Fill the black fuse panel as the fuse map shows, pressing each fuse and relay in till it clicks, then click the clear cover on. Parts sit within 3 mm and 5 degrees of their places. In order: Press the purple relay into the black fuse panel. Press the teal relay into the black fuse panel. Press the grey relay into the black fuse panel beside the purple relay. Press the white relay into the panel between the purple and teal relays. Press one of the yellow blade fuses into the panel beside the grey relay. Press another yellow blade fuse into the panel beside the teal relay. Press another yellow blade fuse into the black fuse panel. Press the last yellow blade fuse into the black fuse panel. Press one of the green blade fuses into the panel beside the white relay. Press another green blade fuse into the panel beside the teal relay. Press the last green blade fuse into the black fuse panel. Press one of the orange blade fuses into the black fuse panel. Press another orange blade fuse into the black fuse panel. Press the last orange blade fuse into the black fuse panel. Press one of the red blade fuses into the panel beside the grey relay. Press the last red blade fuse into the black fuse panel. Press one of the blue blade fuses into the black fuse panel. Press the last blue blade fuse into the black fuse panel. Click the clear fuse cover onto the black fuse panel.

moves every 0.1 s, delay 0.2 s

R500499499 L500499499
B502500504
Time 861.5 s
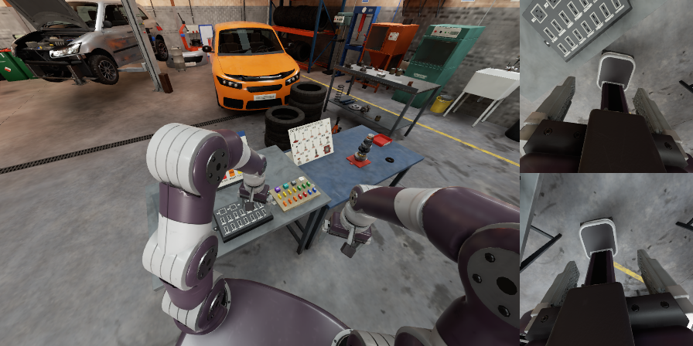C544 R562638310500600500595500469094e556537257 L496643347500600500595500470094e475541299

B508501514
B516501527
B525502541
R500501504 B532503553
B538505563
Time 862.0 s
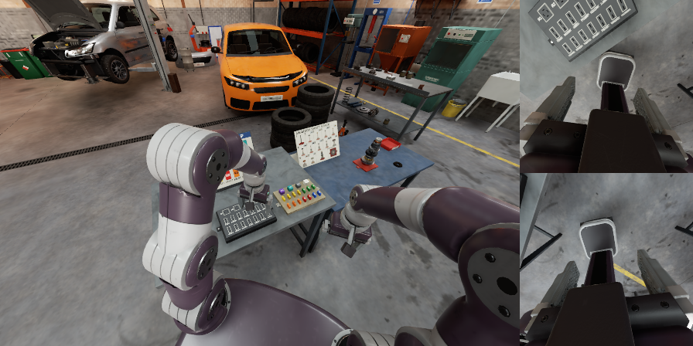C544 R562638311501600501595500469094e556537257 L496643348501600501595500469094e476541300

B541505570
B544506575
B546506578
B546506577
B544506574
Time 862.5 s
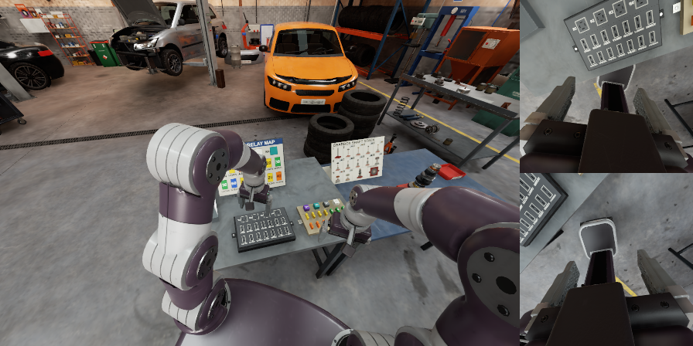C544 R562638310500600500595500469094e555537253 L496643347500600500595500470094e476541297

B539505567
B535504560
B529503549
B521503535
B512502521
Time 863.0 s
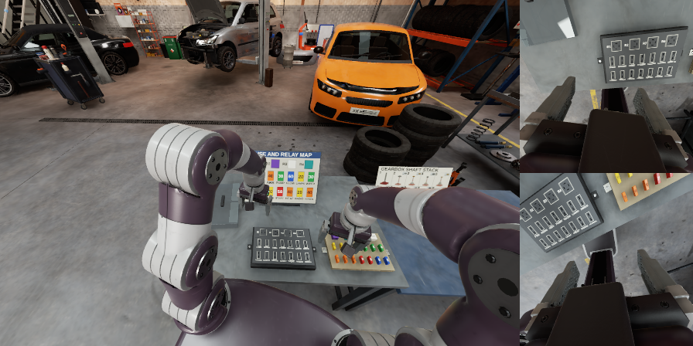C544 R562638310500600500595500469094e555537253 L496643347501600500595499470094e475541296

hold
hold
hold
hold
hold
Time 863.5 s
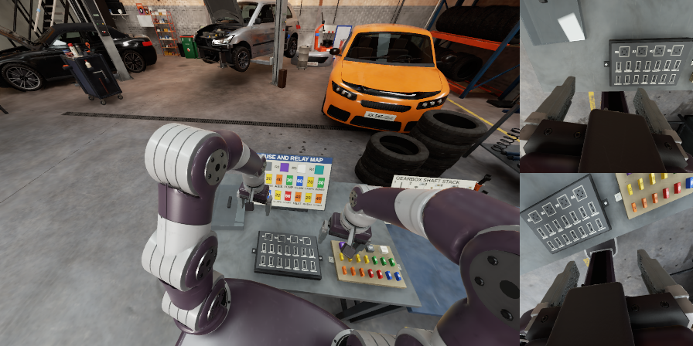C544 R562638310501600500595500469094e556537257 L496643347501600500595499470094e475540298

hold
hold
hold
R503504500500500500460 L493500498
R508510504500500500460 L485502499
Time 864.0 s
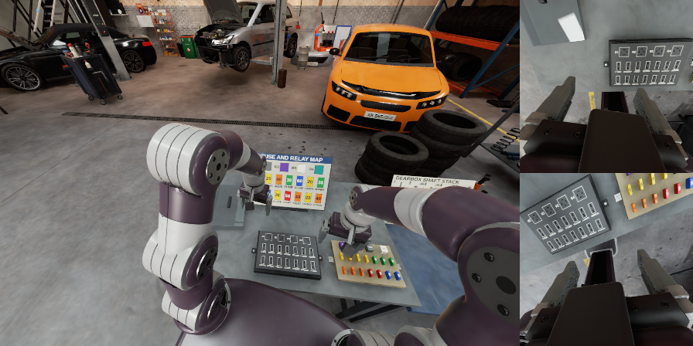C544 R562638310500600500595500469094e556537257 L496643347500600500595500470094e475541298

R515518511500499500460 L472504501
R520526516500497500488 L460506502
R525533519500496500500 L451508503
R528536522501495499500 L446509503
R530538522501495499500 L444509502
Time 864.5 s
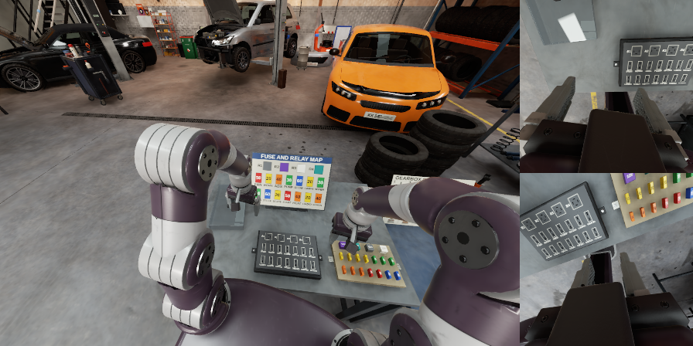C544 R569647316500600499596500471043e558540266 L483645348501600500595499469094e471540299

R530538522501495499500 L444508502
R530539521501495499500 L444508502
R530539521501494499500 L444509502
R529540521501494499500 L444509502
R527541520501495499500 L445509502
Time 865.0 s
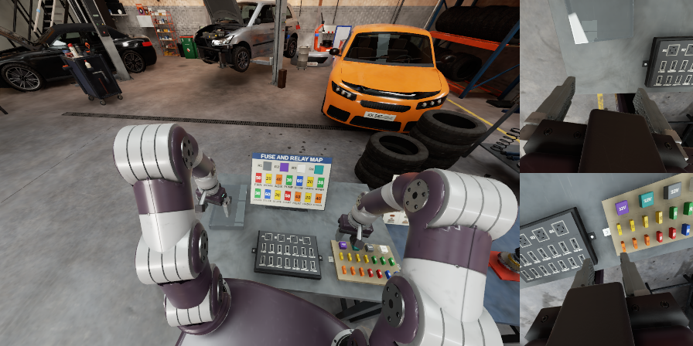C544 R584667327500600499598500480043e569552287 L454650350502600500595499469094e461542302

R524540517501495499500 L447508502
R519538513501496499500 L450507502500500501500
R514534509502497499500 L457506502
R509528505 L466505501
R505520503501499500500 L477503500
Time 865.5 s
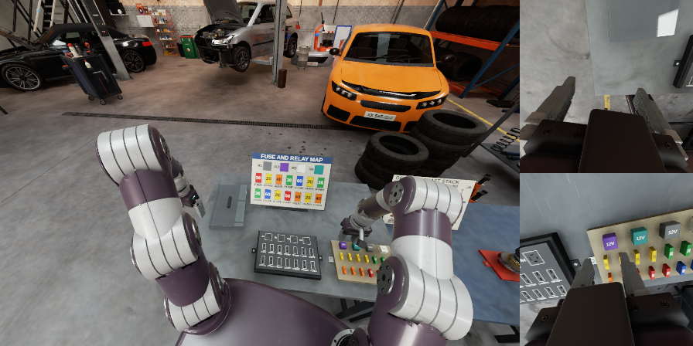C544 R596688336500600499599500488043e580571302 L427655352502600500595498469094e448547308

R502512500 L485502499
R501506499
L498499499
hold
hold
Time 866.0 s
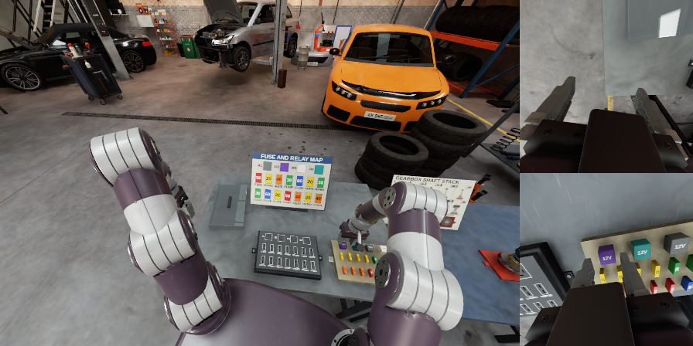C544 R598696338500600500599500490043e583579305 L418657352501600500595499470094e442549310

hold
hold
hold
R501498498 L501499498
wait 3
R500505499
R499511499
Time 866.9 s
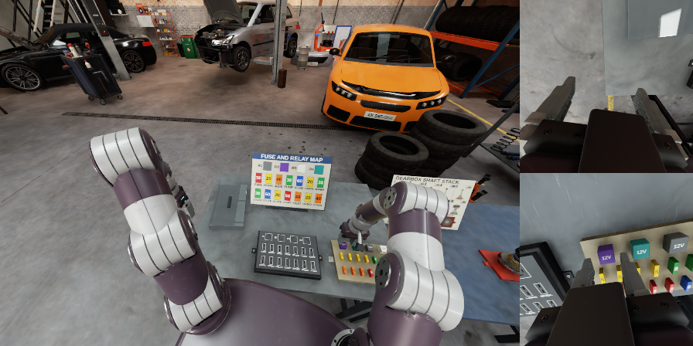C544 R598696337500600500599500490043e583579305 L418656352501600500595500470094e442549310

R499517498
R500519499
R501516499
R501511499
hold
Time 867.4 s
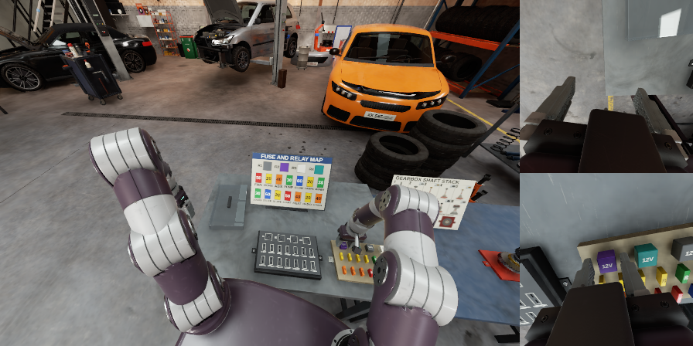C544 R598703337500600499599500490043e584584307 L418656352501600500595499470094e442549310

R500501498
hold
hold
R500499499501499500460
R500499499500499500460
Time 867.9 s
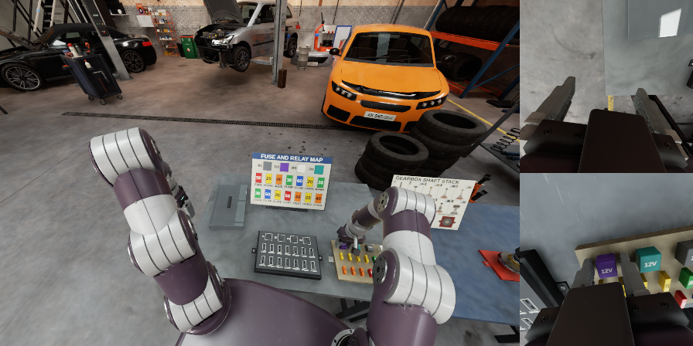C544 R598705337500600500599500490043e585587308 L418656352501600500595499470094e442549310

R500499499500500500466
hold
R500498499
R500493499
R500485499
R498475499
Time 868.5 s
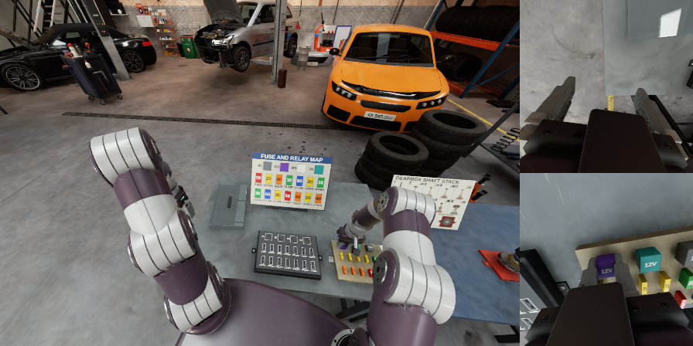C544 R598705337500600500600500490027e584586308 L418656352501600500595500470094e442549310

R494468500
R480466501
R465469503
R452478504 L500499499
R446487505
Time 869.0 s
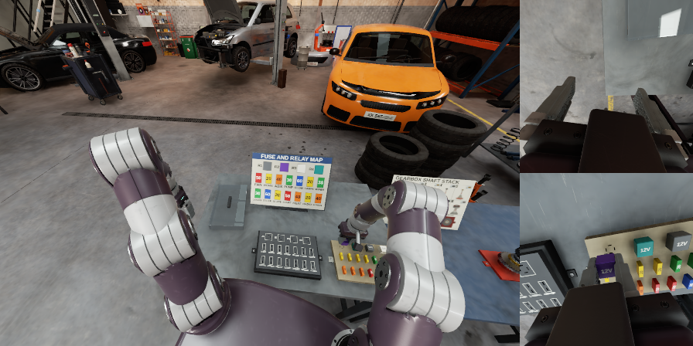C544 R594693338500600501599500490027e580576305 L418656352501600500595500470094e442549310

R443494505
R443498504
R442500504
R443500504
R443500504500499501500
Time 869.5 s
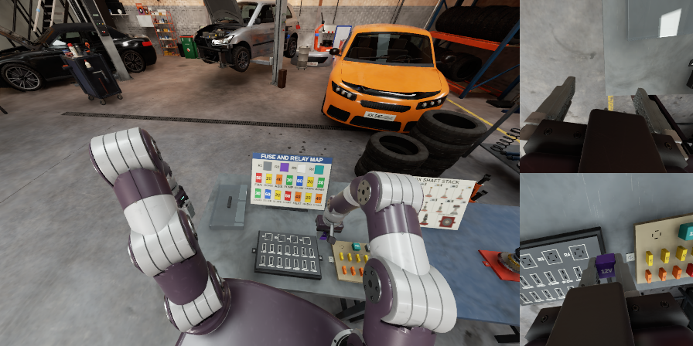C544 R568686341501600500599499490027e562570305 L418656352501600500595500470094e442549310

R443500504
R446502504
R450505504
R462511503
R473516502
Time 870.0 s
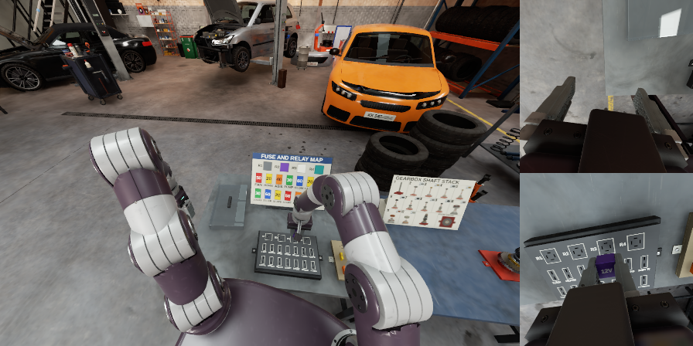C544 R538687343501600500600499491027e544571306 L418656352501600500595500470094e443549310

R487516500
R496512499
R499506499
hold
hold
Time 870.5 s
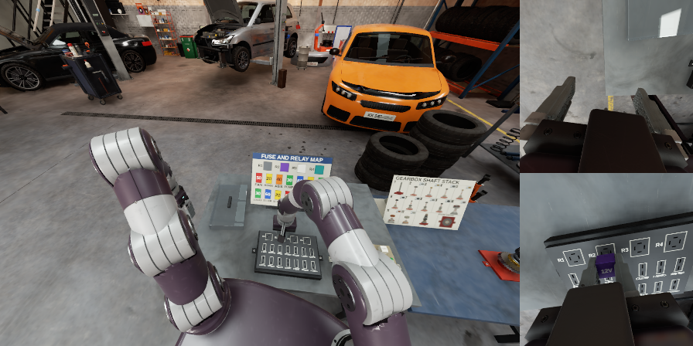C544 R526694345500600500600500491027e536578308 L419656352501600500595499470094e443549310

hold
R501503500500501500500
R502507501
R501510500
R501510499
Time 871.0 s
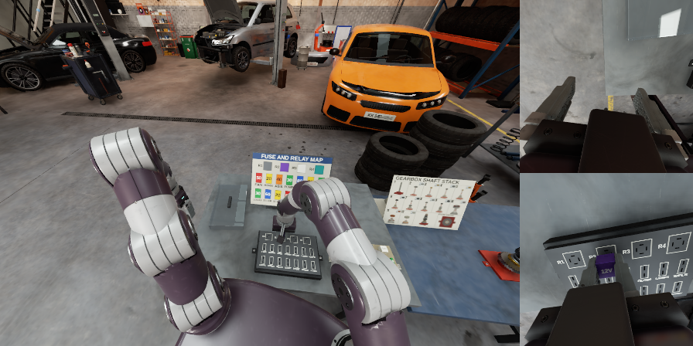C544 R526695345500600500600500490027e536579309 L418656352501600500595499470094e443549310

R500511499
R500512498
R500511498
hold
hold
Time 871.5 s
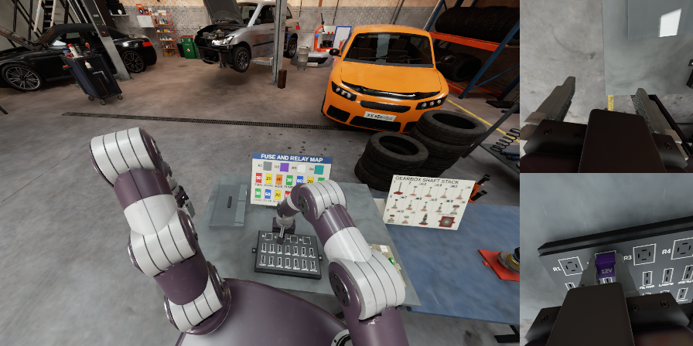C544 R526700346500600501599500490027e536583311 L418656352501600500595500470094e443549311

R500504498
R500502498500500500516
R500501498
hold
hold
R501498498
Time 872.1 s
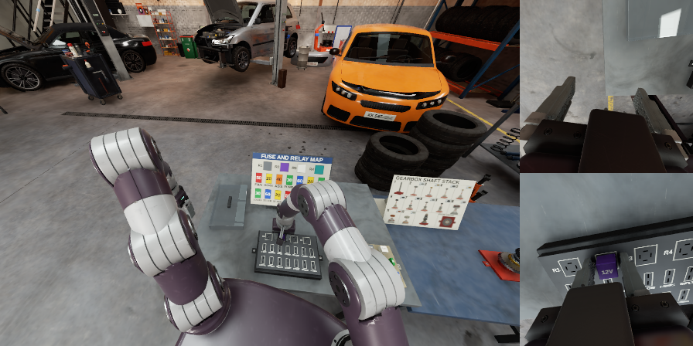C544 R526700345500600500599500490043e535583311 L418656352501600500595499470094e443549310

R501492499
R501486499
R504479499
R509475498
R524478496
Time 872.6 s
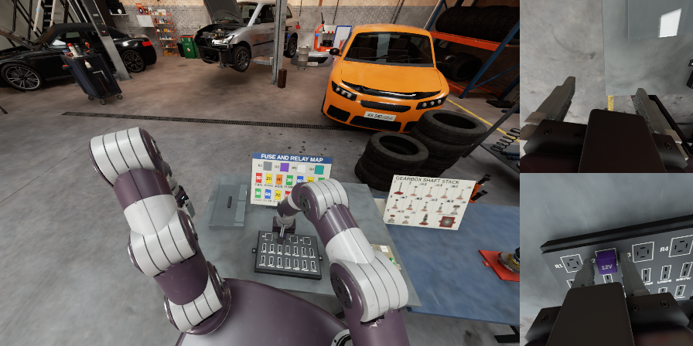C544 R526696345500600500599500490043e536581310 L418656352501600500595499470094e443549310

R540485495
R551493494
R555497493
R556499493
R556500493
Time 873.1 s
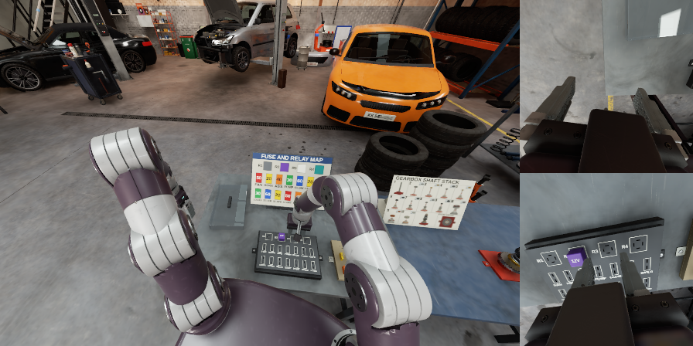C544 R543688344499600501599501490043e546572307 L418656352501600500595499470094e443549310

R555500493
R556500492
R556500492
R556500493
R556500493
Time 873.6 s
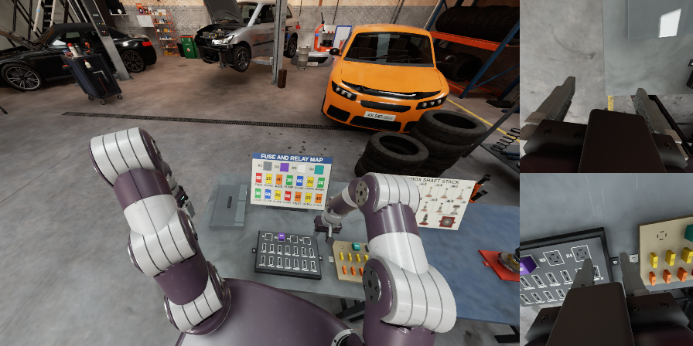C544 R569688341499600501599501490043e564571305 L418656352501600500595499470094e442549310

R557501493
R556504493
R554509493
R547517494
R538526495
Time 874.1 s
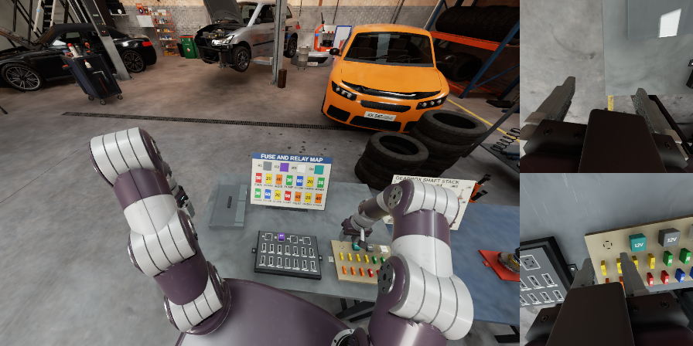C544 R600689337499600500599501490043e582574302 L418656352501600500595499470094e442549310

R521530497
R508529498
R502522499
R500514499
R500506499
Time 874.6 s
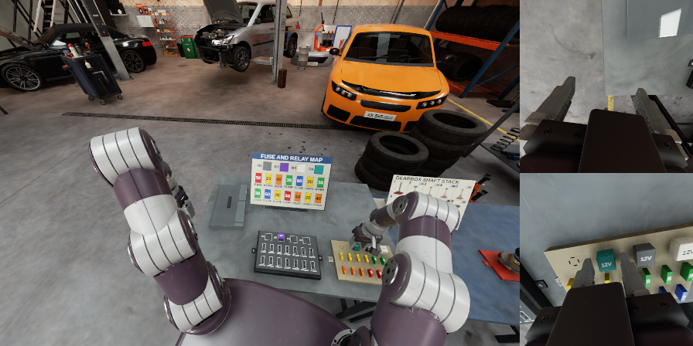C544 R613703335500600500599500490043e592586303 L418656352501600500595500470094e442549310

hold
R500500499
hold
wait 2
R500499499500500500460
R500499499500500500460
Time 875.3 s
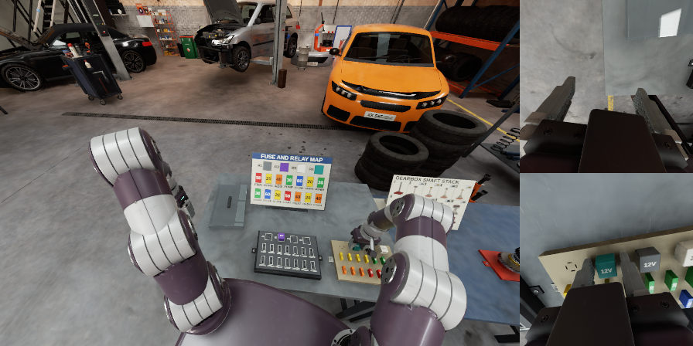C544 R613705336500600500599500490043e593589304 L418656352501600500595500470094e442549310

R500499499500500500466
hold
R500496499
R500490499
R499481499
R498472499
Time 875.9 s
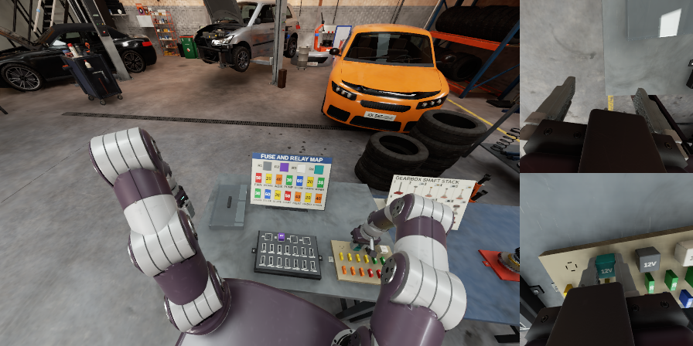C544 R613705336500600500599500490027e593589304 L418656352501600500595500470094e442549310

R489468500
R475467502
R461473504
R451481505
R446490505500500501500e469485508 Le500501501
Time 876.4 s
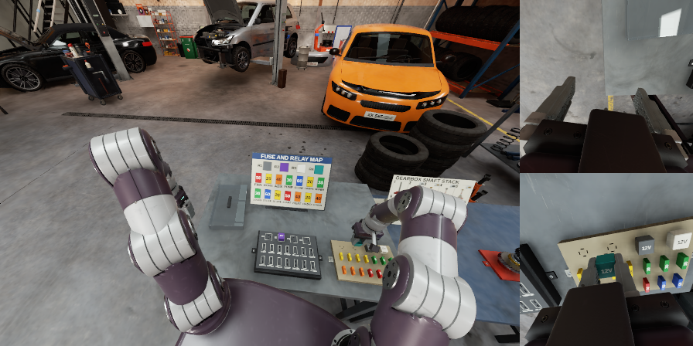C544 R608692336501600500599499490027e588577302 L418656352500600500595500470094e442549310

R445496505
R445499505
R444500505
R446501504
R448503504
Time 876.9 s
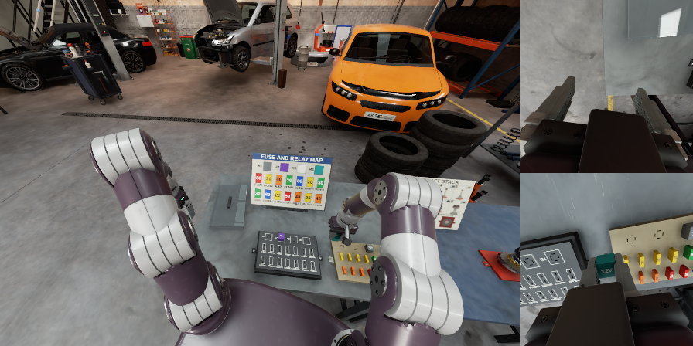C544 R584687339501600500599499490027e571570304 L418657352501600500595499470094e442550310

R457508503
R470515502
R483517501
R493515500
R499509499
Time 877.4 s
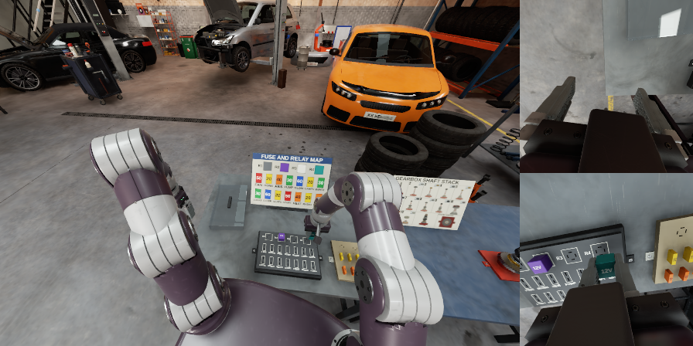C544 R558690342501600500599499490027e557573308 L418657352501600500595499470094e443550310

R500503499
hold
R500500498
hold
R501501498
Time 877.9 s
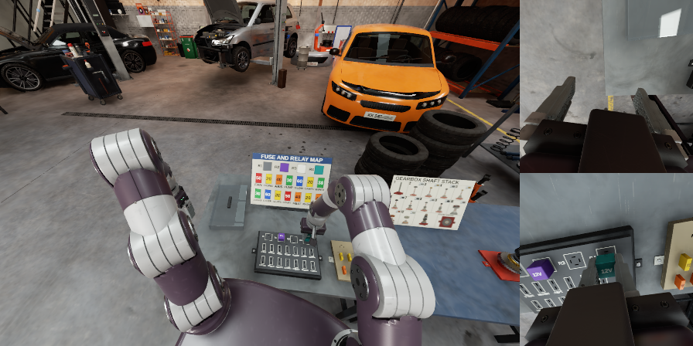C544 R556695342500600500599500490027e555576310 L418657352501600500595499470094e442550310

R501504498
R501508498
R500510498
R500510499
R500512498
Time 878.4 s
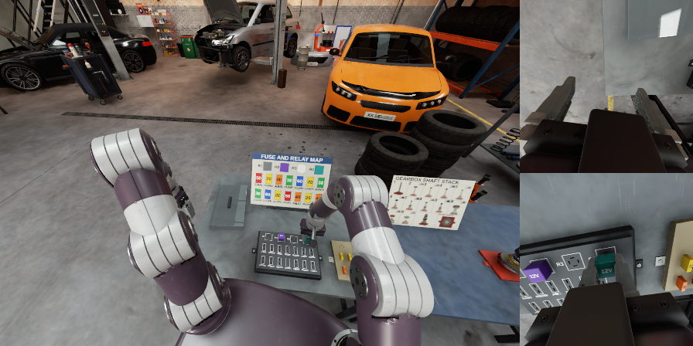C544 R556697342500600500599500490027e555577310 L418657352501600500595499470094e442550310

R500511498
hold
hold
hold
R500504498
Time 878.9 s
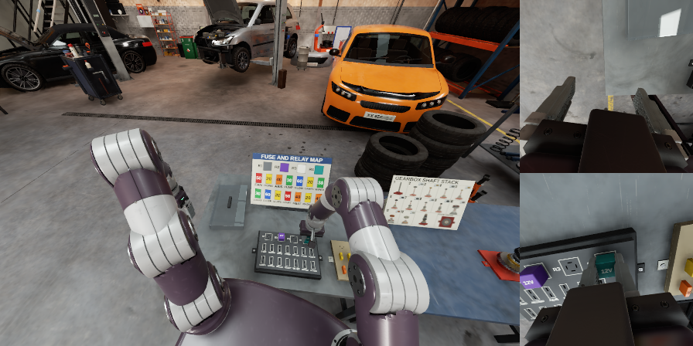C544 R556700343500600501599500490027e556580312 L418657352501600500595499470094e442550311

R500501498500500501516
hold
hold
hold
R501497498
R501491498
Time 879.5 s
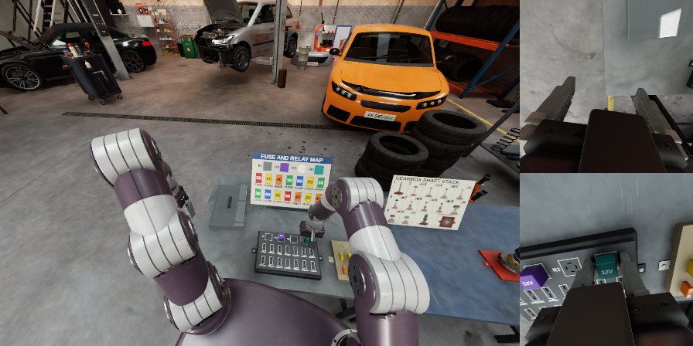C544 R556700342500600500599501490043e555580312 L418657352501600500595499470094e442550310

R501484499
R505478499
R512475498
R530479496
R547487494
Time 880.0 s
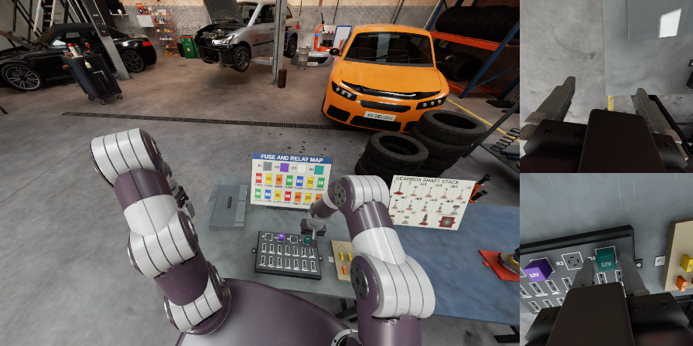C544 R557695342499600501599501490043e556576309 L418657352501600500595499470094e442550310

R557494493
R560499493
R559500493
R560500492
R560500492
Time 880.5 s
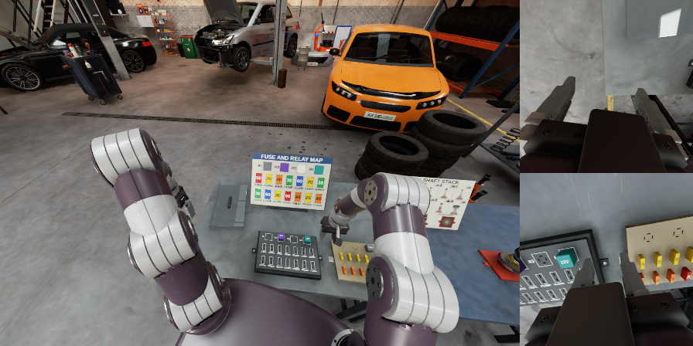C544 R576688340499600501599501490043e571571305 L418657352501600500595499470094e442550310

R561500492
R560503493
R559507493
R553517494
R544525495
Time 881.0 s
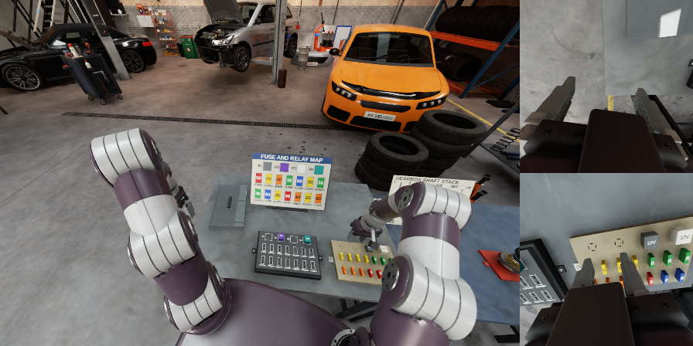C544 R610689336499600500599501490043e589576301 L418657352501600500595499470094e442550310

R527531496
R512531498
R502525498
R500516499
R499507499
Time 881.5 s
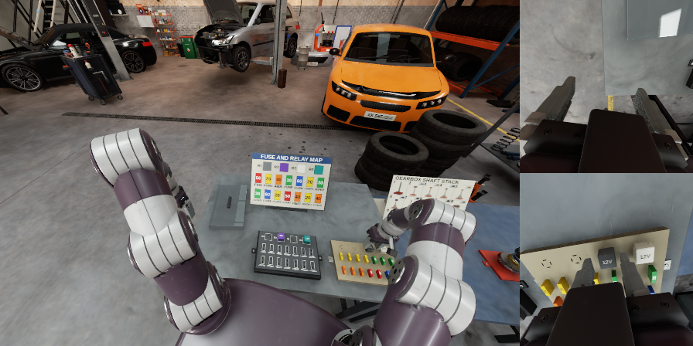C544 R628701334499600500599501490043e601590300 L418657352501600500595500470094e442550310

hold
R500500499
hold
R500499499500500500460
R500499499500500500460
R500499499500500500463
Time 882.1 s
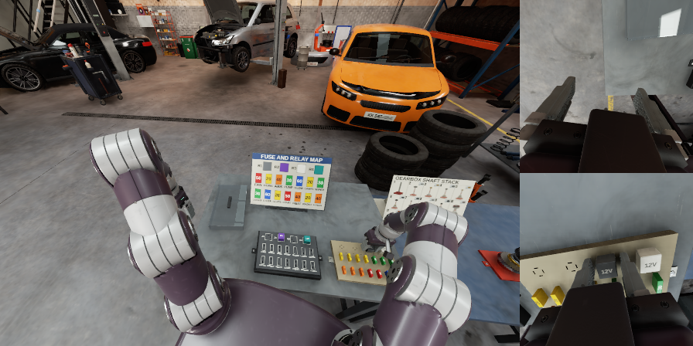C544 R628706334500600500599501490043e601593301 L418657352501600500595500470094e442550310

hold
R500498499
R500492500
R500485500
R498476499
R494469499
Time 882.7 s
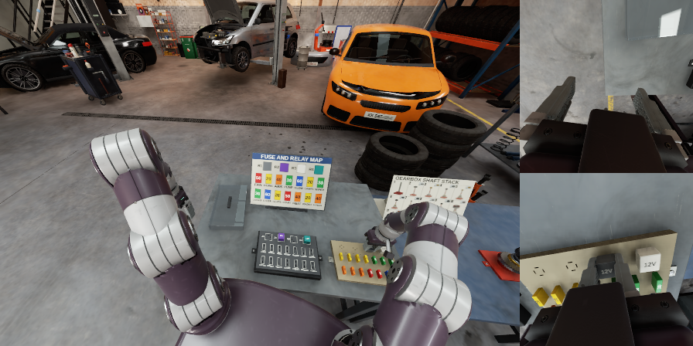C544 R628705334500600500599500490027e601593301 L418657352501600500595500470094e442550310

R480467501
R465470503
R453478504
R447487505
R444494505
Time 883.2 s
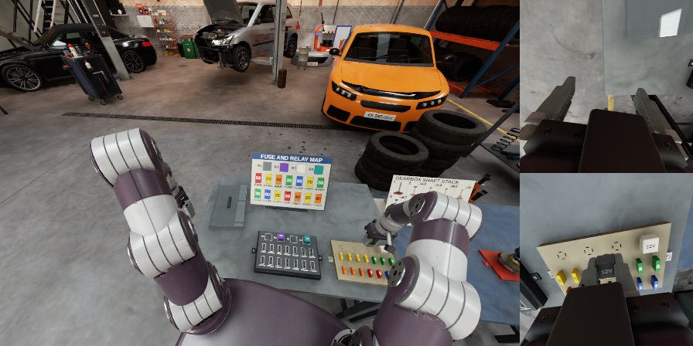C544 R620691335500600501599500490027e594579299 L418657352500600500595500470094e442550310

R443497505
R444499504
R443500504
R443500504500500500500
R443499505
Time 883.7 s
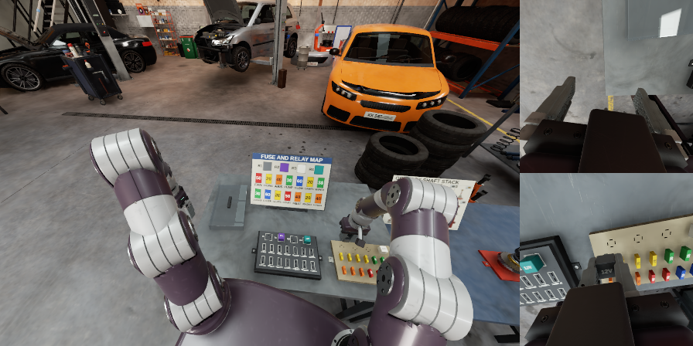C544 R593687338500600500599500490027e578572302 L418657352501600500595500470094e442550310

R443500505
R443500505
R444500505
R443500505
R444500505
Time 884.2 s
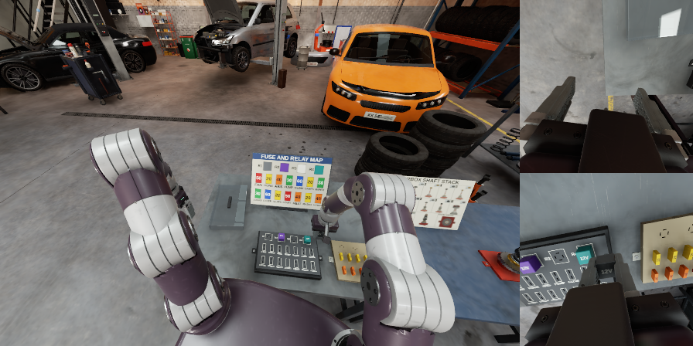C544 R564687341501600500599499490027e560570305 L418657352501600500595500470094e442550310

R443500505
R444500504
R445500505
R447502505
R451505504
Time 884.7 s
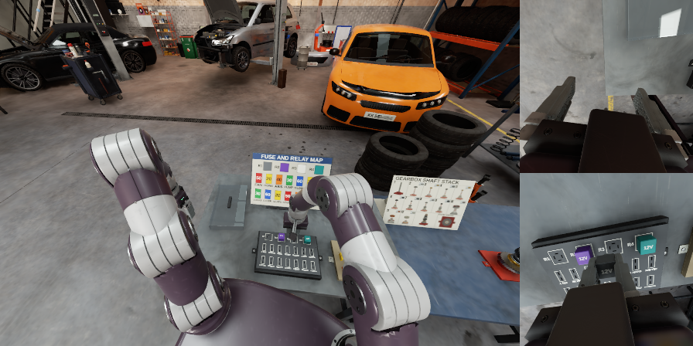C544 R537687344501600500599499490027e541573306 L418657352501600500595500470094e443550310

R462511503
R474516501
R487516500
R496513499
R500507499
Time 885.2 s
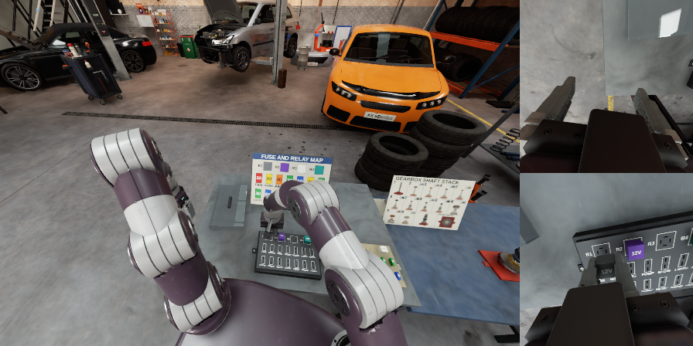C544 R513691347501600500599499490027e529580307 L419657352501600500595499470094e443550310

hold
R500499499
hold
hold
R501502499
R501505499
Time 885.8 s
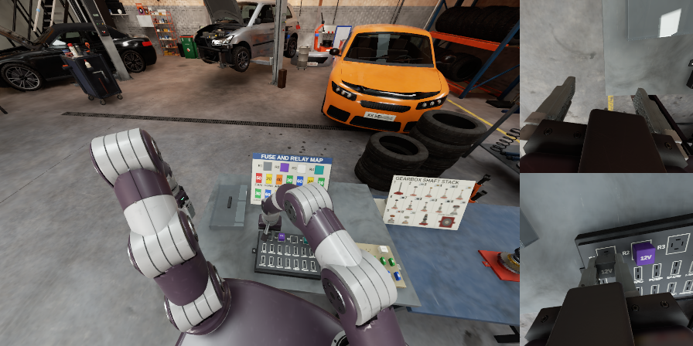C544 R511695347500600500599500490027e527583308 L419657352501600500595499470094e443550310

R501508498
R500509498
R500510498
R500511499
R500510499
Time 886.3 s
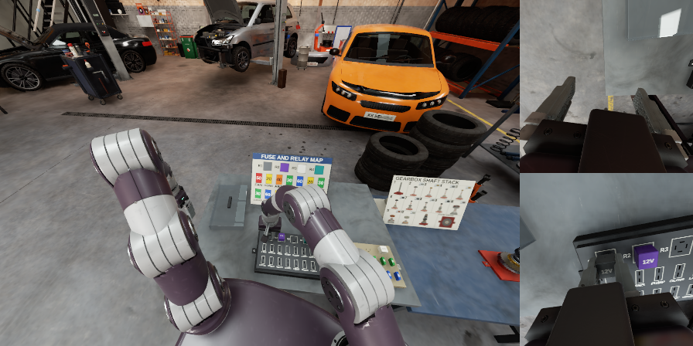C544 R511698347500600500599500490027e527585309 L418657352501600500595499470094e443550310

R500508499500500501500
hold
hold
R500502499
R500500499501500500516
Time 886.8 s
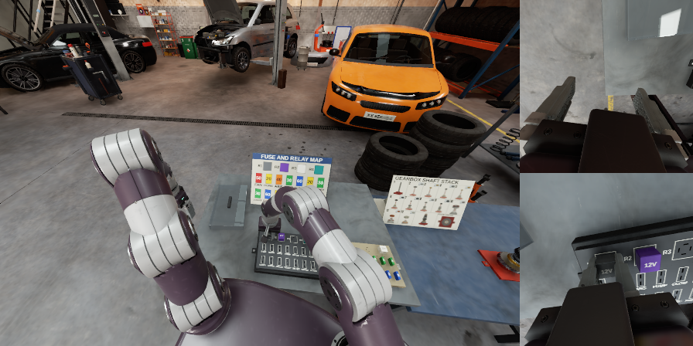C544 R511700348500600500599500490027e527587310 L418657352501600500595499470094e442550311

hold
hold
R501499498
R501497498
R501491498
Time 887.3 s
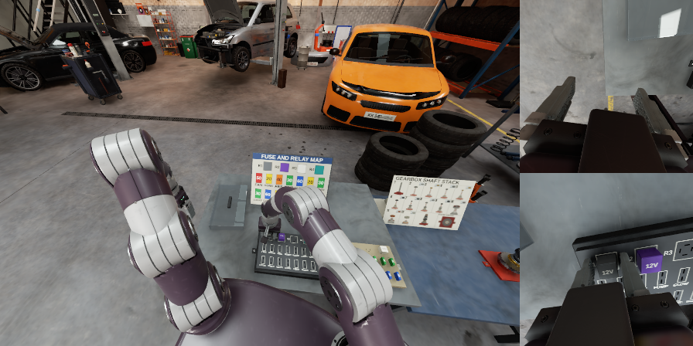C544 R511700347500600501599500490043e527586309 L418657352501600500595499470094e443550310

R501484499
R505477499
R513475497
R529479496
R546487494
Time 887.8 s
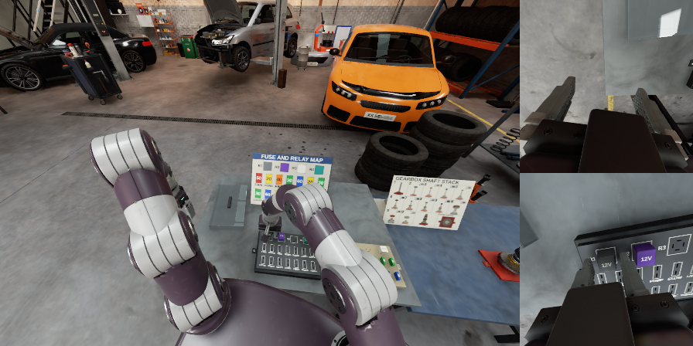C544 R512695347500600501599500490043e528582307 L419657352501600500595499470094e443550310

R556493493499500500500
R559497493
R559500492
R559500492
R559499493e536494503 Le500501501
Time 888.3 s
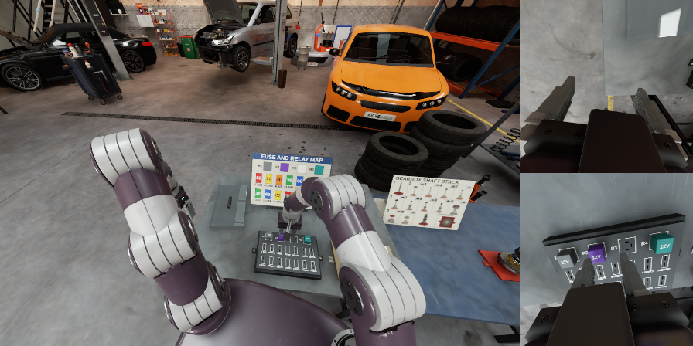C544 R534688345499600501599501490043e542573306 L418657352501600500595499470094e443550310

R559500492
R561500492
R561500492
R559499493
R560500493
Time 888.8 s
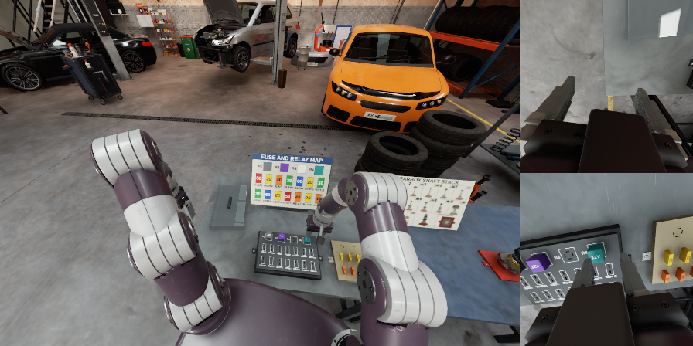C544 R564689341499600500600501490043e561571306 L418657352501600500595499470094e442550310

R560500492
R560500492
R559500493
R560500493
R560500493
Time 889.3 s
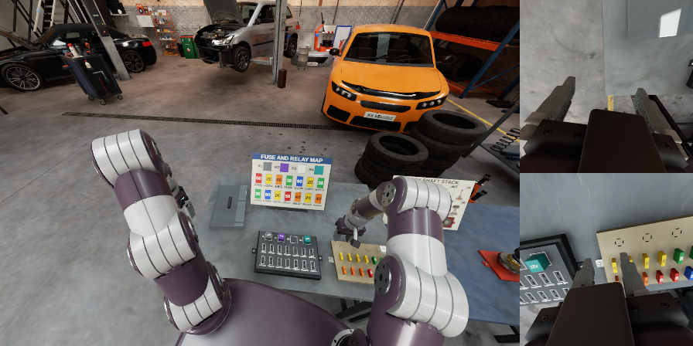C544 R594689338499600500600501490043e580573303 L418657352501600500595499470094e442550310

R560500493
R560503493
R558507492
R552516493
R545524494
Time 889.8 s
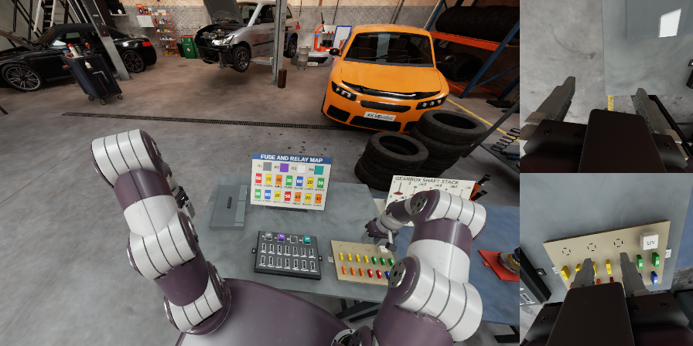C544 R625689335499600500599501490043e597580298 L418657352501600500595499470094e442550310

R527530496
R511530498
R502524499
R500516499
R500508499
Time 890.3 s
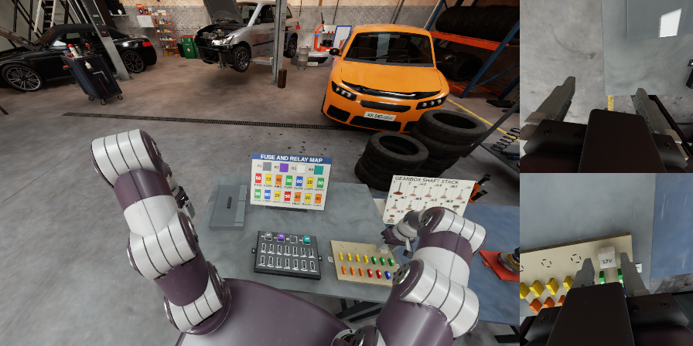C544 R642701332499600500599501490043e607596297 L418657352501600500595500470094e442550310

hold
hold
hold
R500499500500500500460
R500499500500500500460
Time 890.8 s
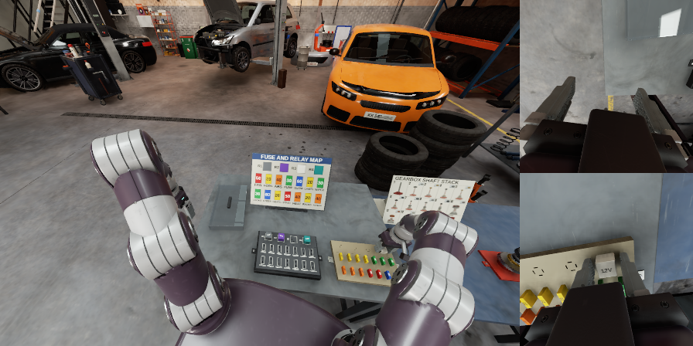C544 R643706332500600500599500490043e608599298 L418657352501600500595500470094e442550310

R499499499500500500469
hold
R500498499
R500492499
R500485499
R498476499
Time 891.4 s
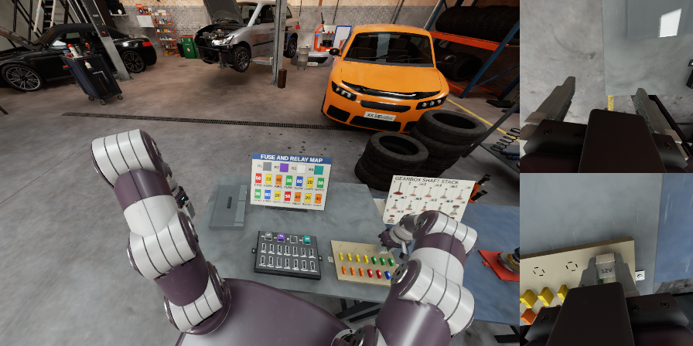C544 R643706332500600500599500490027e608599298 L418657352501600500595500470094e442550310

R495470500
R482467502
R468469503500500500500
R455476504
R448485504
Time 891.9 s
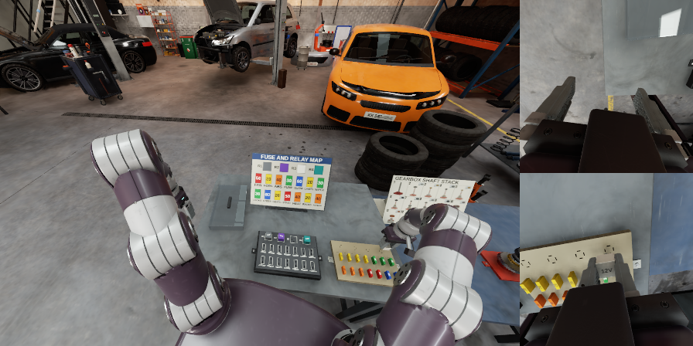C544 R640694333501600500599500490027e605588297 L418657352500600500595500470094e442550310

R444493505
R444497505
R444499505
R444499504
R445499504
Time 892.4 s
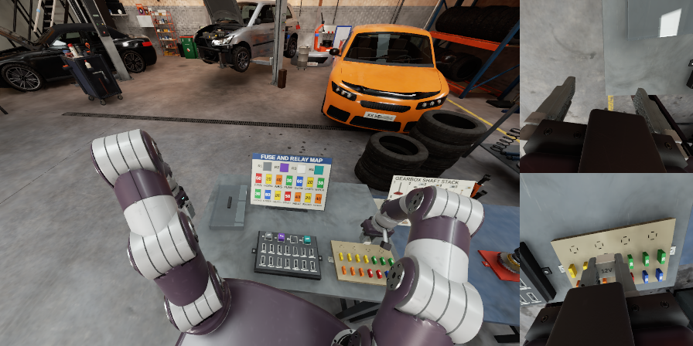C544 R617687335501600500599499490027e590575299 L418657352501600500595500470094e442550310

R444500504
R444500505
R444500505
R445499505
R445499505
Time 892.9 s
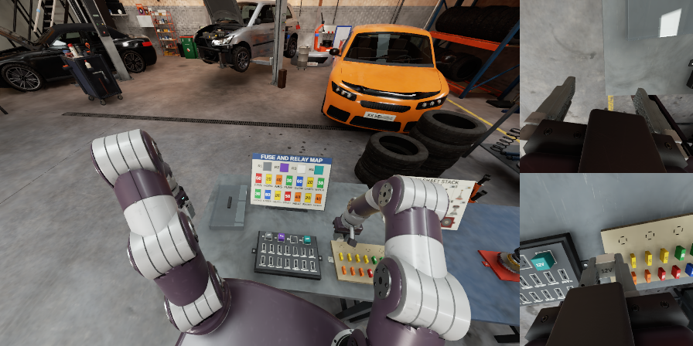C544 R586687339501600500599499490027e574571303 L418657352501600500595500470094e442550310

R445500505
R444501505
R448502504
R453505504
R464511503
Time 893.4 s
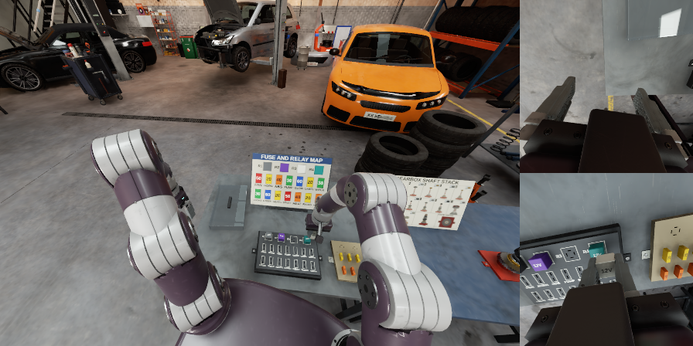C544 R557687342501600500599499490027e556570305 L418657352501600500595500470094e442550310

R476516501
R488516500
R496513499
R500506499
hold
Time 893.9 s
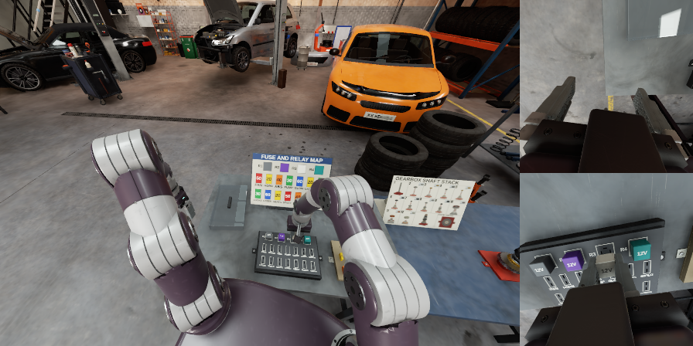C544 R541693344501600500599499490027e546576308 L418657352501600500595499470094e443550310

R500499499
hold
hold
R501503499
R502507498
R501509498
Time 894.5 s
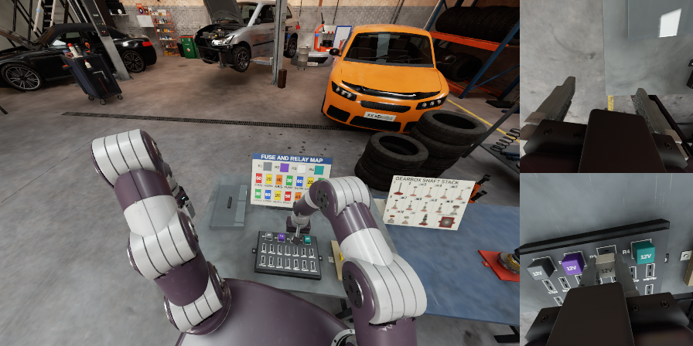C544 R541695344500600500600500490027e545577309 L418657352501600500595499470094e443550310

R501510499
R501511499
R500511498
R500510498
hold
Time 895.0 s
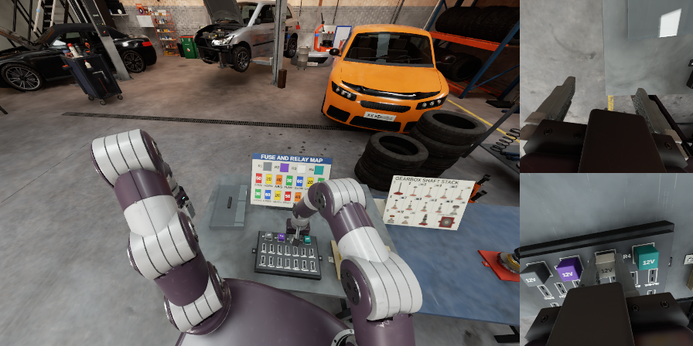C544 R541699344500600500600500490027e545581311 L418657352501600500595499470094e443550310

hold
hold
R500503498
R500500498499500501516
hold
R500500499500500500500
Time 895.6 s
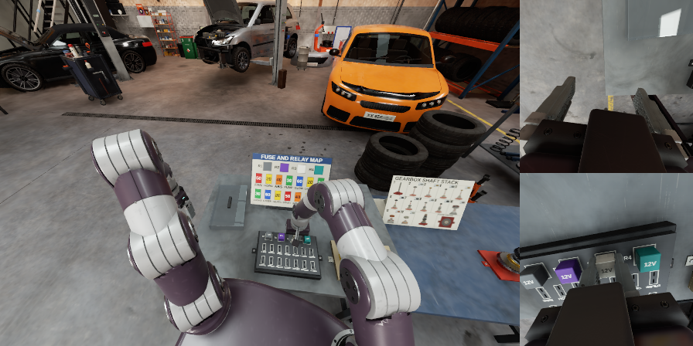C544 R541700344500600501599500490027e545582311 L418657352501600500595499470094e442550310

hold
R501497498
R501492498
R502486499
R504479498
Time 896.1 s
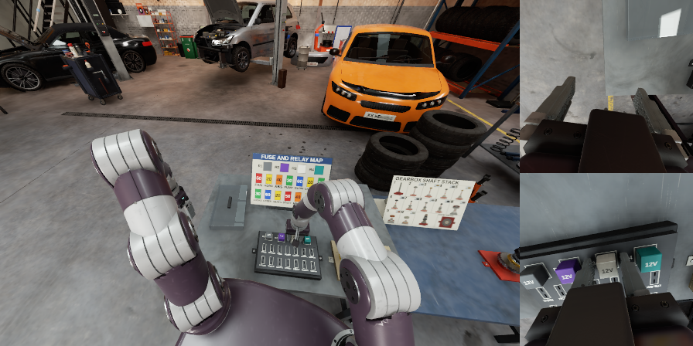C544 R541700344500600500600500490043e545581311 L418657352501600500595499470094e443550310

R509475496500500500480
R524478491
R539485485
R549493481
R553497480
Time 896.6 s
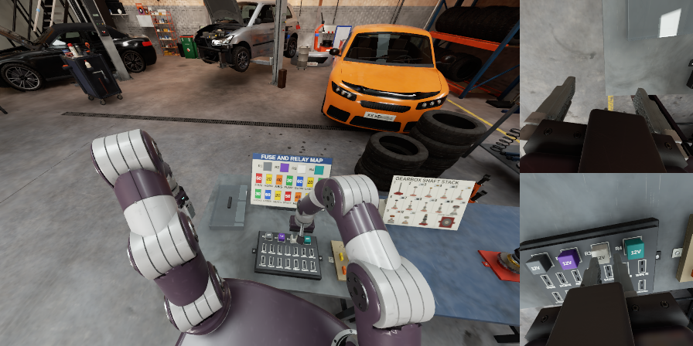C544 R546690342500600501599500490023e549573307 L418657352501600500595499470094e443550310

R555500479
R554501480
R553504480
R552509480
R546519482
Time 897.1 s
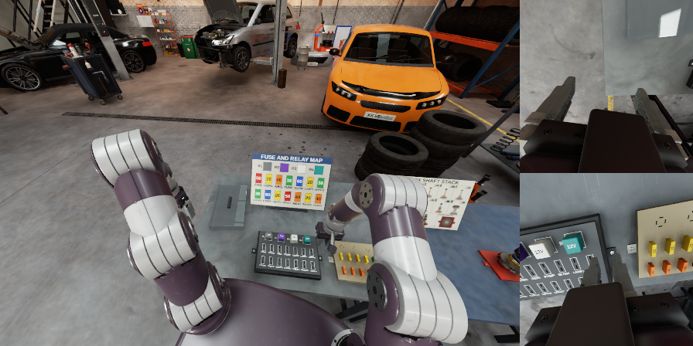C544 R572689333499600500600501490023e566569302 L418657352501600500595499470094e442550310

R537527486
R522531491
R509530495
R501523498
R500514499
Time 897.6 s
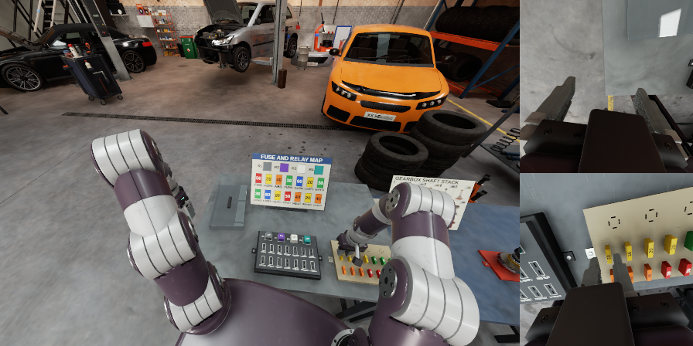C544 R592699325499600500600501490023e581577302 L418657352501600500595499470094e442550310

R500506499500500500500
hold
hold
R500500499500500500477
hold
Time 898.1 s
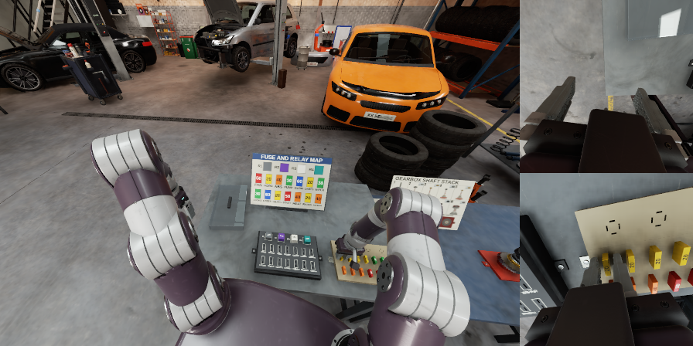C544 R592706325500600500599500490023e583583305 L418657352501600500595499470094e442550310

hold
hold
R500498498
R501493499
R500486499
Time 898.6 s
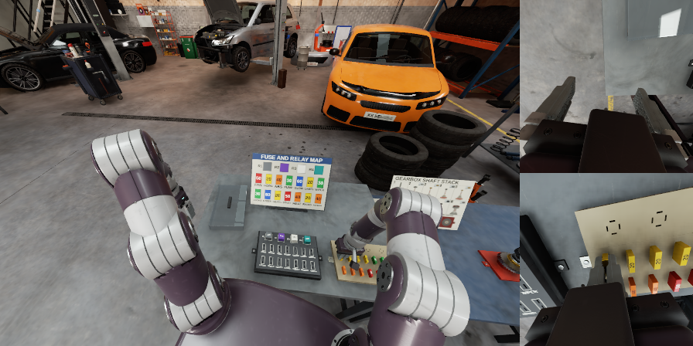C544 R592706325500600500599500490008e583583305 L418657352501600500595499470094e442550310

R499477499
R496471499
R484467501
R470468503
R458475504
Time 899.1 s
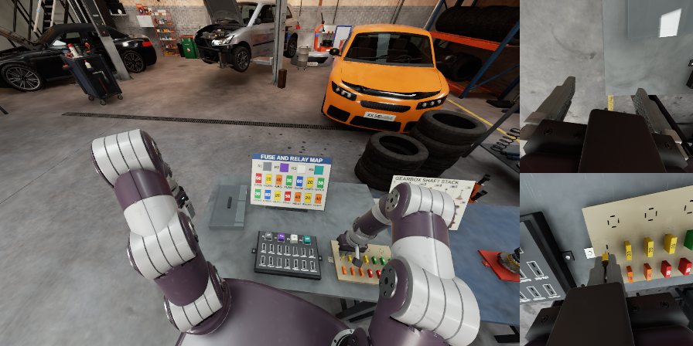C544 R591696325500600500599500490008e581576301 L418657352501600500595500470094e442550310

R450484505
R446492505
R445497505
R445500504
R445500504
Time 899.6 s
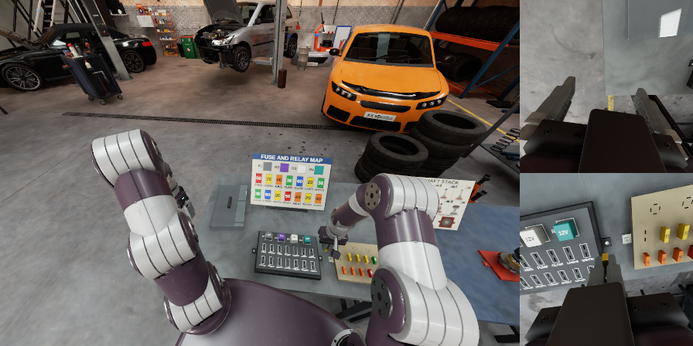C544 R568687328501600500599499490008e565566300 L418657352501600500595500470094e442550310

R445500504
R444500505
R445500505
R445500505
R449502504
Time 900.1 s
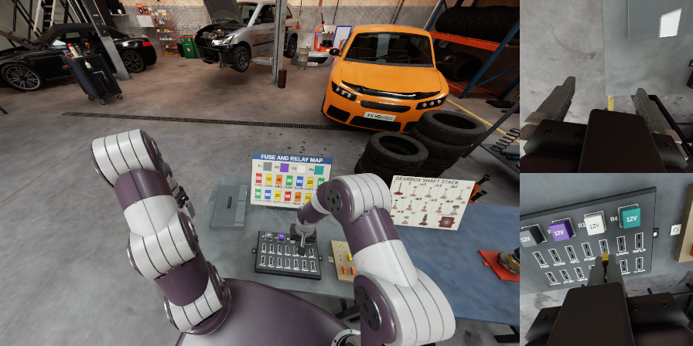C544 R539687331501600500599499490008e546567301 L418657352501600500595500470094e443550310

R454505503
R465512502
R477516501
R488516501
R496512500
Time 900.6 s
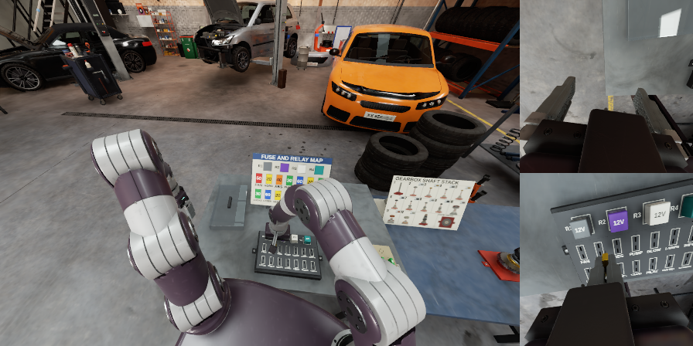C544 R517690333500600499600500490008e531572301 L419657352501600500595500470094e443550310

R500506499
hold
hold
R500504499
R499508499501501499500
R500510499
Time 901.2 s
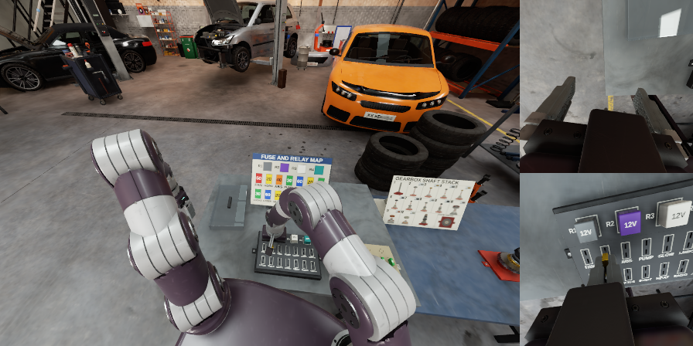C544 R515694334500600500599500490008e528576303 L418657352501600500595499470094e443550310

R500510499
R501511499
R501513498
R500511498
hold
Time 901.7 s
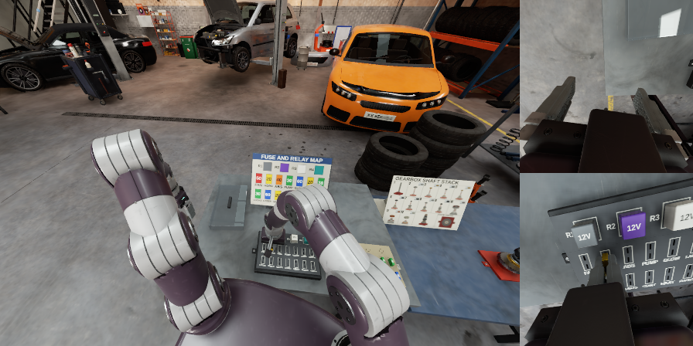C544 R514699334501600500599499489008e527580304 L418657352501600500595500470094e443550310

hold
R501503498
R500501498500500501515
R500500498
hold
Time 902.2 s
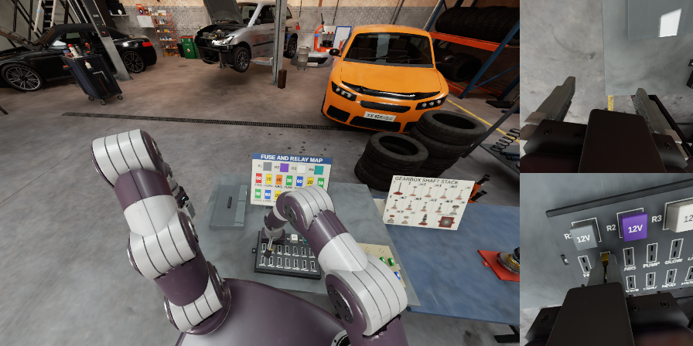C544 R514700334501600501599499489008e527581305 L418657352501600500595499470094e442550310

R501499498500500500500
R501498499
R501492499
R501486499
R503479499
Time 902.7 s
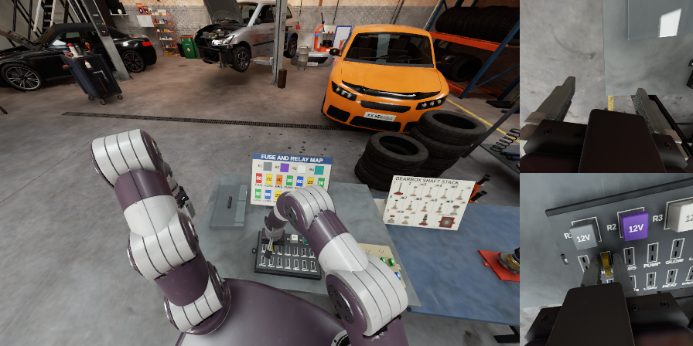C544 R514700334500600500599500489023e527581305 L419657352501600500595499470094e443550310

R509475498
R525478496
R541485495
R551493494
R555497493e533491505 Le499501501
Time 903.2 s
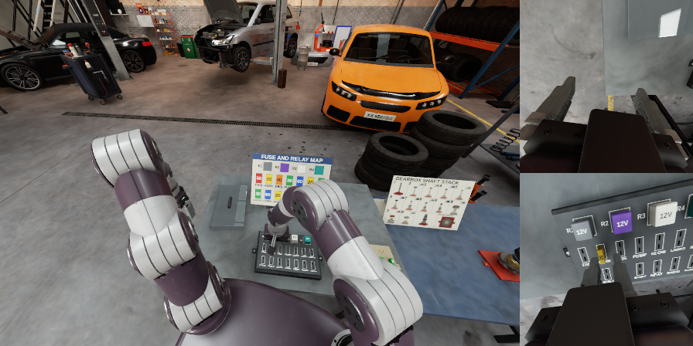C544 R519690333500600501599500489023e532572301 L419657352501600500595499470094e443550310

R555499493
R556500493
R556500493
R556500492
R557500493
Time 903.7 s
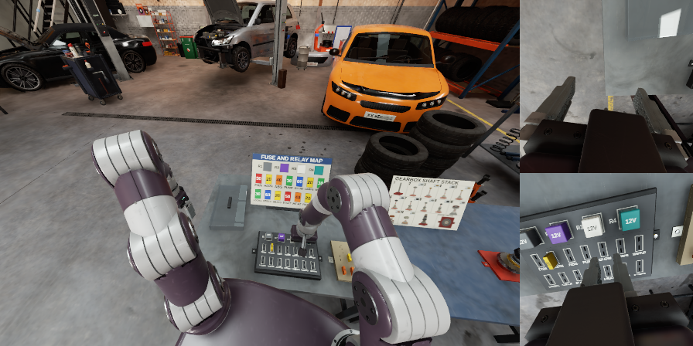C544 R546689330499600500599501489023e549568302 L418658352501600500595499470094e443551310

R557500493
R557500493
R556501493
R557504493
R555509494
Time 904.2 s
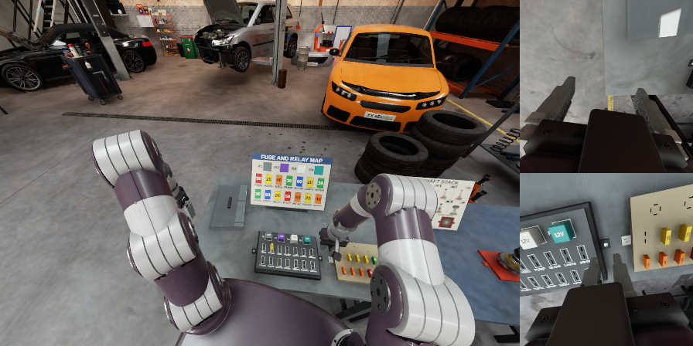C544 R574689327499600500599501489023e568568301 L418658352501600500595499470094e442551310

R546519494
R537527495
R522531497
R509529498
R501522499
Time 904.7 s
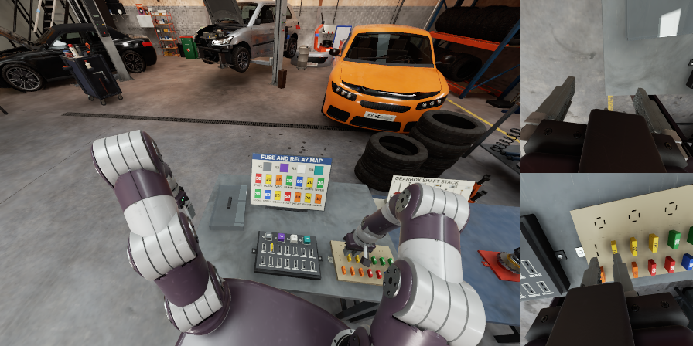C544 R599696324499600500599501489023e585576300 L418657352501600500595499470094e442551310

R500514499
R500506499
R500502499501500500500
hold
hold
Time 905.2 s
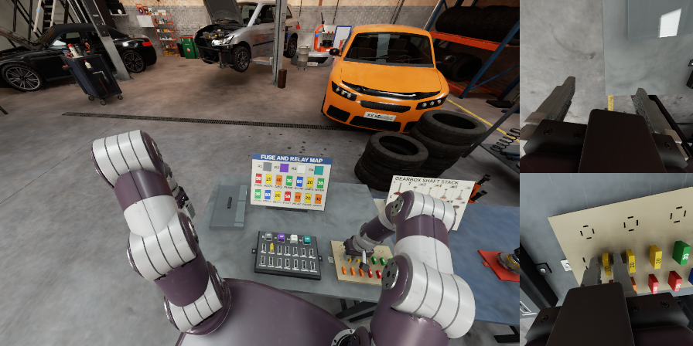C544 R601707324500600500599500489023e589584303 L418658352501600500595499470094e442551310

R500499499500500500477
hold
hold
hold
R500498499
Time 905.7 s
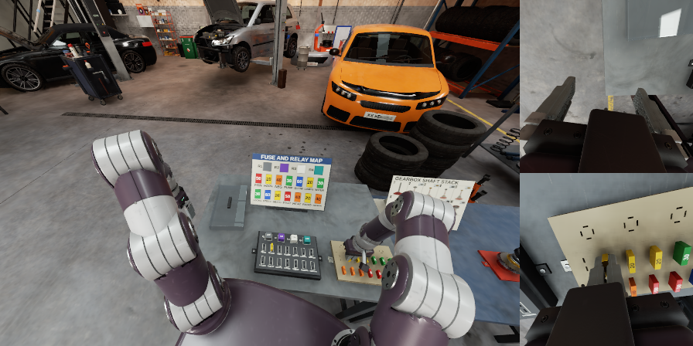C544 R601707324500600500599500489008e589584303 L418658352501600500595500470094e442551310

R501492499
R500484499
R498474499
R493467500
R478466501
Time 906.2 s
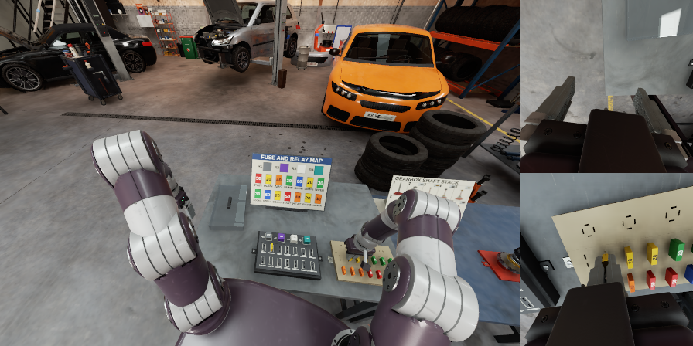C544 R601702324500600501599500489008e588582302 L418658352501600500595500470094e442551310

R462468503
R450478504
R444488505499499501500
R441495505
R441498505
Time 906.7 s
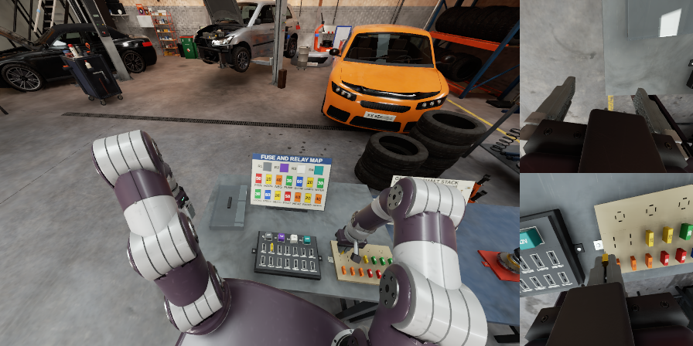C544 R584688326501600500599499489008e576568298 L418658352501600500595500470094e442551310

R443501505
R447504504
R459511502
R471517501
R485517500
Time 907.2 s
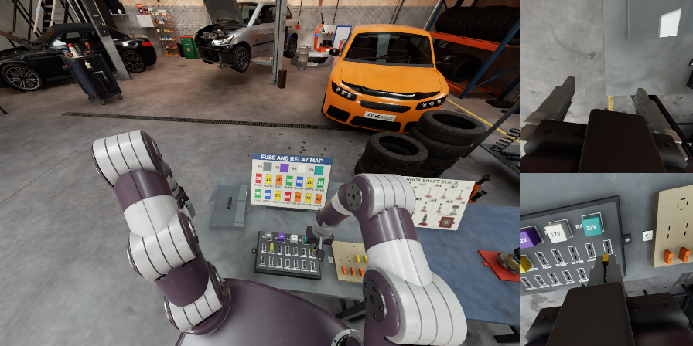C544 R556688329501600500600499490008e557567301 L418658352501600500595500470094e443551310

R495513500
R499507499
hold
hold
hold
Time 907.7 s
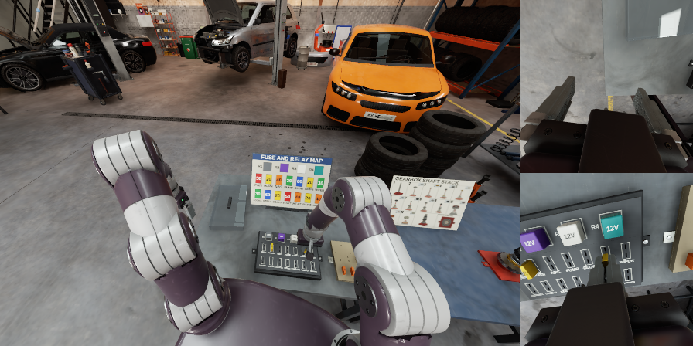C544 R550695330500600500600500490008e551573305 L418658352501600500595500470094e442551310

R501503499
R501508500
R501510500
R500510499
R500511498
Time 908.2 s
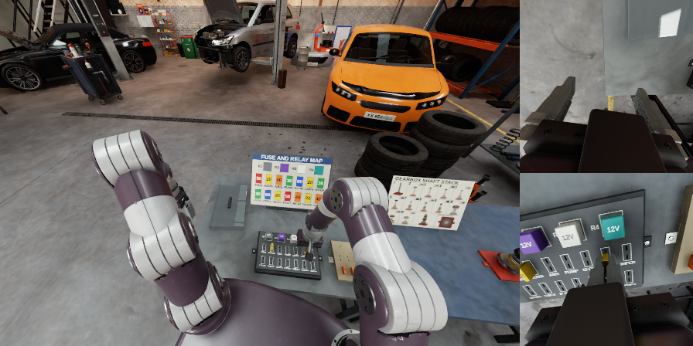C544 R550697330500600500600500490008e551574306 L418658352501600500595499470094e443551310

R500513498
R501510498
hold
hold
R501507498
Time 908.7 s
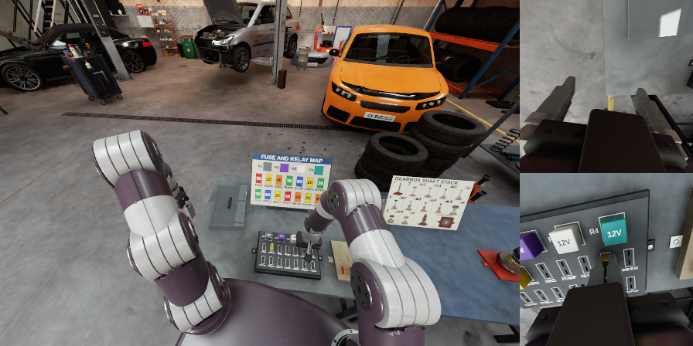C544 R550701330500600500599500490008e551578308 L418658352501600500595499470094e443551311

R500509498
hold
hold
hold
R501504498
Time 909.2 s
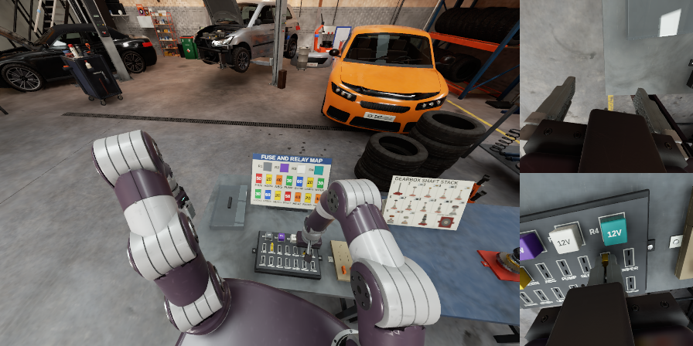C544 R550701331500600501599500490008e551578309 L418658353501600500595499470094e443551311

R501500498499500500515
hold
R500499499
hold
R500497498
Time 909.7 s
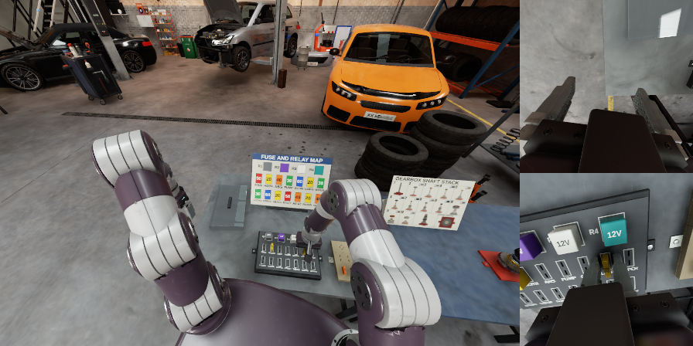C544 R550701330500600499599500490023e551578308 L418658352501600500595499470094e442551310

R501493499
R501487500
R503480499
R507476497
R521479496
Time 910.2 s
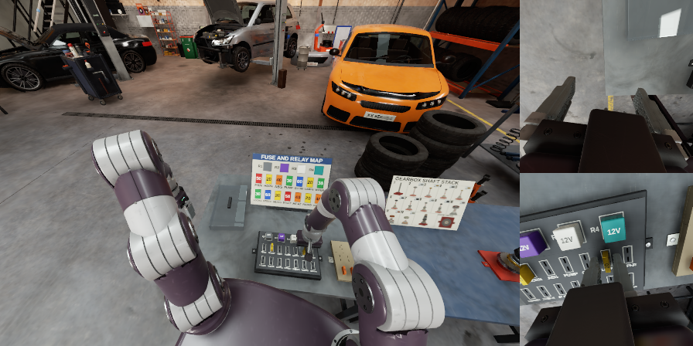C544 R550697330500600500599500490023e551576307 L418658352501600500595499470094e443551310

R537485495
R548492495
R553497494500500500500
R555499493
R555499493
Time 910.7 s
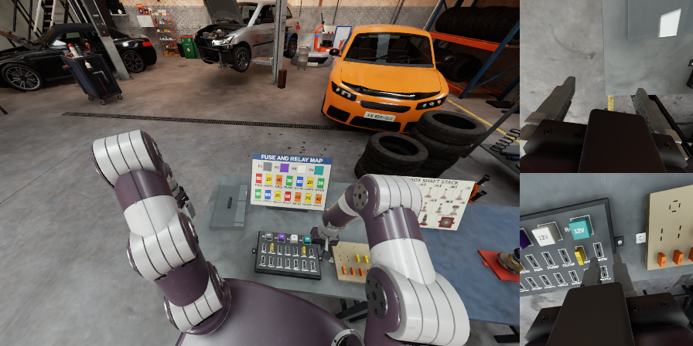C544 R566689328500600500599500490023e561568302 L418658352501600500595499470094e443551310

R555500493
R554502493501500499500
R554506493
R552511494
R544520495
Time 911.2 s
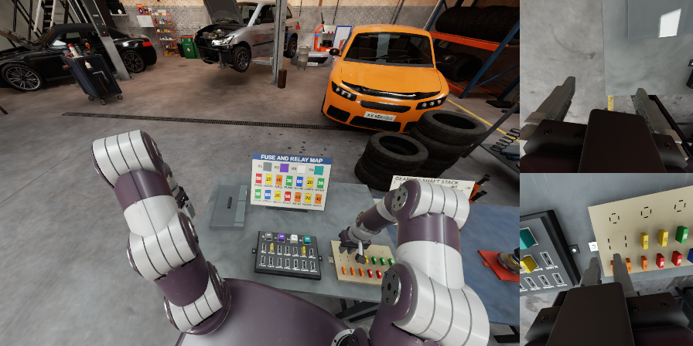C544 R594690325499600501600501490023e579569298 L418658352501600500595499470094e442551310

R533528495
R518530497
R506527498
R501520499
R500513499
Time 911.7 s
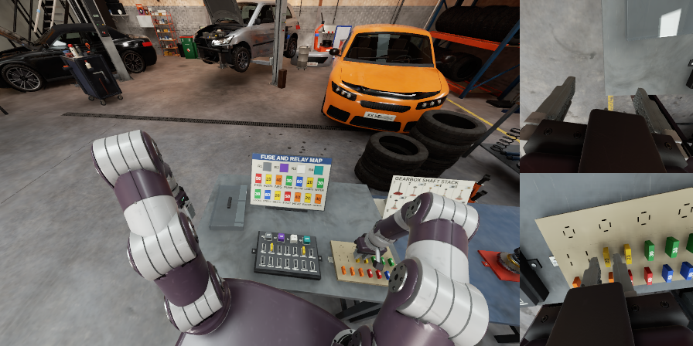C544 R610702323499600500600501490023e593580298 L418657352501600500595500470094e442551310

R500506499
hold
hold
hold
R500499499500500500477
hold
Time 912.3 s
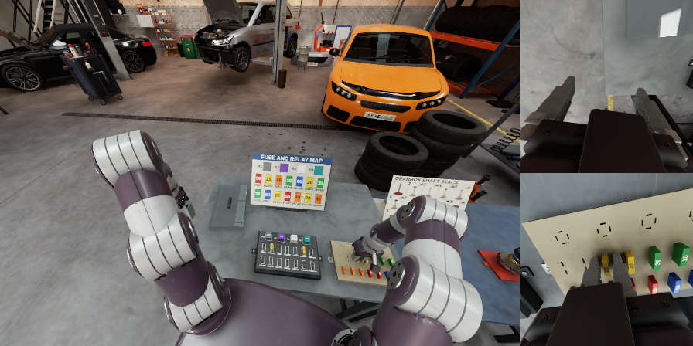C544 R610707323500600501600500490023e594586300 L418658352501600500595500470094e442551310

hold
R500500499
R500496499
R500488499
R499479499
R497470499
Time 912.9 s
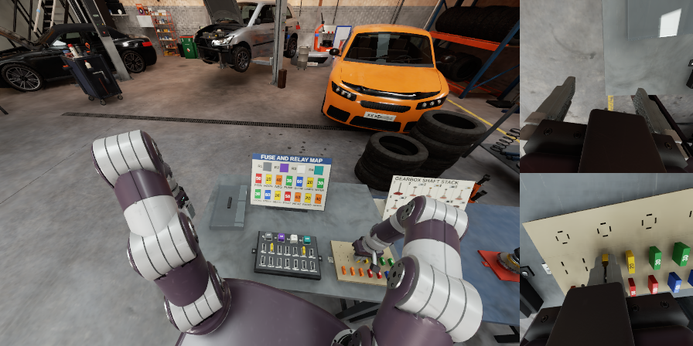C544 R610707323500600500600500490008e594585300 L418658352501600500595500470094e442551310

R486466498
R469466498
R454474497
R445484496
R442492496
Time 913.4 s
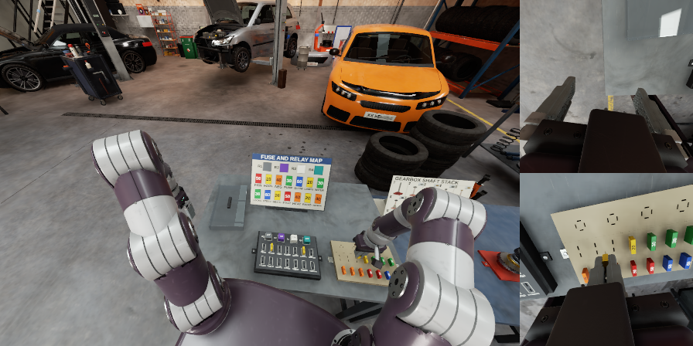C544 R606694323501600501600499490008e587572296 L418657352500600500595500470094e442551310

R440496496
R441499495
R440500495
R440500495e461496506 Le500501500
R439500495
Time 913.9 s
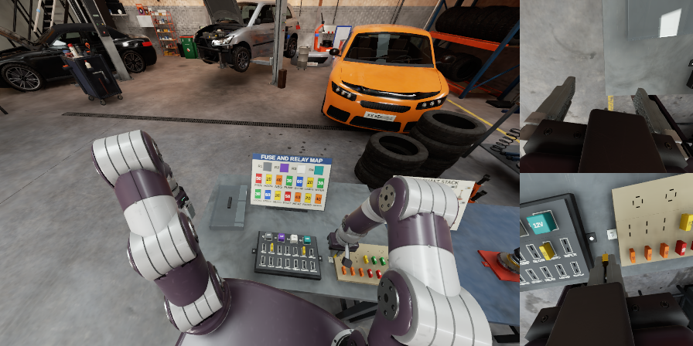C544 R575687322501600501599499490008e568565297 L418658352501600500595500470094e442551310

R440500495
R441500495
R441501495
R443502496
R452507496
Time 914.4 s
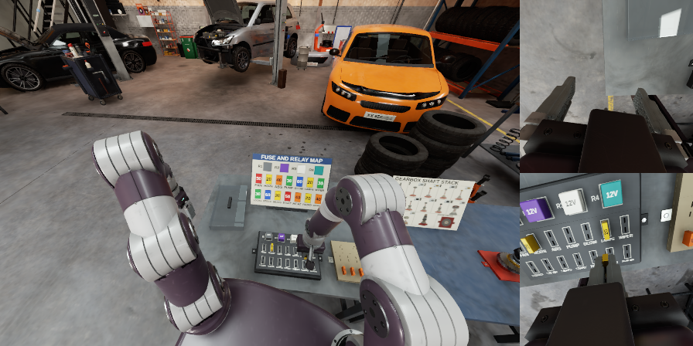C544 R544688320501600501599499490008e547564298 L418658352501600500595500470094e443551310

R464514496
R478517497
R490515499
R497510499
R500504499
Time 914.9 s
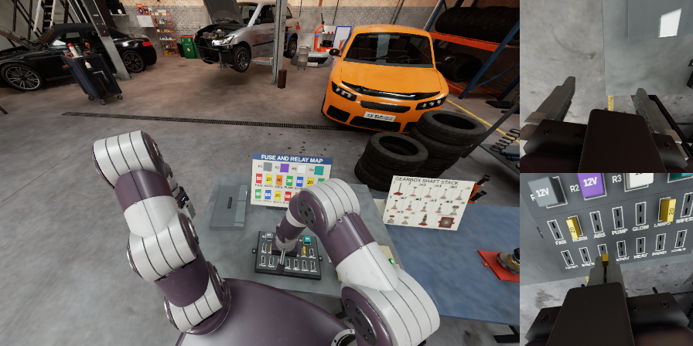C544 R523693319501600500600500490008e531569298 L419658352501600500595499470094e443551310

R501501498
hold
hold
R501503499
R501507499
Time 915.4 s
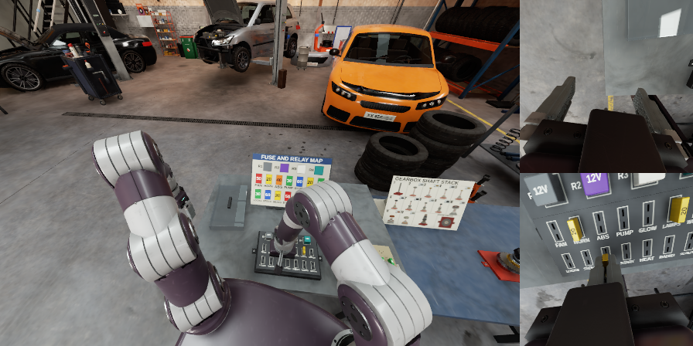C544 R522695319500600501600500490008e530572299 L418658352501600500595499470094e443551310

R501509498
R500510499
R500512499
R501513498
R501510498
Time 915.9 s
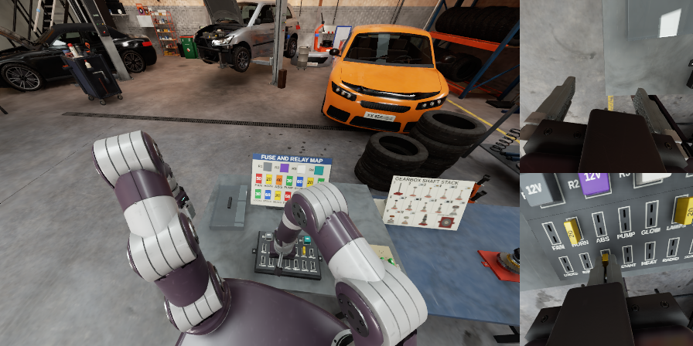C544 R522699319500600501599500490008e530575301 L418658352501600500595499470094e443551310

R501507498
hold
hold
R501503498
R501501498500500500515
hold
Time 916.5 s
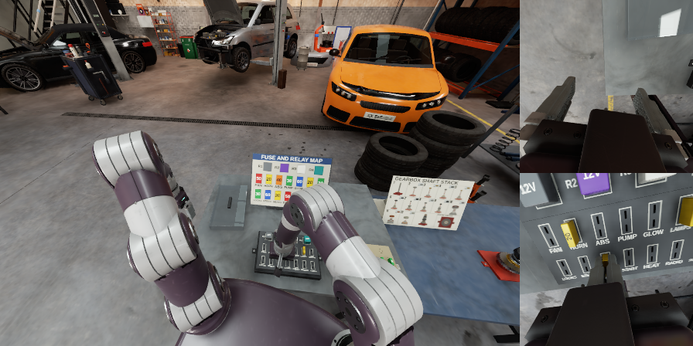C544 R522701320500600501599500490008e529577302 L418658352501600500595499470094e443551310

hold
R501499499
R501497499
R500491499
R501484499
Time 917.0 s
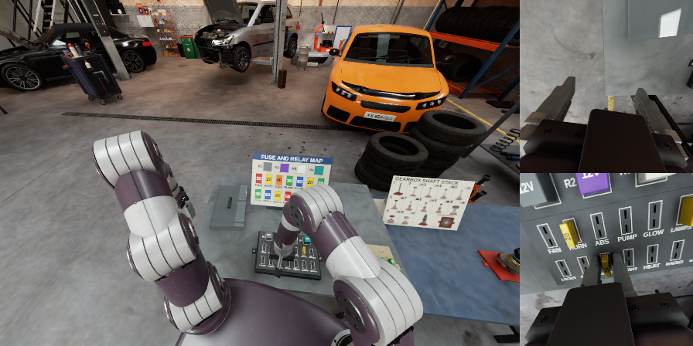C544 R522701319500600501599500490023e529577302 L418658352501600500595499470094e443551310

R505477499
R513475500
R530479500
R547487501
R557494501
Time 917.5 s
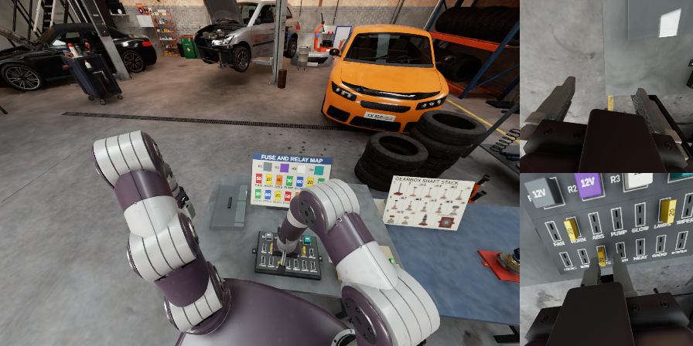C544 R526692319500600501600500490023e532570298 L419658352501600500595499470094e443551310

R560498501
R561500501
R561500501
R561500500
R560500500
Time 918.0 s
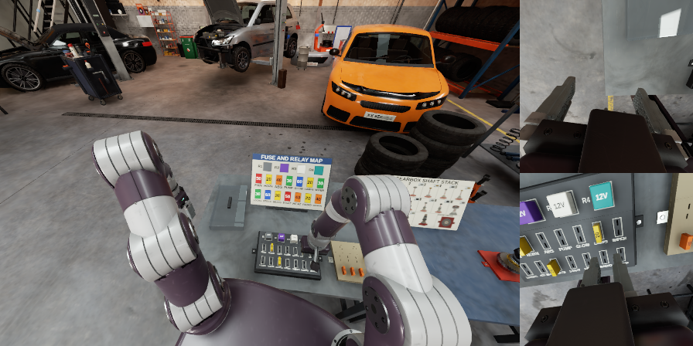C544 R554690320499600501599501490023e552566299 L418658352501600500595499470094e442551310

R560500501
R561500501
R562500501
R562501501499500499500
R560503501
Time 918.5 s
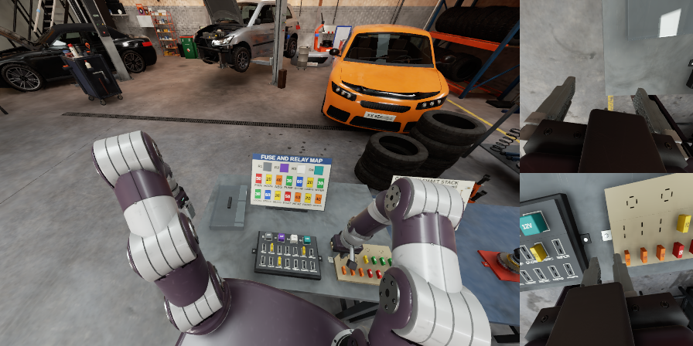C544 R585689321499600501599501490023e574567297 L418658352501600500595499470094e442551310

R559507501
R554515501
R546524500
R529530500
R512532499
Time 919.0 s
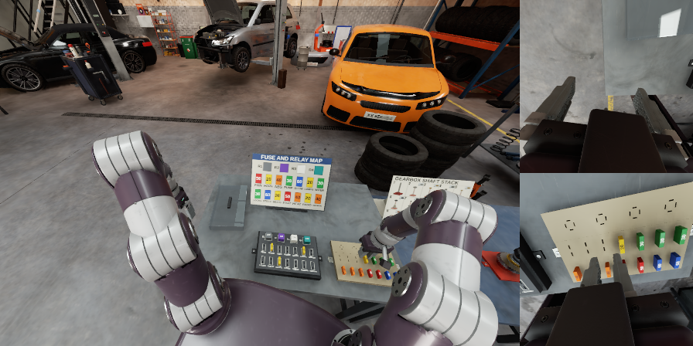C544 R614694322499600500599501490023e592575295 L418658352501600500595499470094e442551310

R502525499
R500516499
R500507499
hold
hold
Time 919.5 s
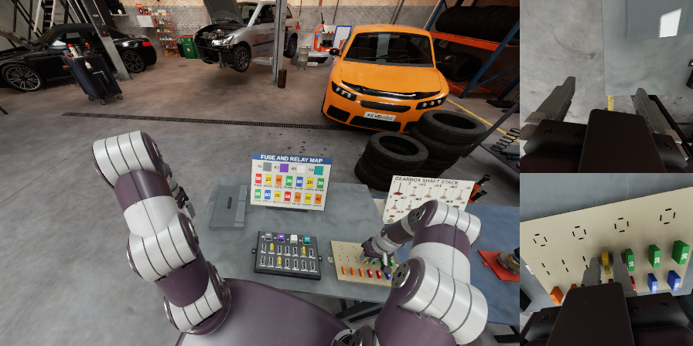C544 R619706322499600500599501490023e599587298 L418658352501600500595499470094e442551310

hold
R500500499500500500477
hold
hold
hold
R500495500
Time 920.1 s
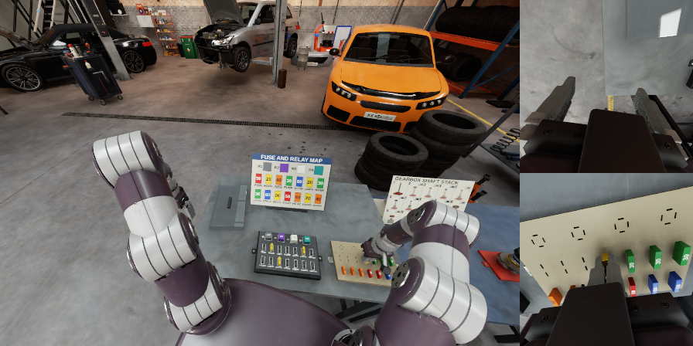C544 R619707322500600500599500490007e599588298 L418658352501600500595500470094e442551310

R500489500
R499480499
R498472499
R488467498
R473467497500500500500
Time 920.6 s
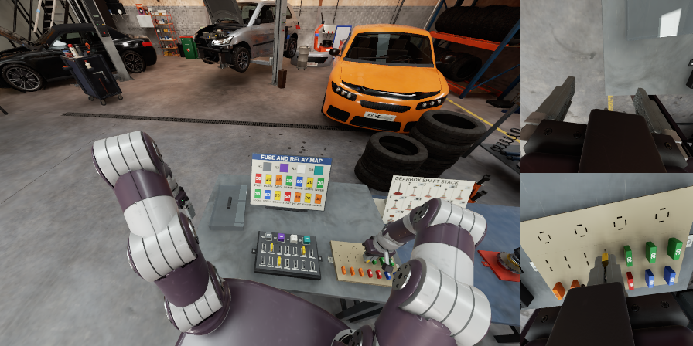C544 R619701322500600500599500490008e598584297 L418658352501600500595500470094e442551310

R459472495
R450482494
R444490493
R443496493
R444499493
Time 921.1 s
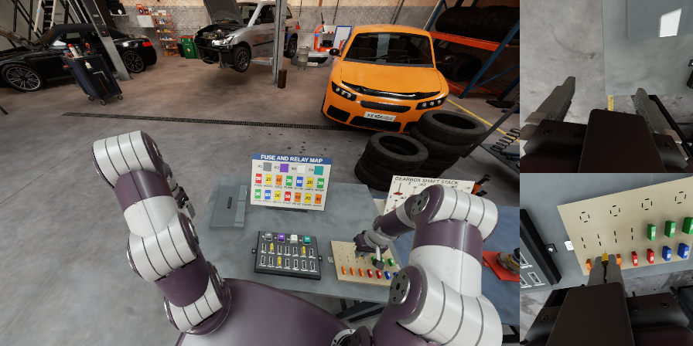C544 R601688321501600501599499490008e587569294 L418658352501600500595500470094e442551310

R443500493
R443500493
R443500493
R444501494
R448503493
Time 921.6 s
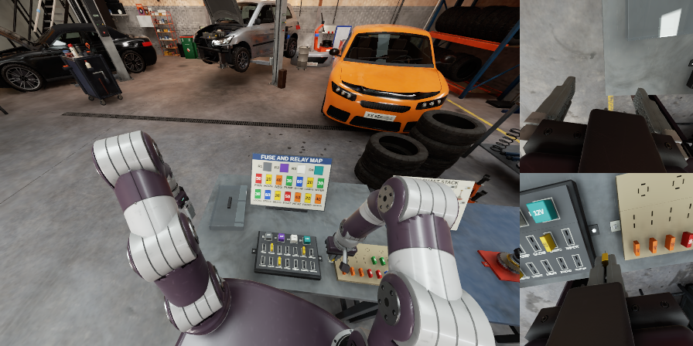C544 R572687318501600500599499490008e568564296 L418658352501600500595500470094e442551310

R456508494
R468514495
R480517497
R491515497
R498510498
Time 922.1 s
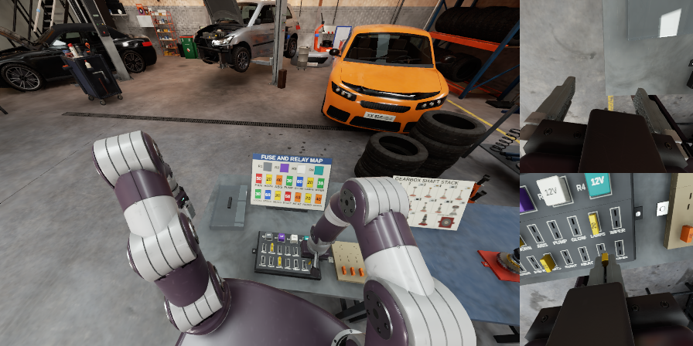C544 R550692316501600500599499490008e552566298 L418658352501600500595499470094e443551310

hold
hold
R500500499
hold
R501502499
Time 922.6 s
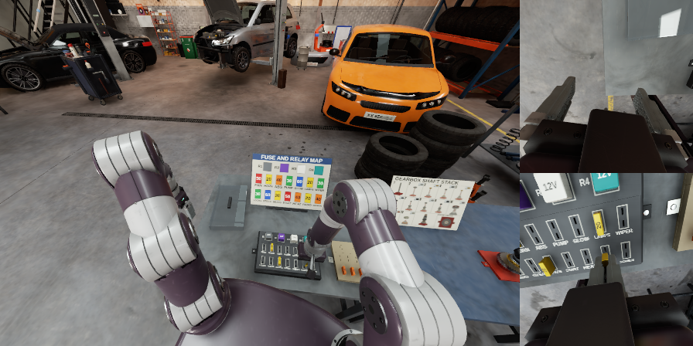C544 R549695316500600500599500490008e550570301 L418658352501600500595499470094e443551310

R501505498499500500500
R500508498
R500509499
R500511499
R501513498
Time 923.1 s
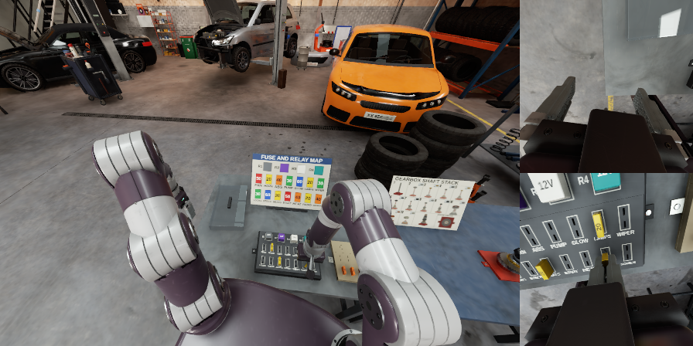C544 R548697316500600499599500490008e550572302 L418658352501600500595499470094e443551310

R500512498e499511510 Le500501500
hold
hold
hold
hold
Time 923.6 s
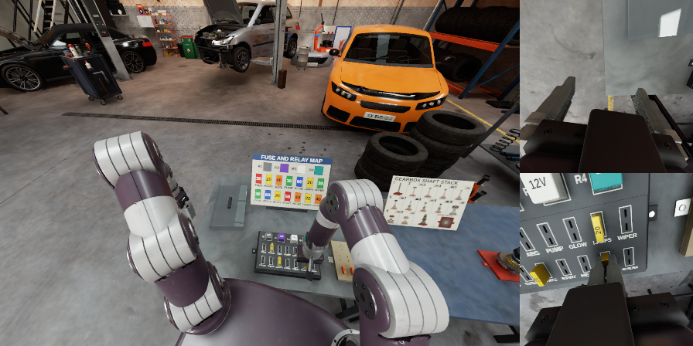C544 R548701316500600500599500490008e549575306 L418658352501600500595499470094e442551310

R500502498
R500500498500500500515
hold
R500499499
R501498499
R501497499
R501492499
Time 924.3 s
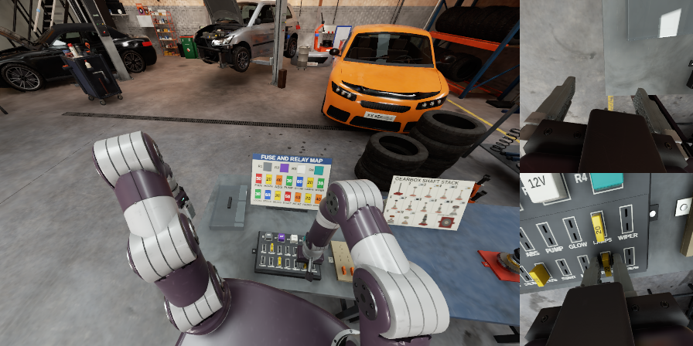C544 R548701315500600500599500490023e549575305 L418658352501600500595499470094e443551310

R501486499
R504479499
R510475499
R527479501
R544486502
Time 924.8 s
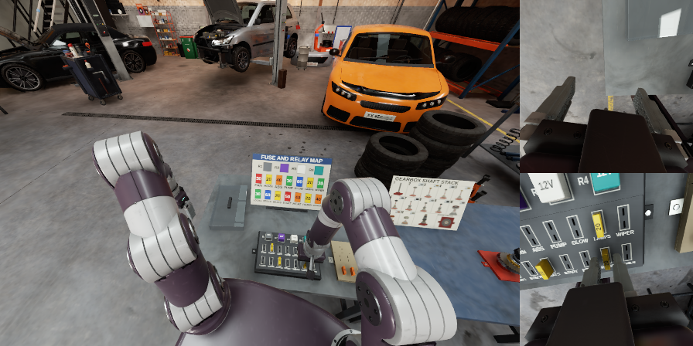C544 R549696316500600500599500490023e550571302 L418658352501600500595499470094e443551310

R554494503
R557498503
R558500504
R559500503
R559500503
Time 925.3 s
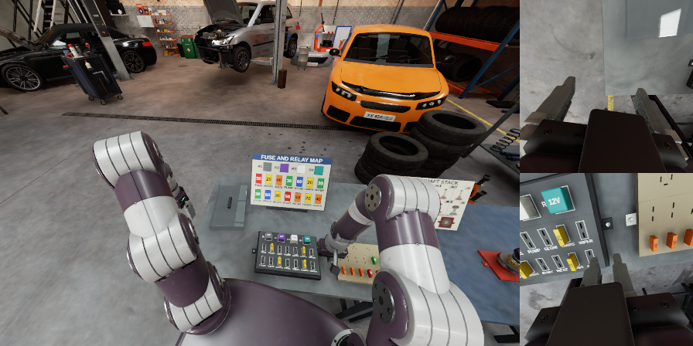C544 R570690317499600500599501490023e566566298 L418658352501600500595499470094e442551310

R559500503
R558500503
R558501503
R559504503
R557509503
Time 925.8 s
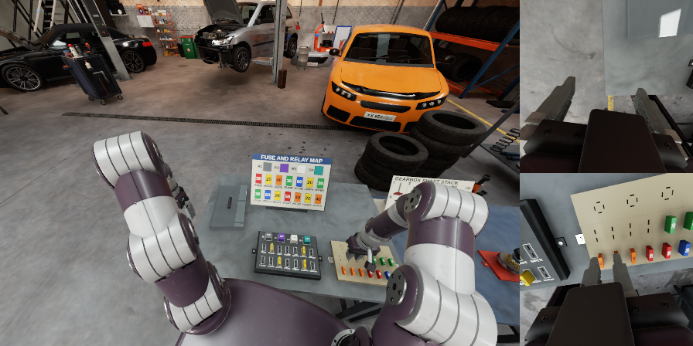C544 R599690319499600500599501490023e585569295 L418658352501600500595499470094e442551310

R550518502
R541526502
R524530501
R510530500501500499500
R502523499
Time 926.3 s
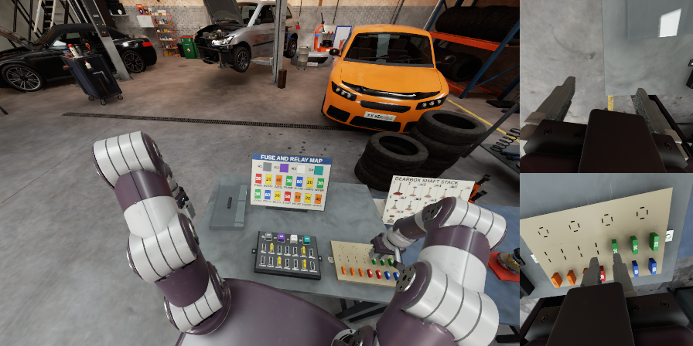C544 R626696321499600499599501490023e600581294 L418658352501600500595499470094e442551310

R499515498
R499507499
hold
hold
hold
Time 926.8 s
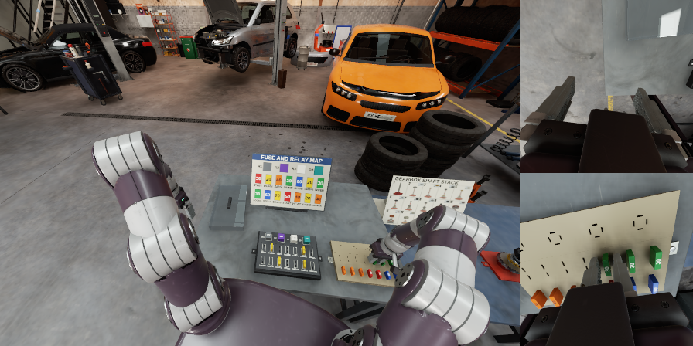C544 R628707321500600500599500490023e604590296 L418658352501600500595500470094e442551310

R500500499500500500477
hold
hold
hold
R500495499
R500489499
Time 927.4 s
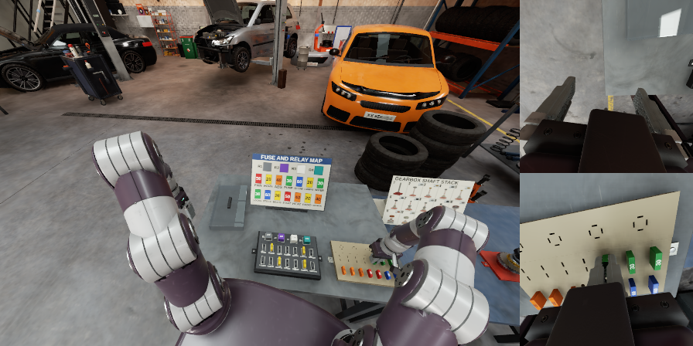C544 R628707321500600500599500490008e604590296 L418658352501600500595500470094e442551310

R499480499
R497471499
R488466500
R472467502
R458473504
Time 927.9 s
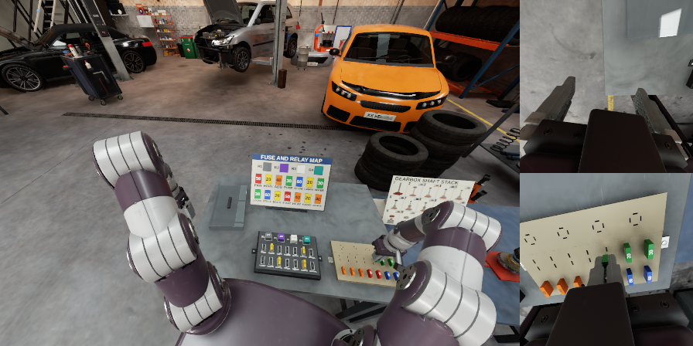C544 R627698321501600500599499490008e602583294 L418658352501600500595500470094e442551310

R448481505
R443491504
R442496505
R442499505
R443500505
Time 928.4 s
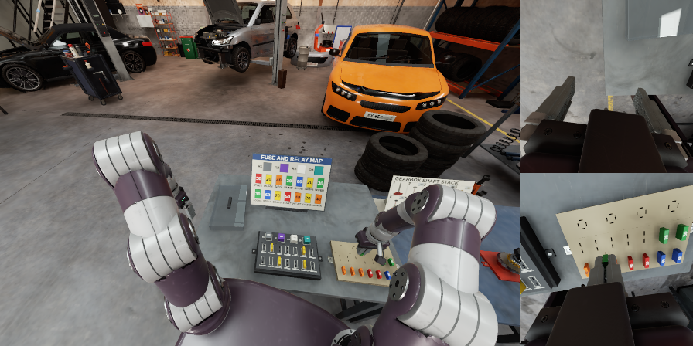C544 R604688324501600500599499490008e588570295 L418658352501600500595500470094e442551310

R442500504
R442500504
R442500504
R442500505
R443500505
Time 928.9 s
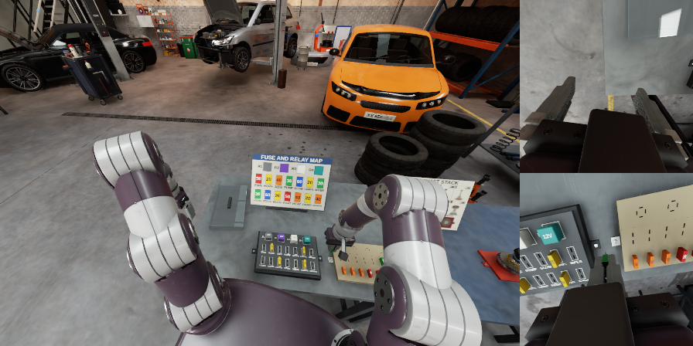C544 R574688327501600500599499490008e569567299 L418658352501600500595500470094e442551310

R443500505
R444501505
R446502504
R454507503
R467515502
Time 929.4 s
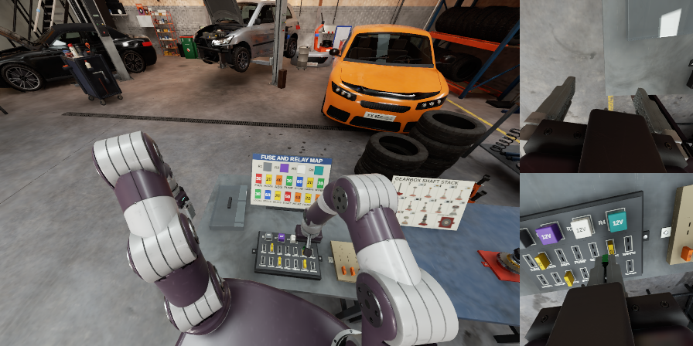C544 R545688331501600500599499490008e549567301 L418658352501600500595500470094e443551310

R480518501
R492515500
R498510499
hold
hold
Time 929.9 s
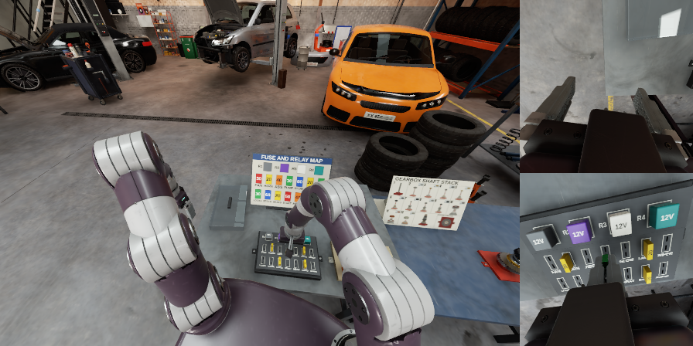C544 R532695332500600500599500490008e539574304 L419658352501600500595499470094e443551310

hold
R500503499
R501508499
R501511499
R501511499
R500511499
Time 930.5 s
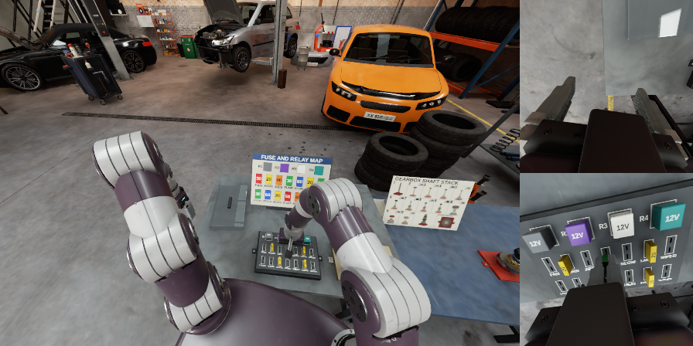C544 R532697332500600500599500490008e539576305 L418658352501600500595499470094e443551310

R500513498
R500511498
hold
hold
R501504498
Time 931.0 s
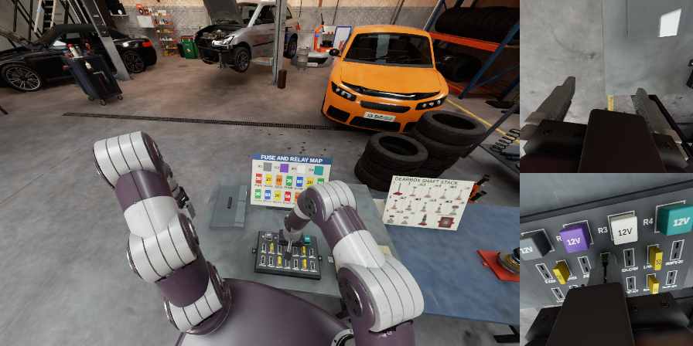C544 R532701333500600500599500490008e538580308 L418658352501600500595500470094e443551310

R501501498500499500515
hold
hold
R500499499500500501500
R500497499
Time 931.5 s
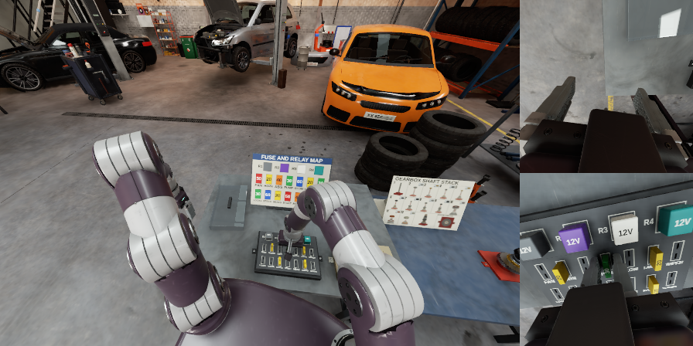C544 R532702332500600500600500490023e538579307 L418658352501600500595499470094e443551310

R501492499
R501485499
R504478498
R511475498
R528479496
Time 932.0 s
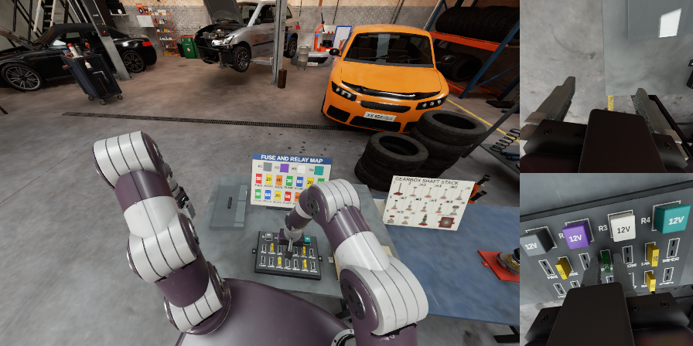C544 R532698332500600500600500490023e539577306 L418658352501600500595499470094e443551310

R544486494
R554493493
R558498493
R559500492
R558500492
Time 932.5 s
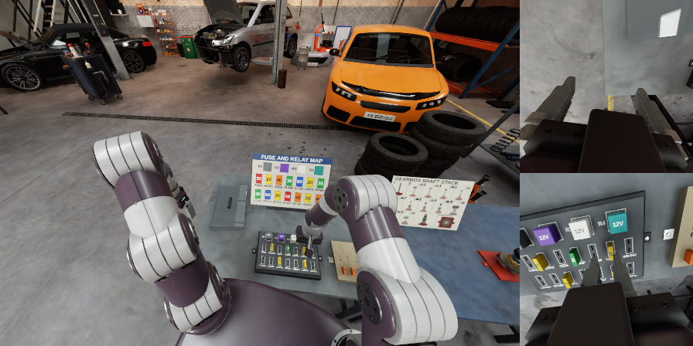C544 R548690330499600500600501490023e551569302 L418658352501600500595499470094e443551310

R558500492
R559500492
R559500492
R559500493500500498500
R559500493
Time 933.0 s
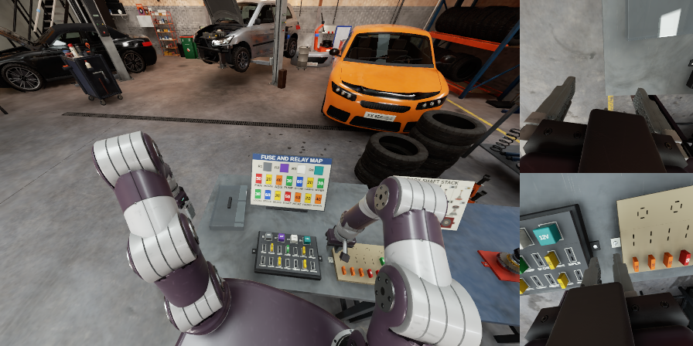C544 R581690326499600500600501491023e571569300 L418658352501600500595499470094e442551310

R558500493
R558500492
R559501493
R558503493
R557507493
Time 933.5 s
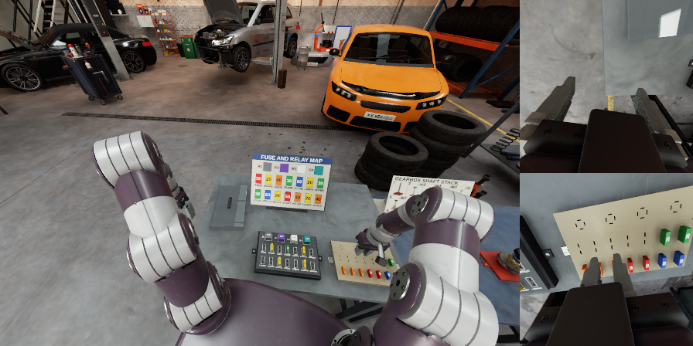C544 R611690323500600500600500491023e589572295 L418658352501600500595499470094e442551310

R552516493
R543524494
R526530496
R510529498
R502524499
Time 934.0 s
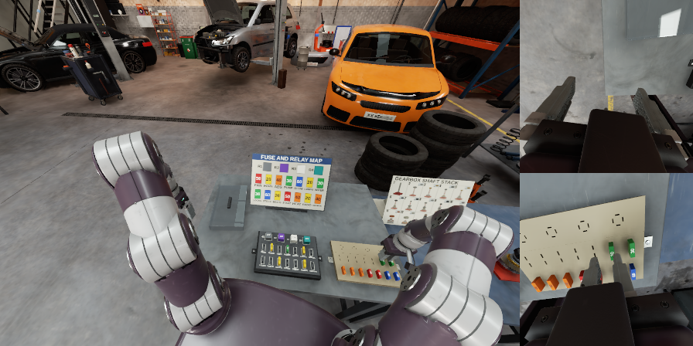C544 R636698320500600500600500491023e604583292 L418658352501600500595500470094e442551310

R500515500
R499507499
hold
R500500499
hold
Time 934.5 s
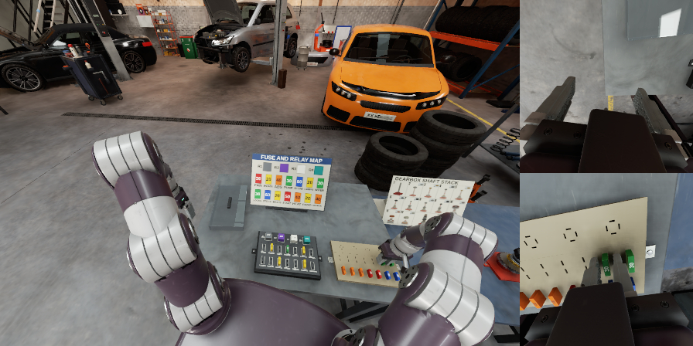C544 R637707320500600499600500490023e608592293 L418658352501600500595500470094e442551310

R500499500501500500477
hold
hold
hold
R500498499
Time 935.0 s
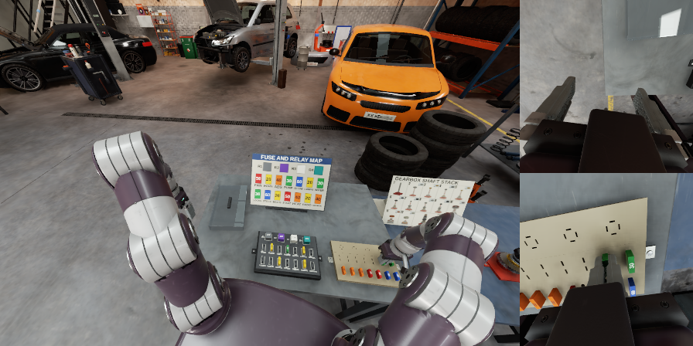C544 R637707320500600500600500491008e608592293 L418658352501600500595500470094e442551310

R500493499
R500486499
R499477499
R495471499
R483467501
R469468503
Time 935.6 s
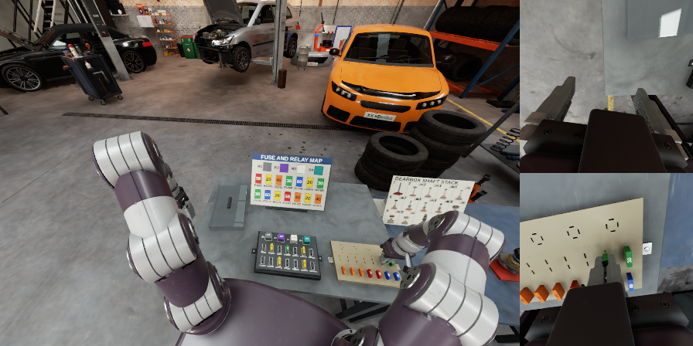C544 R637701320501600501600499490008e607588292 L418658352501600500595500470094e442551310

R457476504
R448485504
R445492504
R444497504
R444499504
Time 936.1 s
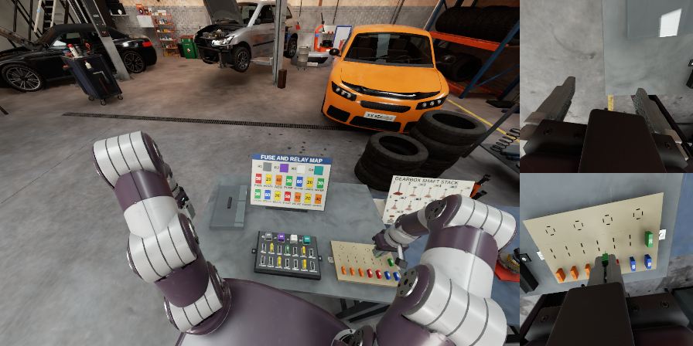C544 R621688322501600501600499490008e595573292 L418658352501600500595500470094e442551310

R444500505
R445500504
R445500504500501501500e469494512 Le500501500
R444500505
R445500505
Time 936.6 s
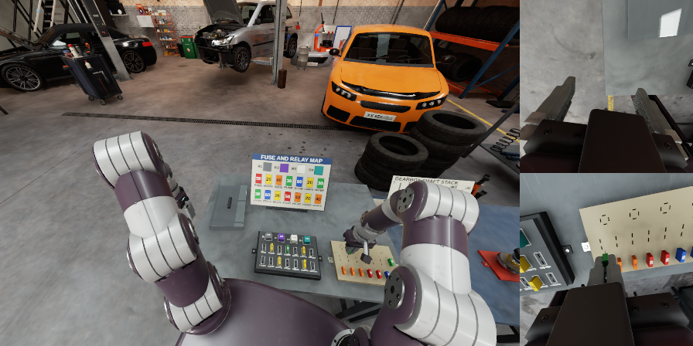C544 R592687325501600501600499490008e579568296 L418658352501600500595500470094e442551310

R449502504
R453505503
R464512502
R476517501
R489516500
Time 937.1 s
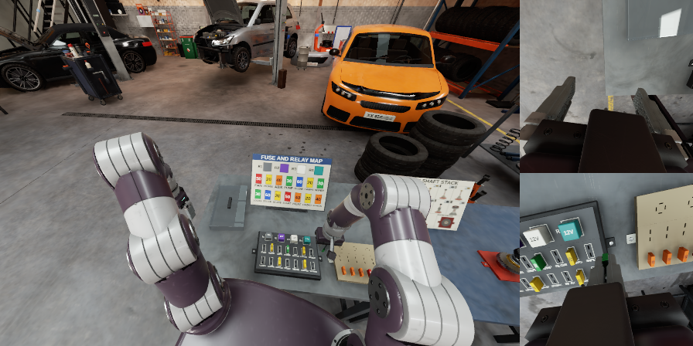C544 R566689328502600500599499489008e561567301 L418658352501600500595500470094e443552310

R496512499500500501500
R500506499
hold
R500500498
hold
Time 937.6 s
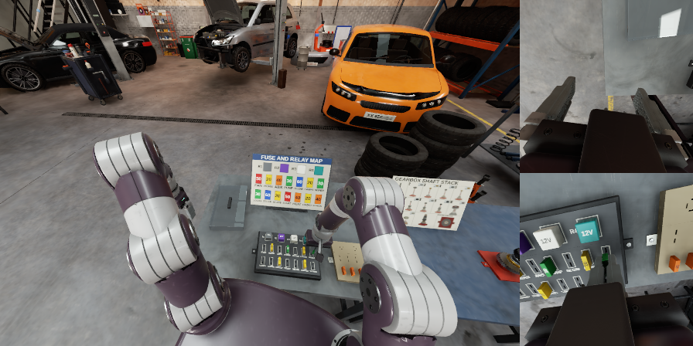C544 R559695329500600500599500490008e557573305 L418658352501600500595500470094e443551309

hold
hold
R501503499 Le502504497
R502507498
R501509498499500501500
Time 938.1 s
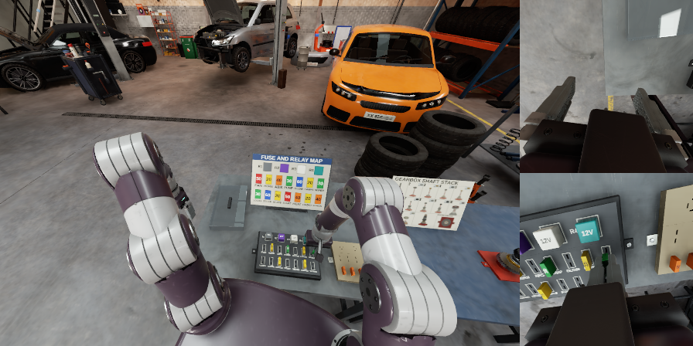C544 R559696329500600500599500490008e557573305 L418658352501600500595499470094e443551310

R501509499
R501512499
R500513498
R500510498
hold
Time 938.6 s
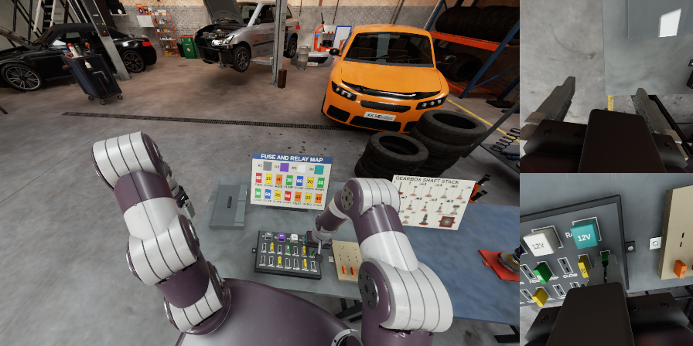C544 R559699329500600499599500490008e558575307 L418657352501600500595499470094e443551309

hold
R501503498
R501500498500500500515
hold
hold
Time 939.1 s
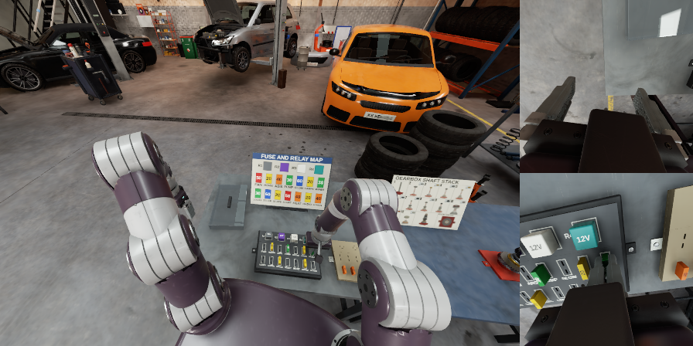C544 R559700329500600500599500490010e558576307 L418657352501600500595499470094e443551309

hold
R500497499
R500492499
R501486499
R504479499
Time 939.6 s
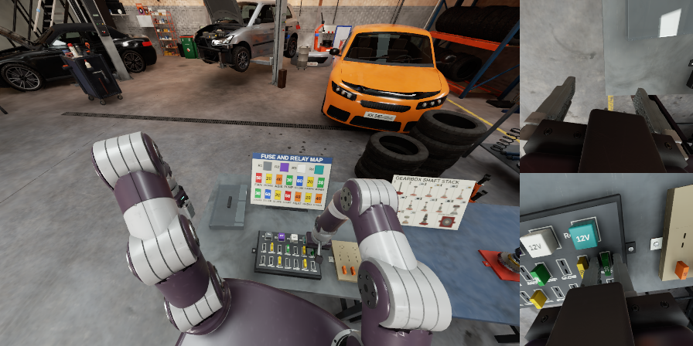C544 R559699329500600500599500490023e558576307 L418656352501600500595499470094e443551309

R509475498
R524479496
R540486494
R551493494
R555497494
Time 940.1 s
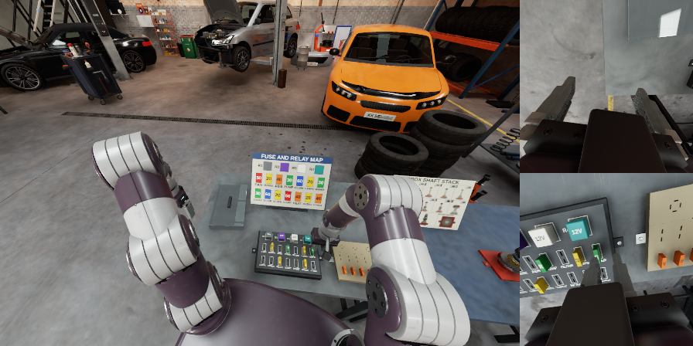C544 R566689328500600500599500490023e561568302 L418656352501600500595499470094e443551309

R556500493
R556500493
R557500493
R556500493
R556500493
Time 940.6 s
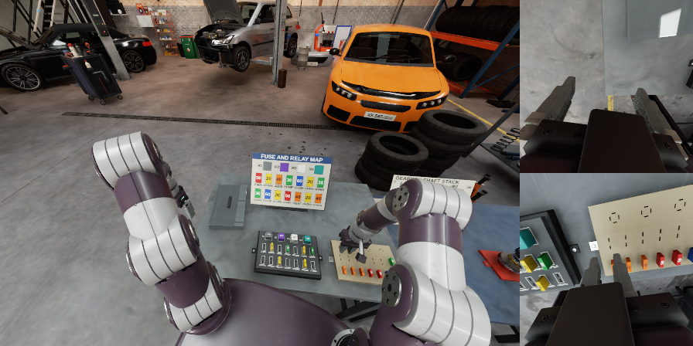C544 R594688325499600500599501490023e579568297 L418656352501600500595499470094e443551309

R556500493
R556501493
R556502493
R556504493
R554509494501500499500
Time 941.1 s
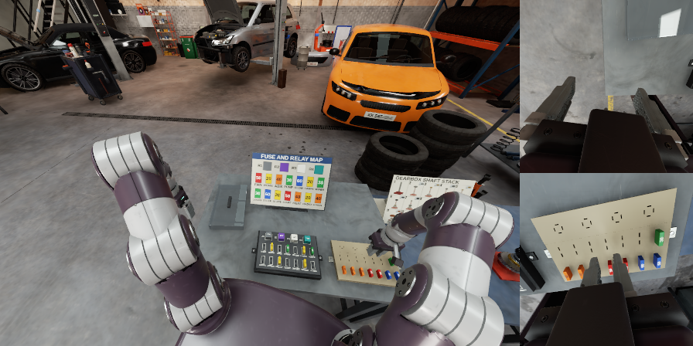C544 R622688322499600500599501490023e595573293 L418656352501600500595499470094e443551309

R546519495
R537527495
R521530497
R508529498
R500523499
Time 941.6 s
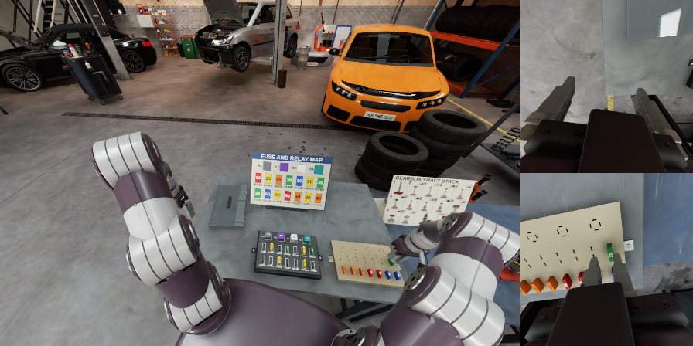C544 R645697319499600500599501490023e609586290 L418656352501600500595500470094e442551309

R499514499
R499507499
hold
hold
hold
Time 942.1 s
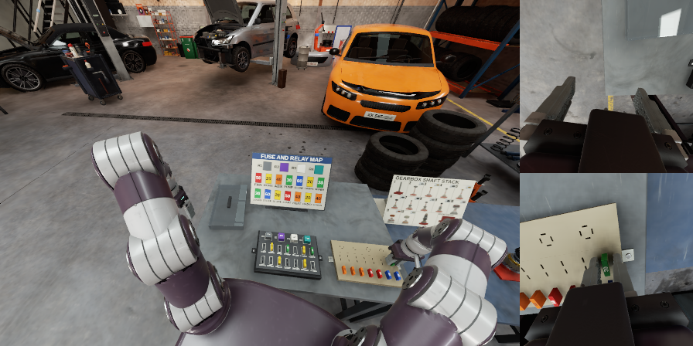C544 R646705319500600500599500490023e612595291 L418656352501600500595500470094e443551309

R499499500
R499499500500500500477
hold
hold
hold
R500498499
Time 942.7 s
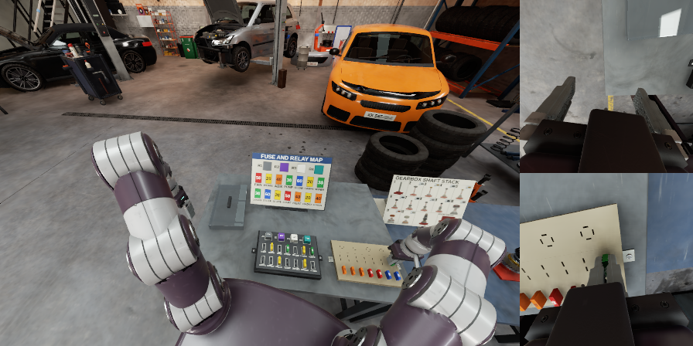C544 R646705319500600500599500490008e612595291 L418656352501600500595500470094e443551309

R500492499
R499484499
R498475499
R494469499
R480467499
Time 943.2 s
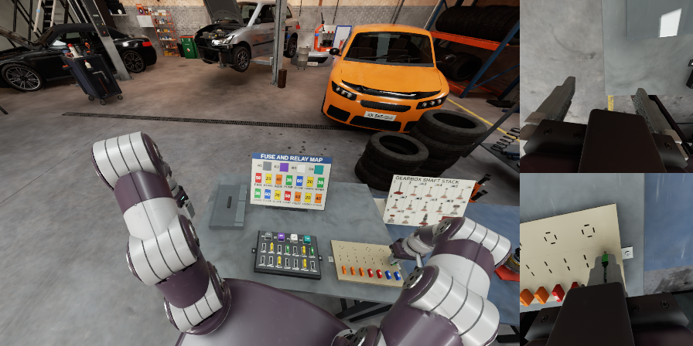C544 R646701319500600500599500490008e611592290 L418656352501600500595500470094e442551309

R465468500
R452476500
R445485499
R442494499
R442498499
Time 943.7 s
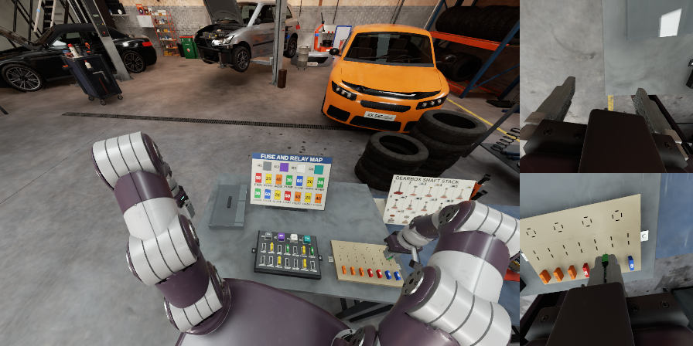C544 R631687320501600501599499490008e602576289 L418656352500600500595500470094e443551309

R442499499
R443499499
R442500499
R442500499
R443499499
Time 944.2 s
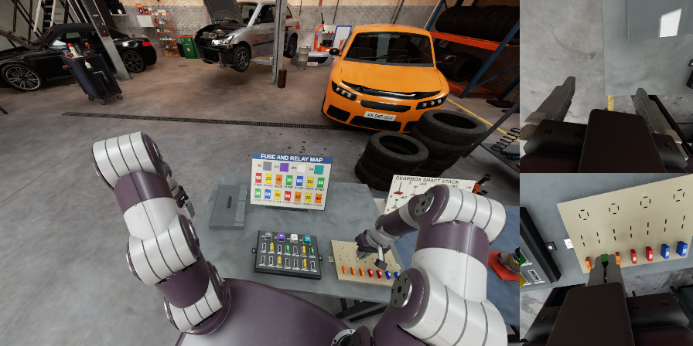C544 R601686320501600500599499490008e586567292 L418656352500600500595500470094e443551309

R443500499
R443500499500499501500
R442500499
R442499500500500501500
R443500499
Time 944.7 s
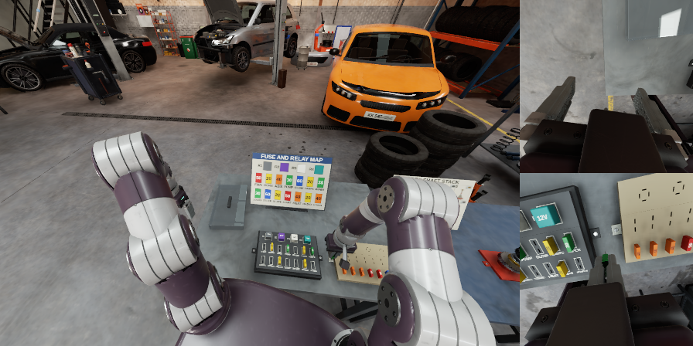C544 R572686320501600501600499490008e568564296 L418656352501600500595500470094e443551309

R443500499
R443500499
R443500499
R442500499
R443500499
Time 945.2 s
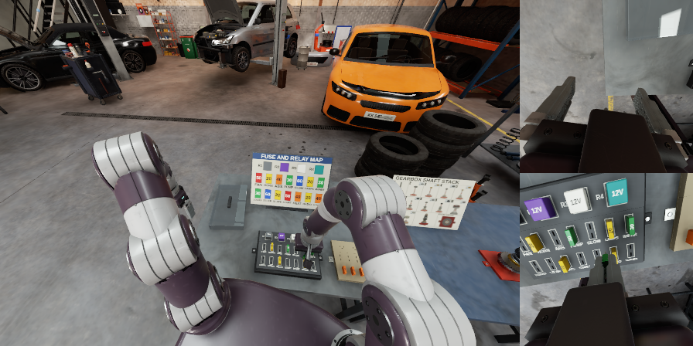C544 R545686321501600500599499490008e548564296 L418656352501600500595500470094e443551309

R443500500
R445501499
R450504499
R461511499
R473517499
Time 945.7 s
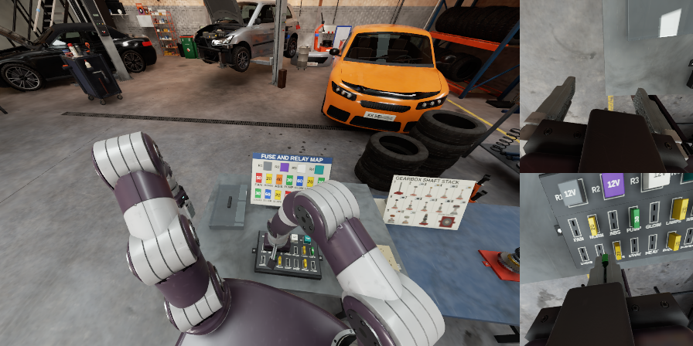C544 R514687321501600501600499490008e529566294 L418656352501600500595500470094e444551309

R486517499
R495513499
hold
hold
hold
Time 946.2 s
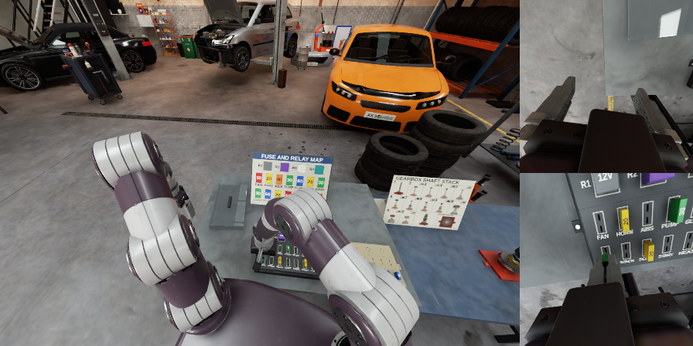C544 R504694321500600500600500490008e521574295 L419656352501600500595499470094e444551309

hold
R501503498
R501507498
R501509499
R500510499
R501512499
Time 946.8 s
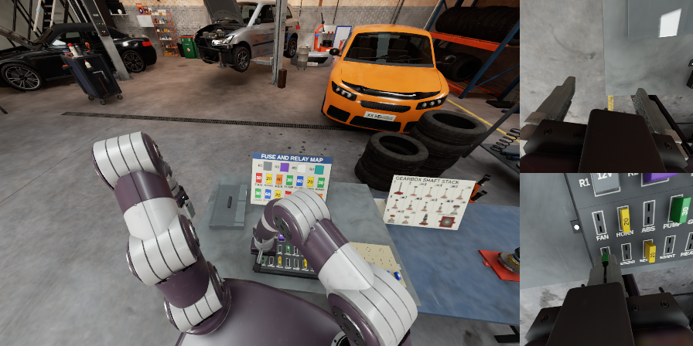C544 R504695321500600500600500490008e520575296 L419656352501600500595499470094e444551309

R501513498
R501510498
hold
hold
R501502499
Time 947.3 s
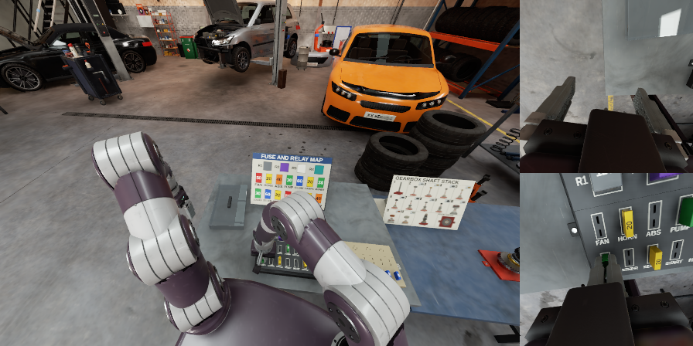C544 R504700321500600501599500490008e519579298 L418656352501600500595499470094e443551309

R501500499500500500515
R501499499
hold
hold
R500498498
R500493499
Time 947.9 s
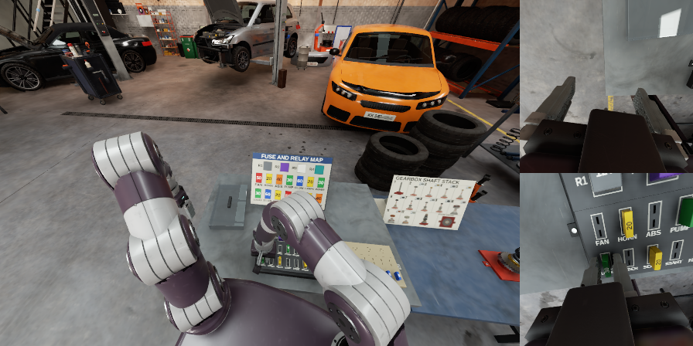C544 R504700321500600501599500490023e519578297 L419656352501600500595499470094e444551309

R501486499
R504479499
R509475498
R524478496
R541485494
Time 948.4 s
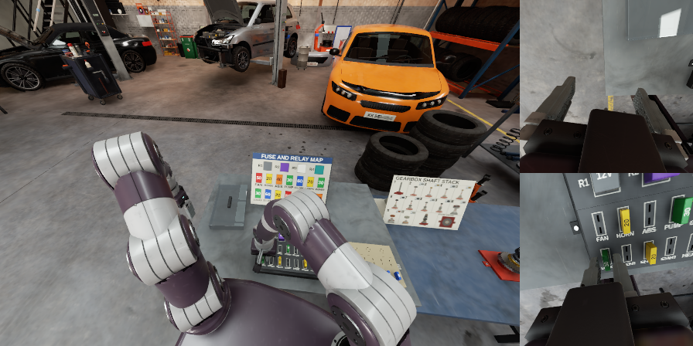C544 R505695321500600501599500490023e521574296 L419656352501600500595499470094e444551309

R551493493
R555497493
R556500493
R557500493
R556500493
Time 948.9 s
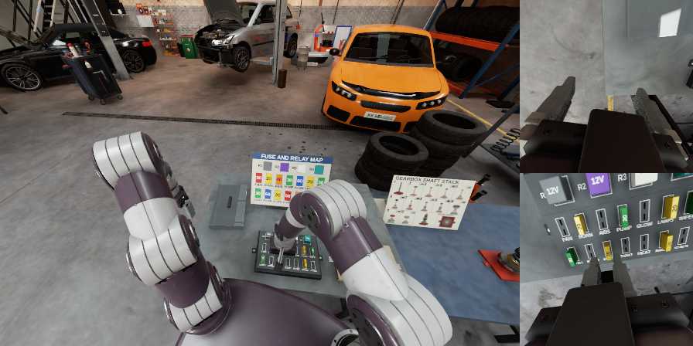C544 R524688319499600501599501490023e534566295 L419656352501600500595499470094e443551309

R557500492
R557500492
R557500493
R556500493
R556501492
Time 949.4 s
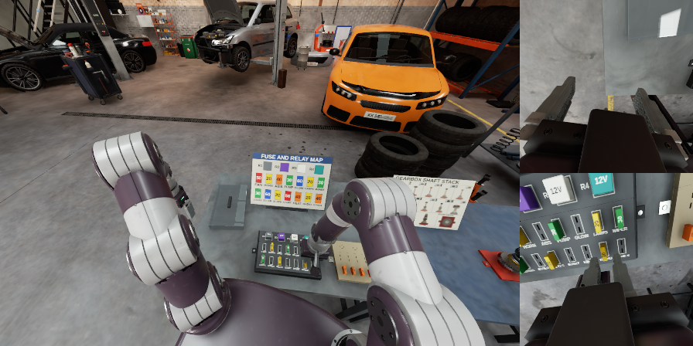C544 R553688316499600501599501490023e554564296 L418656352501600500595499470094e443551309

R556505492
R555510492500500499500
R548519494
R537527495
R521531496
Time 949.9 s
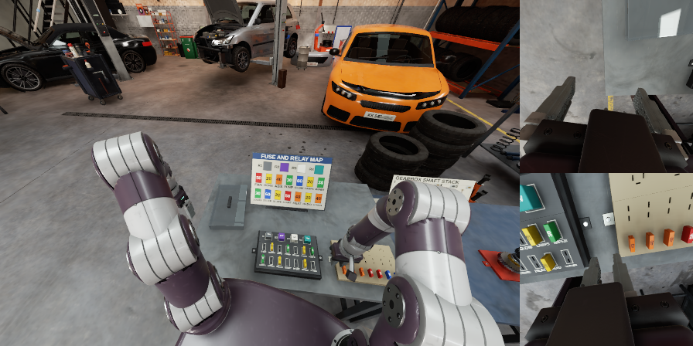C544 R581690313499600501599501490023e574566294 L418656352501600500595499470094e443551309

R509530497
R502522498
R500514498
hold
R500502499
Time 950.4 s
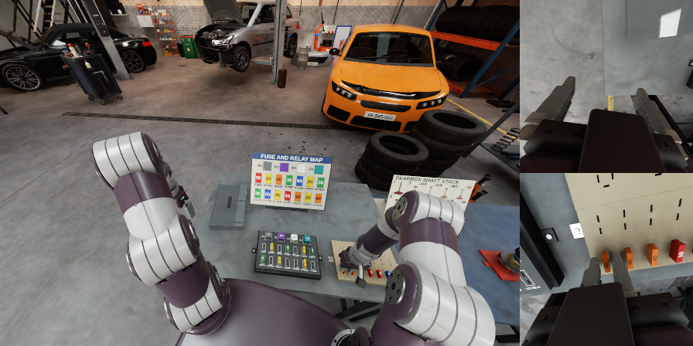C544 R591704311499600500599501490023e584579298 L418656352501600500595499470094e443551309

hold
hold
R500500499500500500477
hold
hold
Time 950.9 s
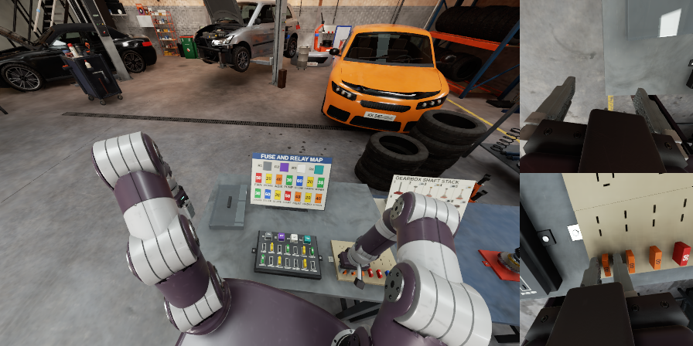C544 R591706311500600501599500490023e584580299 L418656352501600500595499470094e443551309

hold
R501498499
R501492499
R500485499
R499476500
R495469501
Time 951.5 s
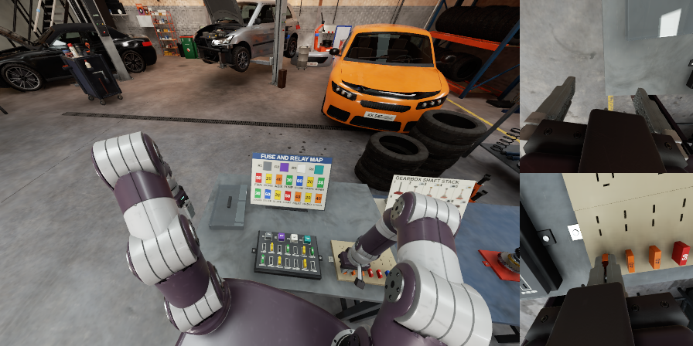C544 R591705311500600500599500490008e584579298 L418656352501600500595499470094e443551309

R482467505
R468469509
R456477513
R449486515
R446493516
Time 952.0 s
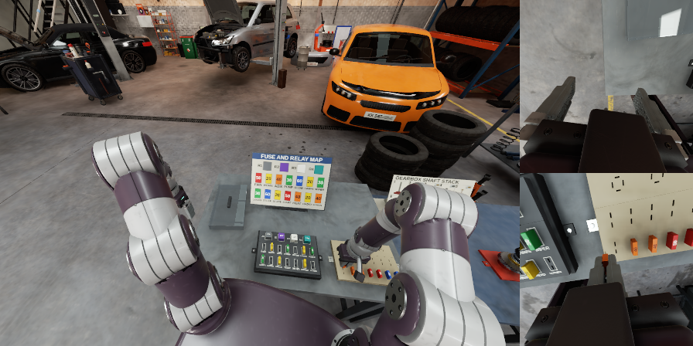C544 R584690314501600501599499490008e575567294 L418656352501600500595500470094e443551309

R445497516
R444499516
R445500516
R445500516
R446500515
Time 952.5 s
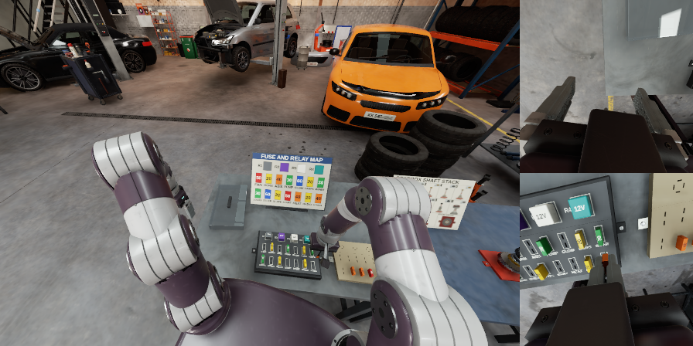C544 R557686322501600500599499490008e556564297 L418656352501600500595500470094e443551309

R447502515
R452505514
R464511510
R475516506501500501500
R487517502
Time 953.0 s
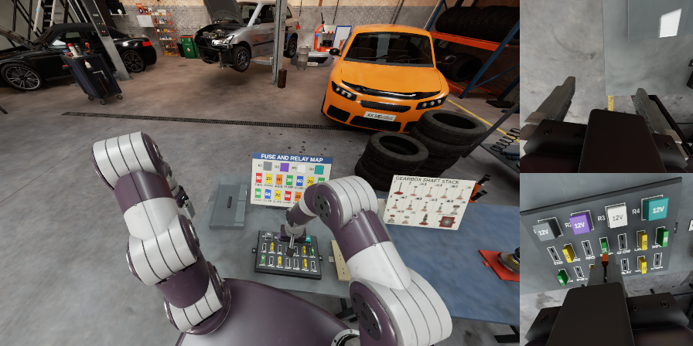C544 R530687331501600500599499490008e539569299 L418656352501600500595500470094e443551309

R495513500
hold
R500501499
hold
hold
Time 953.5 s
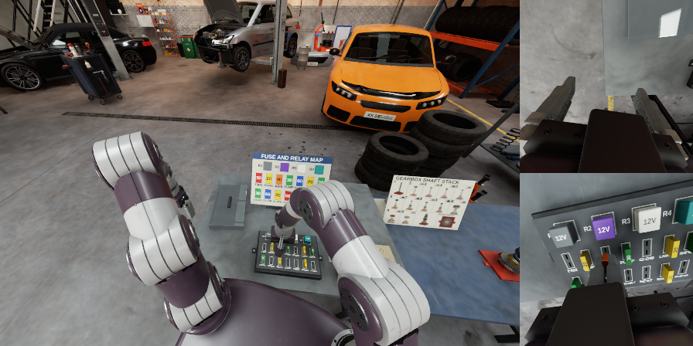C544 R523694333500600501599500490008e534575302 L419656352501600500595499470094e443551309

R501503499
R501506499
R501509499
R500510499
R500512499501500501500
R501513498
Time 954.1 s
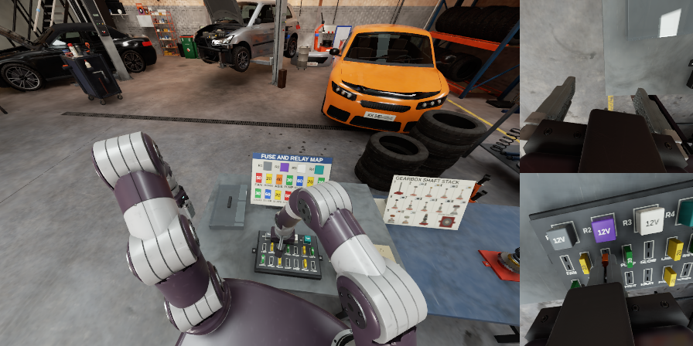C544 R523697333500600501599500490008e533577303 L418656352501600500595499470094e443551309

R501510498
hold
hold
hold
R501503498
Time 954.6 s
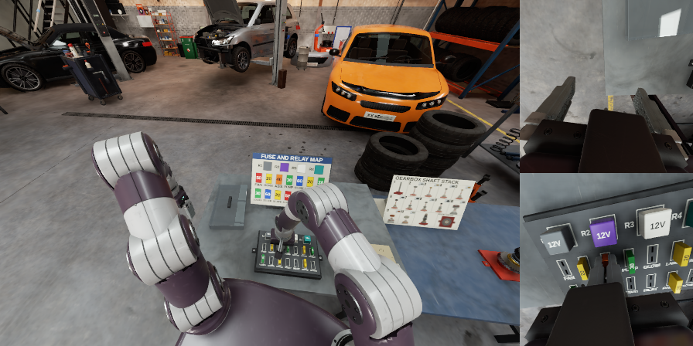C544 R523700333499600502599501490008e533579305 L418656352501600500595499470094e443551309

R501500498500500500515
hold
hold
hold
R500497499
R500492499
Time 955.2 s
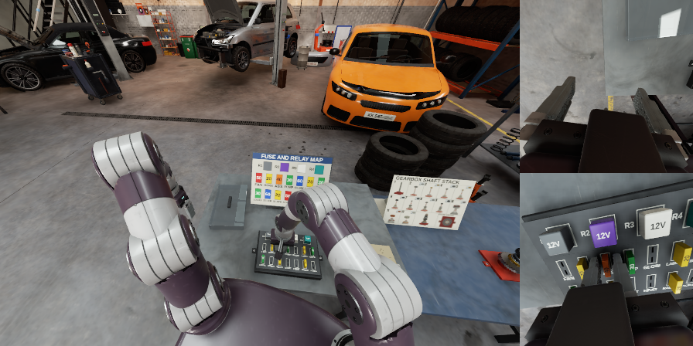C544 R523700333499600501599501490023e533579305 L418656352501600500595499470094e443551309

R501485499
R504479498
R510475496
R526479491
R542486487
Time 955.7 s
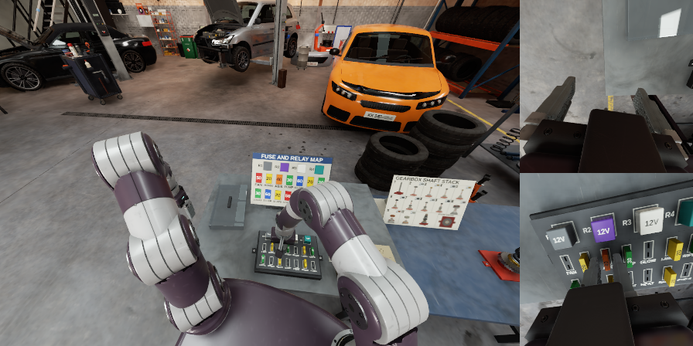C544 R524695333499600502599501490023e534575302 L418656352501600500595499470094e443551309

R551493485e531487499 Le500501500
R555497484
R555499483499500499500
R556500482
R556500482
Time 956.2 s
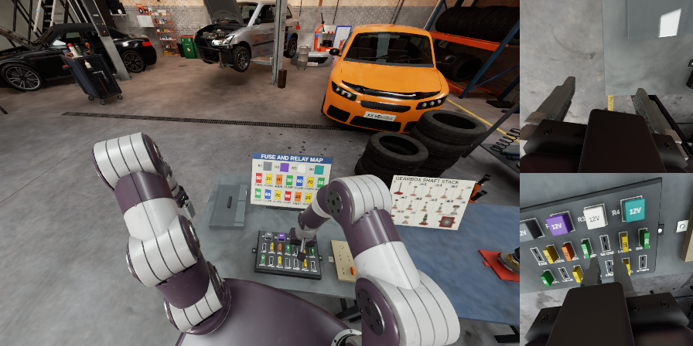C544 R544688327499600502599501490023e548567300 L418657352501600500595499470094e443551309

R557500482
R557500483
R556501483
R556504483499500499500
R554509483
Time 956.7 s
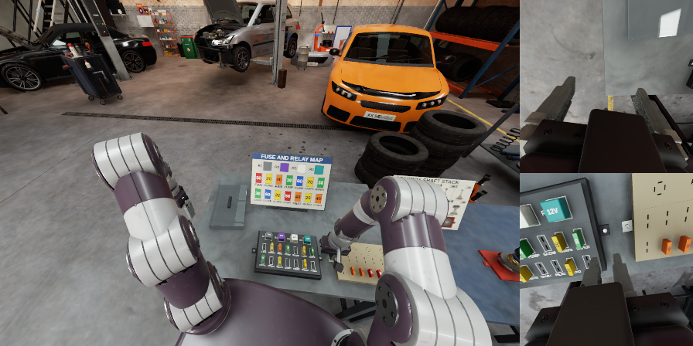C544 R572688319499600501599501490023e568565296 L418657352501600500595499470094e443551309

R548518485
R538527487
R523531492
R510530496
R502523498
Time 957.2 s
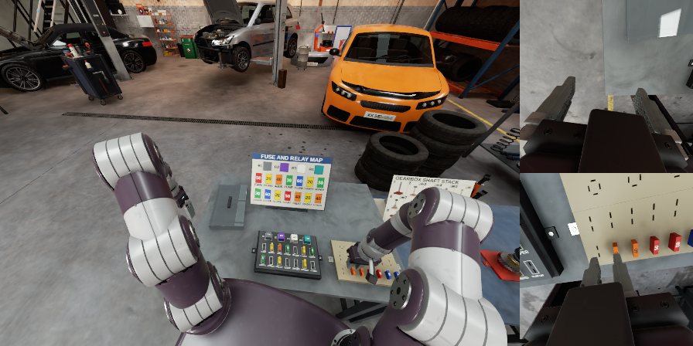C544 R597695311499600500599502490023e586572294 L418657352501600500595499470094e443551309

R500515498
R500507499
hold
hold
hold
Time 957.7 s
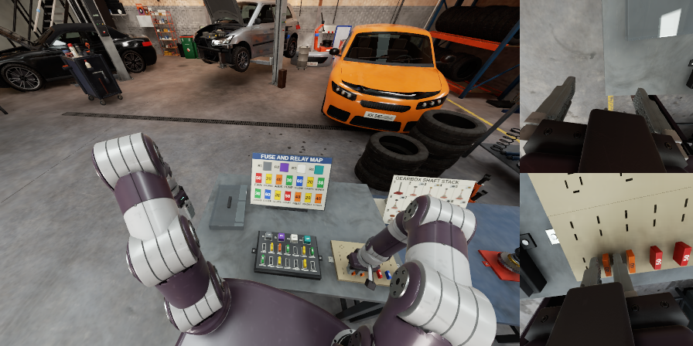C544 R600706310499600500600501490023e591581297 L418657352501600500595499470094e443551309

R500499499500500500477
hold
hold
hold
R501496499
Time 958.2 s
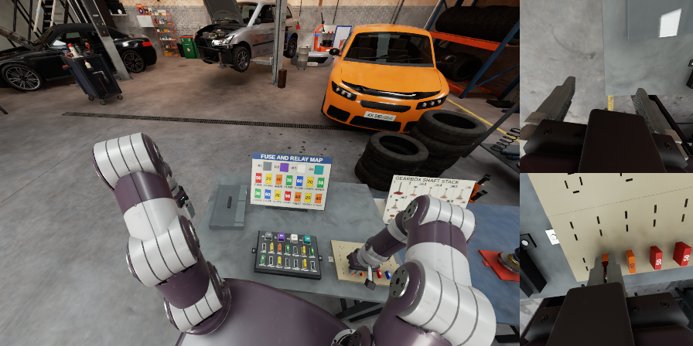C544 R600706310500600500599500490008e591581297 L418657352501600500595499470094e443551309

R501489499
R499480499
R497471499
R488467501
R473467502
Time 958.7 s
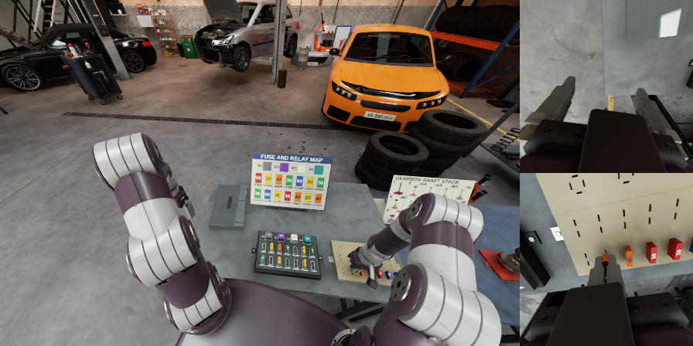C544 R599700310500600500599500490008e589577295 L418657352501600500595500470094e443551309

R458473503
R449482504
R444491505
R443496505
R442499504
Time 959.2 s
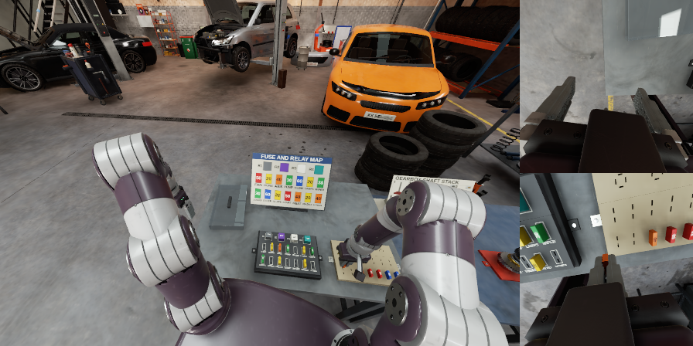C544 R582687313501600500599499490008e575564292 L418657352501600500595500470094e443551309

R442500504
R444501504501500501500
R447502504
R455507503
R467514502
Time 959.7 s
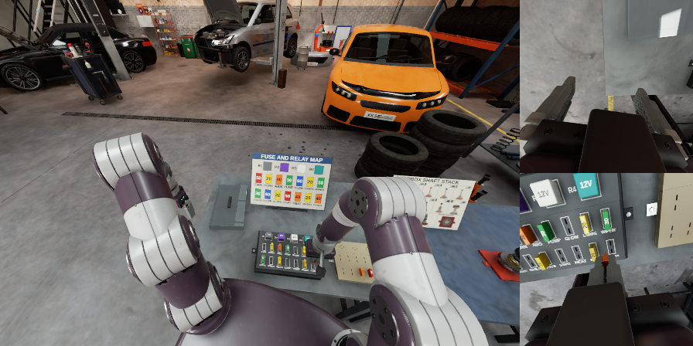C544 R555687315501600501599499490008e554563295 L418657352501600500595500470094e443551309

R480518500
R491516499
R497510499
R500504499
hold
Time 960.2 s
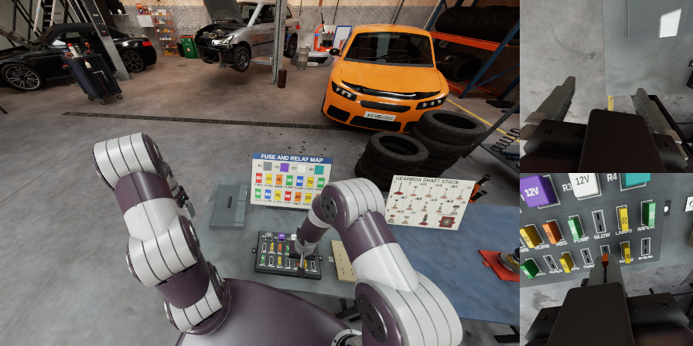C544 R540694317500600501600500490008e543569299 L418657352501600500595500470094e443551309

hold
hold
R501503499
R501507499
R500510499
R500510499
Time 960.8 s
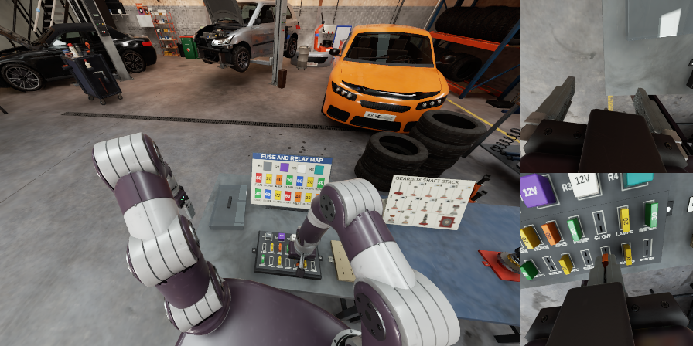C544 R540695317500600501599500490008e543570300 L418657352501600500595499470094e443551309

R501511498
R501513498
R501510498
R501507498
hold
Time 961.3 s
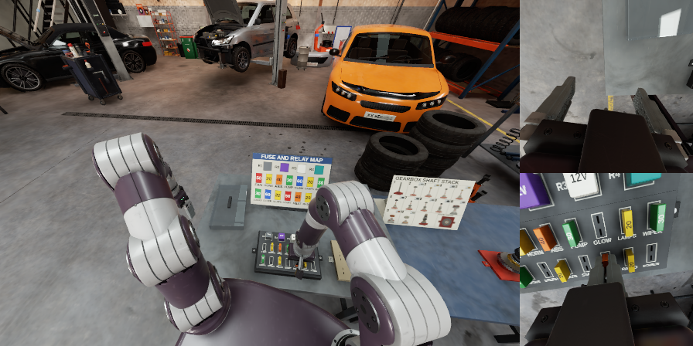C544 R540700317500600501599500490008e543575303 L418657352501600500595499470094e443551309

hold
R501503498
R501501498499500500515
R501500498
hold
hold
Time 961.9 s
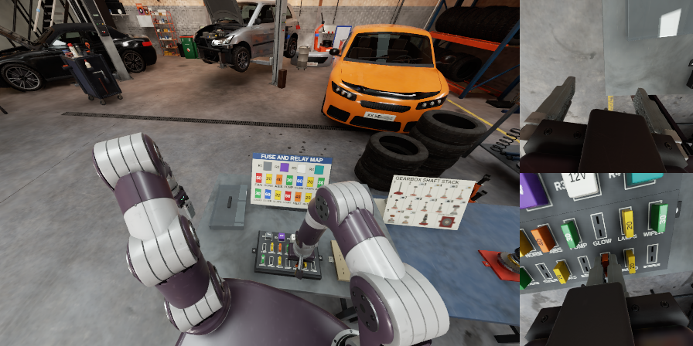C544 R540700317500600500599500490022e543575303 L418657352501600500595499470094e443551309

R500498499
R500492499
R501485499
R505478498
R511475498
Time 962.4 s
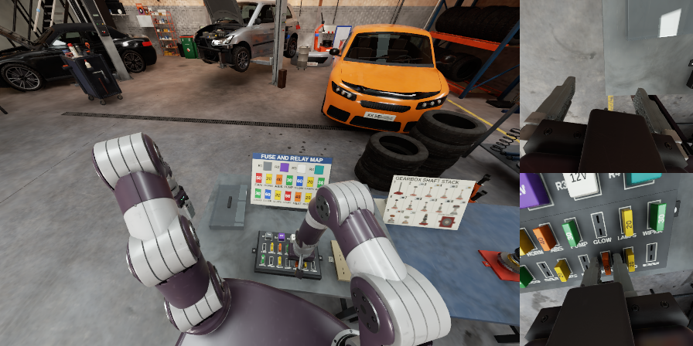C544 R540698317500600500599500490023e543574302 L418657352501600500595499470094e443551309

R527479497
R544487495
R555494493500500500500
R558498493
R558500492
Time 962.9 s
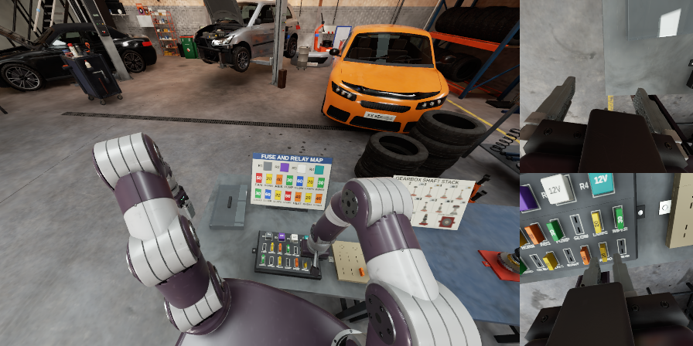C544 R553689316499600500599501490023e552565297 L419657352501600500595499470094e444551309

R558500492
R559500492
R559501492
R558503493
R558508493
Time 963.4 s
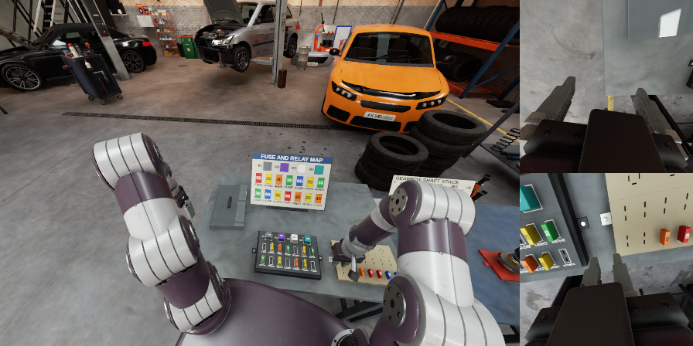C544 R582689312499600500599501490023e573565293 L418657352501600500595499470094e443551309

R551517493
R543525494
R526530496
R510530498
R502524498
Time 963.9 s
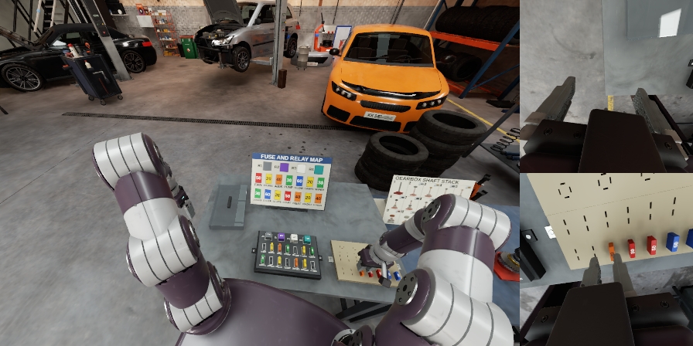C544 R608697310499600500599501490023e592573291 L418657352501600500595499470094e443551309

R500514499
R500506499
R500502499
R500500499
hold
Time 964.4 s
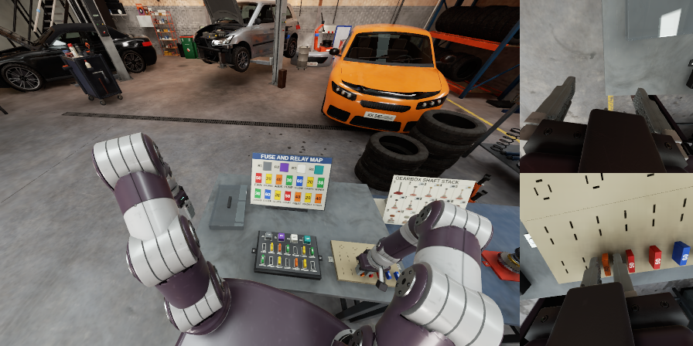C544 R609706309500600500599500490023e596582294 L418657352501600500595499470094e443551309

R500500499500500500477
hold
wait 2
R500498499
R500492499
R500484499
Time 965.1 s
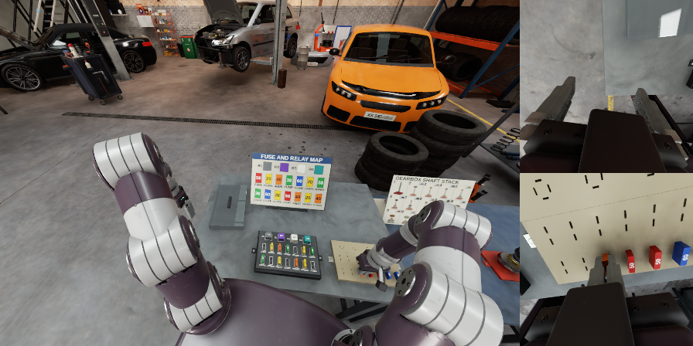C544 R609706309500600500599500490008e596582294 L418657352501600500595500470094e443551309

R498474500
R493468500
R478465502
R461469503
R449478504
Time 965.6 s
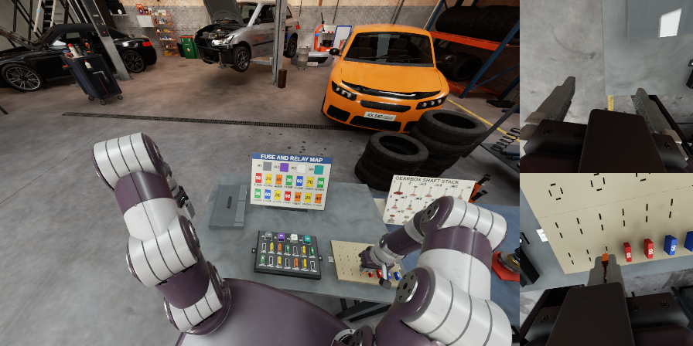C544 R608696310500600500599500490008e592574291 L418657352501600500595500470094e443551309

R443488505
R440494506
R440498505
R443501504
R447504504
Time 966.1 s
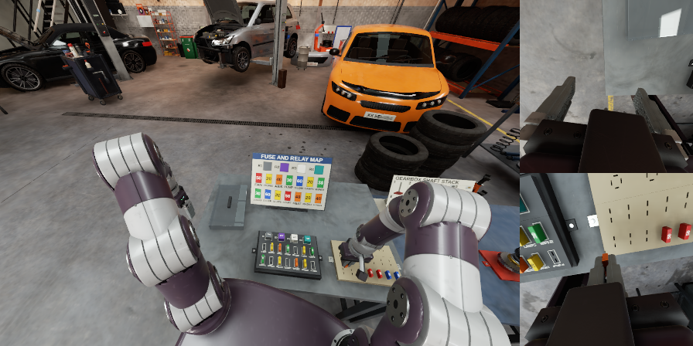C544 R583686312501600500599499490008e574563292 L418657352501600500595500470094e443551309

R458511503
R470517501
R484517500
R494513499
R499507498
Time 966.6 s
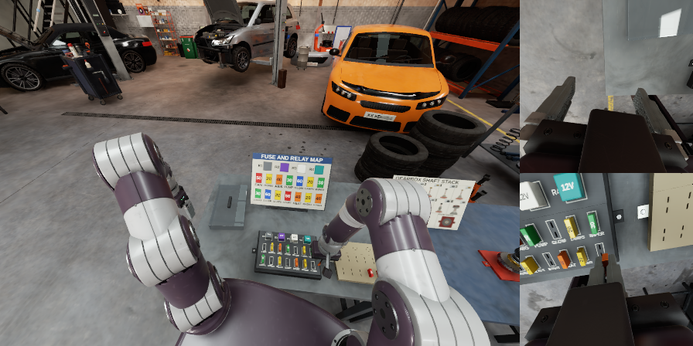C544 R559691315501600500599499490008e558566297 L418657352501600500595499470094e443551309

hold
hold
hold
R500503499
R501506500
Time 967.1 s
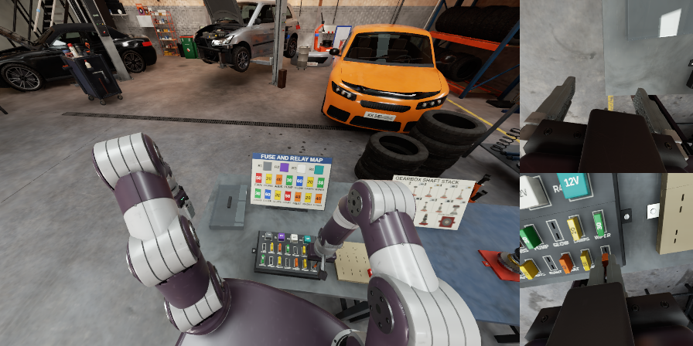C544 R557694315500600500599500490008e557569299 L418657352501600500595499470094e443551309

R501509499
R501510498
R500512498
R500512499
R500510499
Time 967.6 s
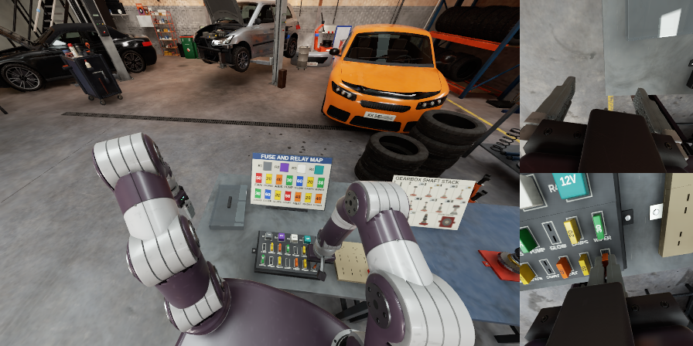C544 R557698315500600500599500490008e557572301 L418657352501600500595499470094e443551309

hold
hold
R500502499
R500499499500499500515
hold
hold
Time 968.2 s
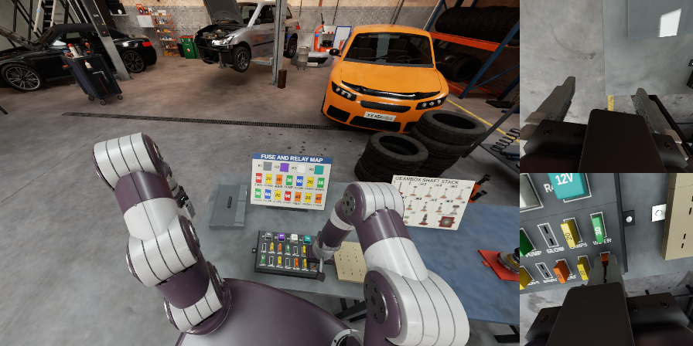C544 R558700315500600500599500490008e557574303 L418657352501600500595499470094e443551309

hold
R501498498
R501493498
R501486499
R502480499
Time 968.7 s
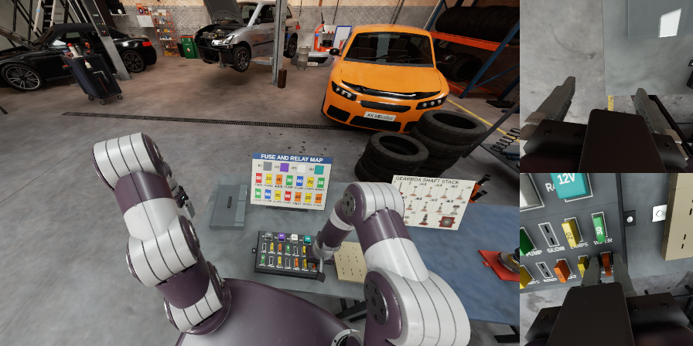C544 R557700315500600500600500491023e557574302 L418657352501600500595499470094e443551309

R507476498
R522479497
R537485495
R548493494
R553497494
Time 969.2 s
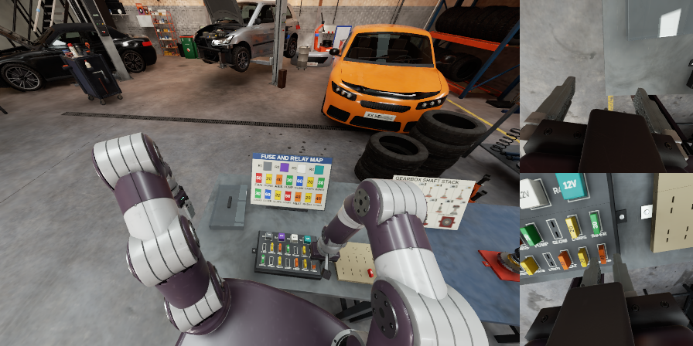C544 R561690315500600501600500491023e560566297 L418657352501600500595499470094e443551309

R555499493
R555500493
R555501492
R556502493
R555506493
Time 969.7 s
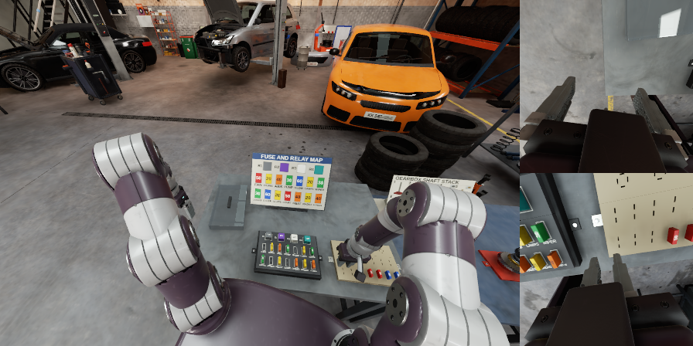C544 R587688312499600500600501491023e578565292 L418657352501600500595499470094e443551309

R552511494
R544520494
R533528495
R518531497
R506527498
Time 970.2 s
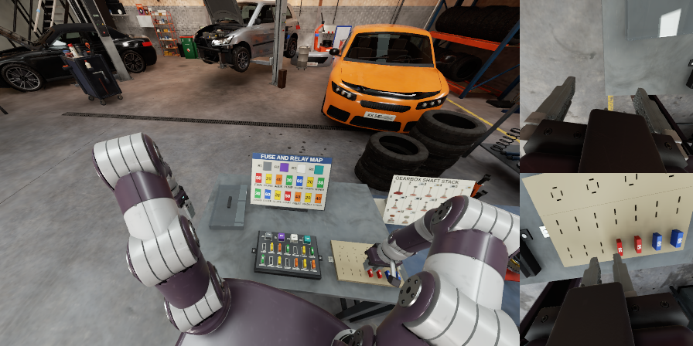C544 R613693309499600500600501491023e595572288 L418657352501600500595499470094e443551309

R501521498
R500513499
R500506499
hold
hold
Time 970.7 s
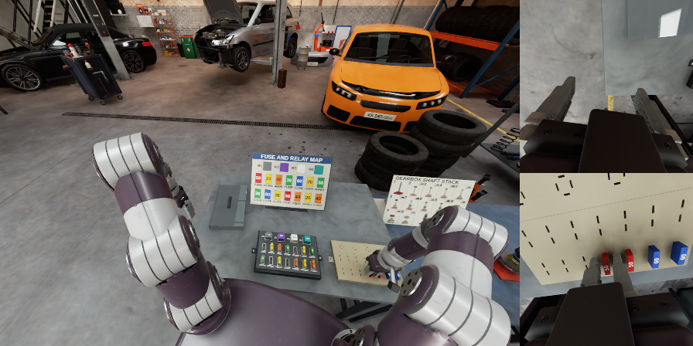C544 R618705308500600500600500491023e601583291 L418657352501600500595499470094e443551309

R500500499500500500477
hold
hold
R500499499
R500498499
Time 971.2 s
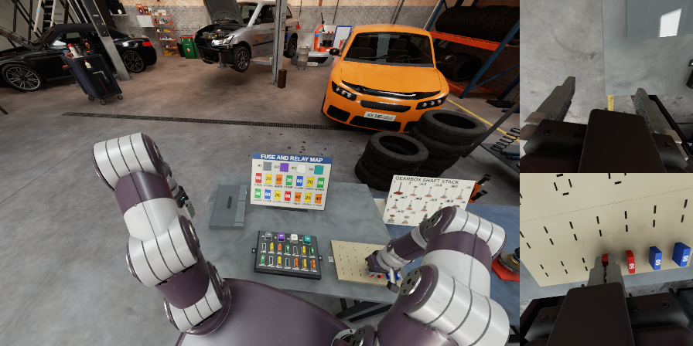C544 R618706308500600500600500491008e601583291 L418657352501600500595500470094e443551309

R500492499
R500485499
R498476500
R495470500
R483467503
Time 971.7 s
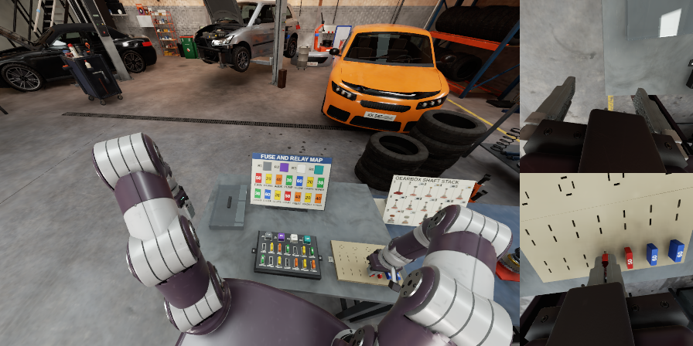C544 R618702308500600500600500491008e600581290 L418657352501600500595500470094e443551309

R469468506
R456476509
R449485511
R446493512
R446498511
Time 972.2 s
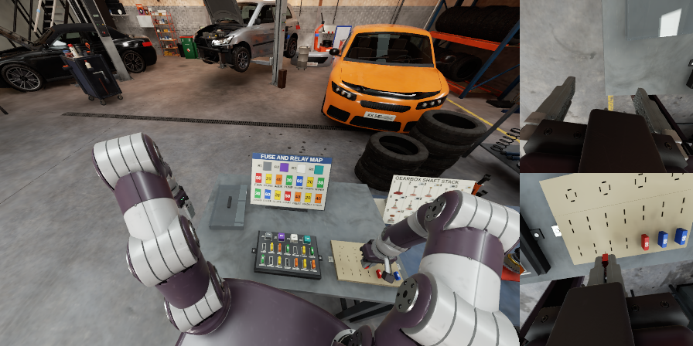C544 R604687312501600500600499491008e588567289 L418657352501600500595500470094e443551309

R446500511501501501500
R445500512
R445499511
R445500511
R445500511
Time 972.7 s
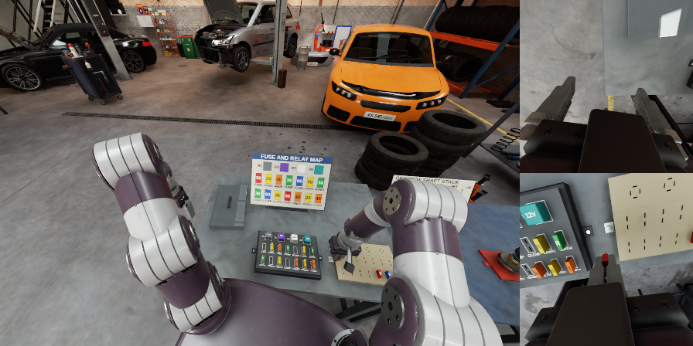C544 R576686319502600500599498490008e570564294 L418657352500600500595500470094e443551309

R445500511
R445500511
R445500511
R445500512
R444500512
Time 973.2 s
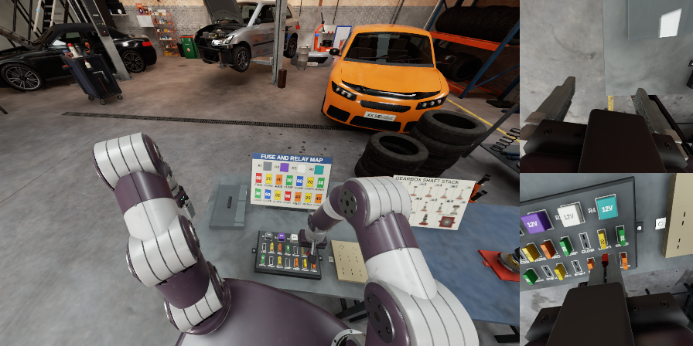C544 R548686325502600501599498490008e551565297 L418657352501600500595500470094e443551309

R445500511
R445500511
R448502511500500502500
R452505510
R463511507
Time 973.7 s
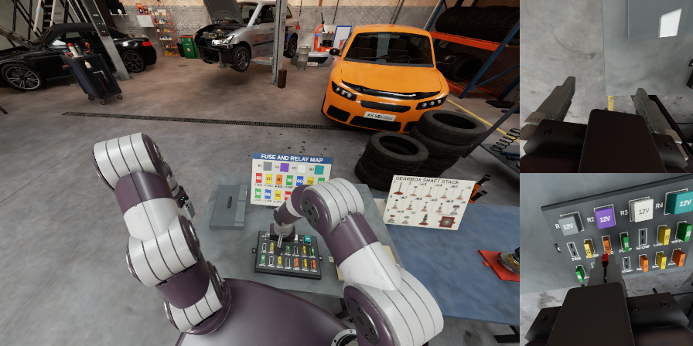C544 R522686331501600501599499490008e534569298 L418657352501600500595500470094e444551309

R475516505
R488516502
R496512500
R500507499
hold
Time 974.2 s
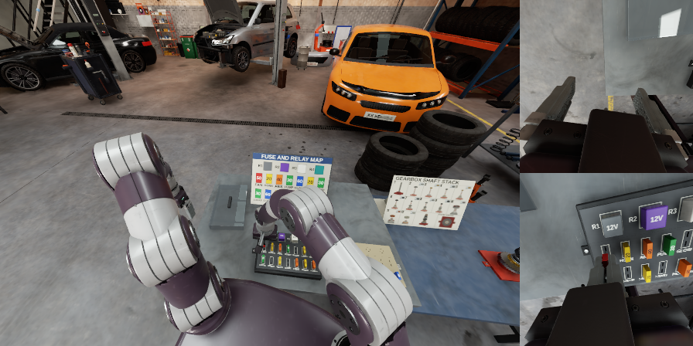C544 R506693335500600500599500489008e524577300 L419657352501600500595499470094e444551308

hold
hold
R501503498
R501507498
R501510498
R501510498
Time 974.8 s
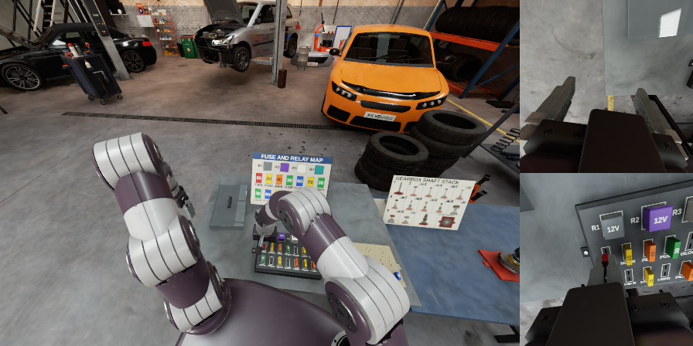C544 R506695335500600500599500490008e523579301 L419657352501600500595499470094e444551309

R501512498
R501513498
R501510498
hold
hold
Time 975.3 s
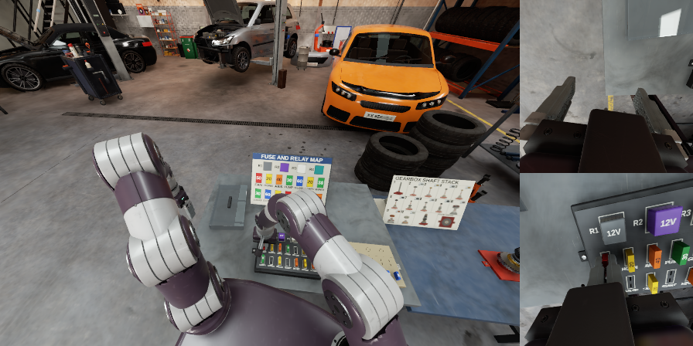C544 R505700335500600501599500490008e522583303 L418657352501600500595500470094e443551309

R501502499
R501500499500500500515
hold
R500499499
hold
R500497498
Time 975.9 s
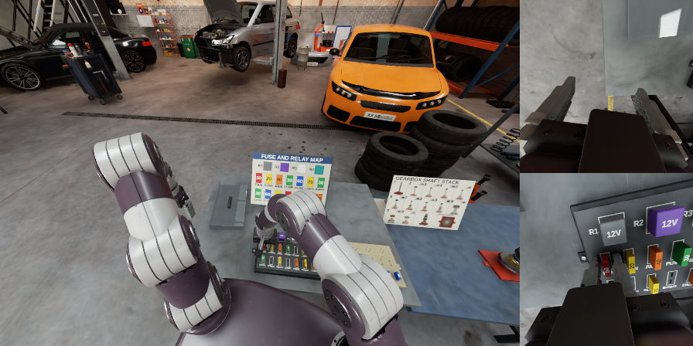C544 R506700335500600501599500489023e522583303 L419657352501600500595499470094e444551309

R501492498
R501485499
R504478499
R510475497
R525479493
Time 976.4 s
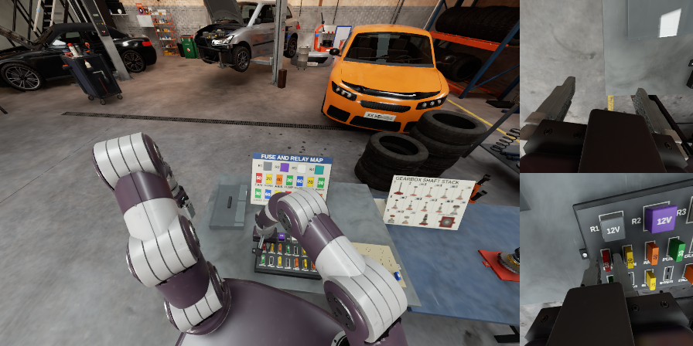C544 R506696335500600501599500490023e523581302 L419657352501600500595499470094e444551308

R541486489
R551493488
R556497487
R556499487
R556499486e532491503 Le499501500
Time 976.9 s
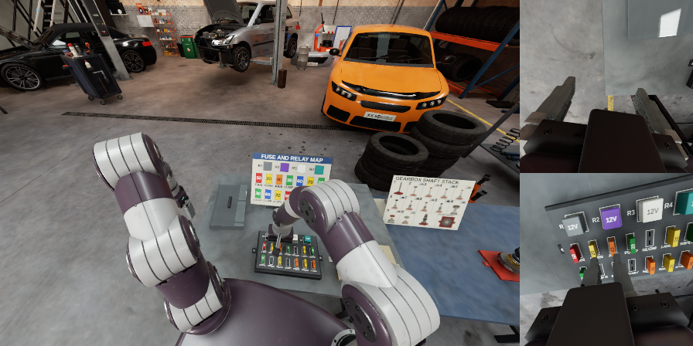C544 R523688331499600501599501490023e533571299 L419657352501600500595499470094e444551309

R555500486
R555500486
R557500486
R557500486
R556500486
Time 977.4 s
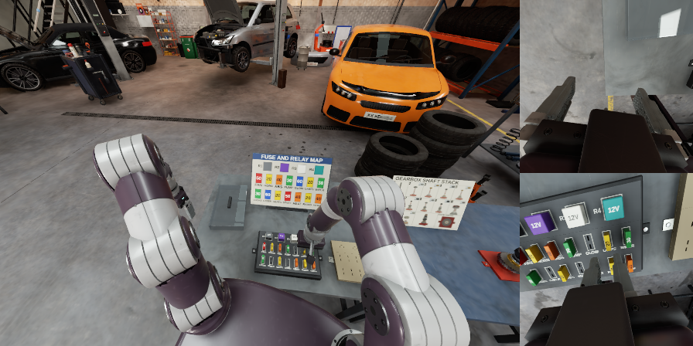C544 R551689324499600501599501490023e551567299 L418657352501600500595499470094e443552309

R555500486
R556499487
R556500487
R556500487
R557500486
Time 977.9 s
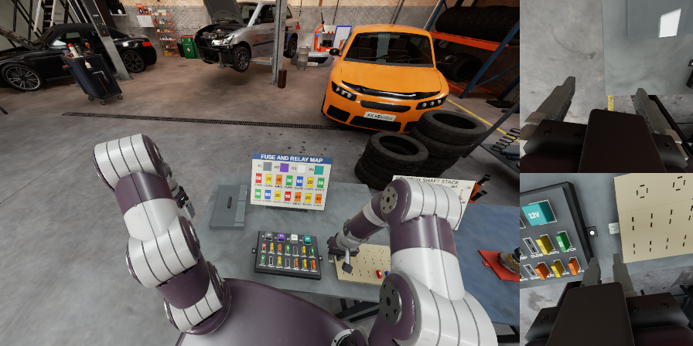C544 R579689318499600501599501490023e571566296 L418657352501600500595499470094e443552309

R556500486
R557501486
R557504487
R555509487
R547519488
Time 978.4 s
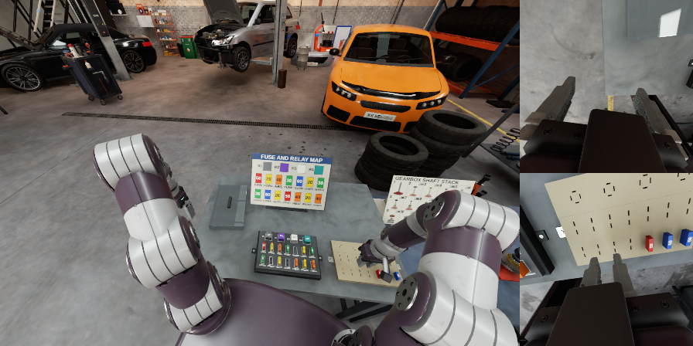C544 R608689311499600501599501490023e589568289 L418657352501600500595499470094e443552309

R538527491
R522530494
R509529497
R502522498
R500514499
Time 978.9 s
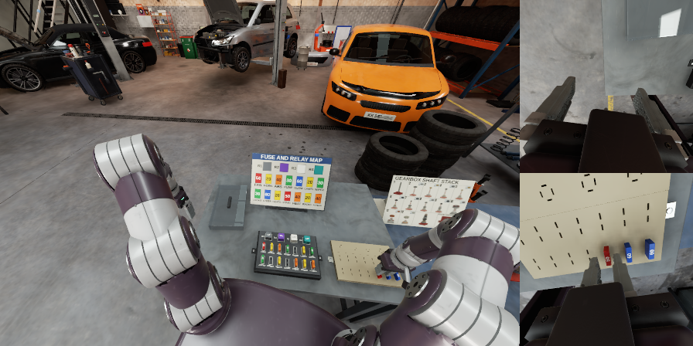C544 R626701307499600500599501490023e603579287 L418657352501600500595500470094e442552309

R499507499500500499500
hold
hold
hold
R500499499500500500477
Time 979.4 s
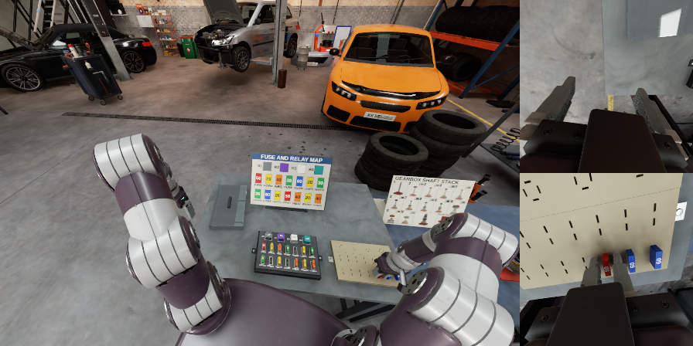C544 R626706307500600500599500490023e605585289 L418657352501600500595500470094e443552309

hold
hold
hold
R500495499
R500488499
R499480500
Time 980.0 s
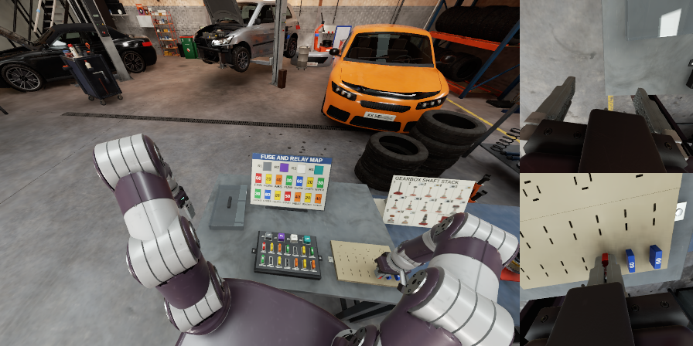C544 R626706307500600500599500490008e605585289 L418657352501600500595500470094e443552309

R497472500
R488467500
R473466502
R458472504
R448481505
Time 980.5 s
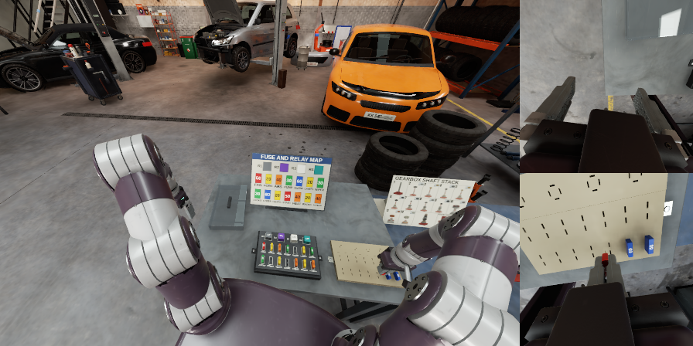C544 R623694307501600500599499489008e601576286 L418657352500600500595500470094e443552309

R444490505500499501500
R442496505
R442499504
R441500504
R442500504
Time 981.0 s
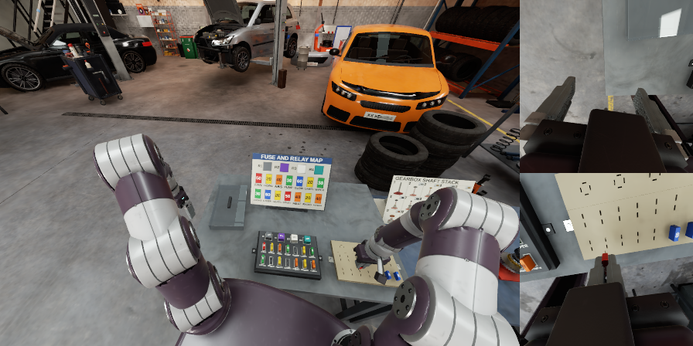C544 R600687310501600500600499490008e584565288 L418657352501600500595500470094e443552309

R442500505
R441500505
R441500505
R442499504
R442499504
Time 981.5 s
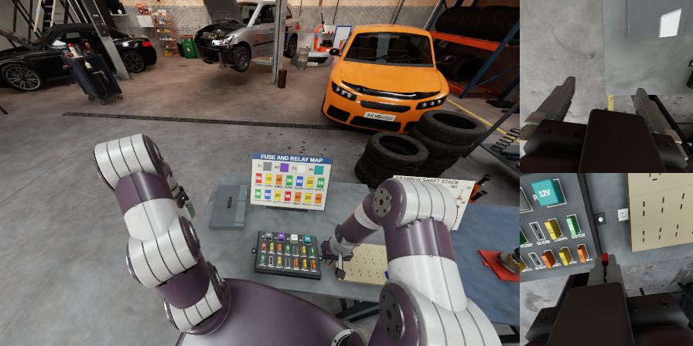C544 R567687314501600500600499490008e565563293 L418657352501600500595500470094e443552309

R444501504
R446503504
R455508503
R466514502
R479517501
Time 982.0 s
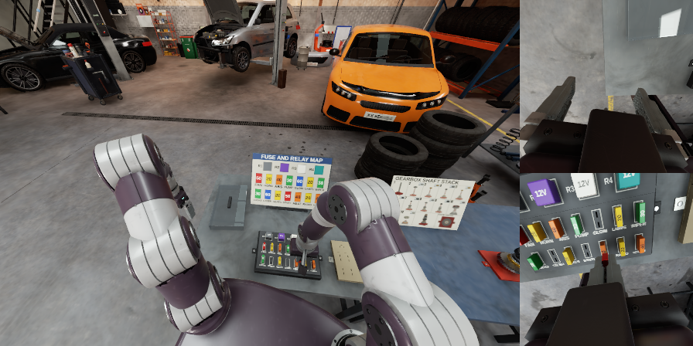C544 R538687317501600500600499490008e544564295 L418657352501600500595500470094e443552309

R491515500
R498510499
hold
hold
R500500498
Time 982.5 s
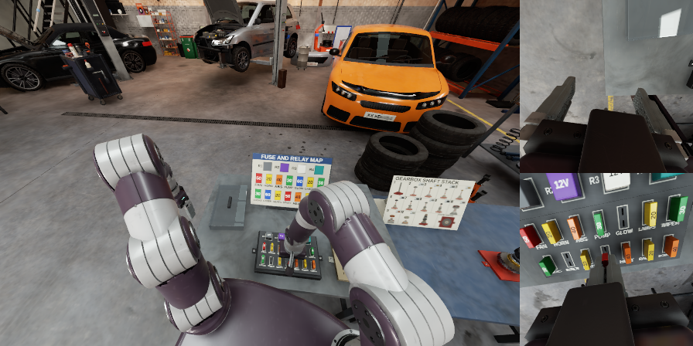C544 R531694318500600500600500490008e537570298 L418657352501600500595499470094e443552308

hold
R500502499
R500505499
R500508498
R501510498
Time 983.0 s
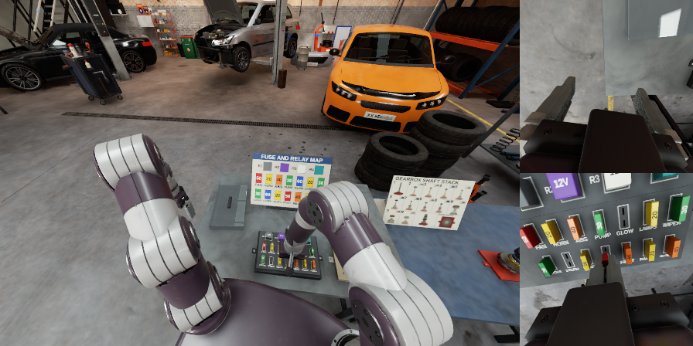C544 R531695318500600501600500490008e537571298 L418657352501600500595499470094e443552309

R501511499
R501513499
R500512498
hold
R500505498500500500500
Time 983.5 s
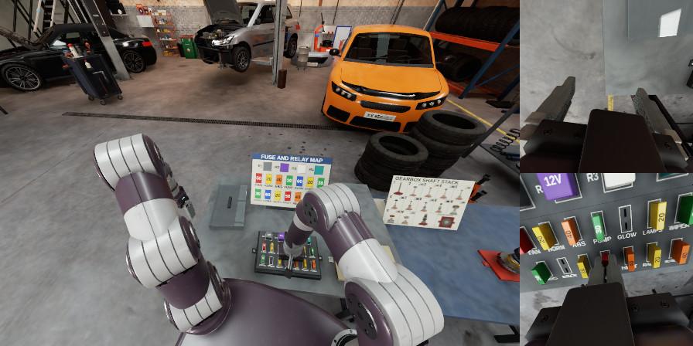C544 R531700318500600501600500490008e536575301 L418657352501600500595499470094e443552309

hold
hold
hold
R500502498
R500500498500500501515
hold
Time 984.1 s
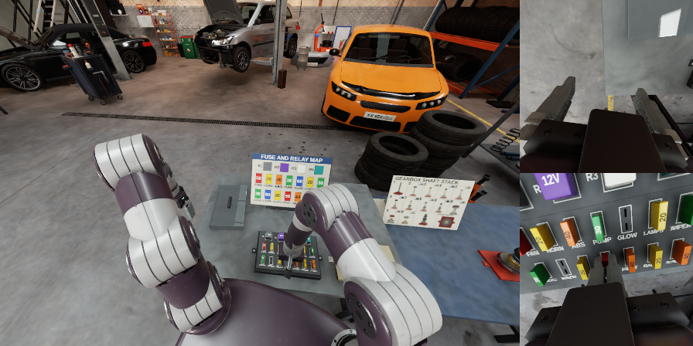C544 R530700318500600501599500490008e535576301 L418657352501600500595499470094e443552309

R501499499
R501498499
R501497499
R500492499
R501485499
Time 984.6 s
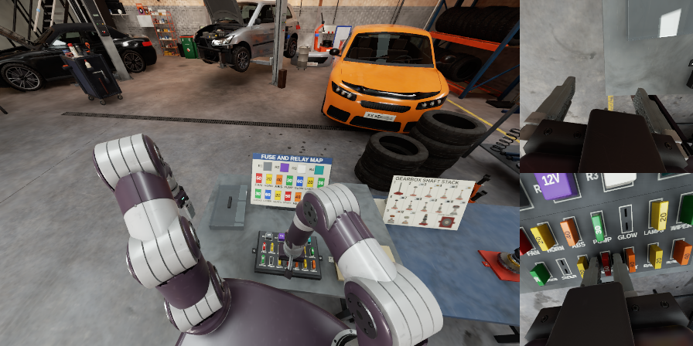C544 R531700317500600501599500490023e536576301 L418657352501600500595499470094e444552309

R505478498
R511475497
R527479496
R544487495
R556494494
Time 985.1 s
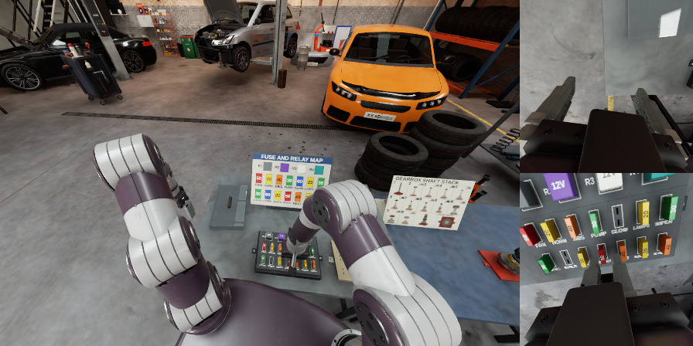C544 R533692317499600501599501490023e539568297 L418657352501600500595499470094e444552309

R558498493
R558500492
R559500492
R559500492
R559500492
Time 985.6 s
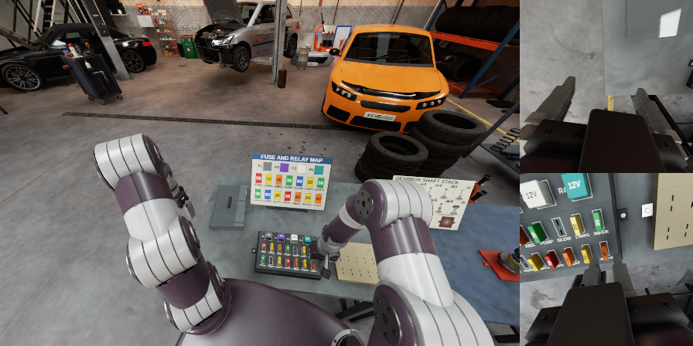C544 R561689314499600501599501490023e558565295 L418657352501600500595499470094e443552309

R560500492
R559500493
R558500492
R559500493
R560500493
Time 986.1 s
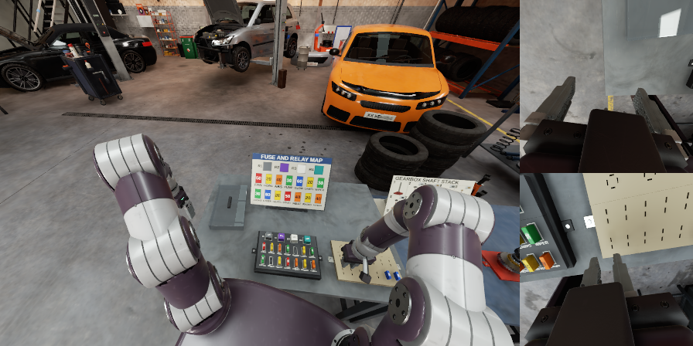C544 R588689311498600501599502490023e579566291 L418657352501600500595499470094e443552309

R559501492
R559504492
R557508493
R551517494
R542526495
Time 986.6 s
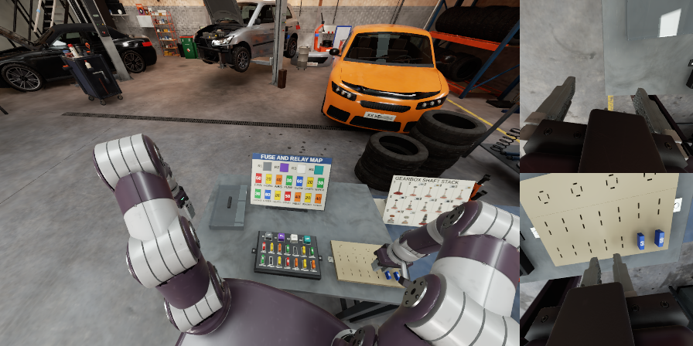C544 R621690308499600501599501490023e596571285 L418657352501600500595499470094e443552309

R524531497500500498500
R510531498
R502523499
R499515498
R499507499500500499500
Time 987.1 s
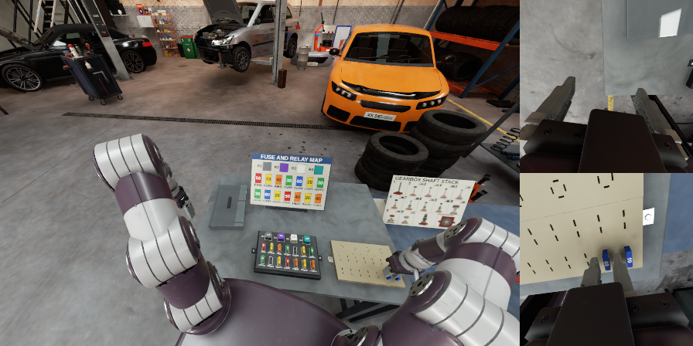C544 R635704306499600500599501490023e608585285 L418657352501600500595500470094e442552309

hold
hold
hold
R500499499500500500477
hold
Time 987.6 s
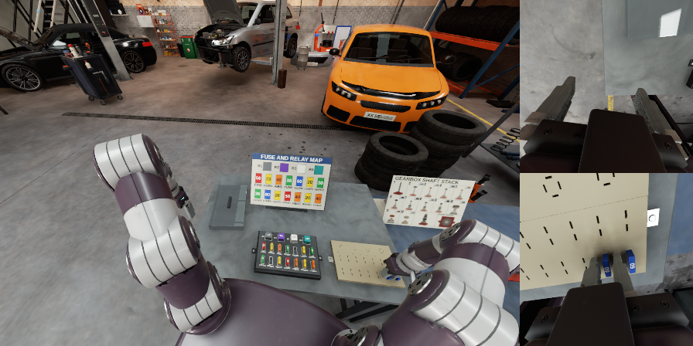C544 R635706306500600500599500490023e609588286 L418657352501600500595500470094e443552309

hold
hold
R500496499
R500489499
R499479500
R497471500
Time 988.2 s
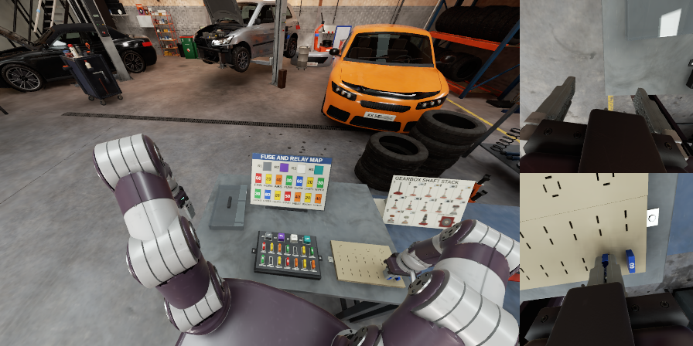C544 R635706306500600500599500490008e609588286 L418657352501600500595500470094e443552309

R487467503
R472467507
R458473510
R449482512
R444491513
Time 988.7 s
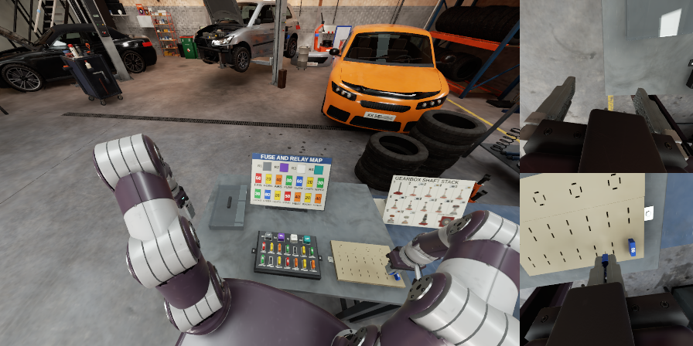C544 R630692308501600500599499490008e602575285 L418657352500600500595500470094e443552309

R443496513
R443499513
R443500513e469493516 Le500501500
R443500513
R443500513
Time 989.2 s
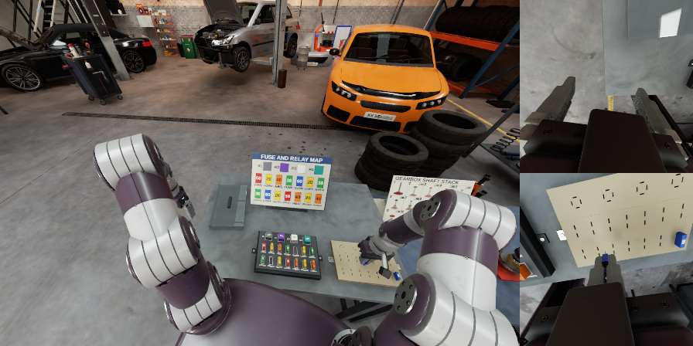C544 R603687315502600500599498490008e585567290 L418657352500600500595500470094e443552309

R443500513
R443500514
R443500513
R444500513
R445501513
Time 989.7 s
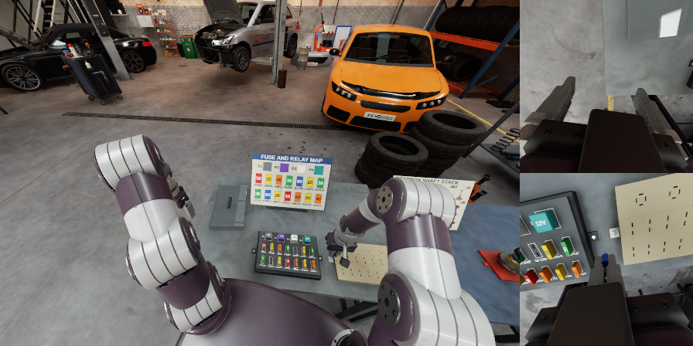C544 R573687322501600500599498490008e567566297 L418657352500600500595500470094e443552308

R447502513
R455508510
R467514507
R480517504
R492515501
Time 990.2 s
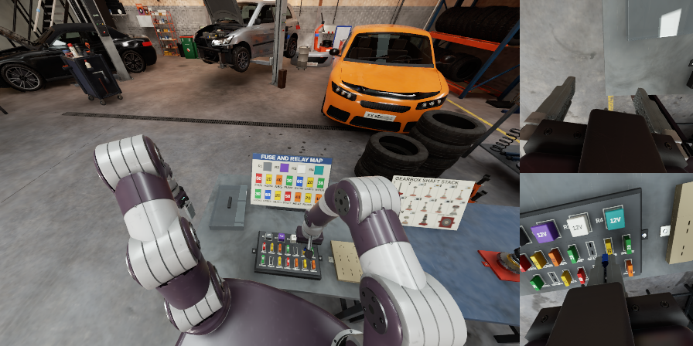C544 R547689329501600500599499490008e549568300 L418657352501600500595500470094e444552308

R498511499
hold
hold
hold
R501503499501500500500
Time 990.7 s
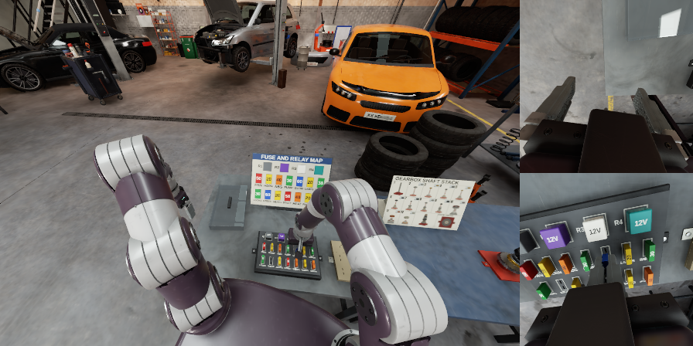C544 R541695331500600500599500490008e545574304 L418657352501600500595500470094e443552308

R501507500
R501510499
R501510499
R500511499
R500513498
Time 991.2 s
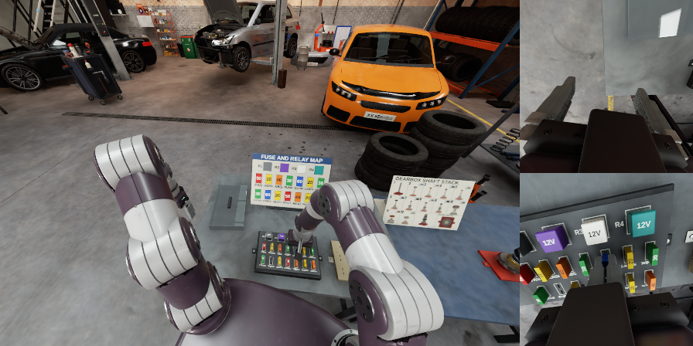C544 R541698331500600501599500490008e545576305 L418657352501600500595499470094e443552308

R500511498
hold
hold
R501503498
R501501498500500501515
hold
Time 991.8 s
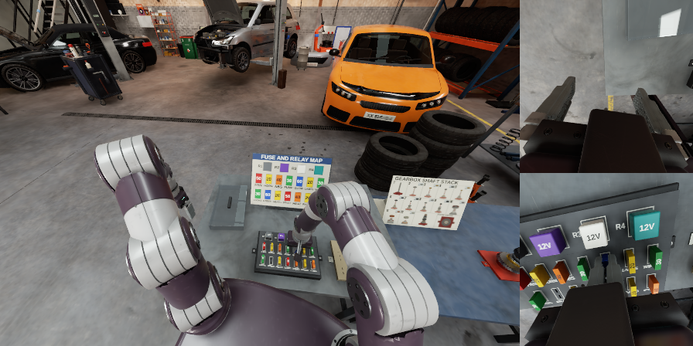C544 R541701331501600501599500490008e545579307 L418657352501600500595499470094e443552309

hold
R500498498
R500497498
R500492499
R501485499
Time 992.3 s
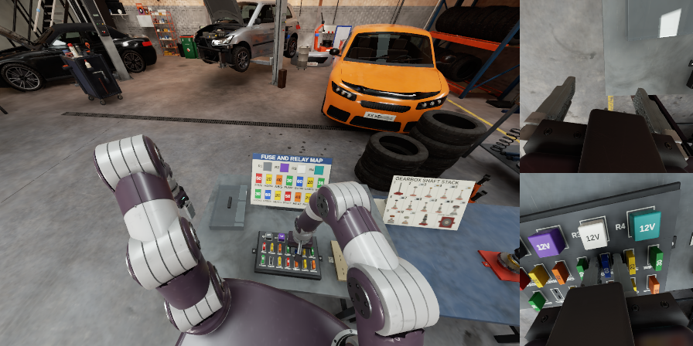C544 R541701331500600501599500490023e545579306 L418657352501600500595499470094e443552308

R505478499
R512474497
R527479493
R543487488
R554494486
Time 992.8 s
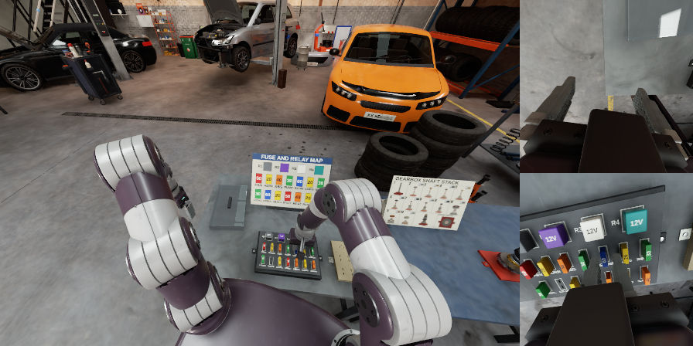C544 R542694330500600501599500490023e547572302 L418657352501600500595499470094e444552308

R557498486
R557500485
R556500484
R557500484
R558500485
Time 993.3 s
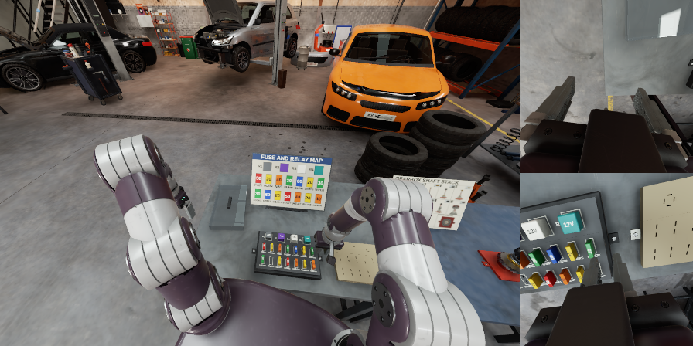C544 R569690324499600501599501490023e564568298 L418657352501600500595499470094e443552308

R558500485
R557500485
R558500485
R558500485
R558500485
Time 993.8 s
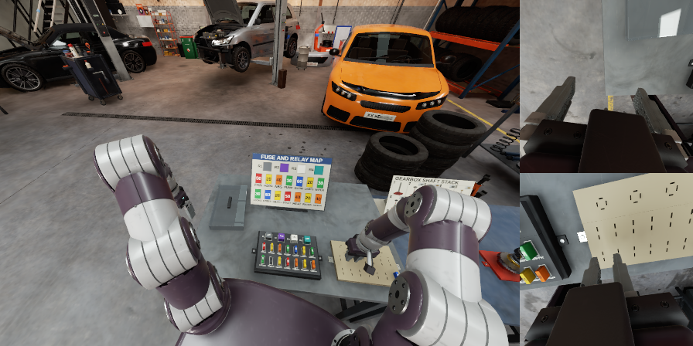C544 R598690317499600501599501490023e584569292 L418657352501600500595499470094e443552309

R557501485
R558503486
R556507486
R551516487
R543524488
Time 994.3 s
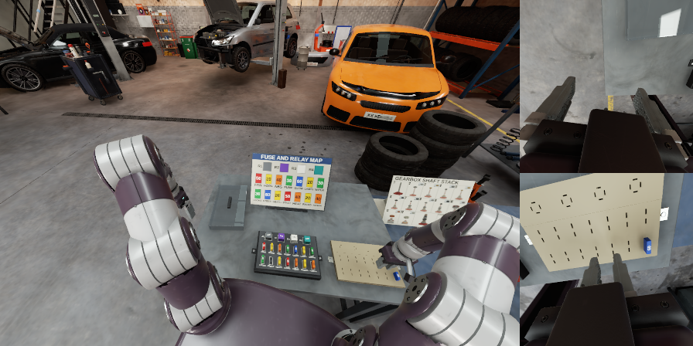C544 R627690310499600501599501490023e601574285 L418657352501600500595499470094e443552309

R526530493
R511530497
R501524499
R499515499
R499507499500500499500
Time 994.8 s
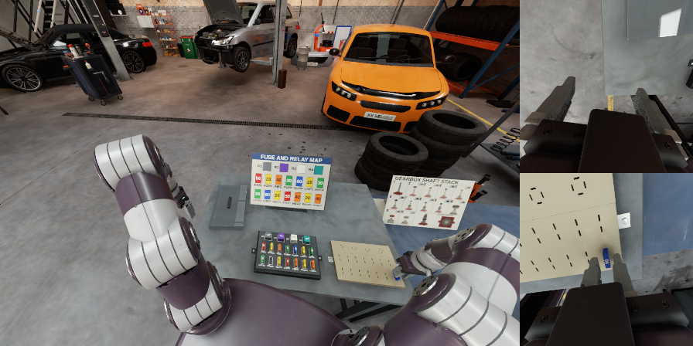C544 R644702306499600500599501490023e612588283 L418657352501600500595500470094e442552309

hold
hold
hold
R500500499500500500477
hold
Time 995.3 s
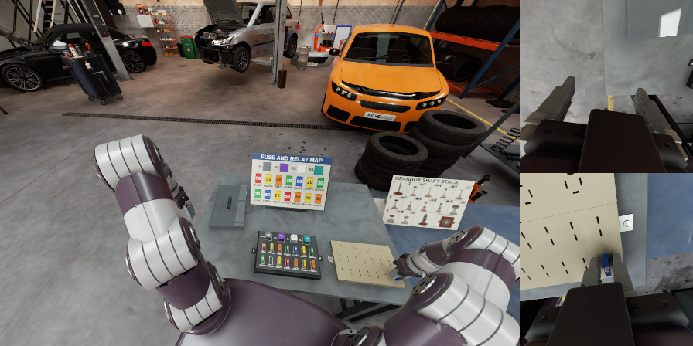C544 R644706305500600500599500490023e613591284 L418657352501600500595500470094e443552309

hold
hold
R500495499
R500488499
R499479500
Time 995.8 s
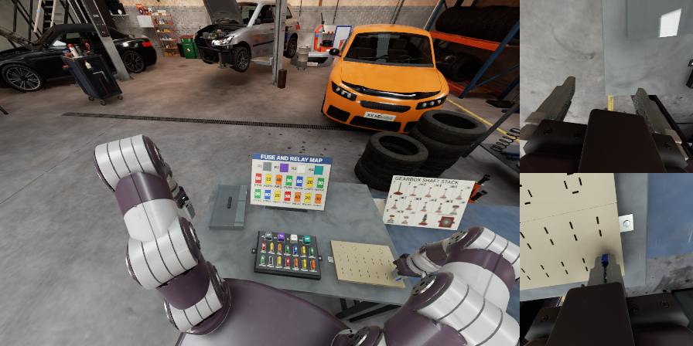C544 R644706305500600500599500490008e613591284 L418657352501600500595500470094e443552309

R497471500
R487467501
R472466502
R457472504
R447482504
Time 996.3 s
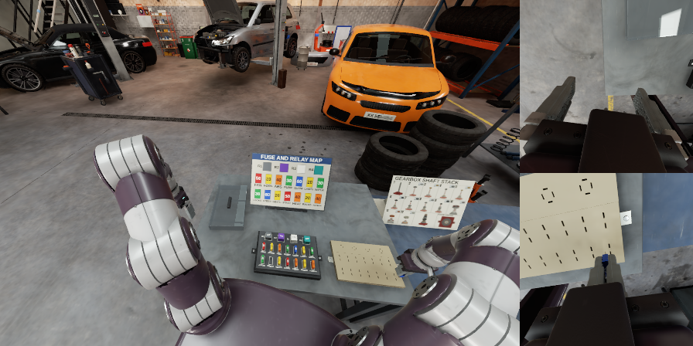C544 R641694306500600501599500490008e609582282 L418657352500600500595500470094e443552309

R442490505
R442496505
R442499505
R442500505
R441500505
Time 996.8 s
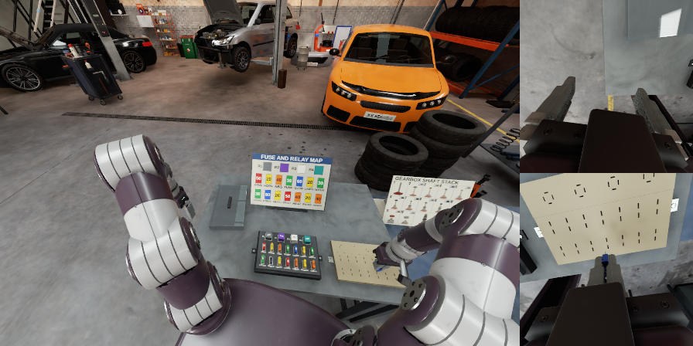C544 R614687309501600500599499490008e594568285 L418657352501600500595500470094e443552309

R441500504
R442499505
R442499505500499501500
R442500505
R441500504
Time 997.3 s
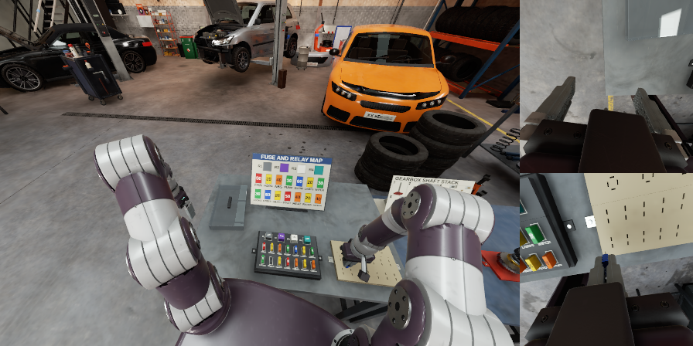C544 R585687312501600500599499490008e577564290 L418657352501600500595500470094e443552309

R442500504
R442500504
R443500505
R442500505
R442500505
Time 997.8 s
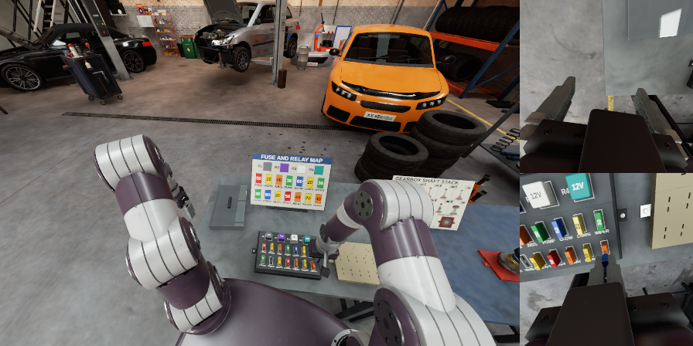C544 R555687315501600500600499490008e556563294 L418657352501600500595500470094e443552309

R441500505
R443501504
R445502504
R454507503
R466514503
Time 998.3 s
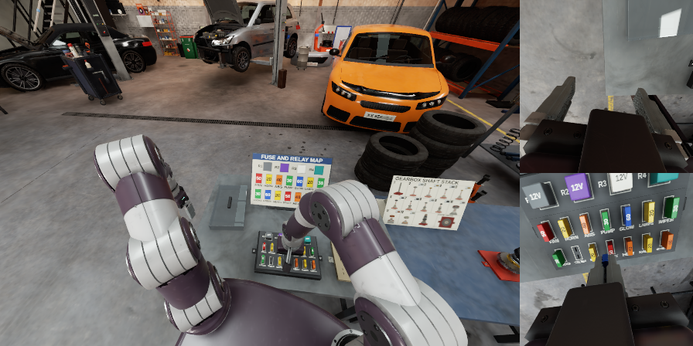C544 R526687319501600500600499490008e536565294 L418657352501600500595500470094e444552309

R480518501
R491515500
R498510499
R500504499
hold
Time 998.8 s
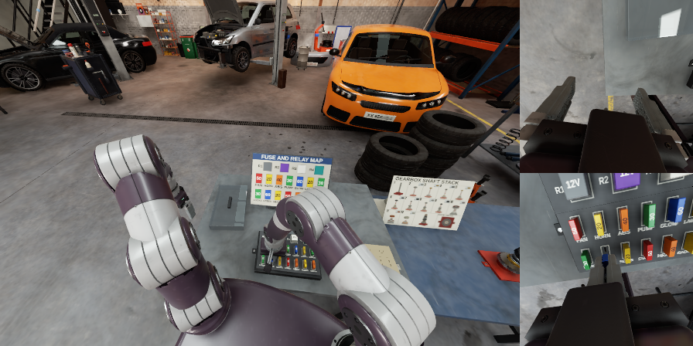C544 R513694320500600500600500491008e526572296 L419657352501600500595499470094e444552308

hold
hold
R500503498
R500507498501501500500
R500509498
R501510498
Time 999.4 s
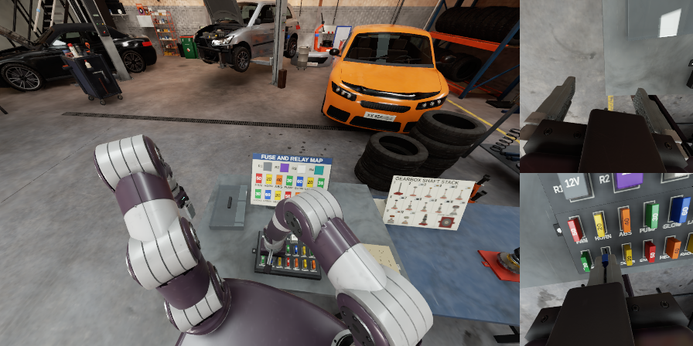C544 R513696320500600500600500490008e526574296 L418657352501600500595499470094e444552309

R501511499
R500513498
R500510498
hold
hold
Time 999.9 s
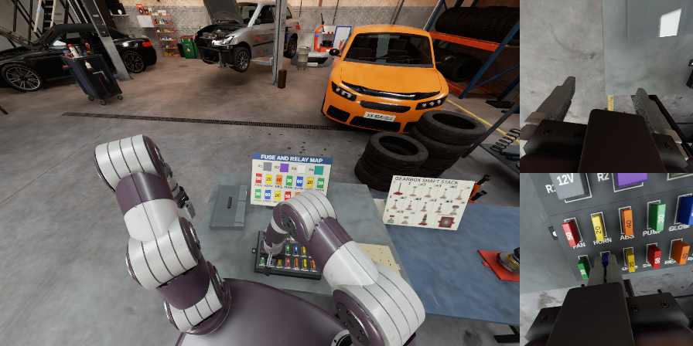C544 R513701320500600502599500490008e524578298 L418657352501600500595500470094e443552309

hold
R500502498
R500500498500500501515
R500499498
hold
hold
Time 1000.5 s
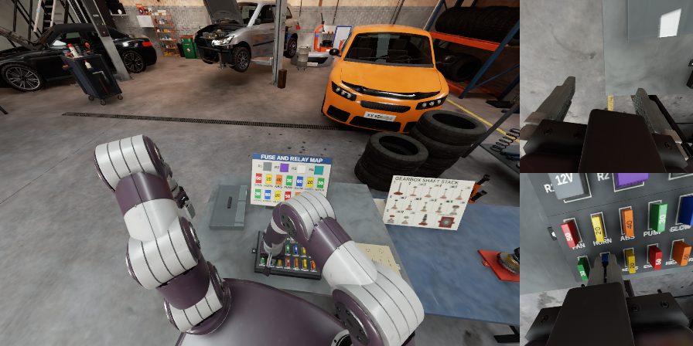C544 R513701320500600501599500490008e524578298 L418657352501600500595499470094e443552309

R500499498500500500500
hold
hold
hold
R501498499 L502499500500500500460
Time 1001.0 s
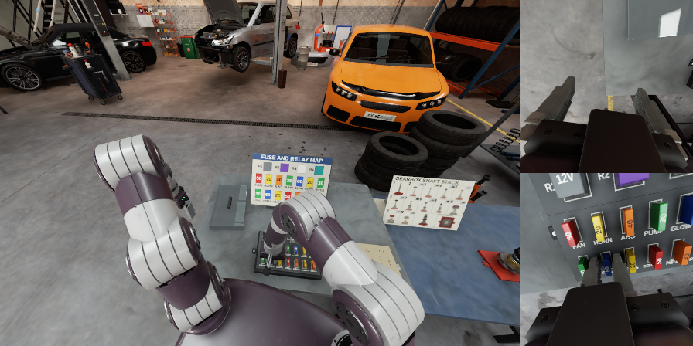C544 R513701320500600501599500490023e524578298 L418657352501600500595499470094e444552308

R501492499 L506501504500500500460
R501485499 L511505509500499500460
R503476499 L520510518500498500484
R509471499 L528514528500496500500
R524470499 L534517535500494500500
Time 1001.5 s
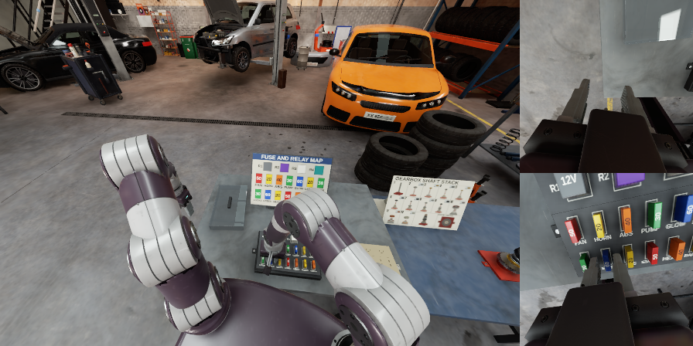C544 R513697320500600501599500490023e525575297 L422659355501600500596499470045e444553310

R541474498 L537519538501493501500
R553481497 L539520539501493501500
R559488496 L539520539501493500500
R560492496 L538522538502492499500
R559494496 L536524537502492499500
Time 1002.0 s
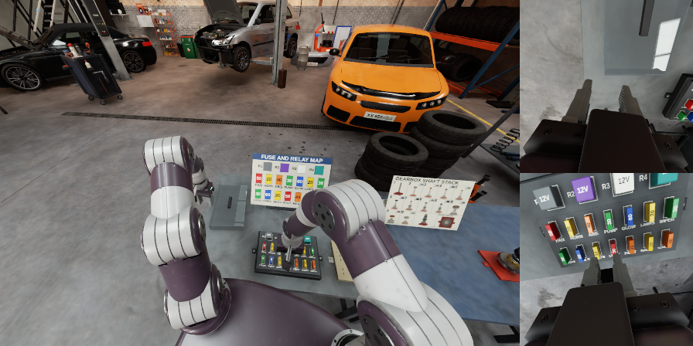C544 R530684319499600501599501490023e537563292 L439669374500600499598500481045e451562324

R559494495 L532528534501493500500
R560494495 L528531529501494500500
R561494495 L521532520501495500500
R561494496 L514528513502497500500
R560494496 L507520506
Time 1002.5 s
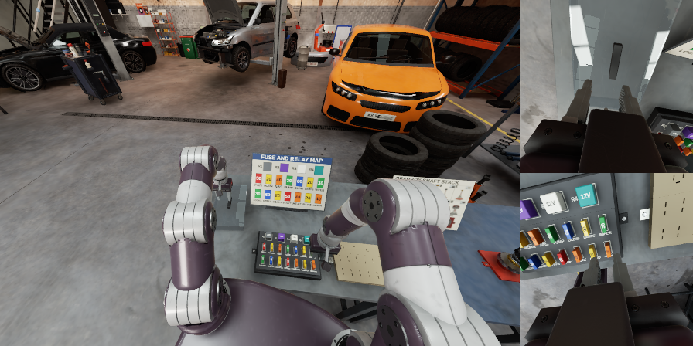C544 R558681317499600501599501490023e557559290 L455682390500600498600500493045e459578339

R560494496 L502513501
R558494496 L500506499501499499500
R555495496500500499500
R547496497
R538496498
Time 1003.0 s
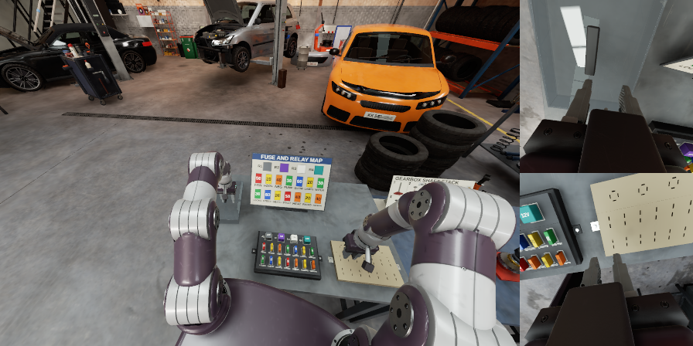C544 R591678316499600501599501490023e575559286 L458692394500600500600500496045e460587343

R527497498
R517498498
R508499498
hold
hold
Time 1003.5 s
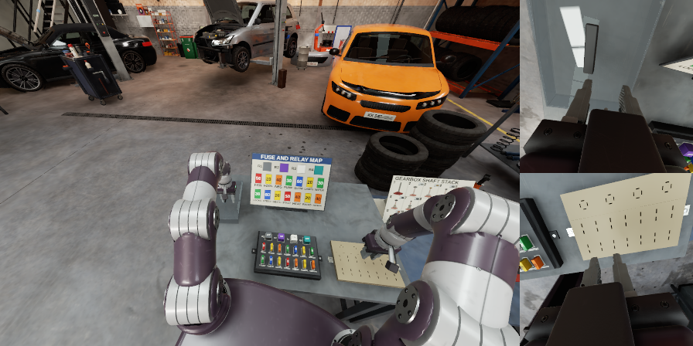C544 R605677315499600501599501490023e584561284 L458692394501600500600499496045e460587343

hold
L497499503
L494499508501500501500
L490499516502500501500
L487498521503499500500
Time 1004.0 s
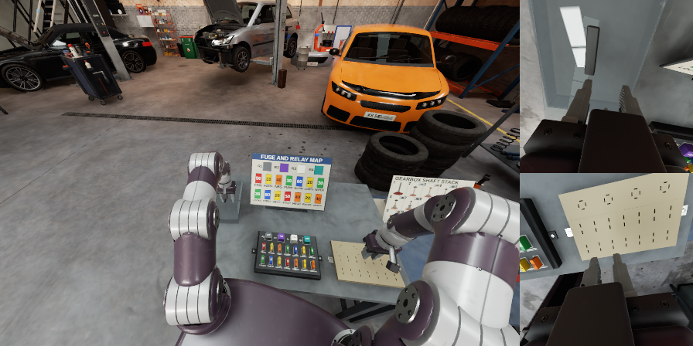C544 R606677315500600501599500490023e584561284 L457692395500600500600500496045e460587344

L486498522503499500500
L487499519
L491500513
L495500507
L498499503502499500500
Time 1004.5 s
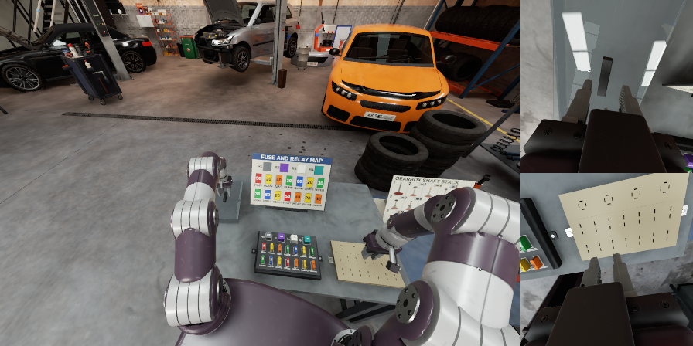C544 R606677315500600501599500490023e584561284 L451692405500600503600500497045e457593346

hold
hold
hold
L501504498
L501509498
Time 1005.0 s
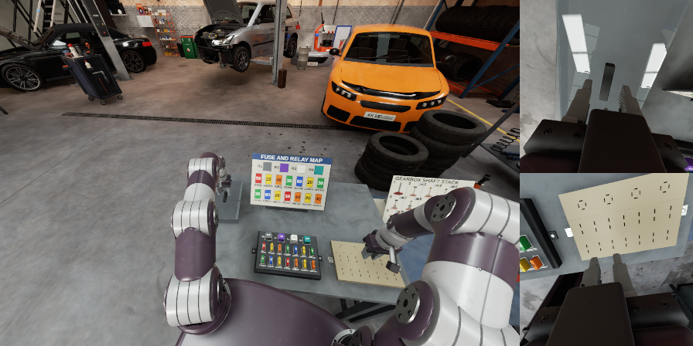C544 R606677315500600501599500490023e584561284 L450692407500600505600500498045e456595347

L501514498499501500500
L500515498
L500513498
L500508499
hold
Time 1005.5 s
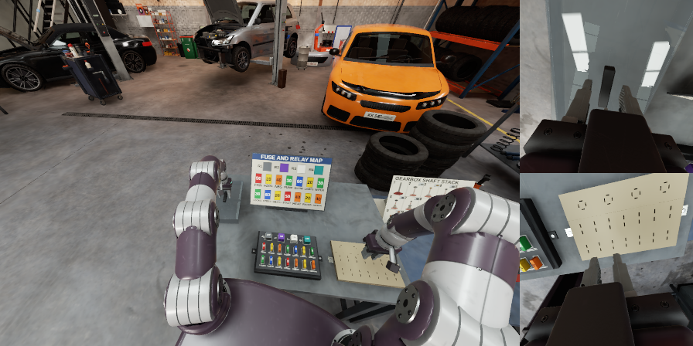C544 R606677315500600501599500490023e584561284 L451698406500600503600500497045e456599348

hold
L500499499500500500460
L500499499500500500460
L500499499500500500467
hold
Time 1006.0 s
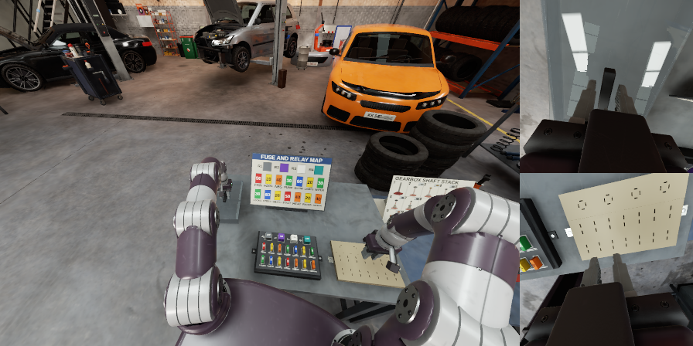C544 R606677315500600501599500490023e584561284 L451700406500600503600500497018e456601348

L500497499
L500491498
L500482496
L498471487
L495465473
L492469458500503500500
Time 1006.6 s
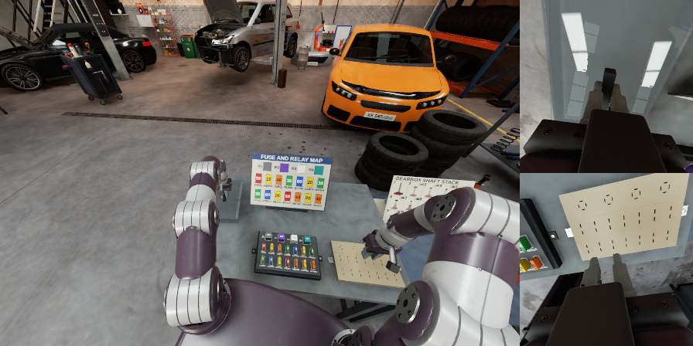C544 R606677315500600501599500490023e584561284 L451697405500600504600500497016e456598347

L490476447499507500500
L490483444499513500500
L491485447498517500500
L496486450498519500500
L500487452499519500500
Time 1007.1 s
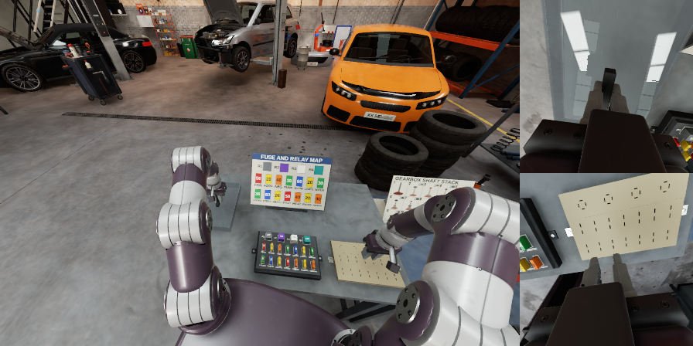C544 R606677315500600501599500490023e584561284 L446684386500600505599500487016e454576336

L508488455499520500500
L516489456499520500500
L525491461499520500500
L533493466499520500500
L538495473498520500500
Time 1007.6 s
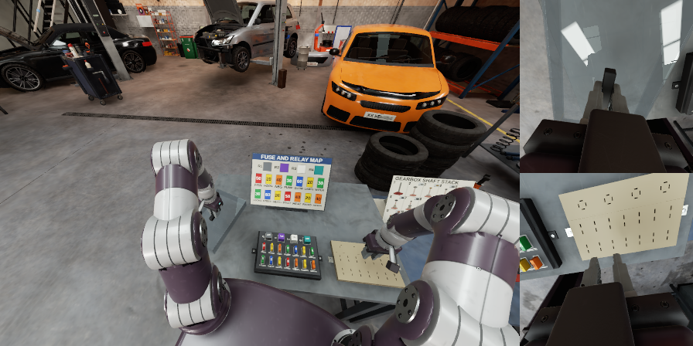C544 R606677315500600501599500490023e584561284 L448678362501600504588501453016e455562322

L542496479499520499500
L544498482499521499500
L545499484500521499500
L545499485500520499500
L545498486500521499500
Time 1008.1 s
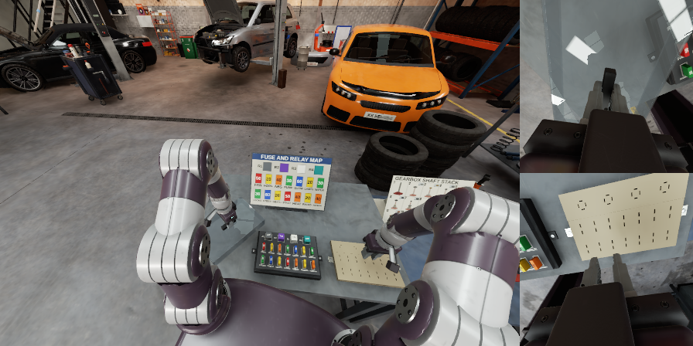C544 R606677315500600501599500490023e584561285 L468676349502600503566501425016e465557316

L545498486499521499500
L545499486499520499500
L546499486500520499500
L545499486500520499500
L545499486500521499500
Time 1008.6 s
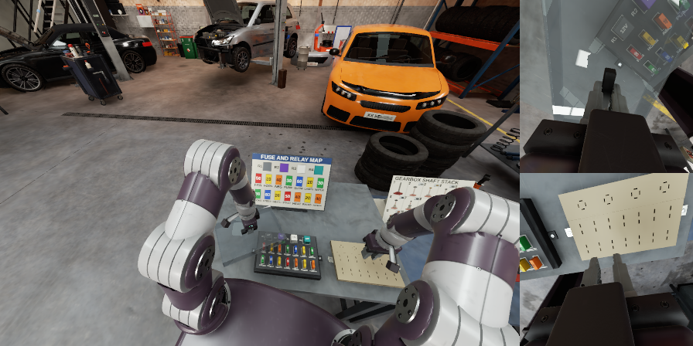C544 R606677315500600501599500490023e584561285 L491676342503600501534500406016e479557312

L546499486499520499500
L548498486500518499500
L549499485500516499500
L544501486500511499500
L535502489
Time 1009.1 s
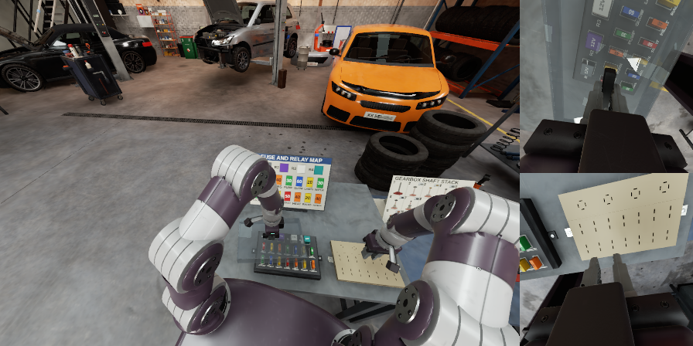C544 R606677315500600501599500490023e584561285 L515676335503600500500500400016e492558308

L524504493500502499500
L513505495
L505503497
L501500499
hold
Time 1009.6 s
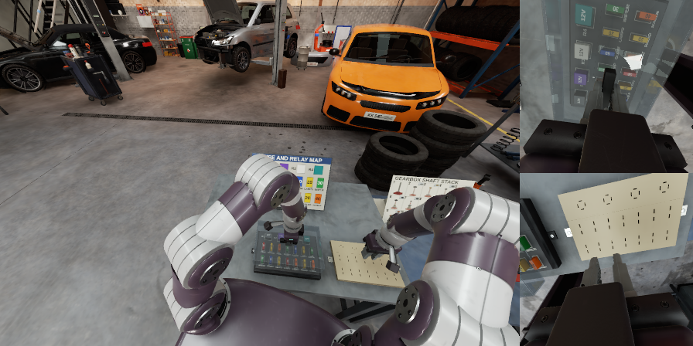C544 R606677315500600501599500490023e583561285 L531679330503600500489500401016e501562306

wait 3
L498499499
hold
L498498500
L498498500
hold
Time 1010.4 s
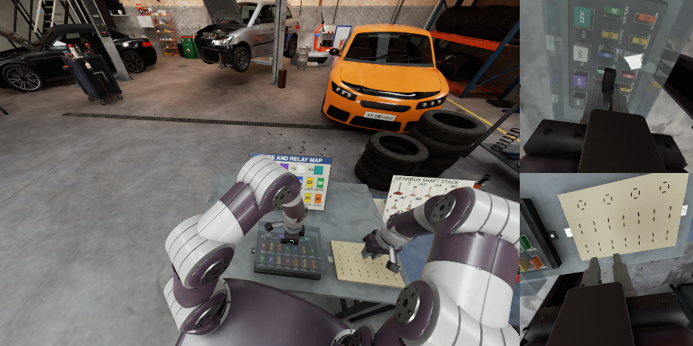C544 R606677315500600501599500490023e584561285 L532679330504600500489500401016e502562306

L499499499
L499502499
L500507499
L500515499
L501521499500499499500
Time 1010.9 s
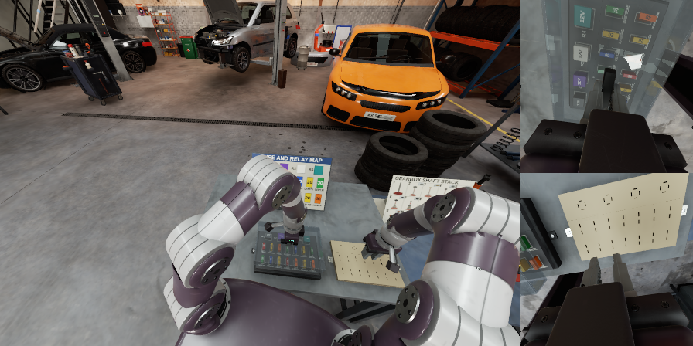C544 R606677315500600501599500490023e584561285 L531680330504600500489500401016e502563307

L500521499
L499516499
L499512499499500500500
L499511499
L499511499
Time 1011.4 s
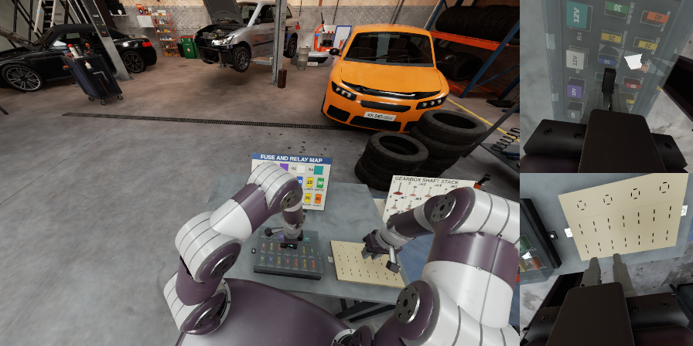C544 R606677315500600501599500490023e584561284 L532690330504600499490500400016e506570310

Re500501500 L499509499e506507506
L499503499
L499497500
L499496500
hold
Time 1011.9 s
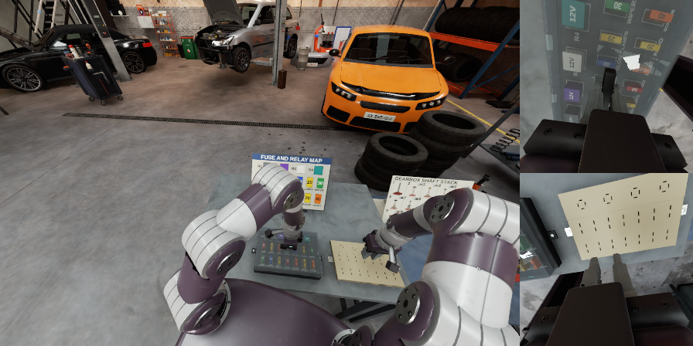C544 R606677316500600501599500490023e584561285 L532693331504600499490500401016e508572313

hold
hold
L499497499
L499499499500500499529
hold
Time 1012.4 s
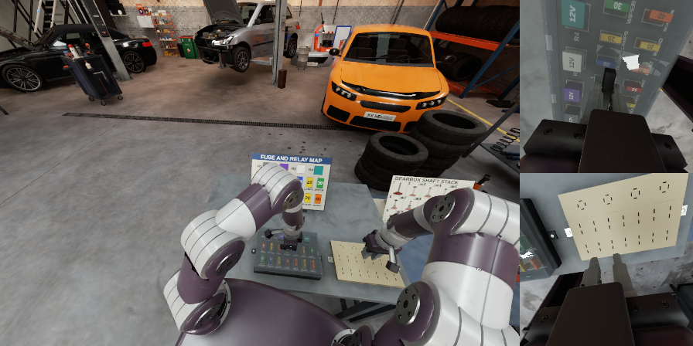C544 R606677315500600501599500490023e583561284 L532693330504600499490499400016e508572312

hold
hold
hold
hold
hold
hold
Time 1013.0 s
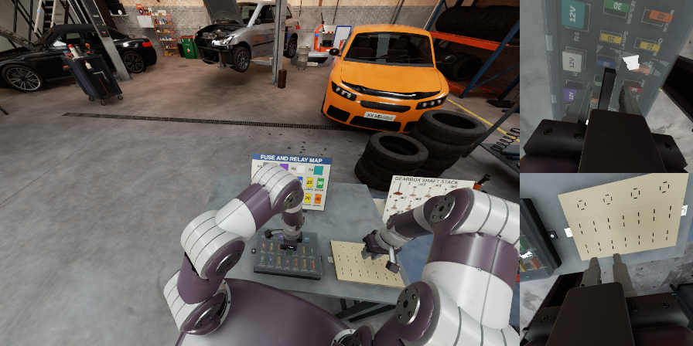C544 R606677315500600501599500490023e584561284 L532693330504600499490499401045e508572312

hold
L499494499
L498488499
L496477500
L491468500
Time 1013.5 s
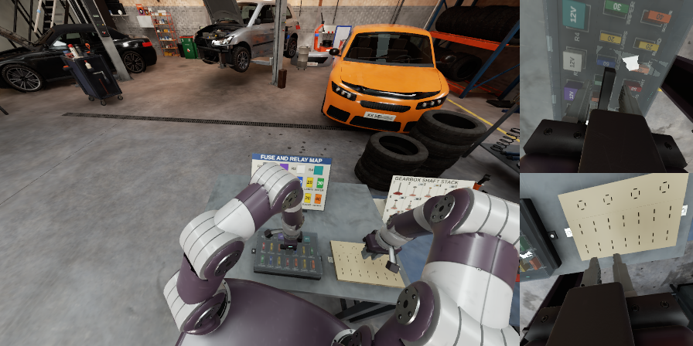C544 R606677315500600501599500490023e583561284 L532691330505600499490499400045e507571311

L480464501
L469466502
L464471503
L464477503
L469483502
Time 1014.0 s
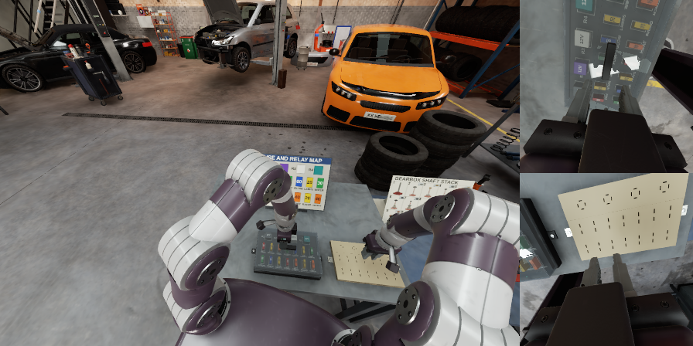C544 R606677315500600501599501490023e584561285 L523675331505600499490500401045e497559307

L475487501
L482491501
L489494500
L494497500
hold
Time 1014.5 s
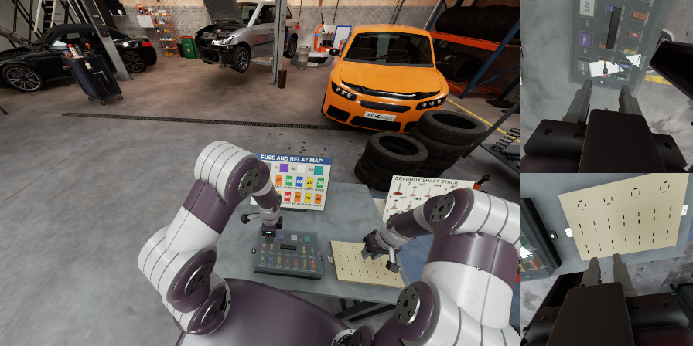C544 R606677315500600501599500490023e584561285 L511668332505600499490500401045e486552303

hold
hold
hold
hold
hold
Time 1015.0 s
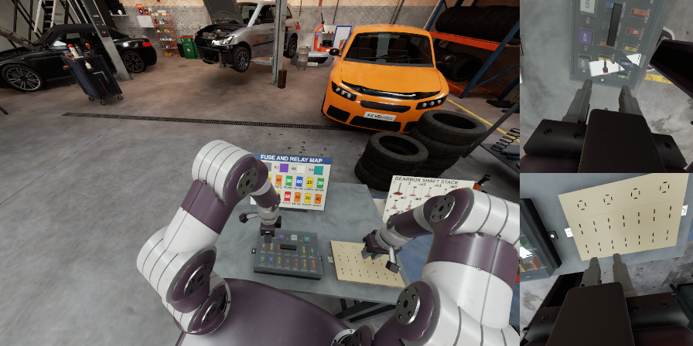C544 R606677315500600501599500490023e584561285 L510668333505600499490499401045e485552303

hold
hold
hold
hold
hold
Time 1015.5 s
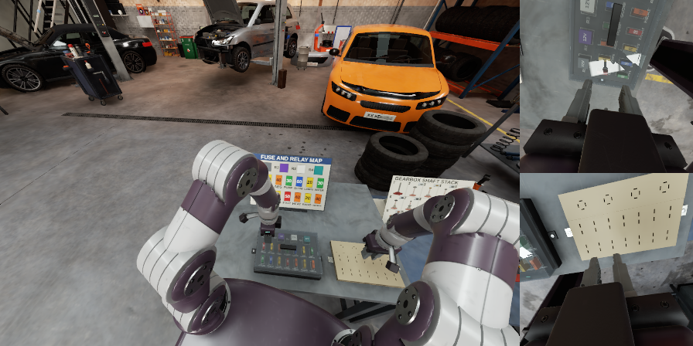C544 R606677315500600501599500490023e584561285 L510668333505600499490499401045e486552303

done
